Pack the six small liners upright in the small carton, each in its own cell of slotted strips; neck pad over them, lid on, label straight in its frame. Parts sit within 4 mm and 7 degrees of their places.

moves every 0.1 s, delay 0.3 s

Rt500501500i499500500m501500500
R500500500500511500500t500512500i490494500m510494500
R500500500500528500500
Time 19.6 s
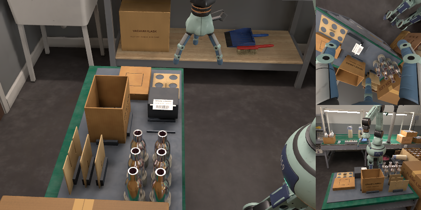C540 R534657505500600500498500400142t500418647i571541647m429541647e594559453

R500500500500538500500t500510499i491495499m509495499
R500500500500541500500t500507499i491495499m509495499
R500500500500541500500t500506500i490495500m510495500
R500500500500541500500t500505500i490494500m510494500
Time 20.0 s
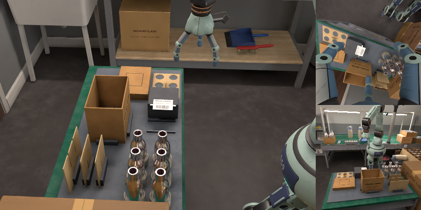C540 R534657505500600500471500404125t500429647i561535647m439535647e594559453

R500500500500541500500t500506500i489494500m511494500
R500500500500542500500t500507500i490494500m510494500
R500500500500542500500t500508500i490494500m510494500
R500500500500541500500t500509500i490494500m510494500
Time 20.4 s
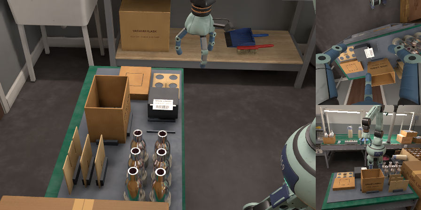C540 R534657505500600500421500439103t500437647i550529647m450529647e595559453

R500500500500530500500t500509500i490494500m510494500
R500500500500513500500t500509500i490494500m510494500
Rt500511500i490494500m510494500
Rt500512500i490494500m511494500
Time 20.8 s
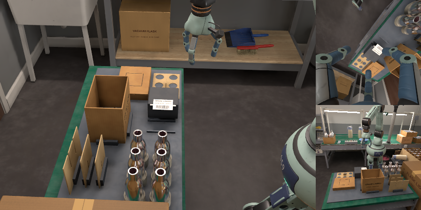C540 R534657505500600500400500496077t500447646i538522647m462522647e595559453

Rt500512500i490494500m510494500
Rt500512500i495497500m505497500
Rt500512500i496498500m503498500 B505498499
Rt500502499i495497498m505497498 B517494497
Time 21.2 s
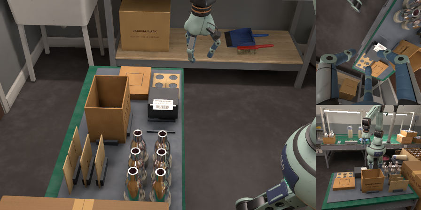C540 R534657505500600500400500502050t500461647i526515647m474515647e594559453

Rt500509496i485491493m515491493 B532489495
Rt500504499i496498498m504498498 B543485493
Rt500511497i491495496m509495496 B547483493
Rt500500502i508505504m492505504 B544485493
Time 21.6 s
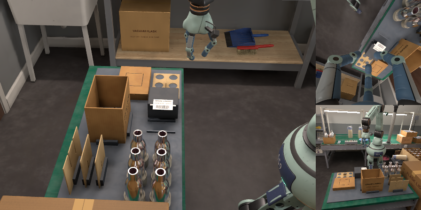C540 R531657507499600501400499502033t500471646i519511646m481511646e592559454

Rt500500501i501501501m499501501 B534488495
Rt500496503i508505504m492505504 B519493497
hold
Rt500499501
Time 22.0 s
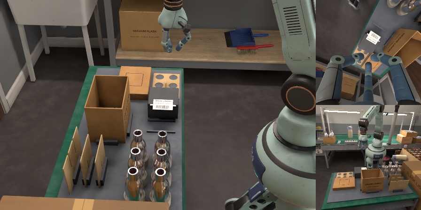C540 R511657517500600500400500504021t500479645i515509644m485509644e573559462

hold
Ri501500500m499500500
hold
hold
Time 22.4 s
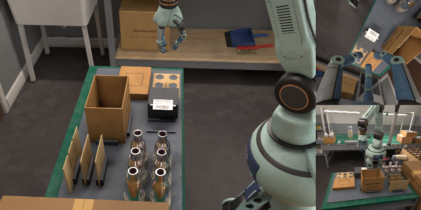C540 R510657518500600500400500504031t500476647i520512647m480512647e568559464

hold
R495497494
R487497488
R476505479
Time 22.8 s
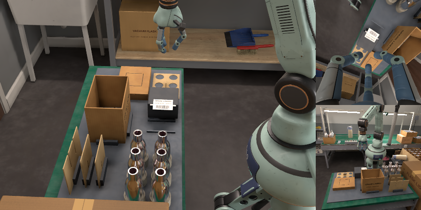C540 R509657518500600500400500504032t500476647i521512647m479512647e568559464

R468515471
R464520467
R464521467
R464521467
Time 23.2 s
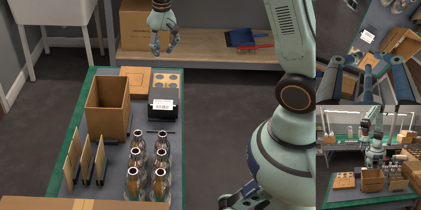C540 R502658511500600501400500504032t500476647i521512647m479512647e566560463

R464520467
R464521467
R464521467
R464520467
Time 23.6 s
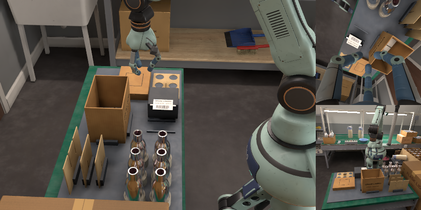C540 R484669494500600501400500504032t500476647i521512647m479512647e554566461

R464520467
R465521467
R464521467
R464520467
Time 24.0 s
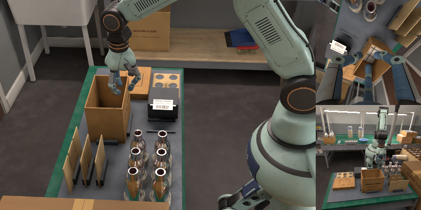C540 R470677481500600501400500505032t500476647i521512647m479512647e545571459

R464520467
R464521467
R464521467
R464520467
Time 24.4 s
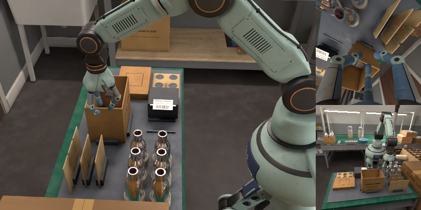C540 R454686467500600500400500504032t500476647i521512647m479512647e532582455

R465520468
R470520473
R476521478
R486521487
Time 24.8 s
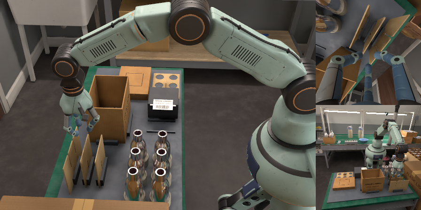C540 R438695452501600500400501505032t500476647i521512647m479512647e520597449

R495520496
R499512500
R500504500
R500500500
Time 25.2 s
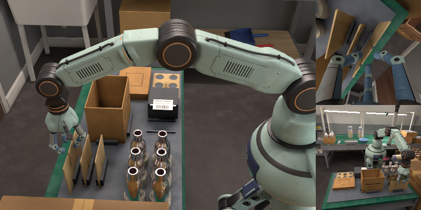C540 R430704444500600500400500504032t500476647i521512647m479512647e513613445

hold
hold
R502501500
R503501499t500505500i495497500m505497500
R502501499
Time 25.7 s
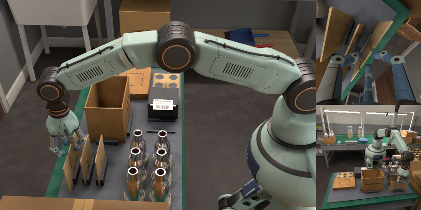C540 R430706444500600500400500504032t500476647i521512647m479512647e512614445

Rt500505500i495497500m505497500
Rt500505500i495497500m505497500
Rt500505500i495497500m505497500
Rt500505500i495497500m505497500
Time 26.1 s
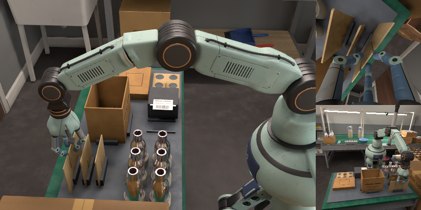C540 R431706444500600500400500504023t500480647i517510647m483510647e512613445

Rt500505500i495497500m505497500
Rt500505500i495497500m505497500
Rt500505500i495497500m505497500
Rt500500499i494497499m502499499
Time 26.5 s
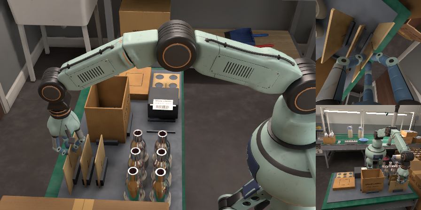C540 R431706444500600500400500504011t500486647i511507647m489506647e512613445

Rt500504498i495497497m505497497
Rt500508496i492494494m509494494
Rt500513493i489492491m513492491
Ri488492492m513491492
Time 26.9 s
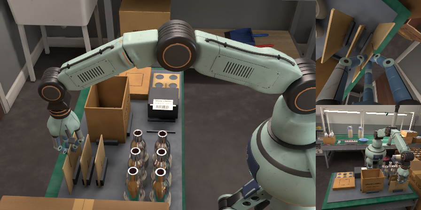C540 R431706444500600500400500504003t500489647i506504647m492505647e512613445

R500499500t500512494
R500496500i489491492
R500491500t500511495
R500482500
R501474500
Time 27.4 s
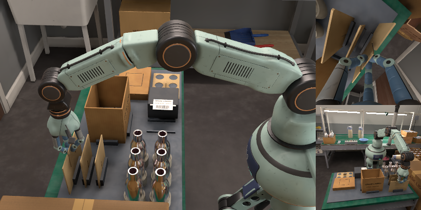C540 R431706444500600500400500504000t500490646i506504646m494504646e513613445

R501470502t500511494i487492491m513492491
R502470505
R503462509500499500500
R505455511500498499500
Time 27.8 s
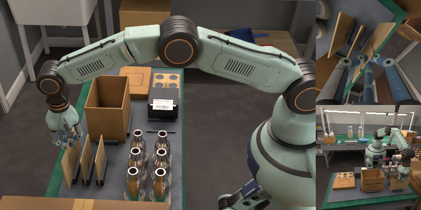C540 R431699444500600500400500504000t500490647i506504646m494504646e514610445

R505450513500497499500
R505451514
R507454517500498500500
R509461522500497500500
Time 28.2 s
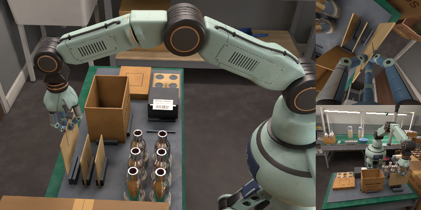C540 R432680448500600500400500502000t500490646i506504646m494504646e519600447

R514477533
R518493544500498500500
R519500549500497500500
R519500548
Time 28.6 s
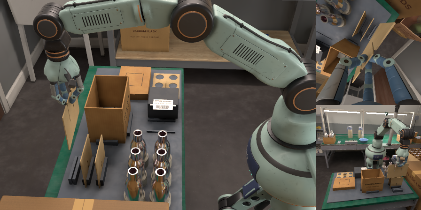C540 R435662455500600500400500499000t500490646i506504646m494504646e522594450

R519500548500498499500
R519500548500498499500
R519500547501498500500
R518500544501498500500
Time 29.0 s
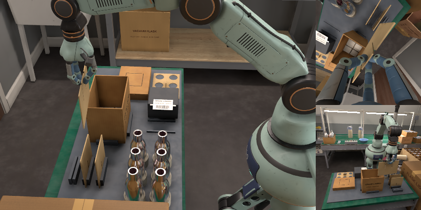C540 R443661475499600500400499496000t500490646i506504646m494504646e528587458

R514500536500498500500
R510500526
R505500513
R502500504501499499500
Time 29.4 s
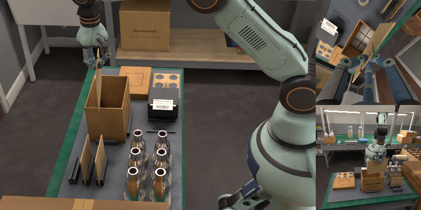C540 R451660496500600500400500492000t500490646i506504646m494504646e533584467

hold
hold
R501504499501501500500
R502508499501501499500
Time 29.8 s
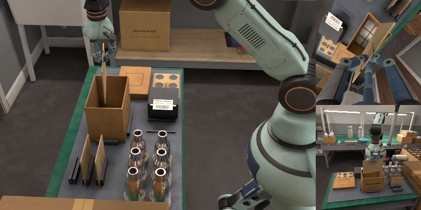C540 R454660503500600500400500491000t500490646i506504646m494504646e534584470

R502511500
R501512500
R500512500500503500500
R500513500500507500500
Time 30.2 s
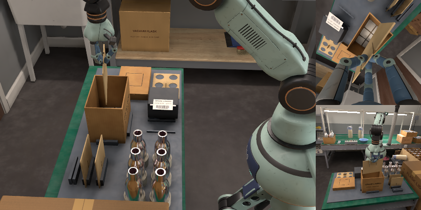C540 R455663503501600501400501491000t500490646i506504646m494504646e533585469

R500515500500509500500
R500519500500509500500
R500525500500506500500
R500529500
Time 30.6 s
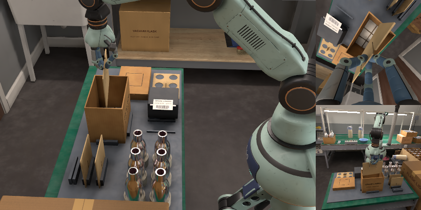C540 R455668503501600501400501496000t500490646i506504646m494504646e533586470

R499531500
R499531500
R500531500
R500531500
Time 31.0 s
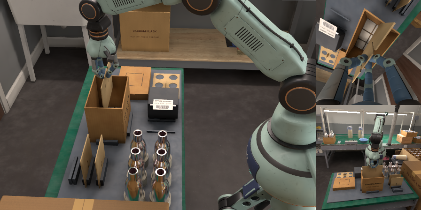C540 R455680503502600501400502505000t500490646i506504646m494504646e530590471

R500530499
R500528499
R500523500
R500516500
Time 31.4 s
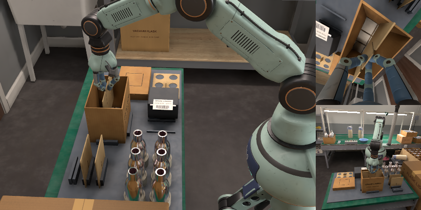C540 R455692503502600501400502505000t500490646i506504646m494504646e527594472

R500512500
R500510500500499500500
R500506500500495500500
R500502499500492500500
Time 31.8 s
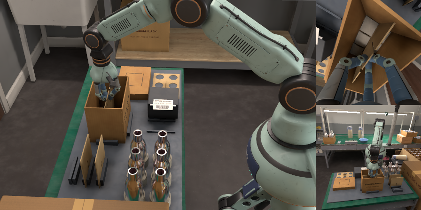C540 R455702503502600501400502505000t500490646i506504646m494504646e524598473

R500502499500494500500
R500503500
hold
hold
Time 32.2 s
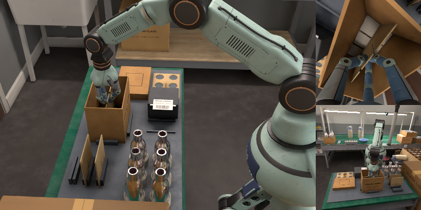C540 R455705502502600501400502498000t500490646i506505646m494504646e524599473

hold
R499501500t500508496i491493494m510494494
Rt500503499i497498498m503498498
Rt500499500i501501500m499501500
Rt500497500i503501500m497501500
Rt500495500i504502500m496502500
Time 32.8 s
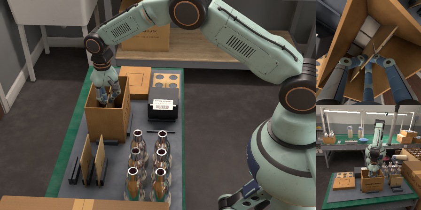C540 R455706502502600501400502497000t500490646i506505646m494504646e523600473

hold
Rt500498500i503502500m497502500
R500500500i503501500m497501500
hold
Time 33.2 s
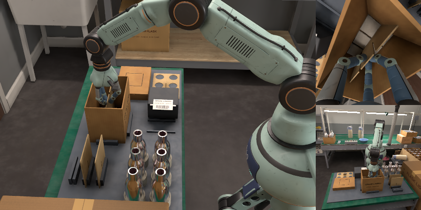C540 R454706502502600501400502497006t500487647i508506646m491505646e523600473

hold
hold
Ri501500500
hold
hold
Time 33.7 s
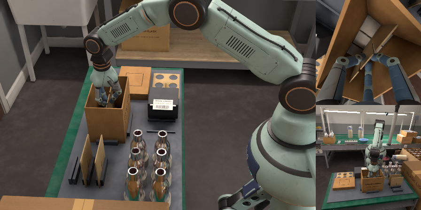C540 R454706502502600501400502497014t500485647i513508646m487507646e523600473

Rt500494500i506503500m495503500
hold
hold
hold
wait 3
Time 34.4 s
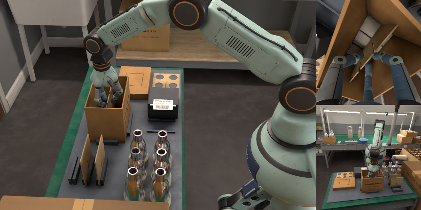C540 R454706502502600501400502497025t500479647i518510646m483510646e523600473

hold
R500488500
R500476500
R501467500
R500463498501500500500t500497500i502501500m497502500
R497469487502500500500
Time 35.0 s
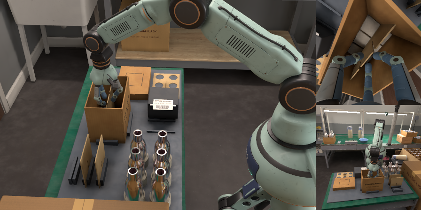C540 R454702502502600501400502497026t500479647i518511646m482510646e524599473

R494479474504501500500
R490490462505502500500
R488497454505502500500
R488504452505502500500
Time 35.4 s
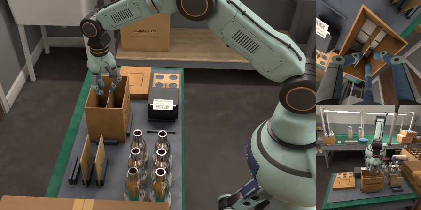C540 R454688499501600503400501497030t500476647i520512646m480511646e528592470

R488507452505502501500
R488512453505502501500
R489515454505502500500
R489518456505502500500
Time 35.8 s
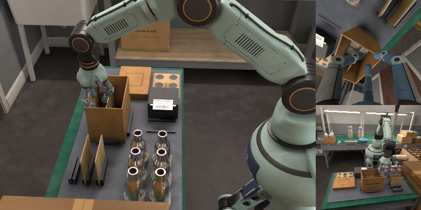C540 R448688477501599512400501501032t500476647i520512646m479512646e526590456

R489520457505502501500
R491519465504501501500
R494519475503501500500
R496520487
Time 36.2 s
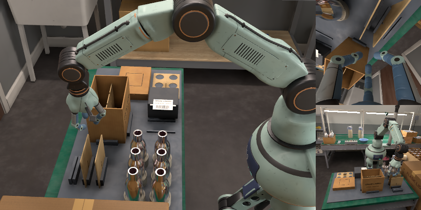C540 R444695459501598519400500504032t500476647i520512646m479512646e522594448

R498519495
R500511499
R501504500
hold
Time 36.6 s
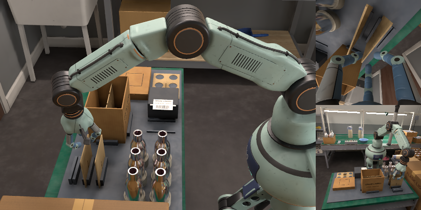C540 R441703450501597523400500505032t500476647i520512646m479512646e518601441

hold
R501500500
R503501499t500505500i496498500m504498500
hold
Rt500506500i496498500m504498500
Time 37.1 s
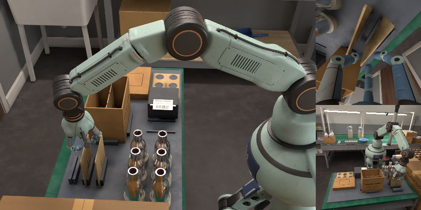C540 R441705450501597523400500505032t500476647i520512646m479512646e517603441

Rt500505500i496498500m504497500
Rt500505500i496497500m504497500
Rt500505500i496497500m504497500
Rt500505500i496497500m504498500
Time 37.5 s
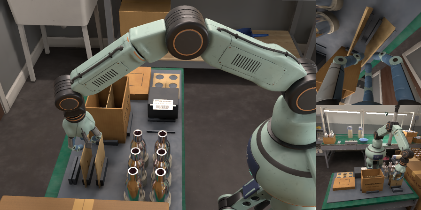C540 R442706450501597523400500505023t500481647i517510646m483510646e518602441

Rt500505500i496498500m505498500
Rt500506500i496498500m505498500
Rt500504500i496498500m505497500
Rt500500499i500499500m505497500
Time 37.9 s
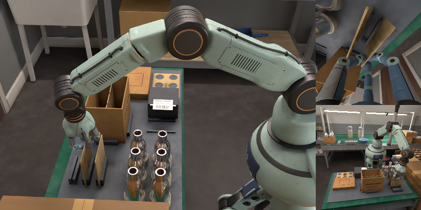C540 R442706450501597523400500505012t500487647i512507647m487507647e518602441

Rm506496499
Rt500506498i496497498m504497498
Rt500511496i490494495m508494494
Rt500514494i486492492m512492491
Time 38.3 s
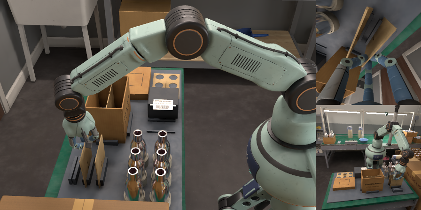C540 R442705450501597523400500505006t500489647i510506647m492506648e518602441

Rt500513493i487491491m513490490
R500499500t500513493i488491492m512490491
R500496500
R500491500
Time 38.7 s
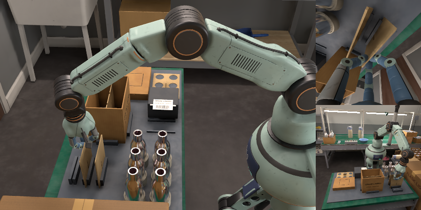C540 R442706450501597523400500505001t500491647i507506646m494506647e518602441

R500482500
R500475500500499500500
R501473502500497500500
R501475504500494500500
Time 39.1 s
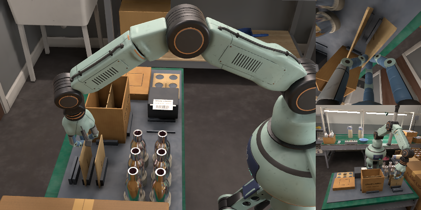C540 R442703450501597523400500505001t500492647i507505646m494505646e518601441

R501470506500490500500
R501464508500486500500i490490493m510489492
R502459510500483500500
R502457510500482500500
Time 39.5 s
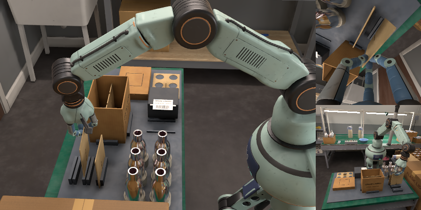C540 R442689451499597523400500495001t500492647i507505646m494505646e523593442

R501455511500482500500
R502457513500482500500
R503464517500482500500
R503472522500482500500
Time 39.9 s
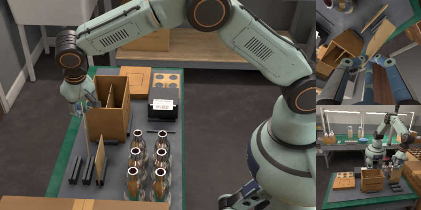C540 R443673455493597522404499472001t500492647i507505646m494505646e529585444

R504481531500482500500
R505489538500482500500
R505496542501482499500
R505499545501482500500
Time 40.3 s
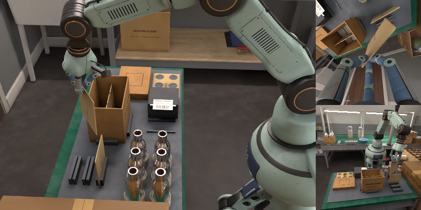C540 R444658463487597519415499447001t500492647i507505646m494505646e536577447

R506501545500482500500
R506500546500481500500
R506500546500481500500
R506500545500482500500
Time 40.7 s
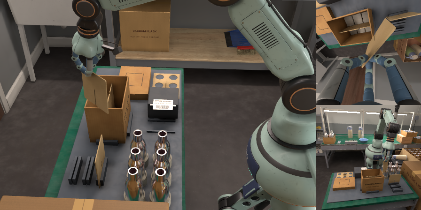C540 R446656482482597515433499426001t500492647i507505646m494505646e540575455

R505501541501483500500
R504503535501485500500t499514492i491490493m509489492
R503508522500488500500
R501511510500491500500
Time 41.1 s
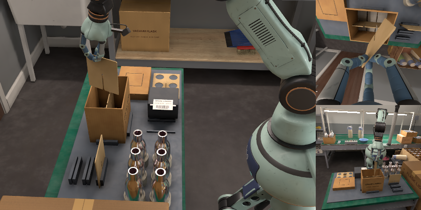C540 R449656504479597509458499409001t500492647i507505646m494505646e541576466

R500508503
hold
hold
hold
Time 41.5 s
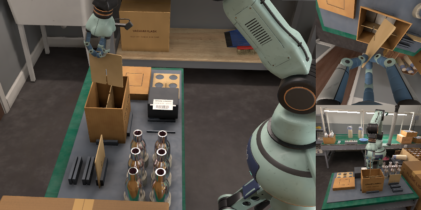C540 R450660511478597506471500404001t500492647i507505646m494505646e540578470

R500503500502500499500
R499507500503501498500
R499511500503501498500
R500512500
R500510499500496500500t499514492i491490494m508489493
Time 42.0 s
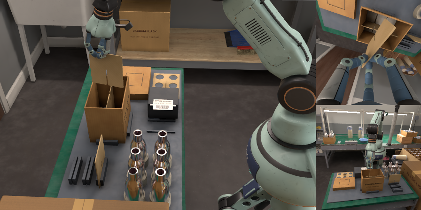C540 R450661511478597507471501404001t500492647i507505646m494505646e540578470

R500509498500491500500
R500511498500487500500
R500513497500486500500
R500517498500489500500
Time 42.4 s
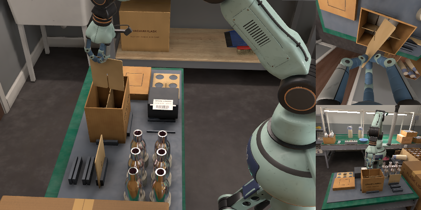C540 R450666510480597509474504403001t500492647i507505646m494505646e538580470

R500521499500493500500
R500525499
R500527499
R500527500
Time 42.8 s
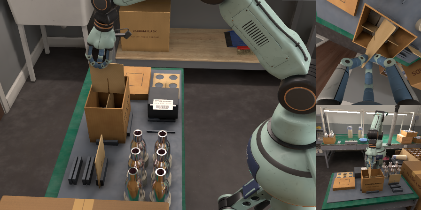C540 R449671509479597506490504401001t500491647i507505646m494505646e537581471

R499523500
R500517501t499515492i492490494
R500511503
R501509503
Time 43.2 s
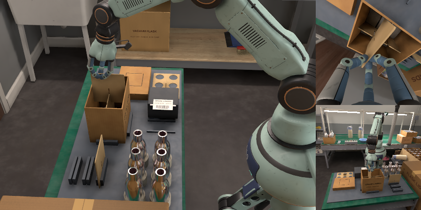C540 R449683509478598505493504400001t500491647i507505646m494505646e534585472

R500510502
R500515501
R500521500
R500521500
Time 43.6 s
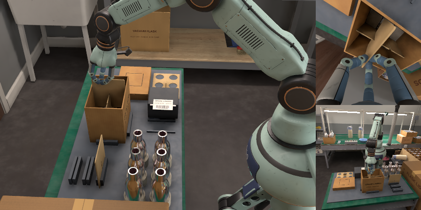C540 R449689510479598505493504400001t500491647i507505646m494505646e533587473

R499518500
R500514500
R500511500
R500506500
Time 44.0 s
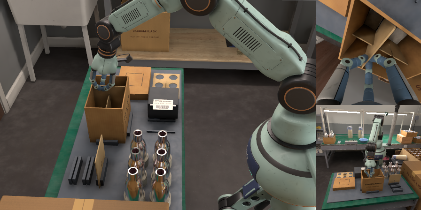C540 R449698510479598505493504400001t500491647i507505646m494505646e530592474

hold
R500500500
hold
Rt499511494i494493496m506493496
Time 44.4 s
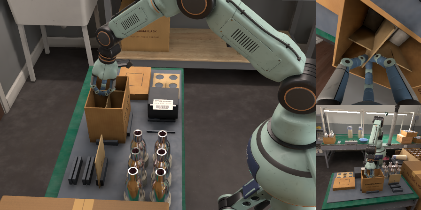C540 R449702510478598505493504400001t500491647i507505646m494505646e529593475

Rt500504498i498497499m502497499
Rt500499500i501500500m499500500
Rt500497500i503501500m497501500
Rt500496499i504502499m496502499
Rt500496499i505502500m494502500
Rm496501500
Rt500499500i502500501
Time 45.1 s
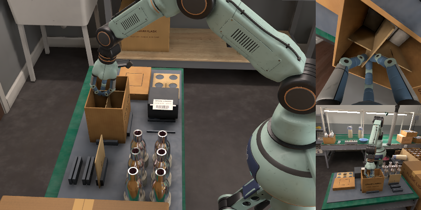C540 R449702510478598505493504400007t500488647i509506646m492507646e529593475

hold
Rm499500500
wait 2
R500487500m498500501
R500473500t500494500i505503500m493503501
R500465500500504500500t500491500i508505500m490505500
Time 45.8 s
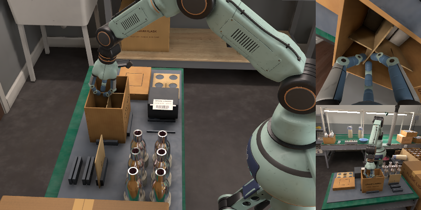C540 R449702510478597505493504400013t500485647i513507647m488507646e529593475

R500465499500509500500t500492500m493504500
R500472494500513500500
R501481489499516500500
R501490481499518500500
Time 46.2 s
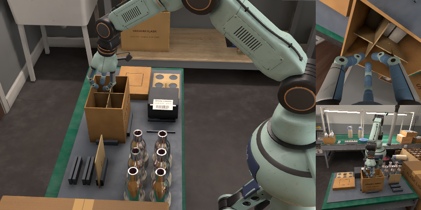C540 R449690510478597506489504401026t500479647i518510647m481510647e533587473

R501497474500518500500
R501500470500518501500
R501500470500518501500
R501499471500518500500
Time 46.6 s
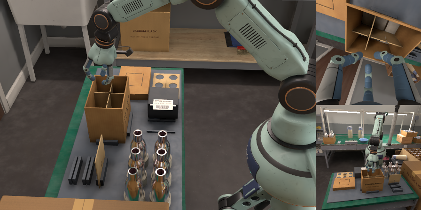C540 R450683506480597510468503405032t500476647i521512647m479512647e534583469

R502501471499518500500
R501502471499518500500
R501502471500518500500
R501504472500518501500
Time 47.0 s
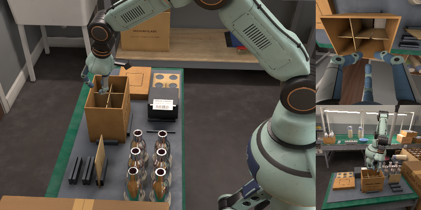C540 R450683493482597515444503417032t500476647i521512647m479512647e535580461

R501507473499518501500
R501510474499518500500
R501512474500518500500
R501513474500518500500
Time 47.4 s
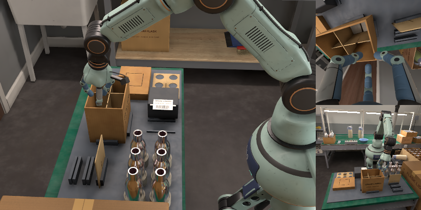C540 R451684480486597519423502436032t500476647i521512647m479512647e534580455

R501513474499518501500
R501514474499518501500
R501514475500518500500
R501514475500518500500
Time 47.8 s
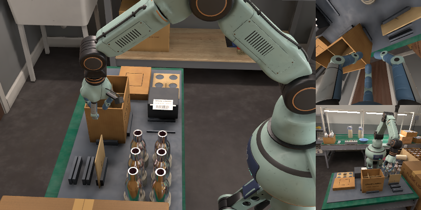C540 R452689467492597522407501462032t500476647i521512647m479512647e531583448

R501514475499518501500
R500514478499515501500
R501516483500512500500
R501518490500507500500
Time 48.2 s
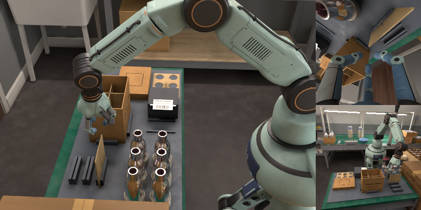C540 R452695457497597523401501486032t500476647i521512647m479512647e528587444

R500520496
R500513499
hold
hold
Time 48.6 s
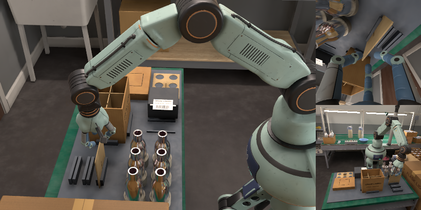C540 R453702450501597523400500504032t500476647i521512647m479512647e524592441

hold
R501500500500501500500
R502501499t500505500i495497500m505498500
R502500499
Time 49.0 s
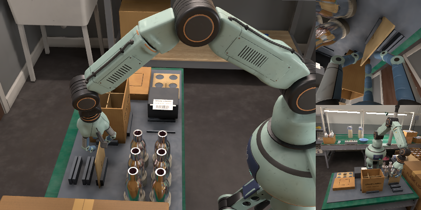C540 R453705449501597523400500504032t500476647i521512647m479512647e523593441

Rt500505500i495497500m505497500
R500500500t500505500i495497500m505497500
Rt500505500i495497500m505497500
Rt500505500i495497500m505497500
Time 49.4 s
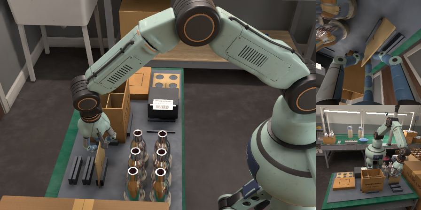C540 R453705449501597523400500505023t500480647i517510647m483510647e523593441

Rt500505500i494497500m505497500
Rt500505500i494497500m505497500
Rt500505500i494497499m505497499
Rt500501500i496497499m506497499
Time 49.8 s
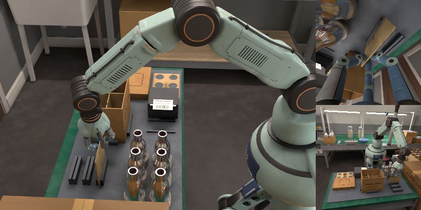C540 R453705449501597523400500505011t500486647i512507647m488507647e523593441

Rt500503499i496497498m504497498
Rt500507496i492494495m508494495
Rt500512494i487491491m511492492
Rt500513493i486491490m512492491
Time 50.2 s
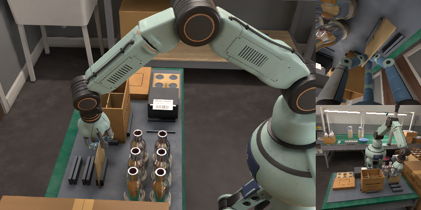C540 R453705449501597523400500505003t500489648i507505648m493505648e523593441

R500499500i487491491
R500496500m511492492
R500491500t500511494
R500483500
R500475500500499500500
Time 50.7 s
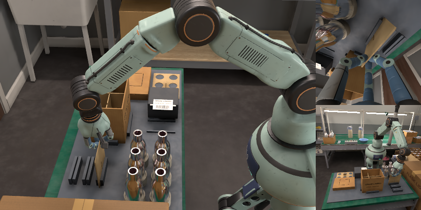C540 R453705449501597523400500505000t500490647i506504647m494504646e523593441

R500475503500497500500
R500479506500494500500
R500479510500489500500
R499476514500485500500
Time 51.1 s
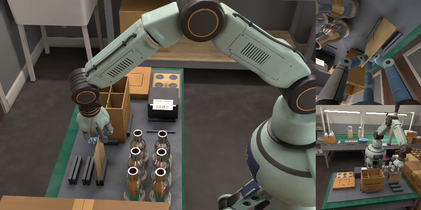C540 R453698449501597523400500504000t500490647i506504647m494504646e526589441

R499474516500483499500
R499472516500482499500
R499472516500482500500i488490492m510491493
R499472516500482500500
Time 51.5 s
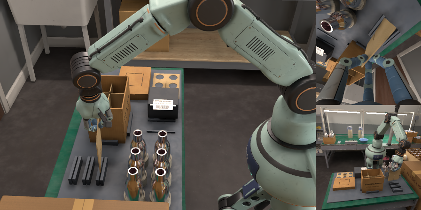C540 R453687454496597522401499485000t500490647i506504647m494504646e532582444

R499472516500482500500
R499472516500482500500
R499473516500483500500
R499473517500482500500
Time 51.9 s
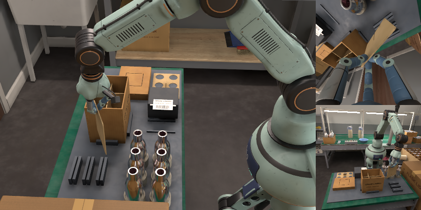C540 R452676460491597521408500462000t500490647i506504647m494504646e537577446

R498476518500482500500
R498481521500482500500
R498490526500482500500
R497498530500482500500
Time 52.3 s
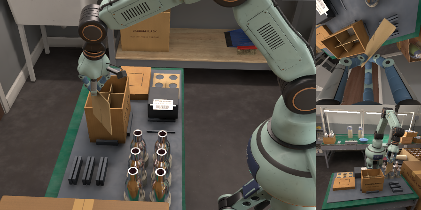C540 R452664467486597517421499438000t500490647i506504647m494504646e542572450

R497502533500482500500
R497503532500482500500t500512493i489490492m510491493
R497502530500483500500
R497502528501484501500
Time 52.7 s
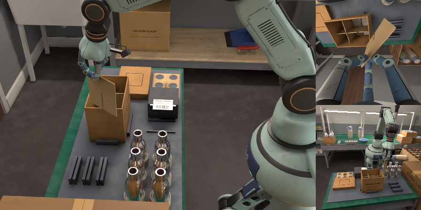C540 R451658478482597513441499419000t500490647i506504647m494504646e544571455

R498502523501488501500
R499501516500491500500
R500501508500495500500
hold
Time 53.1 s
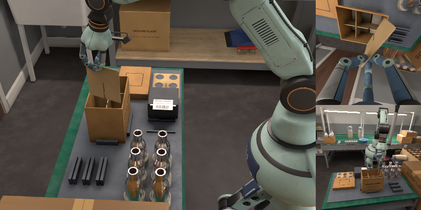C540 R449660492479597508464499407000t500490646i506504647m494504646e542574461

hold
Ri490490492m509491493
hold
R499502500500500499500
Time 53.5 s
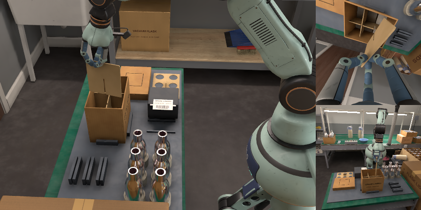C540 R449660496478597506472499404000t500490646i506504647m494504646e542575463

R499506500501500498500
R499510499
R500512499500499499500
R500511499500496500500
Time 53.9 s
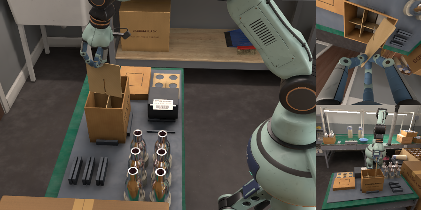C540 R449661496479598507471500404000t500490646i506503646m493503646e541576463

R500510499500492500500
R500511498500489500500t500513493m508491494
R500512497500486500500
R500515497500487500500
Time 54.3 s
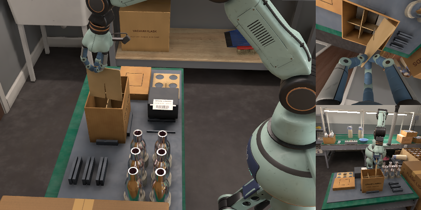C540 R449665496479598506476501403000t500490646i506503646m493503646e540577464

R500520498500492500500
R500525499500496500500
R500529500
R500530500
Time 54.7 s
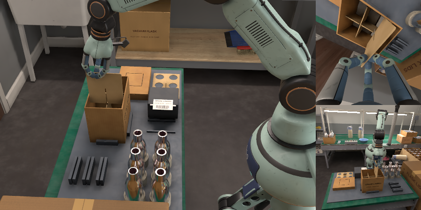C540 R449672494479598502494501400000t500490647i506503646m493503646e538578465

R500530500
R500529499
R500530499
R500527500
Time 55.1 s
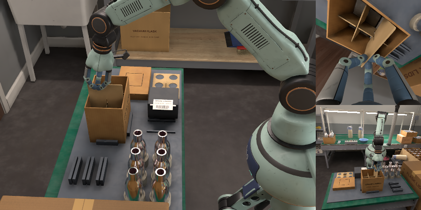C540 R449686494479598502496501400000t500490647i506503646m493503646e534583466

R500522500i491490493
R500517500
R500514500
R500508500
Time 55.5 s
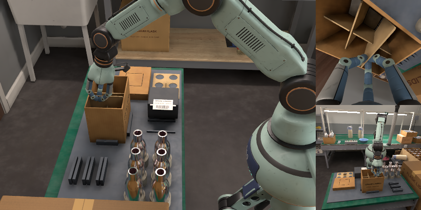C540 R449696494479598502496501400000t500490647i506503646m493503646e531587467

hold
R500501500
Rt500514493m507491495
R500500500
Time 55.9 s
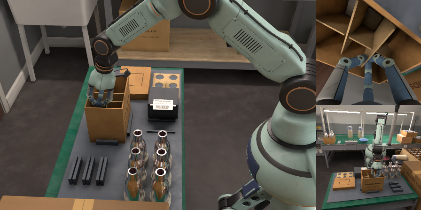C540 R449701494479598502496501400000t500490647i506503646m493503646e529590468

Rt500507497i496495497m504495498
Rt500500499i500499500m500500499
Rt500498500i502501500m498501500
Rt500496499i503502499m496502499
Ri503502500
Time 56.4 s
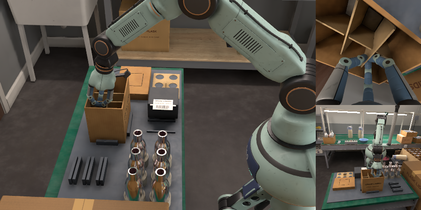C540 R449702494479598502496501400001t500489647i506503647m493503647e529590468

Rt500498500i503501500
Rt500501500i504502500m498501500
Rt500501500m498501501
Rt500501500
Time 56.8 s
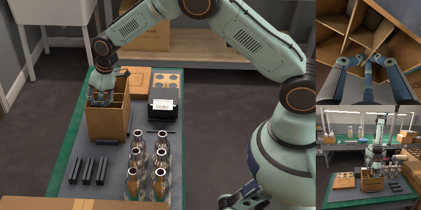C540 R449702494479598502496501400008t500485646i509505646m490505646e529590468

hold
Rm499501500
hold
hold
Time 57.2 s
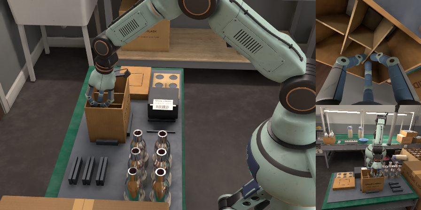C540 R449702494479598502496501400012t500486646i512507646m488507646e529590468

R500487500
R500472500t500494500i505503500m494504500
R501461499500501499500t500484500i514508500m486508500
R503459496499503498500t500485500
R514471483499505496500
R526487470499507494500
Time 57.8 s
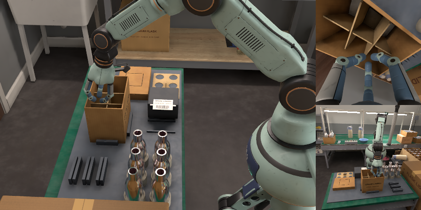C540 R449693494479598502495501400019t500482647i515508646m485509646e531587467

R533500463499507494500
R534508460499507494500
R534513461498507494500
R534514462498506494500
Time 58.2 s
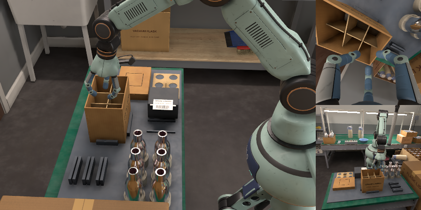C540 R459684483486599502486500401044t500470647i526515646m474515646e539576460

R534514462498506494500
R532515462499506495500
R527515468499505495500
R522516476499504496500
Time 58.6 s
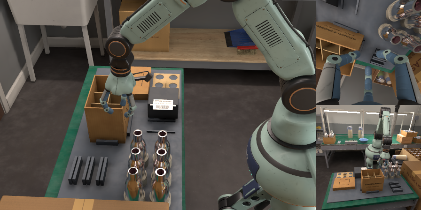C540 R472689468493600501477500403045t500470647i526515646m474515646e543572455

R513518486499503497500
R505519494
R500513499
hold
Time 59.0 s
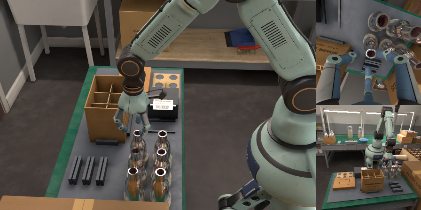C540 R483696455499600501470500405045t500470647i526515646m474515646e545570450

hold
hold
R502500499
R503501499t500505500i496498500m504498500
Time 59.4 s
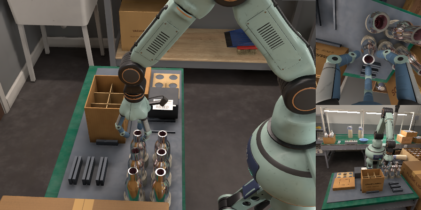C540 R484700455500600500470500405045t500470647i526515646m474515646e542572450

hold
R501500500t500505500i496498500
Rt500505500i496498500m504498500
Rt500505500i496498500m504498500
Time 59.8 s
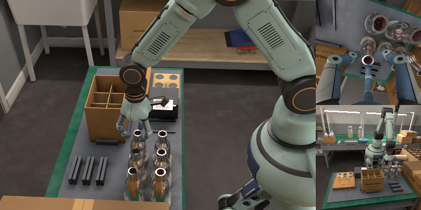C540 R484700454500600500470500405039t500473647i524514646m476514646e542572449

Rt500505500i496498500m504498500
Rt500505500i496498500m504498500
Rt500505500i496498500m504498500
Rt500502499i498498499m502498499
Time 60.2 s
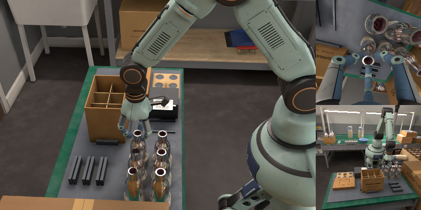C540 R485700454500600500470500405030t500478647i520512646m480512646e542572449

Rt500505497i493495496m507495496
Rt500509495i488492493m512492493
Rt500511495i487492493m513492493
R500498500i488493494
R500488500
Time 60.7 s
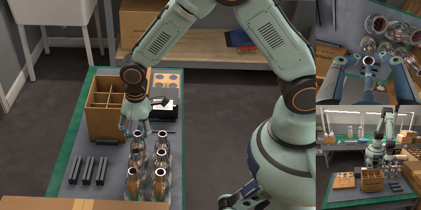C540 R485700454500600500470500405026t500480647i518511646m481511646e542572449

R500477500
R499470502
R497465505
R494460508
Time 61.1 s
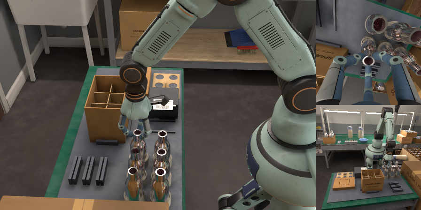C540 R485698454500600500470500405024t500481646i518510646m482510646e543571449

R492455511
R492452513
R491452514
R490454515
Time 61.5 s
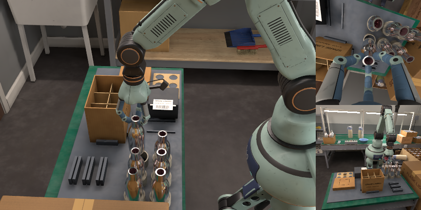C540 R483683456500600500470500405024t500481646i518510646m482510646e551566449

R488457518
R481472527500500500500
R475489536
R472499540
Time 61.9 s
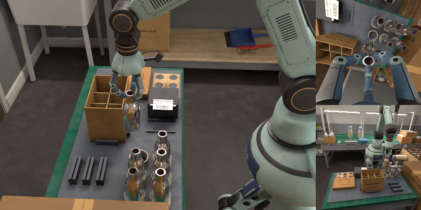C540 R479662462500600500470500405024t500481646i518510646m482510646e557562451

R474500538
R479500531
R485500522
R493500512
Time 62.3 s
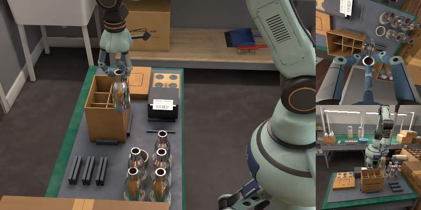C540 R470655477500600500470500405024t500481646i518510646m482510646e550567456

R498500503
hold
hold
hold
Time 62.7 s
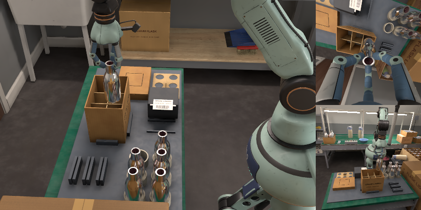C540 R463655487500600500470500405024t500481646i518510646m482510646e544572461

hold
R500509501
R500520501
R499531501
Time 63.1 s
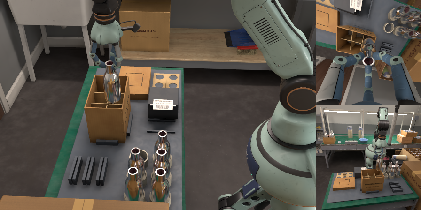C540 R463655487500600500470500405024t500481646i518510646m482510646e544572461

R499537500
R500540500
R500542500
R500542500
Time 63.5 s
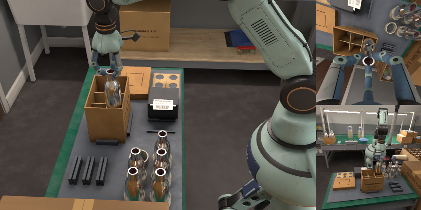C540 R463665487500600500470500405024t500481646i518510646m482510646e542574461

R500542499
R500537499
R500530500
R500521500
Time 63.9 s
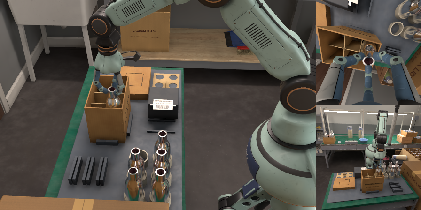C540 R463683487500600500470500405024t500481646i518510646m482510646e537579463

R500513500
R500506500
hold
hold
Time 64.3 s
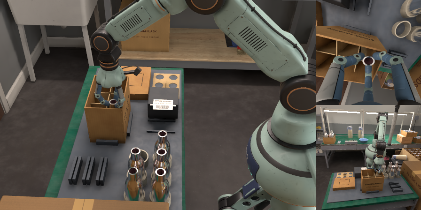C540 R462695487500600500470500405024t500481646i518510646m482510646e532584464

hold
Rt500508496i492495496m509495496
Rt500502499i497499499m503499499
Rt500499500i501501500m499501500
Rt500498500i502501500m498501500
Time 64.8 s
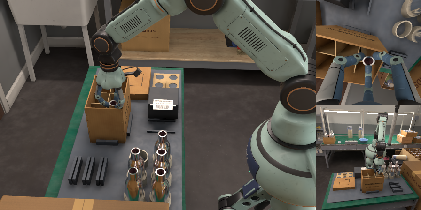C540 R462696487500600500470500405024t500481646i518510646m482510646e531585464

hold
Rt500499500
hold
Ri502501500
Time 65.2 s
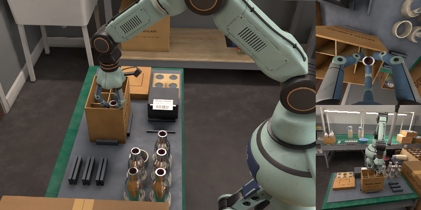C540 R462696487500600500470500405028t500479647i519511646m480511646e531585464

hold
hold
R500487500m501499500
R503476498500501500500t500493500i507505501m496502500
R516480487500504500500t500492500i507504501m494503500
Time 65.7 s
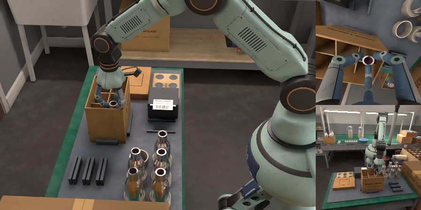C540 R462696487500600500470500405029t500478646i519511645m480512646e531585464

R531492475500506500500t500493500i505503501
R538500468500507500500m497502500
R540503467500507500500
R541505467500507500500
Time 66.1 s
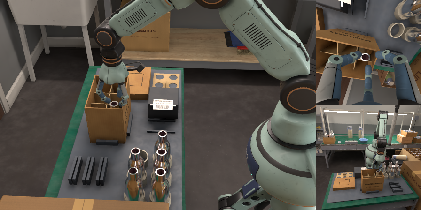C540 R467689483500600500466500406041t500472647i525514646m476514646e536580462

R541506467500507499500
R541507467499507499500
R539507468499507499500
R534508472500506500500
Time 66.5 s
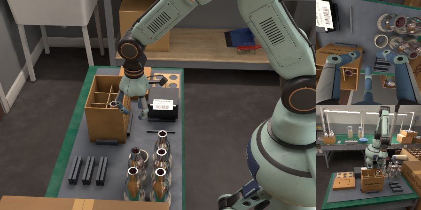C540 R485691469499600501456500410044t500470647i526515647m474515646e546569455

R527511478500505500500
R516516487
R505518495499501499500
R500512499
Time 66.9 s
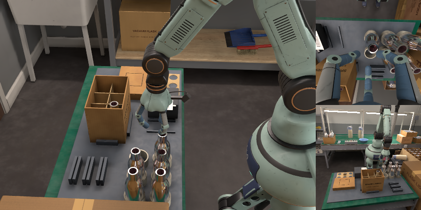C540 R501694456499600501447500415044t500470647i526515647m474515646e555564450

hold
hold
R500500500
hold
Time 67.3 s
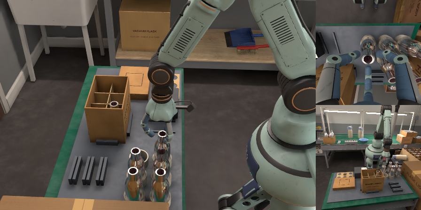C540 R504700453500600500446500416044t500470647i526515647m474515646e552565449

R501501500
R503501500t500505500i496498500m503498500
hold
Rt500505500i496498500m503498500
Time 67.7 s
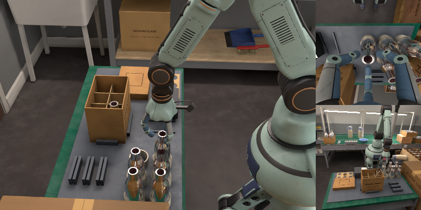C540 R504700453500600500446500416044t500470647i526515647m474515646e552565449

Rt500505500i496497500m503498500
Rt500505500i496497500m503498500
Rt500505500i496497500m503498500
Rt500505500i495498500m504498500
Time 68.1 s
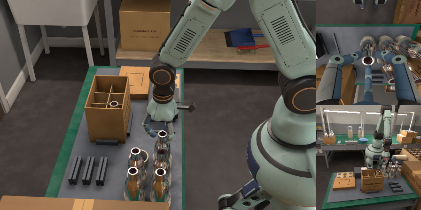C540 R504700453500600500446500416035t500475647i522513647m477513646e552565449

Rt500499500i499500500
Rt500502499i497498498m502499499
Rt500507497i492495496m507496497
Rt500511496i487492494m511494495
Rt500508497i490494496m509495496
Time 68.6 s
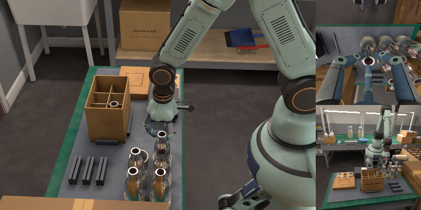C540 R504700453500600500446500416027t500480647i518511646m480511646e552565449

R500498500
R500488500
R500476500
R499468501
R497463504
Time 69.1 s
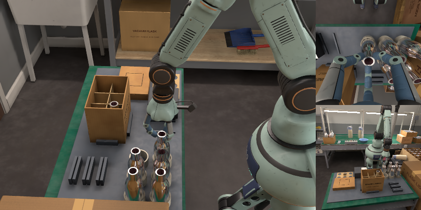C540 R504700453500600500446500416025t500481646i518510647m481511646e553565449

R495458507t500509496i488493494m511494495
R492453509t500510496i487492493m512493494
R491450510i486492493m513493494
R491451511
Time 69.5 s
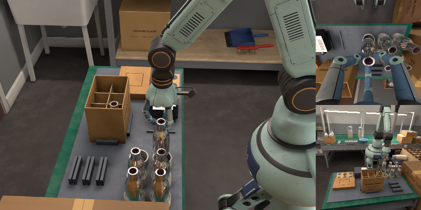C540 R503685455500600500446500416025t500481646i518510647m481511646e562560448

R489455515
R484460520
R476476528
R469493535
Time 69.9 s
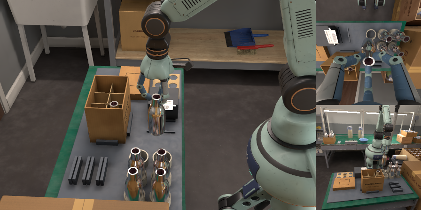C540 R500663459500600500446499416025t500481646i518510646m481511646e573556448

R466501539
R466501540
R467500540
R467500540
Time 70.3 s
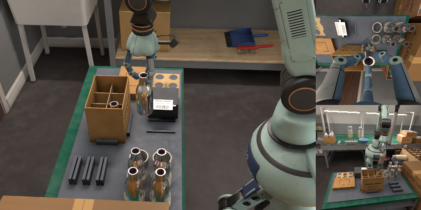C540 R488655473500600499446500416025t500481646i518510646m481511646e568558451

R467501539
R469501537
R475500530
R482500522
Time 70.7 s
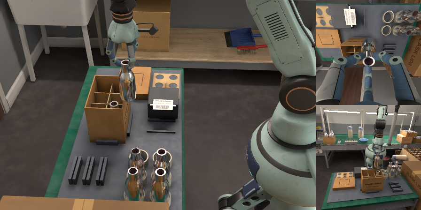C540 R474655490500600499446500416025t500481646i518510646m481511646e553566459

R491500511
R497500503
R500499500
hold
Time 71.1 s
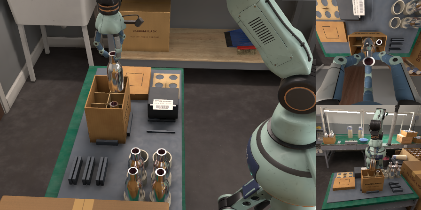C540 R464655502500600499446500416025t500481646i518510646m481511646e542576467

R501501500
R501508500500500501500
R502516501i486494494
R502524501
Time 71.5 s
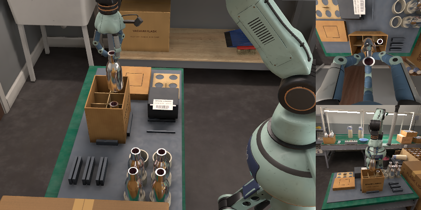C540 R464655502500600500446500416025t500481646i518510646m481511646e542576467

R501530500
R500535500
R499537500
R499538499
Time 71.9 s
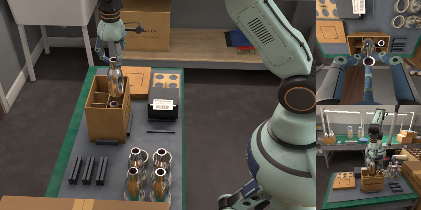C540 R464663503499600500446499416025t500481646i517511646m481511646e541576468

R500537499
R500536500
R500534500500500501500
R500527500
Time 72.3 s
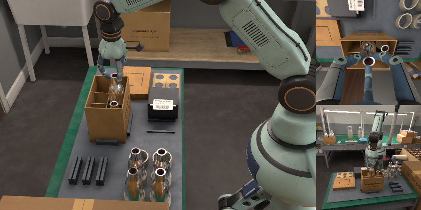C540 R464680502499600500446499416025t500481646i517511647m481511646e537581469

R500519500
R500513500i487492493m514493493
R500510499
hold
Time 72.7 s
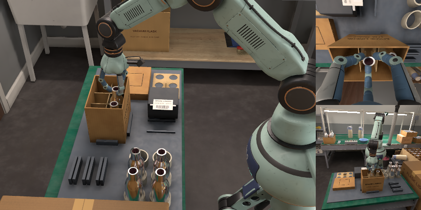C540 R464693502499600500446499416025t500481646i517511647m481511646e533586471

R500501500
hold
hold
R500500500t500505498i493497497m507497497
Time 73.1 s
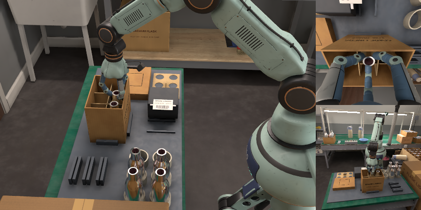C540 R464697502499600500446499416025t500481646i518510646m481511646e532587472

Rt500501500i499500500m501500500
Rt500498500i502501500m498501500
Rt500497500i502501500m498501500
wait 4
R500488499
R501477496500501500500t500494500i505503500m495503500
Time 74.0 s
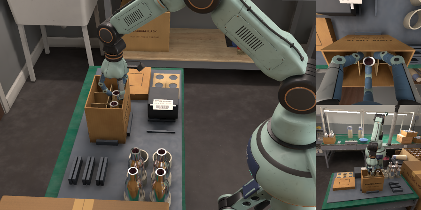C540 R464697502498600500446499416031t500478647i520511647m478512646e532587472

R506476481500503500500t500492500i506504500m494503500
R510482465500504499500t500493500m496502500
R512489456500504499500
R513495453500505500500
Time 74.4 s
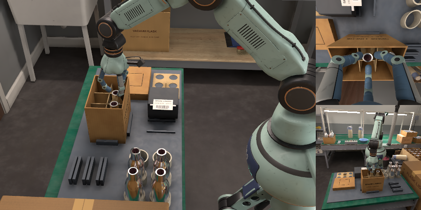C540 R464691501498600500445499417036t500475647i523513647m476514646e534585471

R513498452500505500500
R513499452499505499500
R513500452499505499500
R514501452500506499500
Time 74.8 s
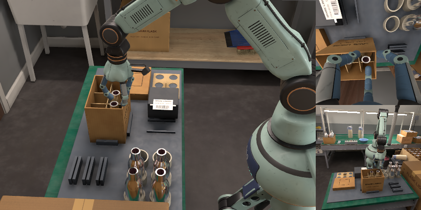C540 R471686479498600500438499421045t500470647i526515647m474515646e541574459

R514503453500506499500
R513505453499505500500
R512510455499505500500
R512514457499505499500
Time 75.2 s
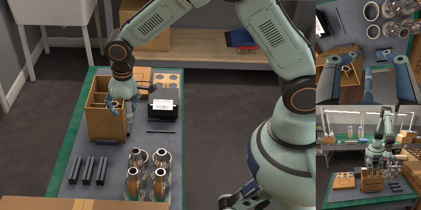C540 R477687457500600501432500427045t500470647i526515647m474515646e545570450

R510517465500504499500
R507518474500503500500
R504519486
R501519495
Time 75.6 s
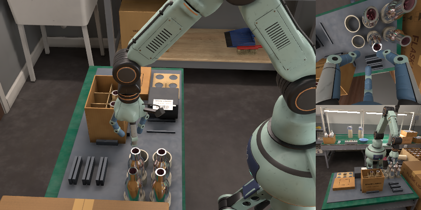C540 R481692441500600500427500431045t500470647i526515647m474515646e545570445

R500513499
hold
hold
hold
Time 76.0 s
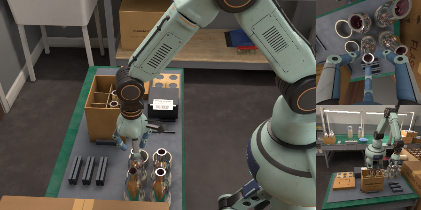C540 R483700435500600500426500433045t500470647i526515647m474515646e542572441

R501500500
R503500499t500505500i495497500m503498501
hold
Rt500505500i495497500m504498500
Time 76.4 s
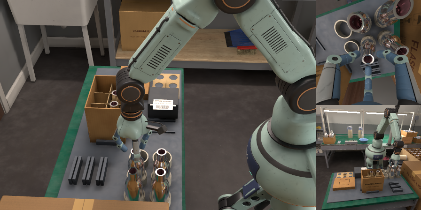C540 R483700435500600500426500433045t500470647i526515647m474515646e541573441

Rt500505500i495497500m505497500
Rt500505500i495497500m505497500
Rt500505500i495497500m505497500
Rt500505500i495497500m505497500
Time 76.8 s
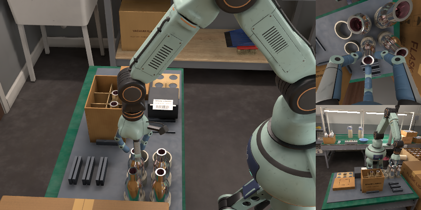C540 R484700435500600500426500433035t500475647i521512647m477513647e542573441

Rt500501499i498499499m502499499
R500501500t500505497i493496496m507496496
Rt500509496i488493494m512493494
R500498500t500512495i486491492m514492493
R500488500
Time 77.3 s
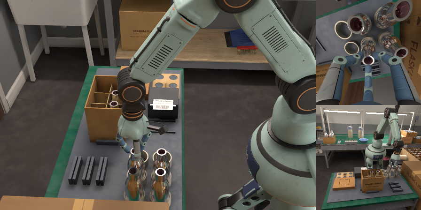C540 R484700435500600500426500433026t500479647i518510648m481511648e542573441

R500477501i486492493
R499469503
R499464506
R498458510
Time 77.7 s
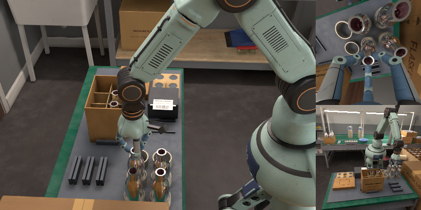C540 R484698435500600500426500433024t500480646i517510646m482510646e543572441

R497455514
R496452516
R496453517
R496453517
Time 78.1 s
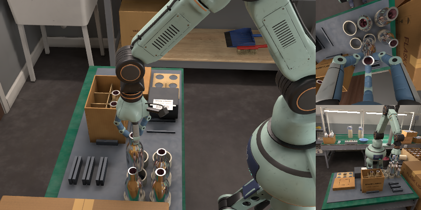C540 R483682437500600500426500433024t500480646i517510646m482510646e551566443

R495456521
R493470532
R490487543
R488497548
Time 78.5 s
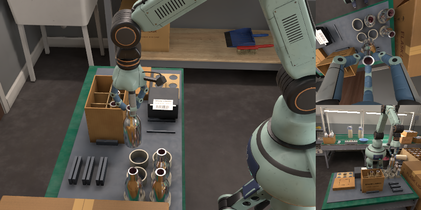C540 R481662445500600500426500433024t500480646i517510646m482510646e560561446

R488501549
R489502549
R489501549
R488501550
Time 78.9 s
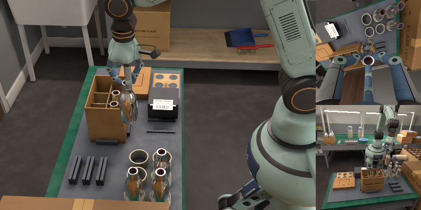C540 R477653465500600500426500433024t500480646i517510646m482510646e557563452

R488502550
R489502549
R489501549
R489501548
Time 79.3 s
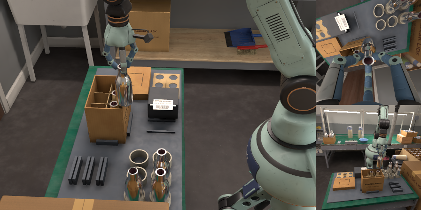C540 R472654484500600500426500433024t500480646i517510646m482510646e552566458

R489501545
R491501537i487491493
R494501526500500500500
R498500513
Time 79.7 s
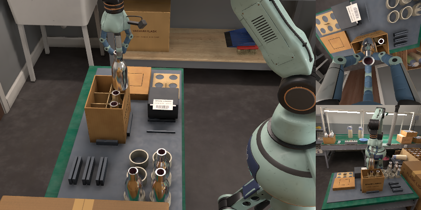C540 R467655508500600500426500433024t500480646i517510646m482510646e542577471

R499500504
hold
hold
R500509500
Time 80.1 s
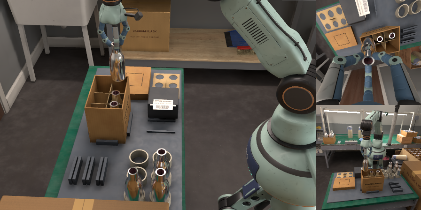C540 R465655518500600499426500433024t500480646i517510646m482510646e540581475

R500520500501500501500
R500530499
R500536499
R500541500
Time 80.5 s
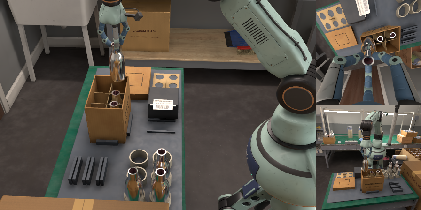C540 R464656518500600500426500433024t500480646i517510646m482510646e539581475

R499543500
R499542499
R500541499
R500535500
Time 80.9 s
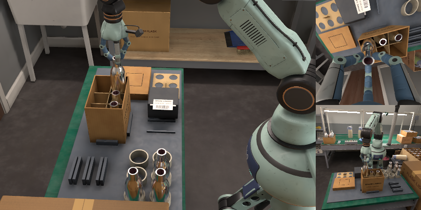C540 R464672518500600500426500433024t500480646i517510646m482510646e537584476

R500529500
R500521499
R500513499
R500506500
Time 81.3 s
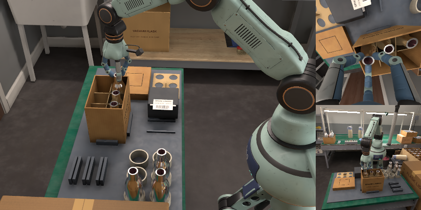C540 R464690518500600500426500433024t500480646i517510646m482510646e533590478

hold
hold
hold
Rt500506498i493496497m507496497
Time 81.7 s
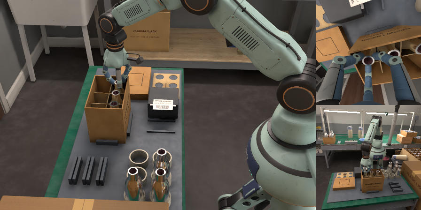C540 R464696517499600501426500433024t500480646i517510646m482510646e531592479

Rt500501500i499500500m501500500
Rt500498500i502501500m498501500
Rt500497500i502501500m498501500
hold
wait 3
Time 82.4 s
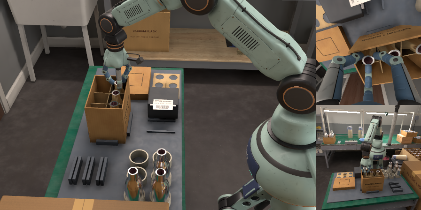C540 R464696517499600501426500433029t500477647i519511647m480511647e531592479

R500487500
R502475497500501500500t500496500i505503500m496503500
R510480480500505500500t500493500i507504500m494504500
R517492462500507499500
R521498452500508499500
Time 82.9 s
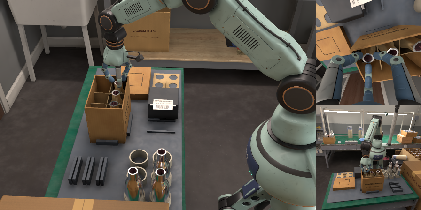C540 R464692517499600501426500433031t500476647i519511647m479512647e532591479

R523500450500509500500
R524500450499509500500
R523500451499509499500
R523501452499509499500
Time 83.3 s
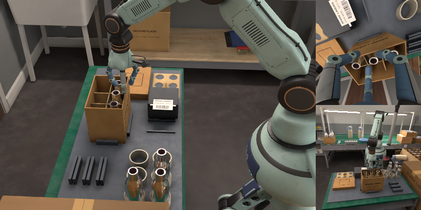C540 R472689501500600501419500441044t500470647i526515647m474515647e538581470

R523502451499508500500
R523503450500508500500
R523504451500509499500
R522505451499509499500
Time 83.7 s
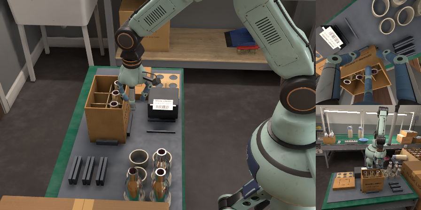C540 R482689479500600500412500453045t500469647i526515647m474515647e545571460

R522505451499509500500
R523505451499509500500
R523506452499508500500
R519508458499507499500
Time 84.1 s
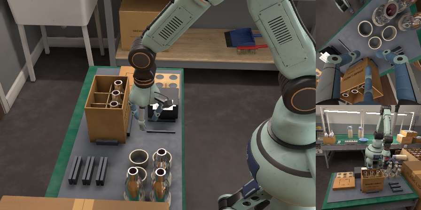C540 R492691457500600501406500465045t500469647i526515647m474515647e551566451

R514510468499506499500
R508515481499504500500
R504518493
R501512499
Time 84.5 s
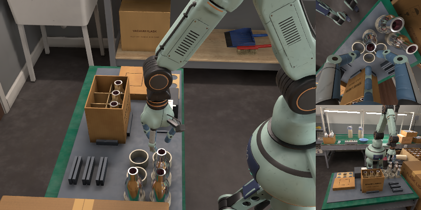C540 R501694438500600501403500477045t500469647i526515647m474515647e555563443

R500505500
hold
hold
R501500500
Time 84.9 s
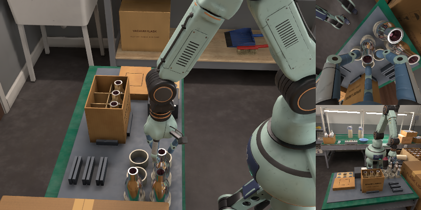C540 R503700434500600500402500479045t500469647i526515647m474515647e552565441

R502501499t500506500i495497500m505497500
hold
Rt500506500i495497500
Rt500506500i495497500m505497500
Rt500505500i495497500m505497500
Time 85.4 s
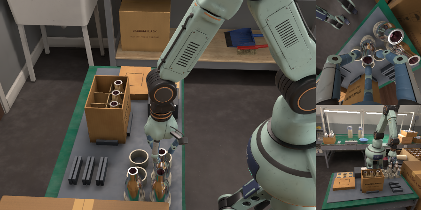C540 R503700434500600500402500479040t500472647i524514647m476514647e552565441

Rt500506500i495497500m505497500
Rt500501500i495497500m502498500
Rt500504499i495497498m505497498
Rt500508496i490495495m510494495
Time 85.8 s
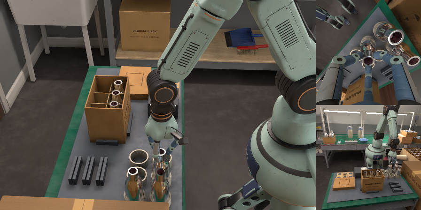C540 R503700434500600500402500479027t500479647i519511647m481511647e552565441

Rt500512494i486492492m515492492
R500498500t500512494m515492492
R500487500t500511495
R500475500
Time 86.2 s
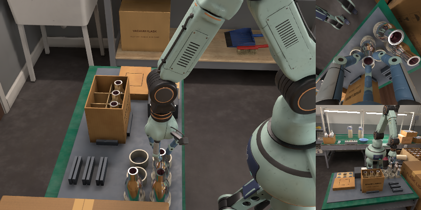C540 R503700434500600500402500479025t500480647i517510647m481510647e552565441

R501466500
R500460500
R500454500
R499450501
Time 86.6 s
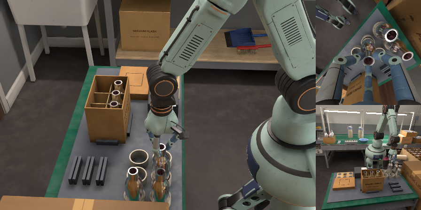C540 R503693434500600500402500479024t500481646i517510647m482511647e556563442

R497447504
R494449509
R487458521
R479469532
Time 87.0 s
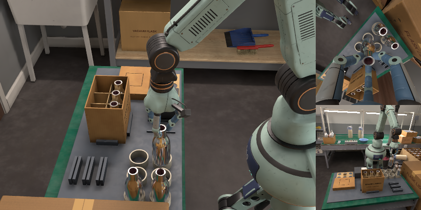C540 R503672434499600500402499479024t500481646i517510647m482511647e570557443

R473483540
R471493544
R471499545
R471500545
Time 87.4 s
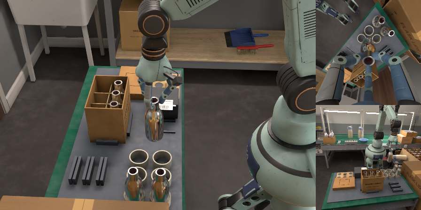C540 R496655445500600499402500479024t500481646i517510647m482511647e576555445

R470501546
R470501546
R471501545
R471500545
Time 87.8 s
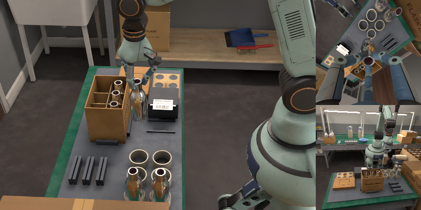C540 R483654465500600499402500479024t500481646i517510647m482511647e565559450

R470500546
R470500546
R471500545
R471500545
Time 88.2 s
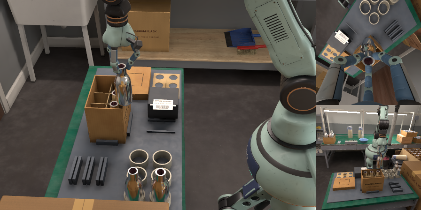C540 R471654485500600499402500479024t500481646i517510647m482511647e552566458

R471500544
R472500542
R477500535
R483500525
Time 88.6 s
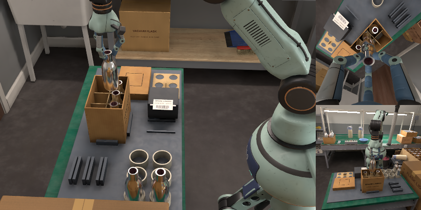C540 R456654507500600499402500479024t500481646i517510647m482511646e535584472

R491499513
hold
hold
Ri486492492m513491493
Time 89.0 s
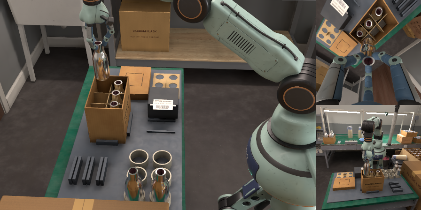C540 R449655518500600499402500479024t500481646i517510647m482511646e527598479

R500501500
R501509500500500501500
R502519499499500502500
R502529499
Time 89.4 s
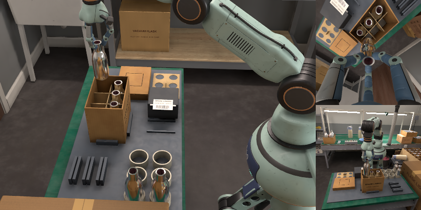C540 R449655519500600500402500479024t500480646i517510647m482510647e527599480

R500536500
R499541500
R499542500
R500542499
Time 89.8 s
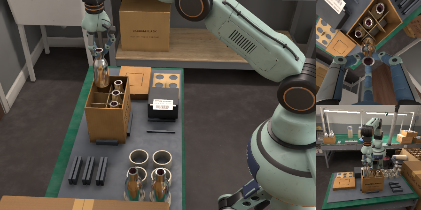C540 R449667518498600499402498479024t500480646i517510646m482510647e528597479

R500542499
R500536500
R500530500
R500521500
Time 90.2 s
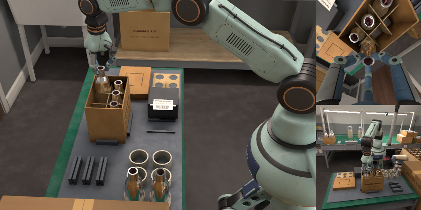C540 R449686518498600499402498479024t500480646i517510646m482510647e525602480

R500513500
R500506500
hold
hold
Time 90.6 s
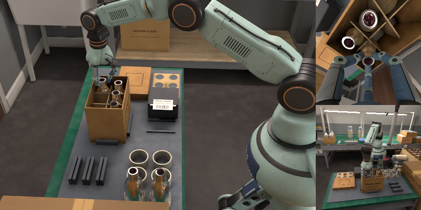C540 R449695518498600499402498479024t500480646i517510646m482510647e524605481

Rt500508497i490493495m511494495
Rt500503499i497498499m504498499
Rt500499500i501501500m499501500
Rt500497500i502502500m497502500
hold
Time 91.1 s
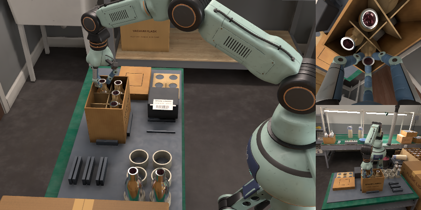C540 R449696518498600499402498479024t500480647i517510646m482510647e524605481

hold
hold
Rm497501501
Rm497502501
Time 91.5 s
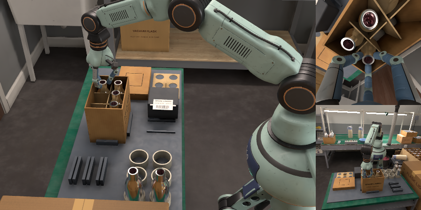C540 R449696518498600499402498479029t500477647i519511647m481511646e524605481

Rm496502501
hold
hold
Rm496502501
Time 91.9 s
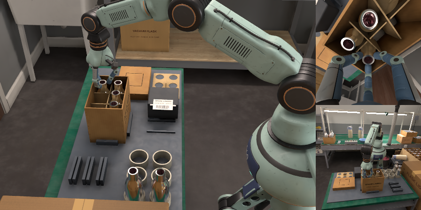C540 R449696518498600499402498479029t500477647i519512647m480511646e524605481

R500494500
R500482500
R503479490500502500500t500493500i507504500m493504500
R509486472500505500500m496503500
R513494458500506499500
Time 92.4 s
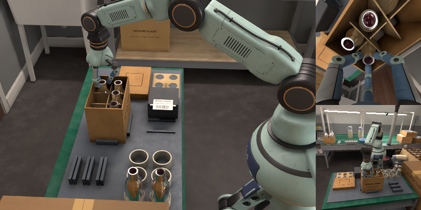C540 R449695518498600499402498479031t500477647i519512647m478512647e524605481

R515498453500507499500
R515500451500507499500t500499500m501500500
R515500451500507500500
R516500452499507500500
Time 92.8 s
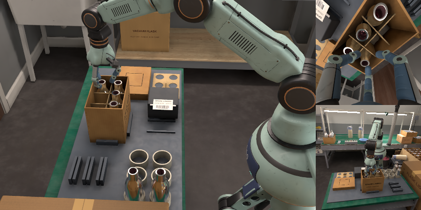C540 R452689508498600499401498485044t500470647i525515647m473515647e527595474

R516499451499507499500
R515500452500507499500
R515501451500507499500
R516502451499507499500
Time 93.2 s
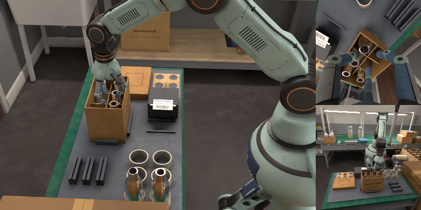C540 R459689486498600500400498496045t500469647i526516647m474515647e533583463

R516503452499507499500
R515503452500507500500
R515504451500507500500
R516505451499507499500
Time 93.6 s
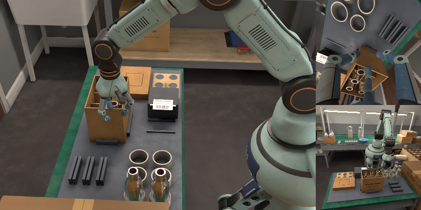C540 R467689462499600500400499508045t500469647i526516647m474515647e538576451

R515505451499507499500
R515505452500507500500
R515505452500507500500
R514505456499506499500
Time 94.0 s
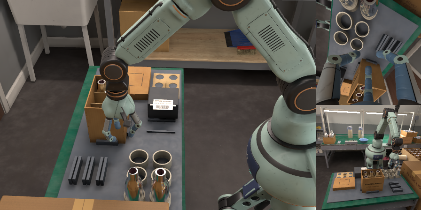C540 R474691440500600500402500519045t500469647i526516647m474515647e541573443

R511508465499505499500
R507512476499504500500
R504517489
R502516497
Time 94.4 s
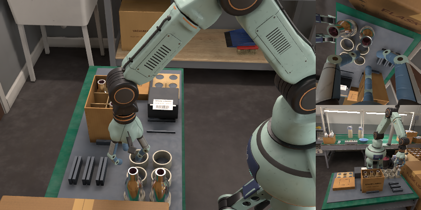C540 R480693422500600500404500527045t500469647i526516647m474515647e543572436

R500508500
hold
hold
hold
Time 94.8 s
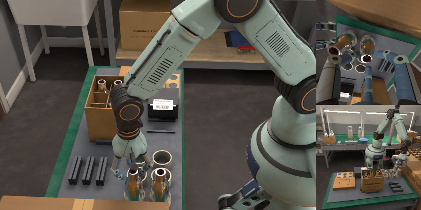C540 R482699416500600500405500531045t500469647i526516647m474515647e541575433

R501501500
R503502499t500506500i495497500m505497500
hold
Rt500506500m505497500
Rt500506500i495497500m506497500
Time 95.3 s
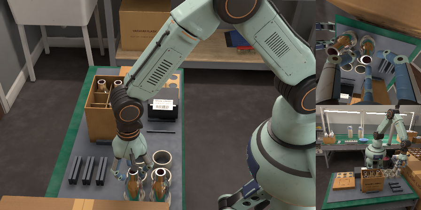C540 R482700416500600499405500531045t500469647i526516647m474515647e540575433

Rt500506500i495497500m506497500
Rt500506500i495497500m506497500
Rt500501499i495497499m501499499
Rt500505498i495496498m506495497
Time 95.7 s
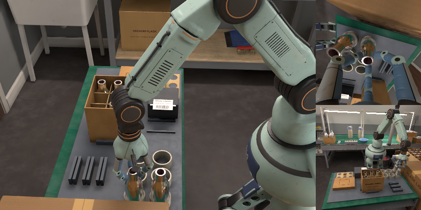C540 R482700415500600499405500531029t500478647i520512647m480512647e540575433

Rt500509496i490494495m512492494
Rm512493494
R500498500
R500488500
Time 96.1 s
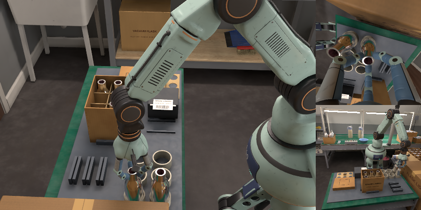C540 R482700415500600499405500531026t500479647i518511647m481511647e540575433

R500476501
R499468503
R497463506
R495457510t500510495i488494494m512493494
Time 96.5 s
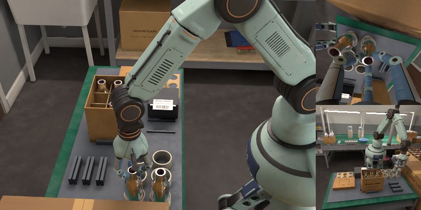C540 R482698415500600499405500531024t500480647i518510647m483510647e541574433

R493453513t500512495i487493493m514492493
R492451516i487492493
R490452519m514491492
R487458525
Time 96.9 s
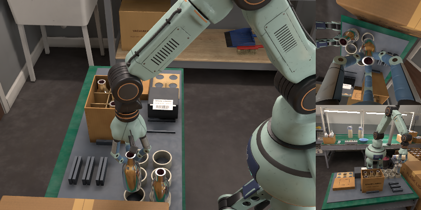C540 R481682418500600499405500531024t500480647i518510647m483510647e549568436

R484465532
R481475538
R479486543
R477494546501500500500
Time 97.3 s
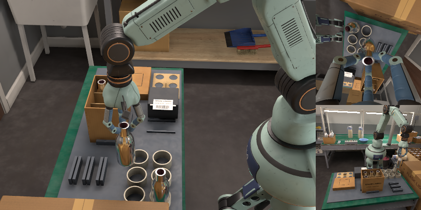C540 R477662427500600499405500531024t500480647i517510647m483510647e555563440

R477499547
R477500547
R477500546
R477500547
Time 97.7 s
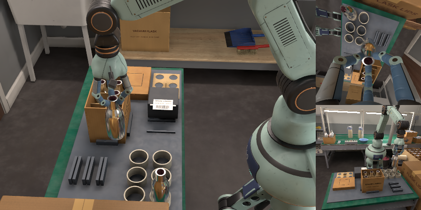C540 R468654445500600499405500530024t500480647i518510647m483510647e551566446

R477500547
R478500545
R479501543
R483501535
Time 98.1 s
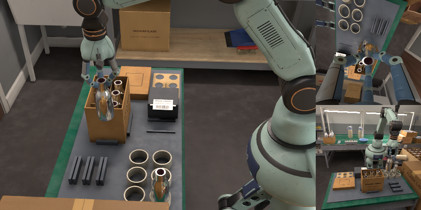C540 R456654468500600499405501530024t500480647i518510647m483510647e539575455

R488500525
R494499513
hold
hold
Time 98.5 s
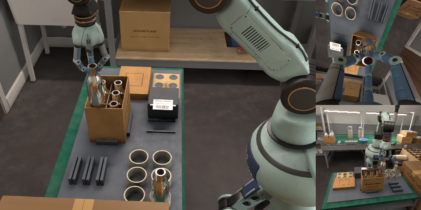C540 R449655484500600500405501530024t500480647i518510647m483510647e532583462

hold
hold
R500508500499500500500
R500517501i486493493m513491494
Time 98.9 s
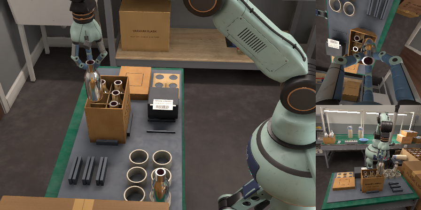C540 R447655488500600500405500530024t500480647i518510647m483510647e531586463

R500524501499500500500
R500528500
R500533500
R500536500
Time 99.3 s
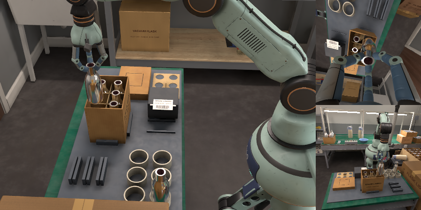C540 R447658488500600499405500530024t500480647i517510647m483510647e530586464

R500537500i487492493m515491493
R500536500500500500500
R500537500
R499535500
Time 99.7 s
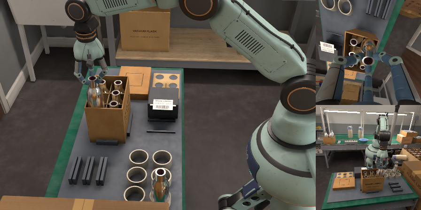C540 R447675488500600499405501530024t500480647i517511646m482510647e527590465

R500529500
R500521500
R500515499
R500510499
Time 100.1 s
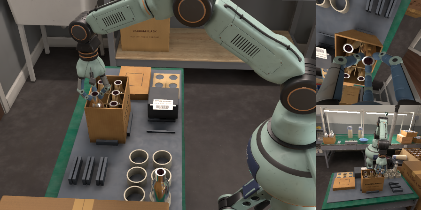C540 R447690488501600498405501530024t500480647i517511646m482510647e524595466

R500505500
hold
hold
hold
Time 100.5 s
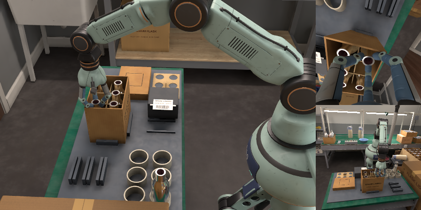C540 R447696488500600498405500530024t500480647i517510646m482510647e523597466

R500500500500500500500
hold
hold
hold
Rt500507497i492495496m509495496
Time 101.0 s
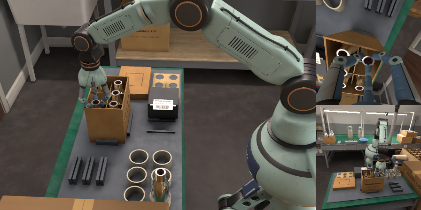C540 R447696488499600498405500530024t500480647i517510646m482510647e523597466

Rt500501499i499499499m502499499
Rt500498500i502501500m499501500
Rt500497500i503502500m497502500
Rt500497500i503502500
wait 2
Ri503502501
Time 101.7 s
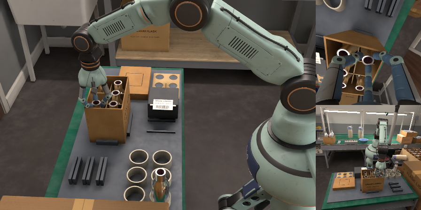C540 R447696488500600498405500530030t500476647i519511646m479512647e523597466

Ri503503501
Ri504503501
hold
Ri504503501
hold
R499496500i504503501
R499484500500500499500
R505478493500499499500t500494500i510507501m493504500
R518485478500498500500i505503500m494503499
R528494464501496500500i502501500
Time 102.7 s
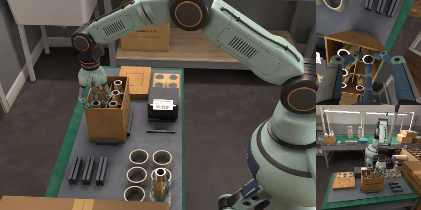C540 R447695488500600498405500530033t500475647i521512646m479512647e523597466

R532498457501495500500
R532500457500496500500i499499500
R532502457500496499500
R532503457500496499500
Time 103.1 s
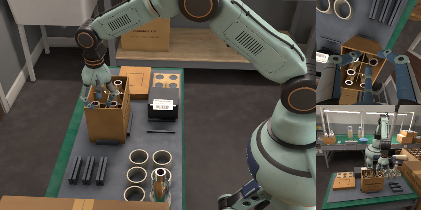C540 R454689479500600499404500527046t500470647i528517647m474515647e529587461

R532503457499495499500
R533503457499495499500
R533504457500496500500
R532504457500496500500
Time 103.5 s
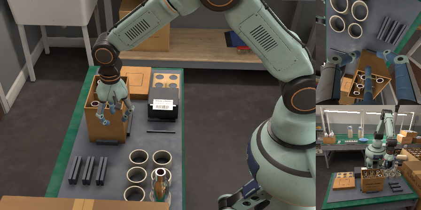C540 R468690460500600500402500521045t500470647i527516647m473515646e538576452

R532504457500496499500
R532504457500496499500
R532504457499495500500
R531505460499495500500
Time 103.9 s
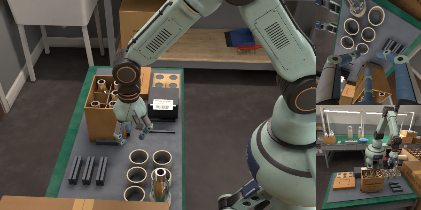C540 R482691441500600500401500514045t500470647i527516647m473515646e546569444

R527506465500497499500
R520510473500498499500
R509516486
R503518495
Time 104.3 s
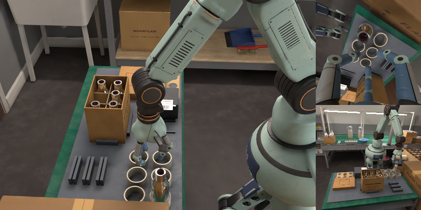C540 R496693422500600500400500507045t500470647i527516647m473515646e552565437

hold
R500502500
hold
hold
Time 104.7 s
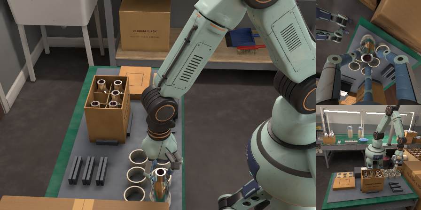C540 R502699415500600500400500505045t500470647i527516647m473515646e551567433

R501501500
R502502499t500506500i495497500m504498500
R502501499500499500500
Rt500506500i495497500m504498500
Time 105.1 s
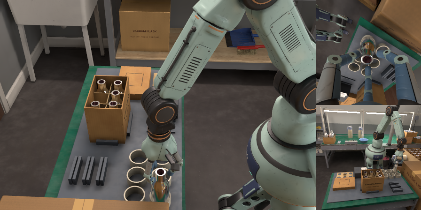C540 R502700415500600500400500505045t500470647i527516647m473515646e550567433

Rt500506500i495497500m504498500
Rt500506500i495497500m504498500
Rt500506500i495497500m504498500
Rt500506500i495497500m504498500
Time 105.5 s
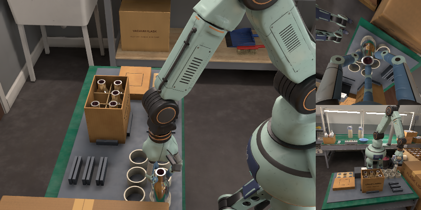C540 R502700414500600500400500504034t500476647i522513647m477513646e550567433

Rt500503498i496497498m503498499
Rt500507496i491494495m508495496
Rt500510494i486491492m514492493
R500498500t500511495i486492492m514492493
R500487500
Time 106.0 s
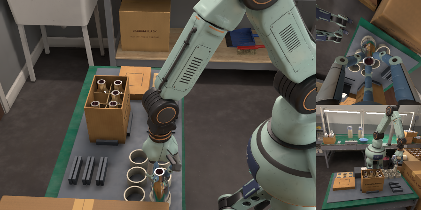C540 R502700414500600500400500504027t500481648i518511648m479512647e550567433

R500475500i486493493
R500465500
R500458500
R500453500
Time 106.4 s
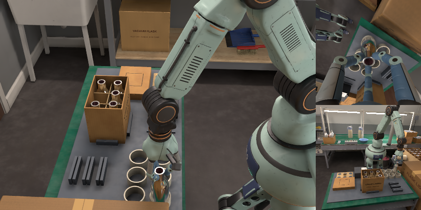C540 R502697414500600500400500505024t500482646i517510646m480511646e554565434

R499448501
R497446505
R493449511
R485459523
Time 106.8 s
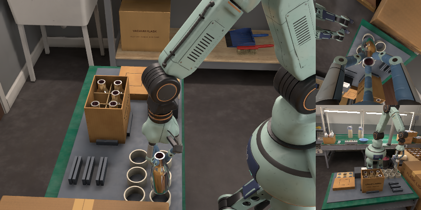C540 R502677414500600500400500504024t500482646i517510646m480511646e567558438

R478471535
R473485543
R471495546
R471500547
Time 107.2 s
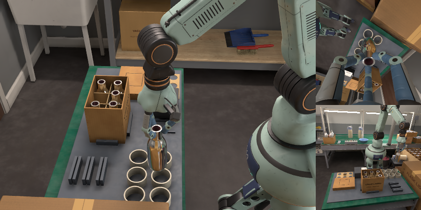C540 R498657422500600500400500504024t500482646i517510646m480511646e573556442

R471501547
R471501547
R470500546
R470500547
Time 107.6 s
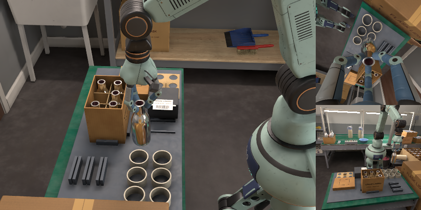C540 R487655439501600499400501504024t500482646i517510646m480511646e567558445

R471501547
R471501546i486494494m514493493
R471500547
R471500547
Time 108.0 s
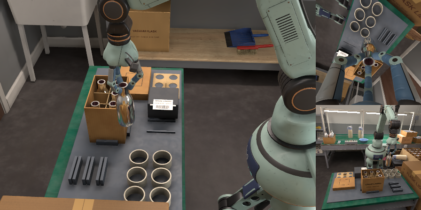C540 R474655460501600499400501504024t500482646i517510646m480511646e555563450

R471500547
R471500546
R473500544
R477500536
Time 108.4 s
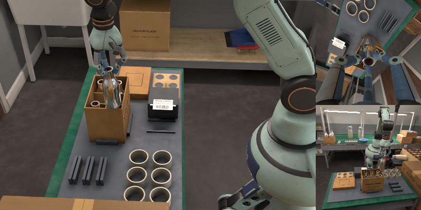C540 R460655483501600500400501504024t500482646i517510647m480511646e540576461

R483500525
R492500513
hold
R500499500i485494493m514492493
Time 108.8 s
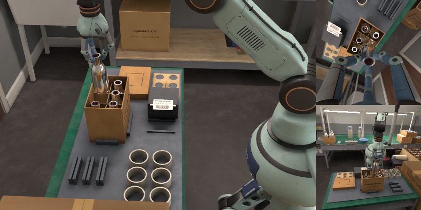C540 R449655501501600500400501504024t500482646i517510647m480511646e529590470

hold
R500501500
R501507498500501502500
R503515496500501503500
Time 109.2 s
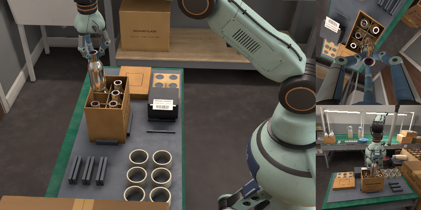C540 R448655503500600500400500504024t500482646i517511647m480511646e529591471

R502523496500500503500
R501530498
R500535500
R500538500
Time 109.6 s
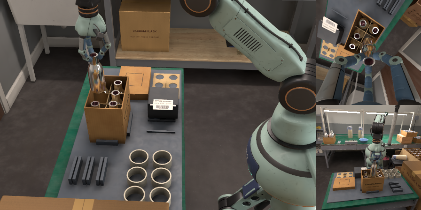C540 R448658502498600500400498505024t500482646i517511647m480511646e530589470

R500538499
R500537499
R499536500
R499535500
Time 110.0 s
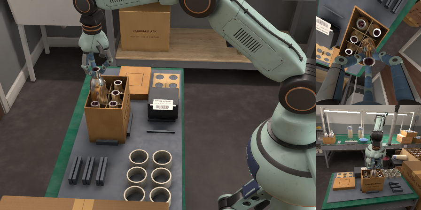C540 R448673502497600500400497505024t500482646i517511647m480511646e529590470

R499527499
R500519499
R501513500
R500510500
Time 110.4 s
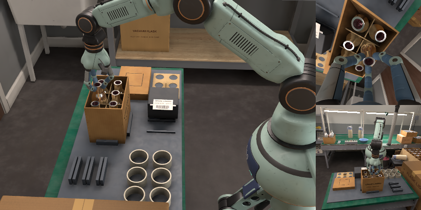C540 R448691502497600500400497505024t500482646i517511647m480511646e525597472

R500506500t500505498i489496495m511496495
hold
Rm511495495
hold
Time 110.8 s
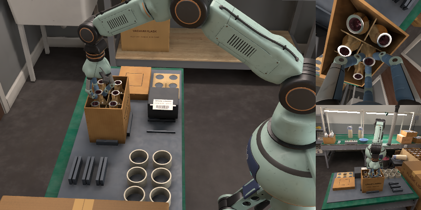C540 R448696502497600500400497505024t500482646i517511647m480511646e524598472

Rt500504498i492497496m509496496
Rt500501500i497499499m503499499
Rt500499500i501501500m499501500
Rt500497500i502501500m498501500
Ri502501500m498501500
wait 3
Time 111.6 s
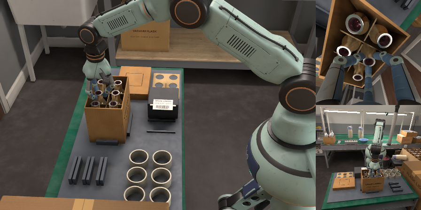C540 R448697502497600500400497505029t500480646i519512647m478513646e524598472

hold
Rt500504500i495496499m504498500
hold
Rt500504500i496497500
Rt500501499i498499499m502499499
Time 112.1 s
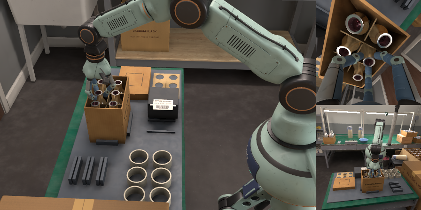C540 R448697502497600500400497505031t500479646i520512647m477513646e524598472

Rt500505497i492496496m508496497
Rt500509495i487493493m513493494
Rt500510496i486492493m514492494
R500498500
R500498501
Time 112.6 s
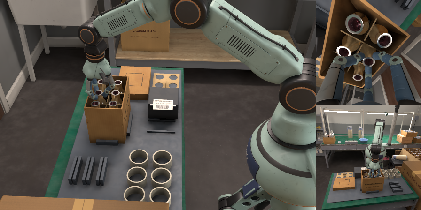C540 R448697502497600500400497505025t500482646i517510646m479512646e524598472

R501498503t500509496
R501500503i487494494
hold
R500501500
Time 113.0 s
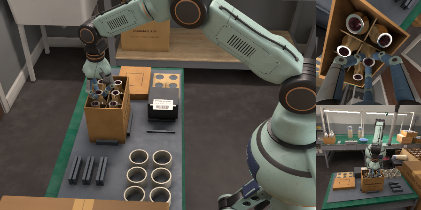C540 R448697502497600500400497505024t500482646i517509646m479512646e524598472

R500501500
hold
hold
hold
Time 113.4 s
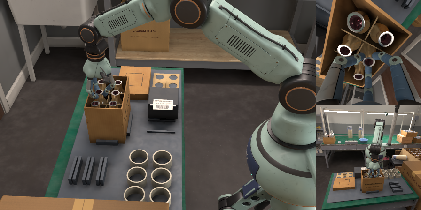C540 R448697502497600500400497505024t500482646i517509646m479512646e524598472

Rt500505498i493497497m507496497
Rt500501500i499500500m501500500
Rt500498500i502501500m498501500
Rt500497500i502501500m498501500
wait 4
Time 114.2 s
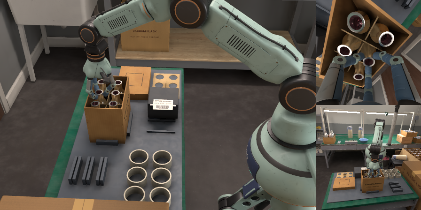C540 R448697502497600500400497505030t500479646i519511646m477513647e524598472

R500486500
R502474502t500499500i502501500m499501500
R512474513t500497500
R524483525499500499500t500497500i502501500m502499500
R532491534t500497500i502501500m502499500
R535498538
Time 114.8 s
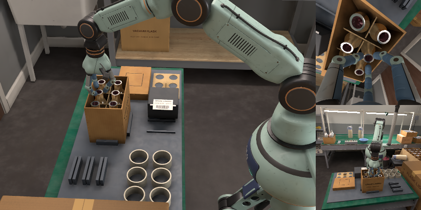C540 R449690503497600500400496505032t500478646i520511646m476513647e527594473

R537501540
R538503539500501499500
R537507538
R535513537501500499500
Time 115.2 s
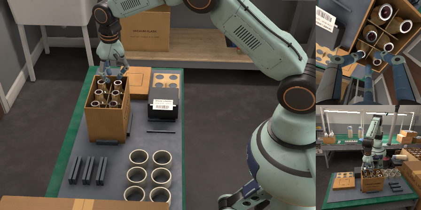C540 R461687516497600499400497505034t500475646i522512647m478513647e533589478

R534520536
R532526534500500499500
R530530532
R528534530500500499500
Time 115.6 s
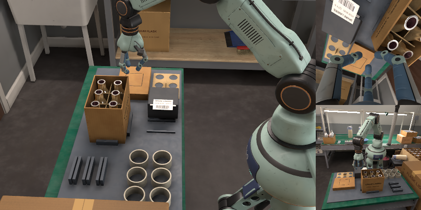C540 R477690533498600499400498506035t500475646i522513647m478513647e539587485

R528535530
R528535530501500499500
R528536530
R527535528
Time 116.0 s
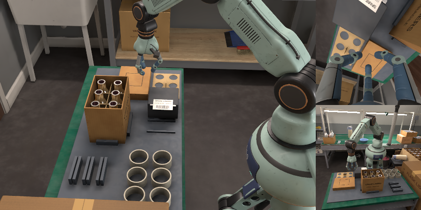C540 R491703548499600499400499505035t500475646i522513647m478513647e542592495

R523532524
R518529519
R510525511
R503522504
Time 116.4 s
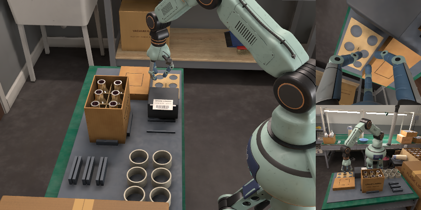C540 R503719561500600499400500506035t500475646i522513647m478513647e544602506

R500513500
R500504499
hold
hold
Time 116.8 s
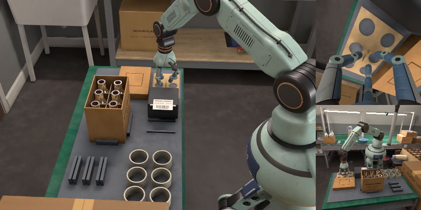C540 R508730566500600500400500505035t500475646i522513647m478513647e544610511

R502500501500501499500
R503501501t500504500i496498500m504498500
R502501500500500500500
R501500500t500504500i496498500m504498500
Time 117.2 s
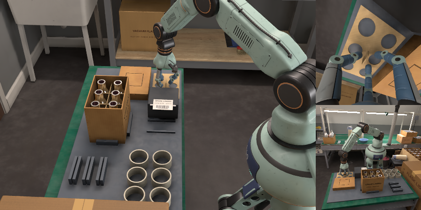C540 R508731566500600500400500506035t500475646i522513647m478513647e544610512

Rt500504500i496497500m504497500
Rt500504500i496497500m504497500
Rt500504500i496497500m504497500
Rt500504500i495498500m505498500
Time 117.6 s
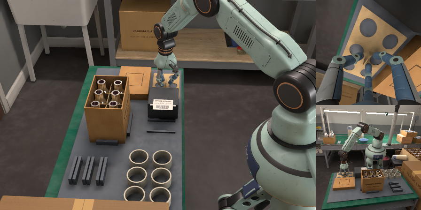C540 R509731566500600500400500506026t500479646i518511647m482511647e544610512

Rt500504500i495498500m505498500
Rt500504500i495498500m505498500
Rt500504500i495497500m505497500
Rt500504501i495497500m505497500
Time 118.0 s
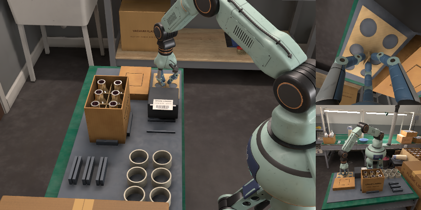C540 R509731566500600500400500506013t500485646i512507647m488507647e544610512

Rt500504501i495497500m505497500
Rt500501500i499499499
Rt500504497i495497496m505497496
Rt500507495i491494493m508494493
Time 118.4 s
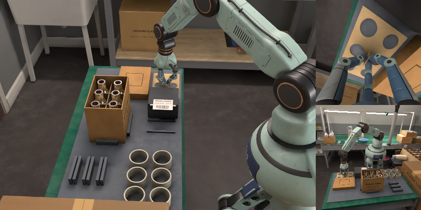C540 R509731566500600500400500506005t500488647i508505647m492505647e544610512

Rt500510495i489493493m510493493
R500498500
R500486500t500508496i491494495
R500472500
R500458500
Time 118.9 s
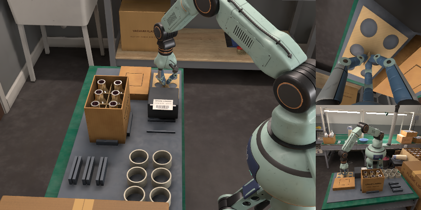C540 R509731566500600500400500506001t500489646i506504646m494504646e544610512

R500449500
R500445500
R498445498
R492447492
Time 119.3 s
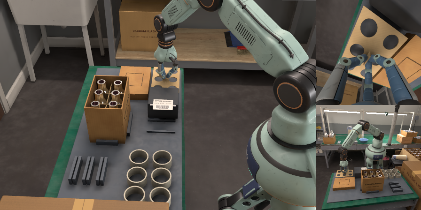C540 R509720566500600500400500506001t500490646i506504646m494504646e546603509

R485452484
R477466473
R469481464
R465492460i492493495m509493494
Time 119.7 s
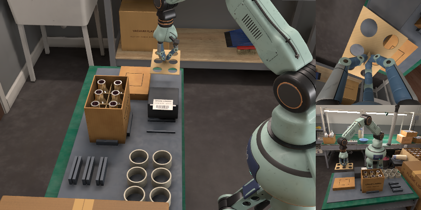C540 R508696565500600500400500506001t500490646i506504646m494504646e550590502

R464498458
R464500458
R464500458499499501500i490494494m510494494
R464500458
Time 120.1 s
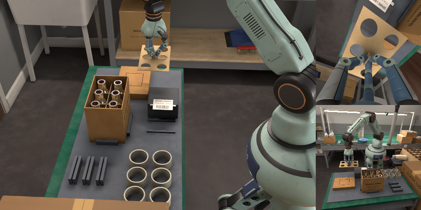C540 R495686550500600500400500506001t500490646i506504646m494504646e547584492

R464500459
R463500458
R464500459
R465500459
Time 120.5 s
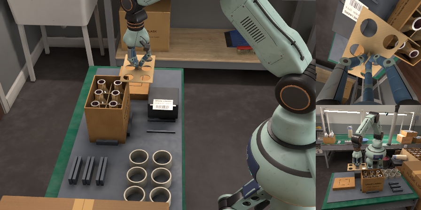C540 R480686532500600500400500505001t500489646i506504646m494504646e541584484

R467500461
R472500468
R479500477
R489501488
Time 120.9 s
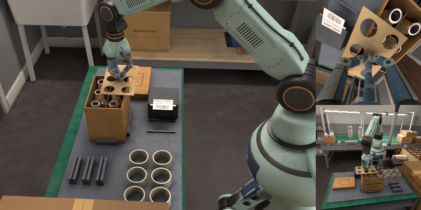C540 R464686513500600499400500505001t500489646i506504646m494504646e534587476

hold
hold
hold
hold
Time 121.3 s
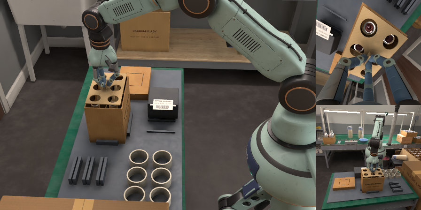C540 R454686503500600499400500505001t500489646i506504646m494504646e529591472

R501504500500500499500
R501509500
R500512500500499499500
R500513500
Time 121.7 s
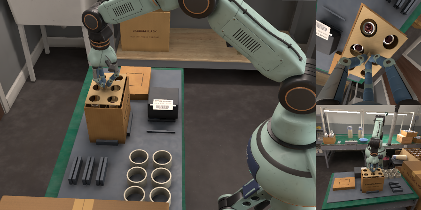C540 R454686503500600499400500505001t500489646i506504646m494504646e529591472

R500514500
R500515500
R500514500
R500511500
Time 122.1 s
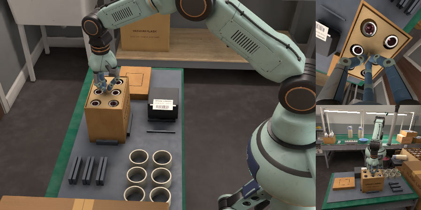C540 R455692503501600499400501504001t500489646i506504646m494504646e527594472

R500506500
hold
hold
Rt500506497i493495495m508495495
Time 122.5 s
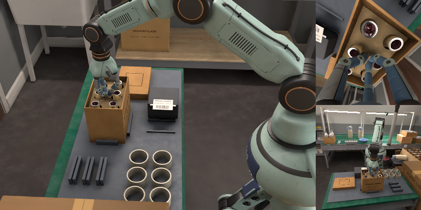C540 R455697503501600499400501504001t500489646i506504646m494504646e526596473

Rt500502499i497498498m503498498
Rt500499500i501501500m499501500
Rt500497500i503502500m497502500
Rt500497500
hold
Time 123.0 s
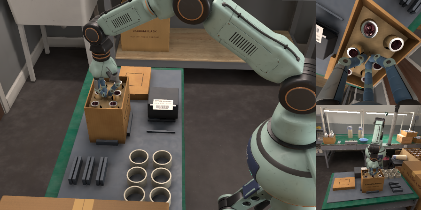C540 R455697503501600499400501504002t500489647i507504646m493504646e526596473

hold
hold
R500487500500501500500t500498500
R501475501500503500500
R503475506500508500500t500499500i501500500m498501500
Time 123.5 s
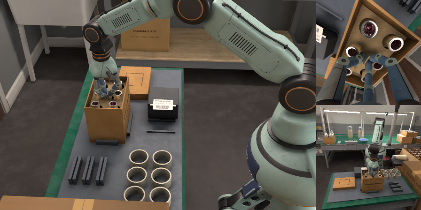C540 R454697503501600499400501504008t500486646i509506646m491506646e526596473

R505483513500514500500t500502500i502501500
R506491522500517500500t500502500m498501500
R508497528500518499500
R510501531500519499500
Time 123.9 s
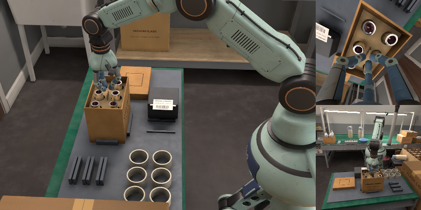C540 R455689504501600499401501510009t500485646i509506646m491506646e528592472

R510500532500519500500
R510500531500518500500i501500500
R510502530501518500500
R509505529501518500500
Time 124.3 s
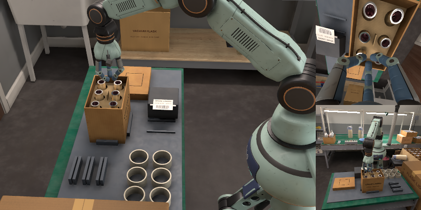C540 R459687515501600499407502537011t500487646i511507646m489507646e530593478

R508508527501518500500
R508513525501518500500
R508517524501518500500
R507521522500518500500
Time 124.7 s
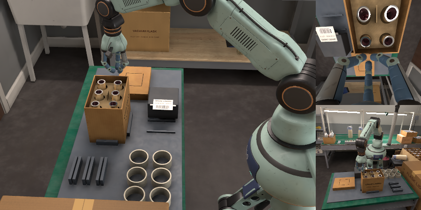C540 R463688528501600499421502561011t500487646i512507646m489507646e531596484

R507523521500518500500
R507524521501518500500
R507524520501518500500
R506524520501518501500
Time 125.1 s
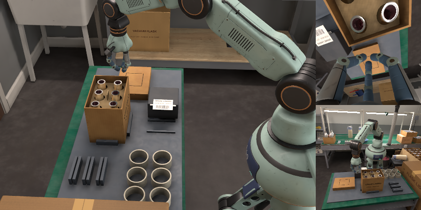C540 R467696540501600499444502583011t500487646i512507646m489507646e531604492

R506525520501518500500
R507525521501518500500
R507524520500518500500
R506523519500517500500
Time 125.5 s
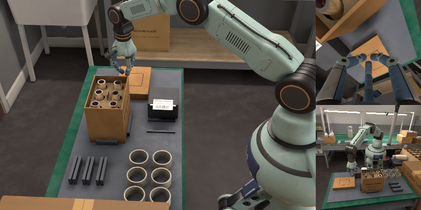C540 R469705548500600499465501594011t500487646i512507646m489507646e531610497

R506522518501516500500
R504517514501512501500
R503511510501509501500
R502505506500505500500
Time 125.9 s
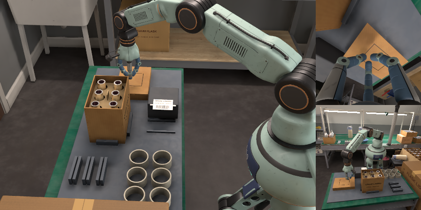C540 R472716557501600499492501600011t500487646i512507646m489507646e531620503

hold
hold
hold
hold
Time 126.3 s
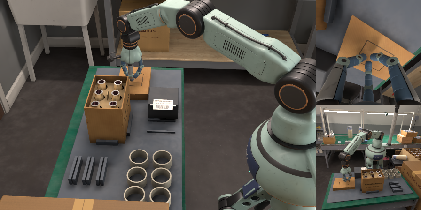C540 R474721562500600500506500600011t500487646i512507646m489507646e531626506

Rt500499501i501500501m499500501
Rt500485505i513507505m487507505
Rt500455505i541523505m459523505
Rt500428494i566538493m439535496
Rt500427479i563536483m434538480
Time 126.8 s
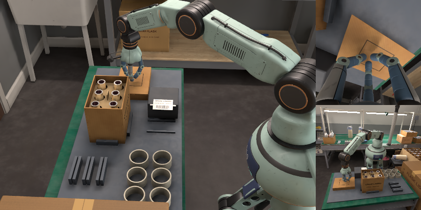C540 R474721562500600499506501600013t500485647i513507647m488508647e531626506

Rt500455480i547527476m451528476
Rt500475483
Ri511507490
hold
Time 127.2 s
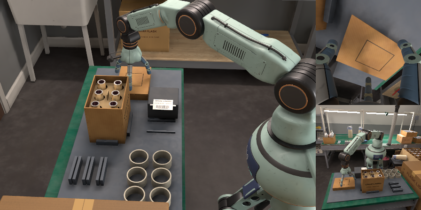C540 R474721562500600499506501600142t500407639i579545642m422545643e531626506

Rt500496495
Rt500499498
R500501500t500505504i494496504m506497503
R500504501t500501501i499499502m501499501
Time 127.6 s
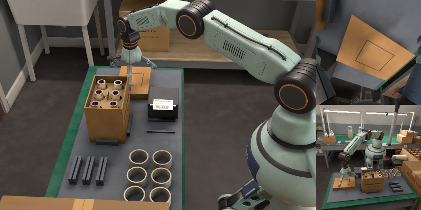C540 R474721562500600499506501600142t500392628i595555629m405555629e531626506

R501507502t500503502i496498504m504498503
R501509502501500500500t500506505i496498503m504498502
R501510501i492496505m508495505
R501512500i499499500m503498501
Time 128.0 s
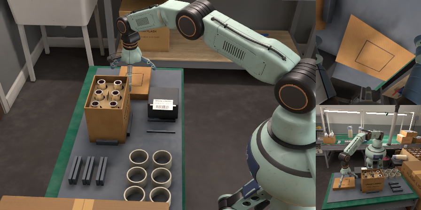C540 R474723562500600499506501600142t500394630i593553632m407554631e531627506

R501514501t500503503i499499500m503498502
R500516501i499499501
R500516500t500501500i501501498m501500500
R500510500t500504502i497498502m505497503
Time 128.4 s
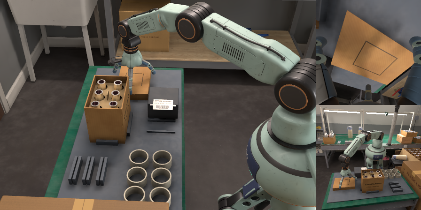C540 R474727562500600500506500600142t500400635i587550635m414550635e531629506

R500503500t500501500i498499501m500500501
hold
hold
Rt500503503i496498504m505497505
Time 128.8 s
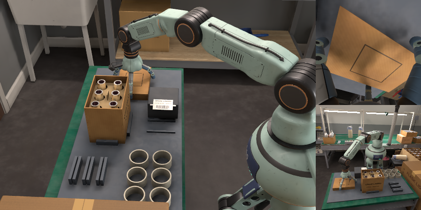C540 R474732562500600500506500600142t500404637i585549636m416549637e531634507

Rm507496505
Rt500504503i496497504m508496505
Rt500505503i494497504m508496504
Rt500505503i494496504m505497503
Rt500501501i498499501m499500500
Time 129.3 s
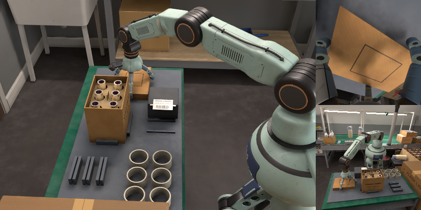C540 R474732562500600500506500600142t500406639i582547639m420547641e531634507

Rt500501500i494497503m503498502
Rt500504502i490495505m510495505
R500499500t500508503i488493506m514493506
R500488499
R499475498i489495505
R499461495
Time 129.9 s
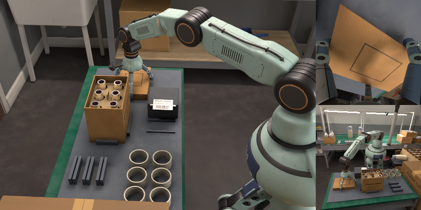C540 R474732562500600500506500600142t500409641i578545642m423544643e531633507

R499454491
R498449490
R497448489499500500500
R497447489
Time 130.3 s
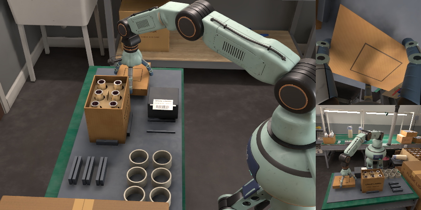C540 R474722561500600500506500600142t500410641i578544642m424543643e531625505

R498449488
R496461478500500500500
R492474467
R490487457
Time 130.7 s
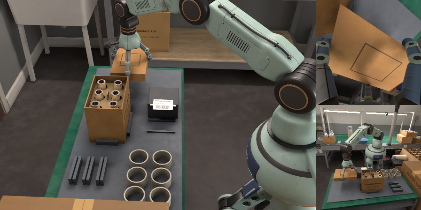C540 R473697556500600500506500600142t500410641i578544642m424543643e534606499

R489496450
R488500448
R489500449
R489500449499499500500
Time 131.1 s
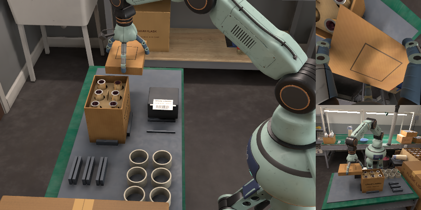C540 R470687543499600500506500600142t500410641i578544642m424543643e535597491

R489500452
R491500461
R494500472
R497499485
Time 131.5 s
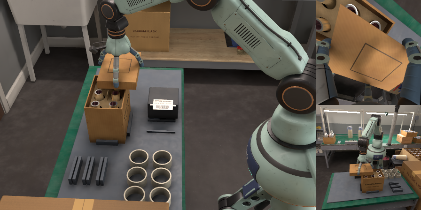C540 R465687520500600500505500600142t500410641i578544642m424543643e534589479

R499500496
hold
hold
R495501493499500503500t499506503i489496505m511496505
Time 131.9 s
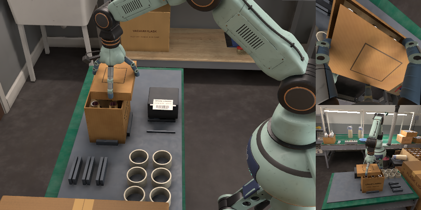C540 R462687507500600500505500600142t500410641i578544642m424543643e533587473

R491502486498500505500
R490501484497500504500
R490501485497500504500
R492502489
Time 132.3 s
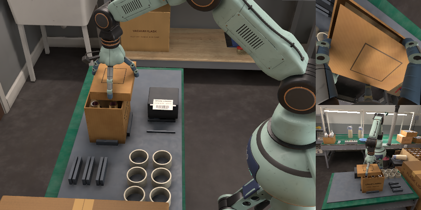C540 R461687506498600499505501600142t500410641i578544642m424543643e533586473

R494502491
R495503494501500498500
R497506497503500496500
R498508500503500495500
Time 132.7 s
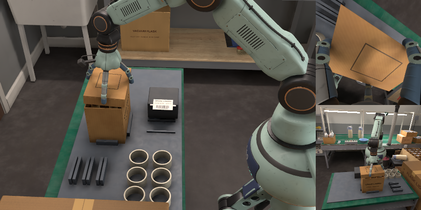C540 R457688500492600496505505600142t500411642i578545642m424544643e533586471

R499508500503500495500t499505502i489496505m513495505
R500506500502500497500
R500502500
hold
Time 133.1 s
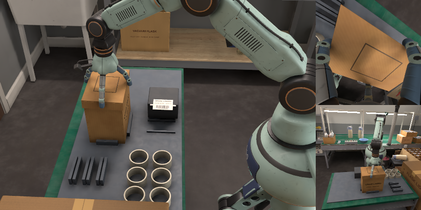C540 R455690498497600499505502600142t500411642i578545642m424544643e530589470

hold
R500508500
R500515500
R500514499
R500509499
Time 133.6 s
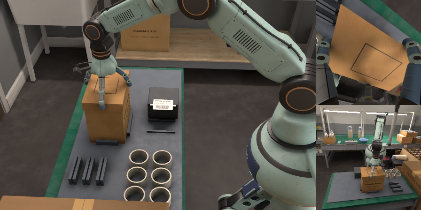C540 R455692498500600500505500600142t500411642i578545642m424544643e528591470

R500504500
hold
hold
R500501500t499503501i494498502m506498502
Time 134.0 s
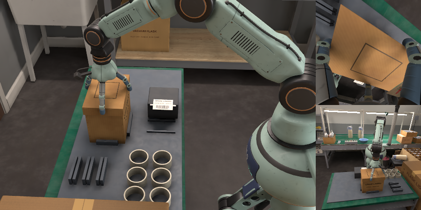C540 R455697498500600500505500600142t500411642i578545642m424544643e527593470

Rt500501500i500500501m500500501
Rt500498499i502501499m498501499
Rt500496497i503502497m497502497
Rt500492495i505503495m494503494
Ri505503495m493504494
Rt500496498i503502497m495503496
Rm498501499
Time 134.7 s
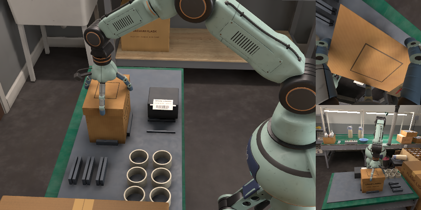C540 R455697498500600500505500600142t500406638i582547639m420546640e527593470

hold
hold
R501487500500500499500
R504476501501500499500t500507505i496498504m505497504
R519475503504500500500t500513509i491495508m510494508
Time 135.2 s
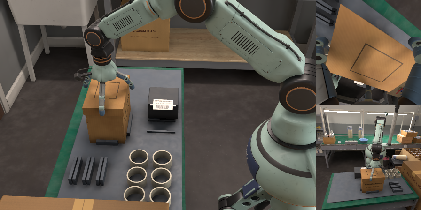C540 R455697498500600500505500600142t500402636i585549636m415549636e527593470

R536480504507500500500t500512508i490494508m510494508
R545482505509500500500t500511506i489493508m510494507
R548486506509500499500t500509503i488493505m511494504
R548495506509500499500t500507501i489494502m511494502
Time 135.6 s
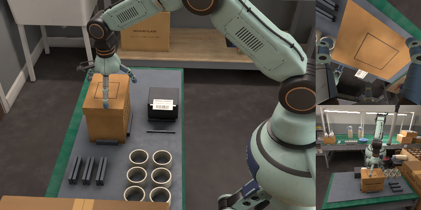C540 R463688500500600506505494600142t500413644i578545642m423544643e534583467

R546505506510500499500t500505500i489494501m511494501
R542518505510500498500t500503500i490494500m510494500
R539529505510501498500t500504500i490494500m510494500
R538534505510501499500t500509500i490494500m509495500
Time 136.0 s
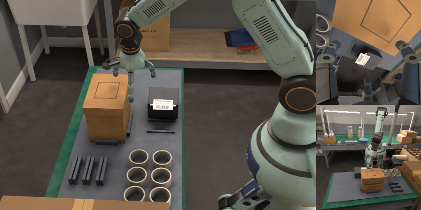C540 R482685502500598518505482598136t500422647i566538647m435538647e545572464

R537534505510500499500t500510500i490494500m510494500
R535532504509500499500t500510500i490494500m510494500
R529528503508500500500t500508500i490494500m510494500
R519525502505500500500t500508500i490494500m510494500
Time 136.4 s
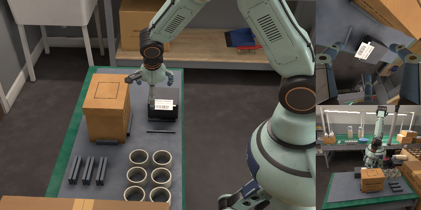C540 R499697505502594533506467594112t500430647i553531647m447531647e548569462

R509521501502500500500t500509500i490494500m510494500
R503512501501500500500t500510500i490494500m510494500
Rt500510500i489494500m511494500
R500500500t500509500i489494500m511494500
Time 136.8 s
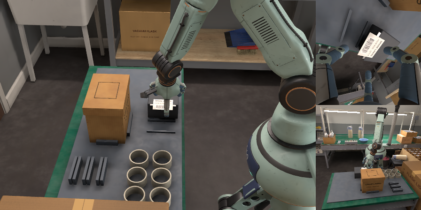C540 R510709507502591541505459591086t500441647i541524647m459524647e544573464

Rt500511500i495497500m505497500
Rt500512500i495497500m505497500
Rt500512500
Rt500503499i497499499m503499499
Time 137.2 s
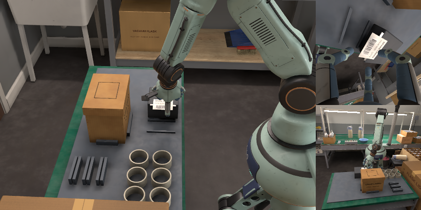C540 R511711507502591542505458591059t500454647i529517647m471517647e542575464

Rt500504499i493496498m507496498
R500501500t500503500i499500500m501499500
R501506500t500507499i494496498m506496498
R502511501t500501500i503501501m497502501
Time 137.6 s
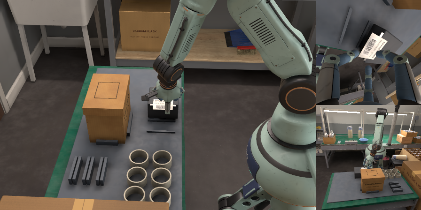C540 R511711507502591542505458591046t500465647i525515646m475515646e542575465

R502511502t500502500
R501509502
R500506504
R500503505t500504500i496498500m504498500
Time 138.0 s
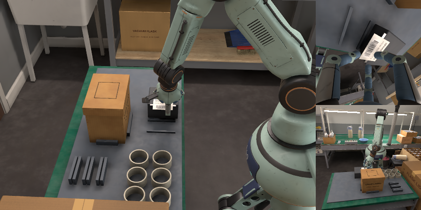C540 R511714507502591542505458591039t500469646i523513646m478513646e540576465

R500500503t500504500
R500498501499500500500t500504500i495498500m505497500
R500497501498500500500t500504500i495498500m505497500
R500498501496500500500t500504500i496498500m504497500
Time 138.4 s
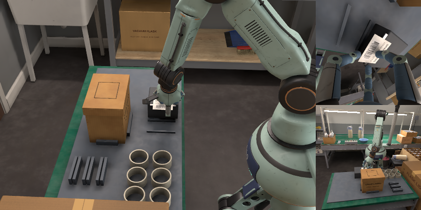C540 R511716509502591542505458591038t500472646i523513647m477514647e539579467

R501499501495500500500t500504500i496497500m505497500
R501499501494500500500t500510500i496497500m505497500
R500499501493500500500t500504500i495497500m505497500
R500499502491500500500t500507500i495497500m505497500
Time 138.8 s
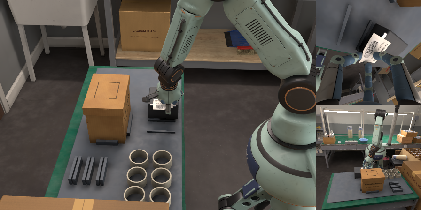C540 R511716509502592538505462592027t500477646i518511647m482510647e540578468

R500499502490500501500t500505500i495497500m505497500
R500500502489500501500i495497500m505497500
R500500501488500500500t500505500i495497500m505497500
R500500501488500501500t500505500i495497499m505497499
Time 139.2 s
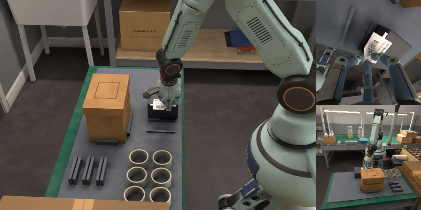C540 R511715509502596527505473596013t500485647i513507647m488507647e542577470

R499500500493500501500t500505500i495497499m505497499
Rt500502499i497499498m503498498
Rt500508495i490494493m511494493
Rt500514491i482490487m518489486
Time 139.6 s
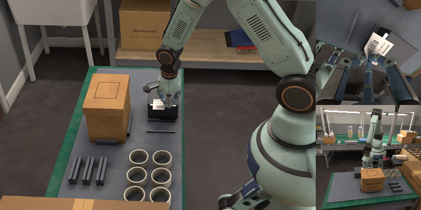C540 R511715510501599511506489599002t500490647i508504647m493504647e544577475

Rt500516490i479488485m521487484
R500500500
Rm520488485
hold
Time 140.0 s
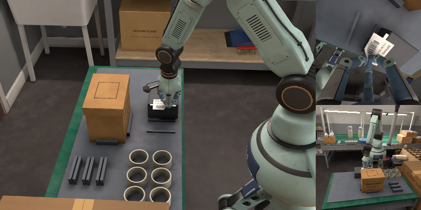C540 R511715509501599511506489599000t500492646i506504646m495504646e544577476

hold
R499499500
R498498500
R497498500
R497498500
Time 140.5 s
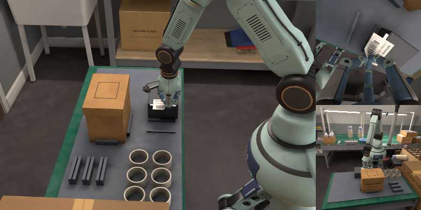C540 R511715509501599511506489599000t500492646i505503645m495503646e544577476

R496499500
R497499500
R497499500
R497499500
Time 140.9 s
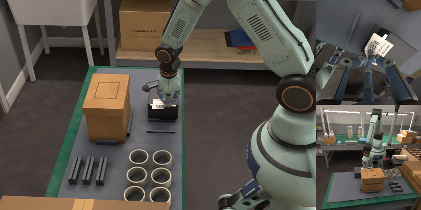C540 R510714509501599511506489599000t500492646i505503645m495503646e544577475

R497500500
R497500500
R497500500
R498499500
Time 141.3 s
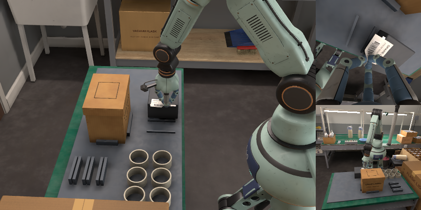C540 R509714509501599511506489599000t500492646i505503645m495503646e544577475

R498499500
hold
R499500500
hold
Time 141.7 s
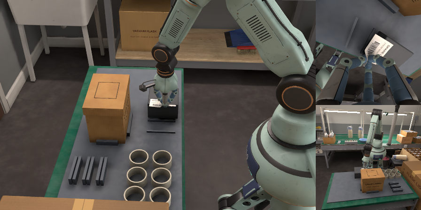C540 R508714509501599511506489599000t500492646i505503645m495503646e544577475

hold
R500492500
R500482500
R501475500
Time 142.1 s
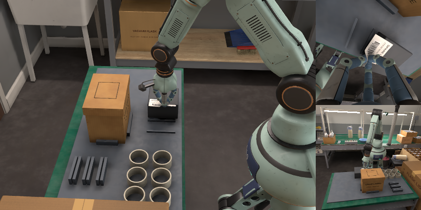C540 R507714509501599511506489599000t500492646i505503645m495503646e543577475

R501471500
R500469500
R498470500499498501500
R493473501498493503500
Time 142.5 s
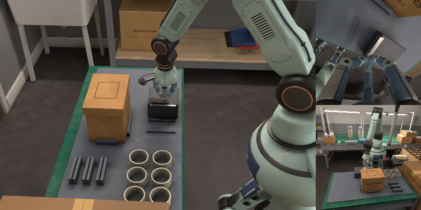C540 R508705509501599511506489599000t500492646i505503645m495503646e547573473

R489477501498488505500
R486479501498485507500
R485480501497484508500
R484480501497483508500
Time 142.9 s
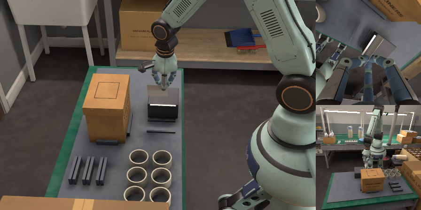C540 R505692510495600509496491600000t500492646i505503645m495503646e556566468

R484481501497483507500
R485480501497484507500
R485481501497484508500
R484482501497484508500
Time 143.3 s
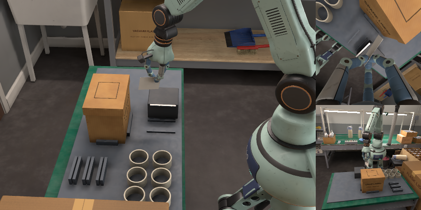C540 R499684510484599503475493597000t500492646i505503645m495503646e559564467

R483484501497483508500
R481488501497483508500
R480492501497484508500
R478495501497484508500
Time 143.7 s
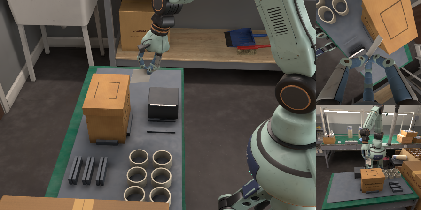C540 R490675510472596492450493587000t500492646i505503645m495503646e561563468

R477498501497483507500
R476501501497483507500
R475503502497484508500
R475503502497484508500
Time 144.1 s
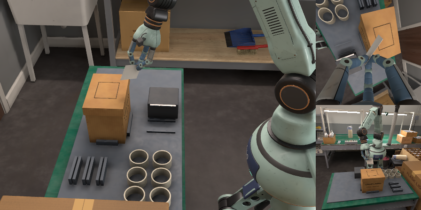C540 R482672510466592482434490574000t500492646i505503645m495503646e558566472

R475502501497484508500
R475502501497484508500
R475503501497484508500
R474503502497484508500
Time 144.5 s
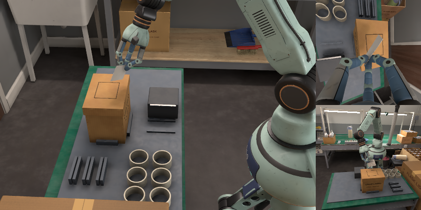C540 R471673510462587469418485556000t500492646i505503645m495503646e551573478

R474503502497484508500
R474503501497484508500
R474503501497484508500
R475503501497485508500
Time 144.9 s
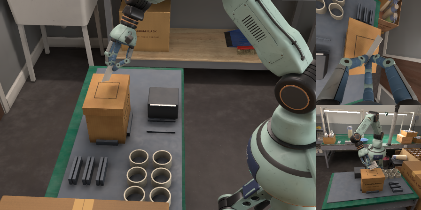C540 R458674510462580454409476532000t500492646i505503645m495503646e541586487

R477502501497486507500
R481502501498489506500
R487502501499492505500
R493500500499496503500
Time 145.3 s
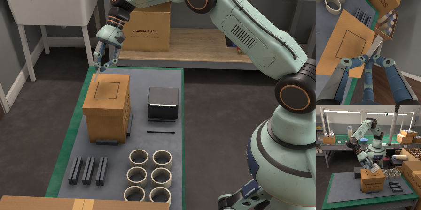C540 R448675510467574442406467511000t500492646i505503645m495503646e533602494

R498500500
hold
hold
R500500500504502500500
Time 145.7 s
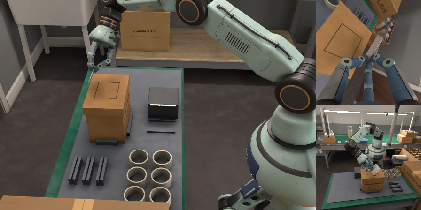C540 R444675510468572438407463505000t500492646i505503645m495503646e530609496

R500502499509503500500
R500502497512505499500
R500503497514506499500
R500503498516506499500
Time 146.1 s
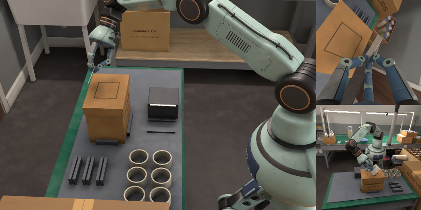C540 R444675510467574442407462505000t500492646i505503645m495503646e531607495

R500503498517506499500
R500503497517507499500
R500503497516507499500
R500504498516506498500
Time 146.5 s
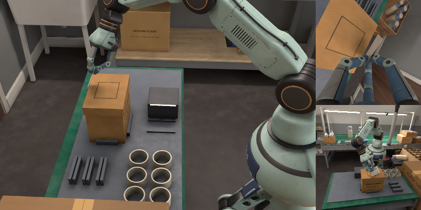C540 R444677510463586466408462505000t500492646i505503645m495503646e534593485

R500504498516506498500
R502504497513505500500
R505503497510504500500
R511506499
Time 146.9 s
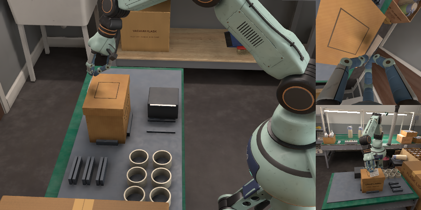C540 R444679510463592488407463505000t500492646i505503645m495503646e536586478

R516508499502501499500
R518508499500500497500
R517506499500500495500
R515507499499500492500
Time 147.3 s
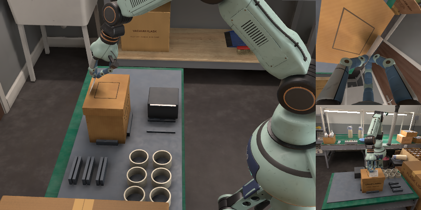C540 R447681509462593501407462505000t500492646i505503645m495503646e538582473

R512508500499500489500
R508509500499500486500
R505508500499500485500
R503507500500500487500
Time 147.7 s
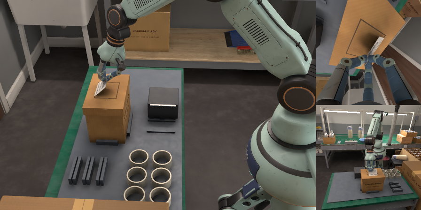C540 R454684509471596500404471505000t500492646i505503645m495503646e539580472

R502505500500500491500
R501502500500500495500
hold
hold
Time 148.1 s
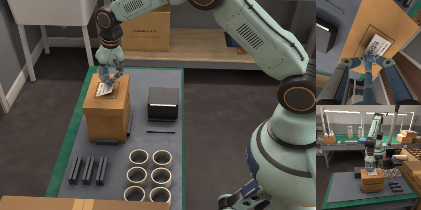C540 R457688509490600500401490505000t500492646i505503645m495503646e534586474

R501503500
R502507499
R502508500500499500500
R501506500
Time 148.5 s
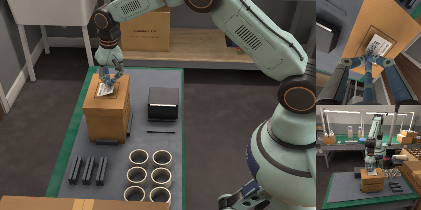C540 R458689509493600499400493505000t500492646i505503645m495503646e532588474

hold
hold
R500502500
hold
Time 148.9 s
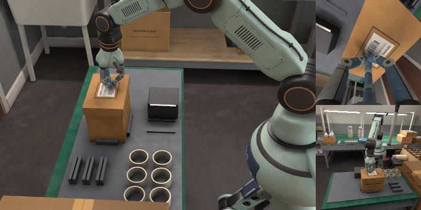C540 R458691509493600499400493504000t500492646i505503645m495503646e532589474

Rt500511494i485491490m516491490
Rt500504498i495497497m506497497
Rt500499500i501500500m499500500
Rt500498500i501501500m498501500
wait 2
Rt500497500i502501500m498501500
R500501500500500498500m497501500
R500501500500500495500t500494500i504502500m494503500
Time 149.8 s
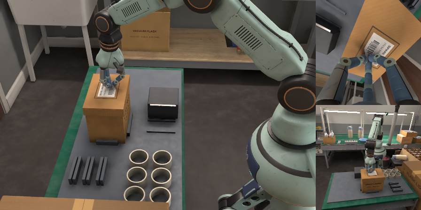C540 R458691509493600499400493504001t500491646i507504646m493504646e532589474

R499501500500501494500t500493501i506503501m493504501
R499501500500500495500t500491502i508505502m491505502
R499501500500500495500t500492502i509505502m492505502
R500501500501500494500t500489502i512507502m489507502
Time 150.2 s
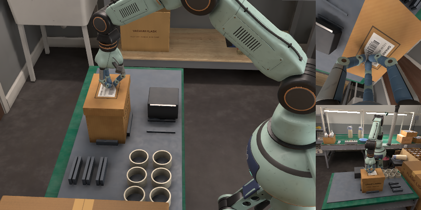C540 R458691509498600499400498504006t500487645i508505645m490505645e531590474

R500501499504500495500t500490501i512507502m489507502
R500500499507501497500t500487500i515509502m486508502
R501499498508501497500t500488500i515509503m486508503
R501499498508501497500t500486499i518512503m487508501
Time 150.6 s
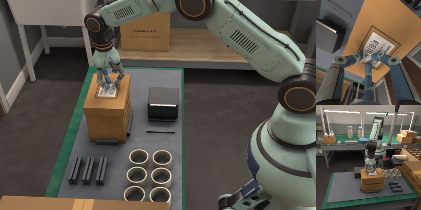C540 R458691509506600502400506505023t500478647i515508644m484509645e527594474

R500499499505500498500t500496500i517510503m495503501
Rt500503500i514508503m502499500
Rt500506501m505497500
Rt500504500
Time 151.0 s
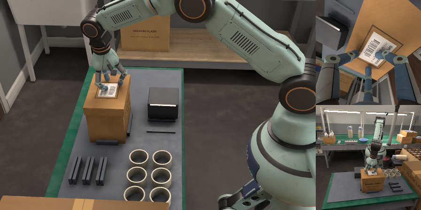C540 R458690508509599512401508507050t500465646i525515645m470517647e527594471

Ri507504503
Ri506504503
Ri505503503
R500504500i504503503m501500500
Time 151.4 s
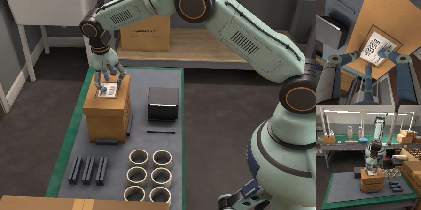C540 R458690508509599512401508506047t500470647i530517646m474515647e527594471

Ri503502503
R500503499
R501499497499500500500i502501502
R501498494497500502500t500505500i496497500m505497500
R501498490494500506500i494495499
R500498488492499507500t500505500i492495498
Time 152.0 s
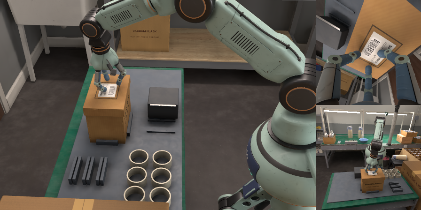C540 R458689508509599512401508506045t500471647i528517647m475515647e527594471

R497500491493499505500i495497498m503498499
R494502495496500503500t500506498i491495497m508495497
R495505498498500501500t500501500i498499500m500499500
R496506499t500499501m498501501
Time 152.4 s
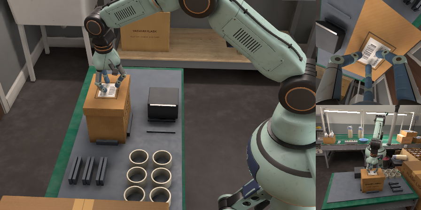C540 R458689504501600502400501505033t500476647i523513647m479512647e530590471

hold
Rt500499500
Rt500499500
hold
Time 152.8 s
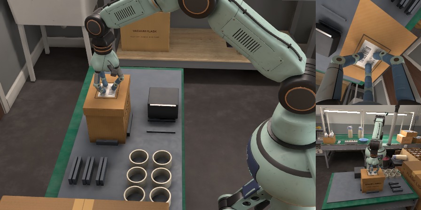C540 R456690503500600500400500505028t500478646i519511646m482510646e529591472

Rm498501500
R500502500
R500503500500506500500
R500504500500521500500m498501501
R500504500500534500500m498501501
R500503500500540500500
R501503500499540500500
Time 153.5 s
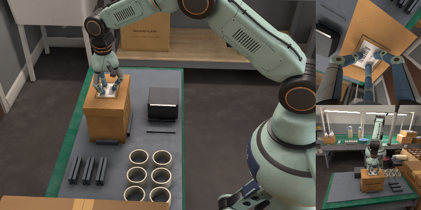C540 R456691503499600500400499508030t500477646i520511646m480512646e529591472

R501504500499540500500
R500504500500540500500
R500504500500540500500
R500504500499540500500m496499502
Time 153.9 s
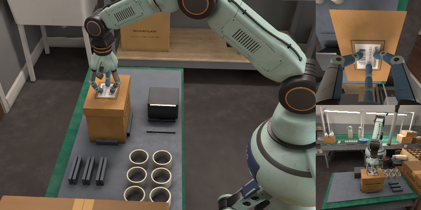C540 R456691503499600500419499559030t500477646i520511646m481513646e529591472

R500503500499540500500m496498502
R500503500500541499500
R500504499500540499500m495498502
R500504499500534500500i501502501
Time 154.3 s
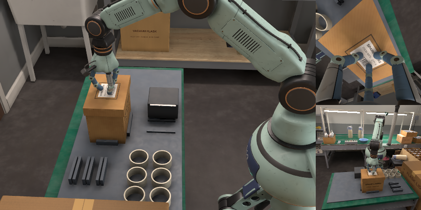C540 R456691503499600500474500597030t500477646i520511646m481513646e529591472

R501504500500519500500t500499501m495499502
Rm495500502
hold
Rm495500502
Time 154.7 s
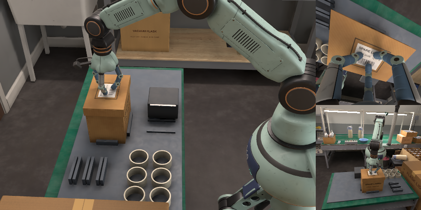C540 R456691503499600500522500597029t500477646i520511646m481511646e529591472

R500497500t500489500i509507500m487505501
R500488500t500475499i522514500m474513500
R504479500t500468499i529517499m467519498
R513473499i522512499m480514498
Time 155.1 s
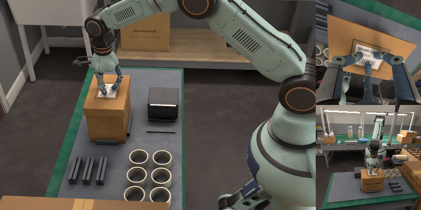C540 R456691503499600500527500596031t500476647i520512647m479511647e529591472

R522470499m492507499
R530469498t500497500i504501500
R533472498
R528478498
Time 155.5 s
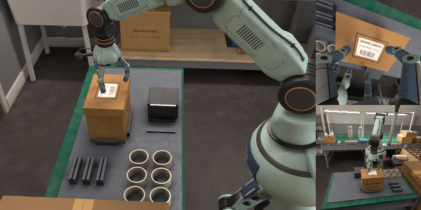C540 R461680502499600500527500596099t500443646i549529646m449529646e535583470

R519486499
R509494500
hold
hold
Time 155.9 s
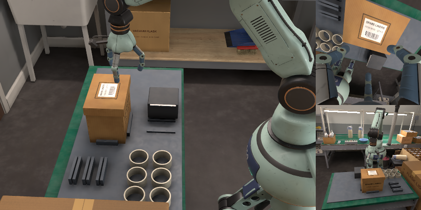C540 R472670502499600500527500596099t500443646i550529647m450529647e544574467

R492507501498500498500t500505500i497498500m503499500
R485513502496500497500t500513500i490494500m510494500
R481516503495500496500i490494500m510494500
R481516504495500495500i489494500m510494500
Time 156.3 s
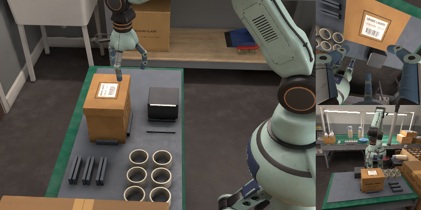C540 R473670502500600500527500596099t500443646i550528647m450529647e546572467

R481517504495500495500t500511500i489494500m511494500
R480517504496500496500t500511500i489494500m511494500
R480517503496500496500t500512500i489494500m511494500
R481517503496500496500t500502499i496498499m504498499
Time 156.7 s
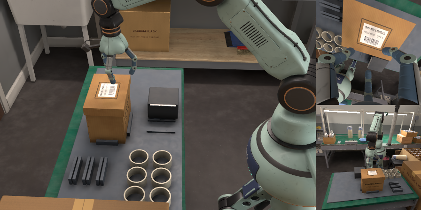C540 R465677503507599492527506596073t500455647i538522647m461522647e536583472

R487516503497500497500t500508498i489494497m511494497
R492514502498500499500t500503499i497498499m503498499
R497512500499501500500t500509498i490494497m510494497
R500512500t500500501i500500501m500500501
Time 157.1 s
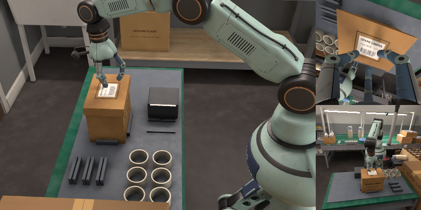C540 R457684504513598486528510596050t500466646i528516646m471517646e526598477

R500507500t500505499i493496498m507496498
Rt500497502i505503502m495503502
hold
R500500500
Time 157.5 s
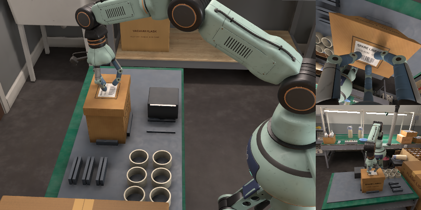C540 R456689504514598485529511595035t500473645i521512645m478513645e523604478

R500501500
R499504502i502501501
R498507503
R498505502i504502502
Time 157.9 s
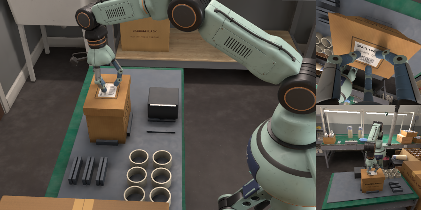C540 R456689504514598485529511595042t500471647i524514646m474515646e523604478

R499502501i506504502
Ri507504503
R501502500i508505503
R504503500i509505503
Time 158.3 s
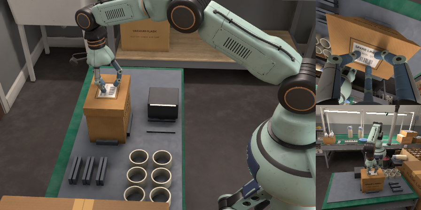C540 R455690505514598485529511595040t500470647i521512645m474515646e523605479

R507503500i509506503
R510503500i509506503
R511503500i507507503
R512504500499500499500i505508503
R512504500i503508503
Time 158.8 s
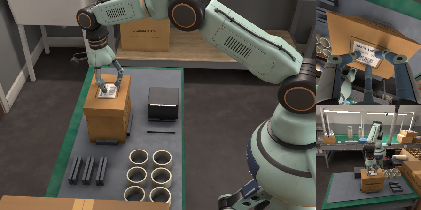C540 R457690505513598485528511595043t500470647i526512645m474515646e524603478

R512504499i502508503
R512504499i500508503
R511504500i499507503
R510504500i498507502
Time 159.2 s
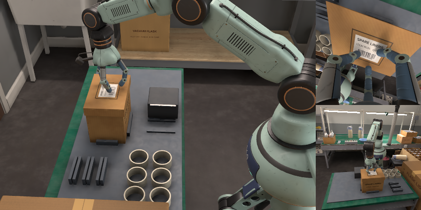C540 R461690505513598485528511595046t500470647i530514646m474515646e526598478

R507504500i497506502
hold
Ri498504501
hold
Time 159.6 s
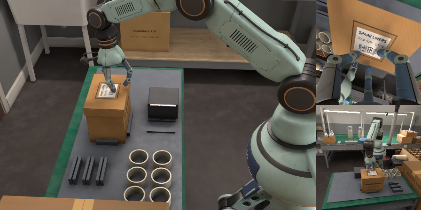C540 R465689505512598485528511595046t500470647i529516648m474515646e529595477

hold
Ri501502501
R501503500
Ri502501500
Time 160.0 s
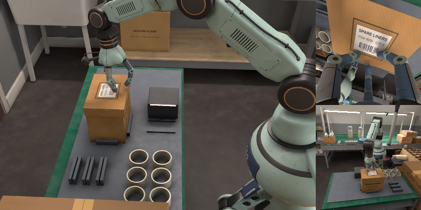C540 R465689505513598485528511595044t500470647i525518647m474515646e529594477

Ri503500500
hold
R500499500500500500500i503500501
R500496500i503500501
R500493499500500499500i502499501
R500490500i500498500
R500490500i499498499
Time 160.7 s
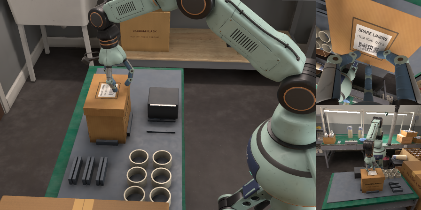C540 R465689505513598485528511595045t500470647i527517647m474515646e529594477

hold
hold
R500500500
hold
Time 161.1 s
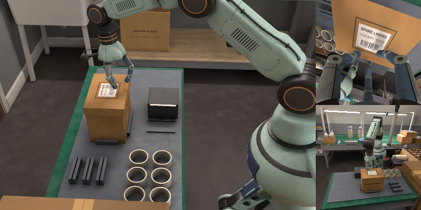C540 R466685505514598485528511595044t500470647i527515647m474515646e529593477

R500501498
R500503491
R500506485
R500507485
R500507488
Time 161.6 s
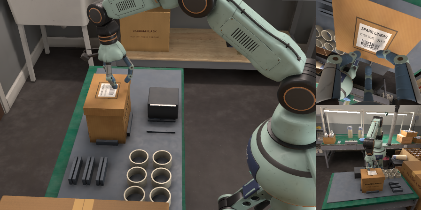C540 R466686504514598485528511595044t500470647i526515646m474515646e530593477

R500507492499500500500
R500507496
hold
R500502500
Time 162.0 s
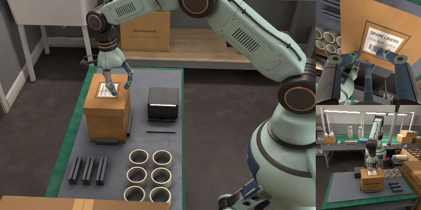C540 R465688498514598485528511595044t500470647i526515646m474515646e529592474

hold
Ri501501501
hold
R500503500i502501502
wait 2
R500502501i504502502
R496502501
R492503501
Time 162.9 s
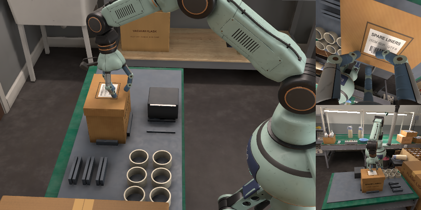C540 R465690497513598485528511595042t500470647i524514646m474515646e529592474

R490503501i506502502
R489502501i508503502
R489502501i509503503
R489503501i510503503
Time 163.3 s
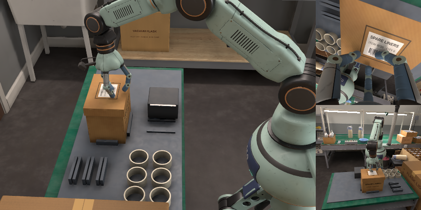C540 R463690498514598485528511595041t500470647i521514646m474515646e527595474

R490503500i510503503
R490503500i511503503
R491503501i512503503
R493503500i513503503
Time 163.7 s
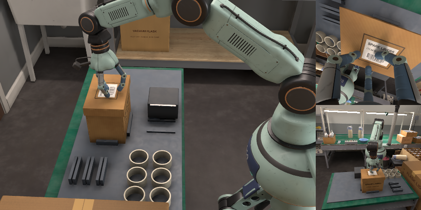C540 R459690498514598485528511595041t500470647i522514646m474515646e525598475

R495503496
R497503492i513504503
R498504489i513503503
R499504489
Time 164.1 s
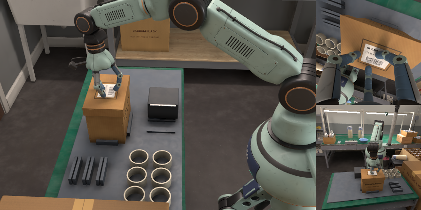C540 R456690498514598485528511595042t500470647i524515646m474515646e523601475

R500503489i510500502
R502504490i508498502
R505504492
R507504495i504496502
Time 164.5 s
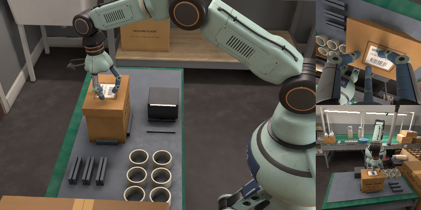C540 R455689494513598485529511595047t500470647i529519647m474515646e523600473

R510504497i502496501
R512504498i499497501
R512504499i496498501
R512503499i495498500
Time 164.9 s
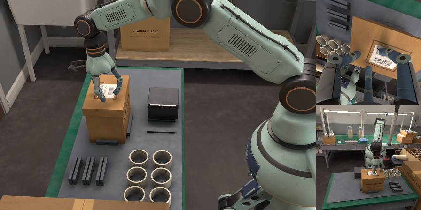C540 R457689492513598485528511595049t500470647i534517648m474515646e525597471

R511503499i495499500
R510503499i496500500
R510503499i496501500
R509502500
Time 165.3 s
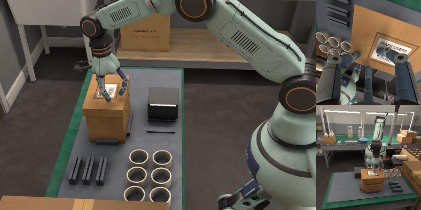C540 R462689491513598485528511595046t500470647i531511647m474515646e527593471

R505502500i498503501
Ri498504501
R501503500i499505501
Ri499506501
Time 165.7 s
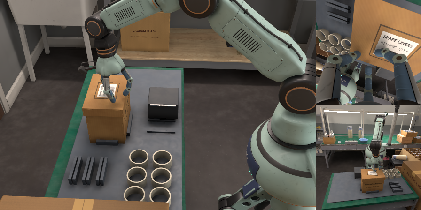C540 R465689491513598485528511595043t500470647i527510646m474515646e529590471

Ri500507501
hold
R500497500500500500500t500492500i509510501m494504501
R501486501t500480500i522517500m483510500
R503476502501500500500t500474500i529517499m477513500
R508470503503500502500i519508499
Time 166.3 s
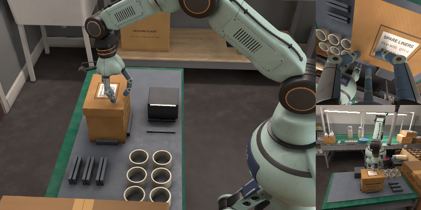C540 R465690491513598485528511595043t500470647i523515646m474515646e529590470

R514467505505500505500i508501499
R519465507508500507500i501498500
R520468508509500508500m499501500
R517475506507500506500
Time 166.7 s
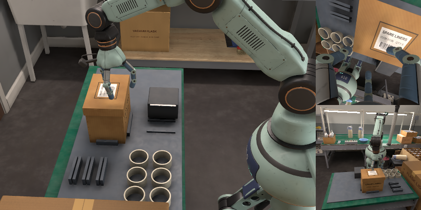C540 R467681492512598487528510596094t500446647i549531647m454527647e533585469

R511483504505499504500
R504492502
hold
hold
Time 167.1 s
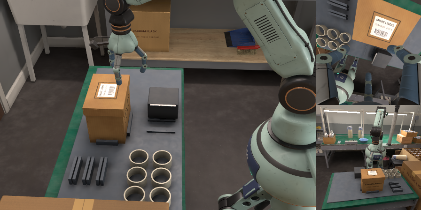C540 R474667495501600498527502596099t500443647i550529647m450529647e547571464

R500500500
hold
hold
hold
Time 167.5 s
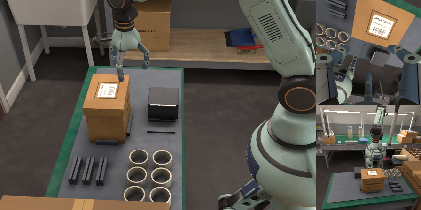C540 R475665496499600500527500596099t500443647i550529647m450529647e550569463

hold
hold
hold
hold
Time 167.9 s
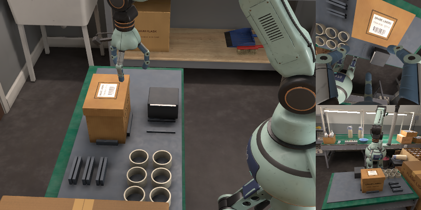C540 R475665496499600500527500596099t500443647i550529647m450529647e550569463

hold
hold
hold
hold
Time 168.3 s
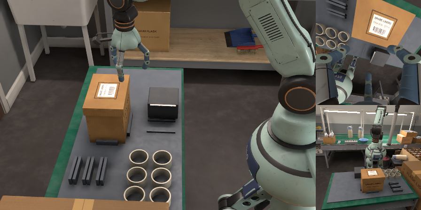C540 R475665496499600500527500596099t500443647i550529647m450529647e550569463

done
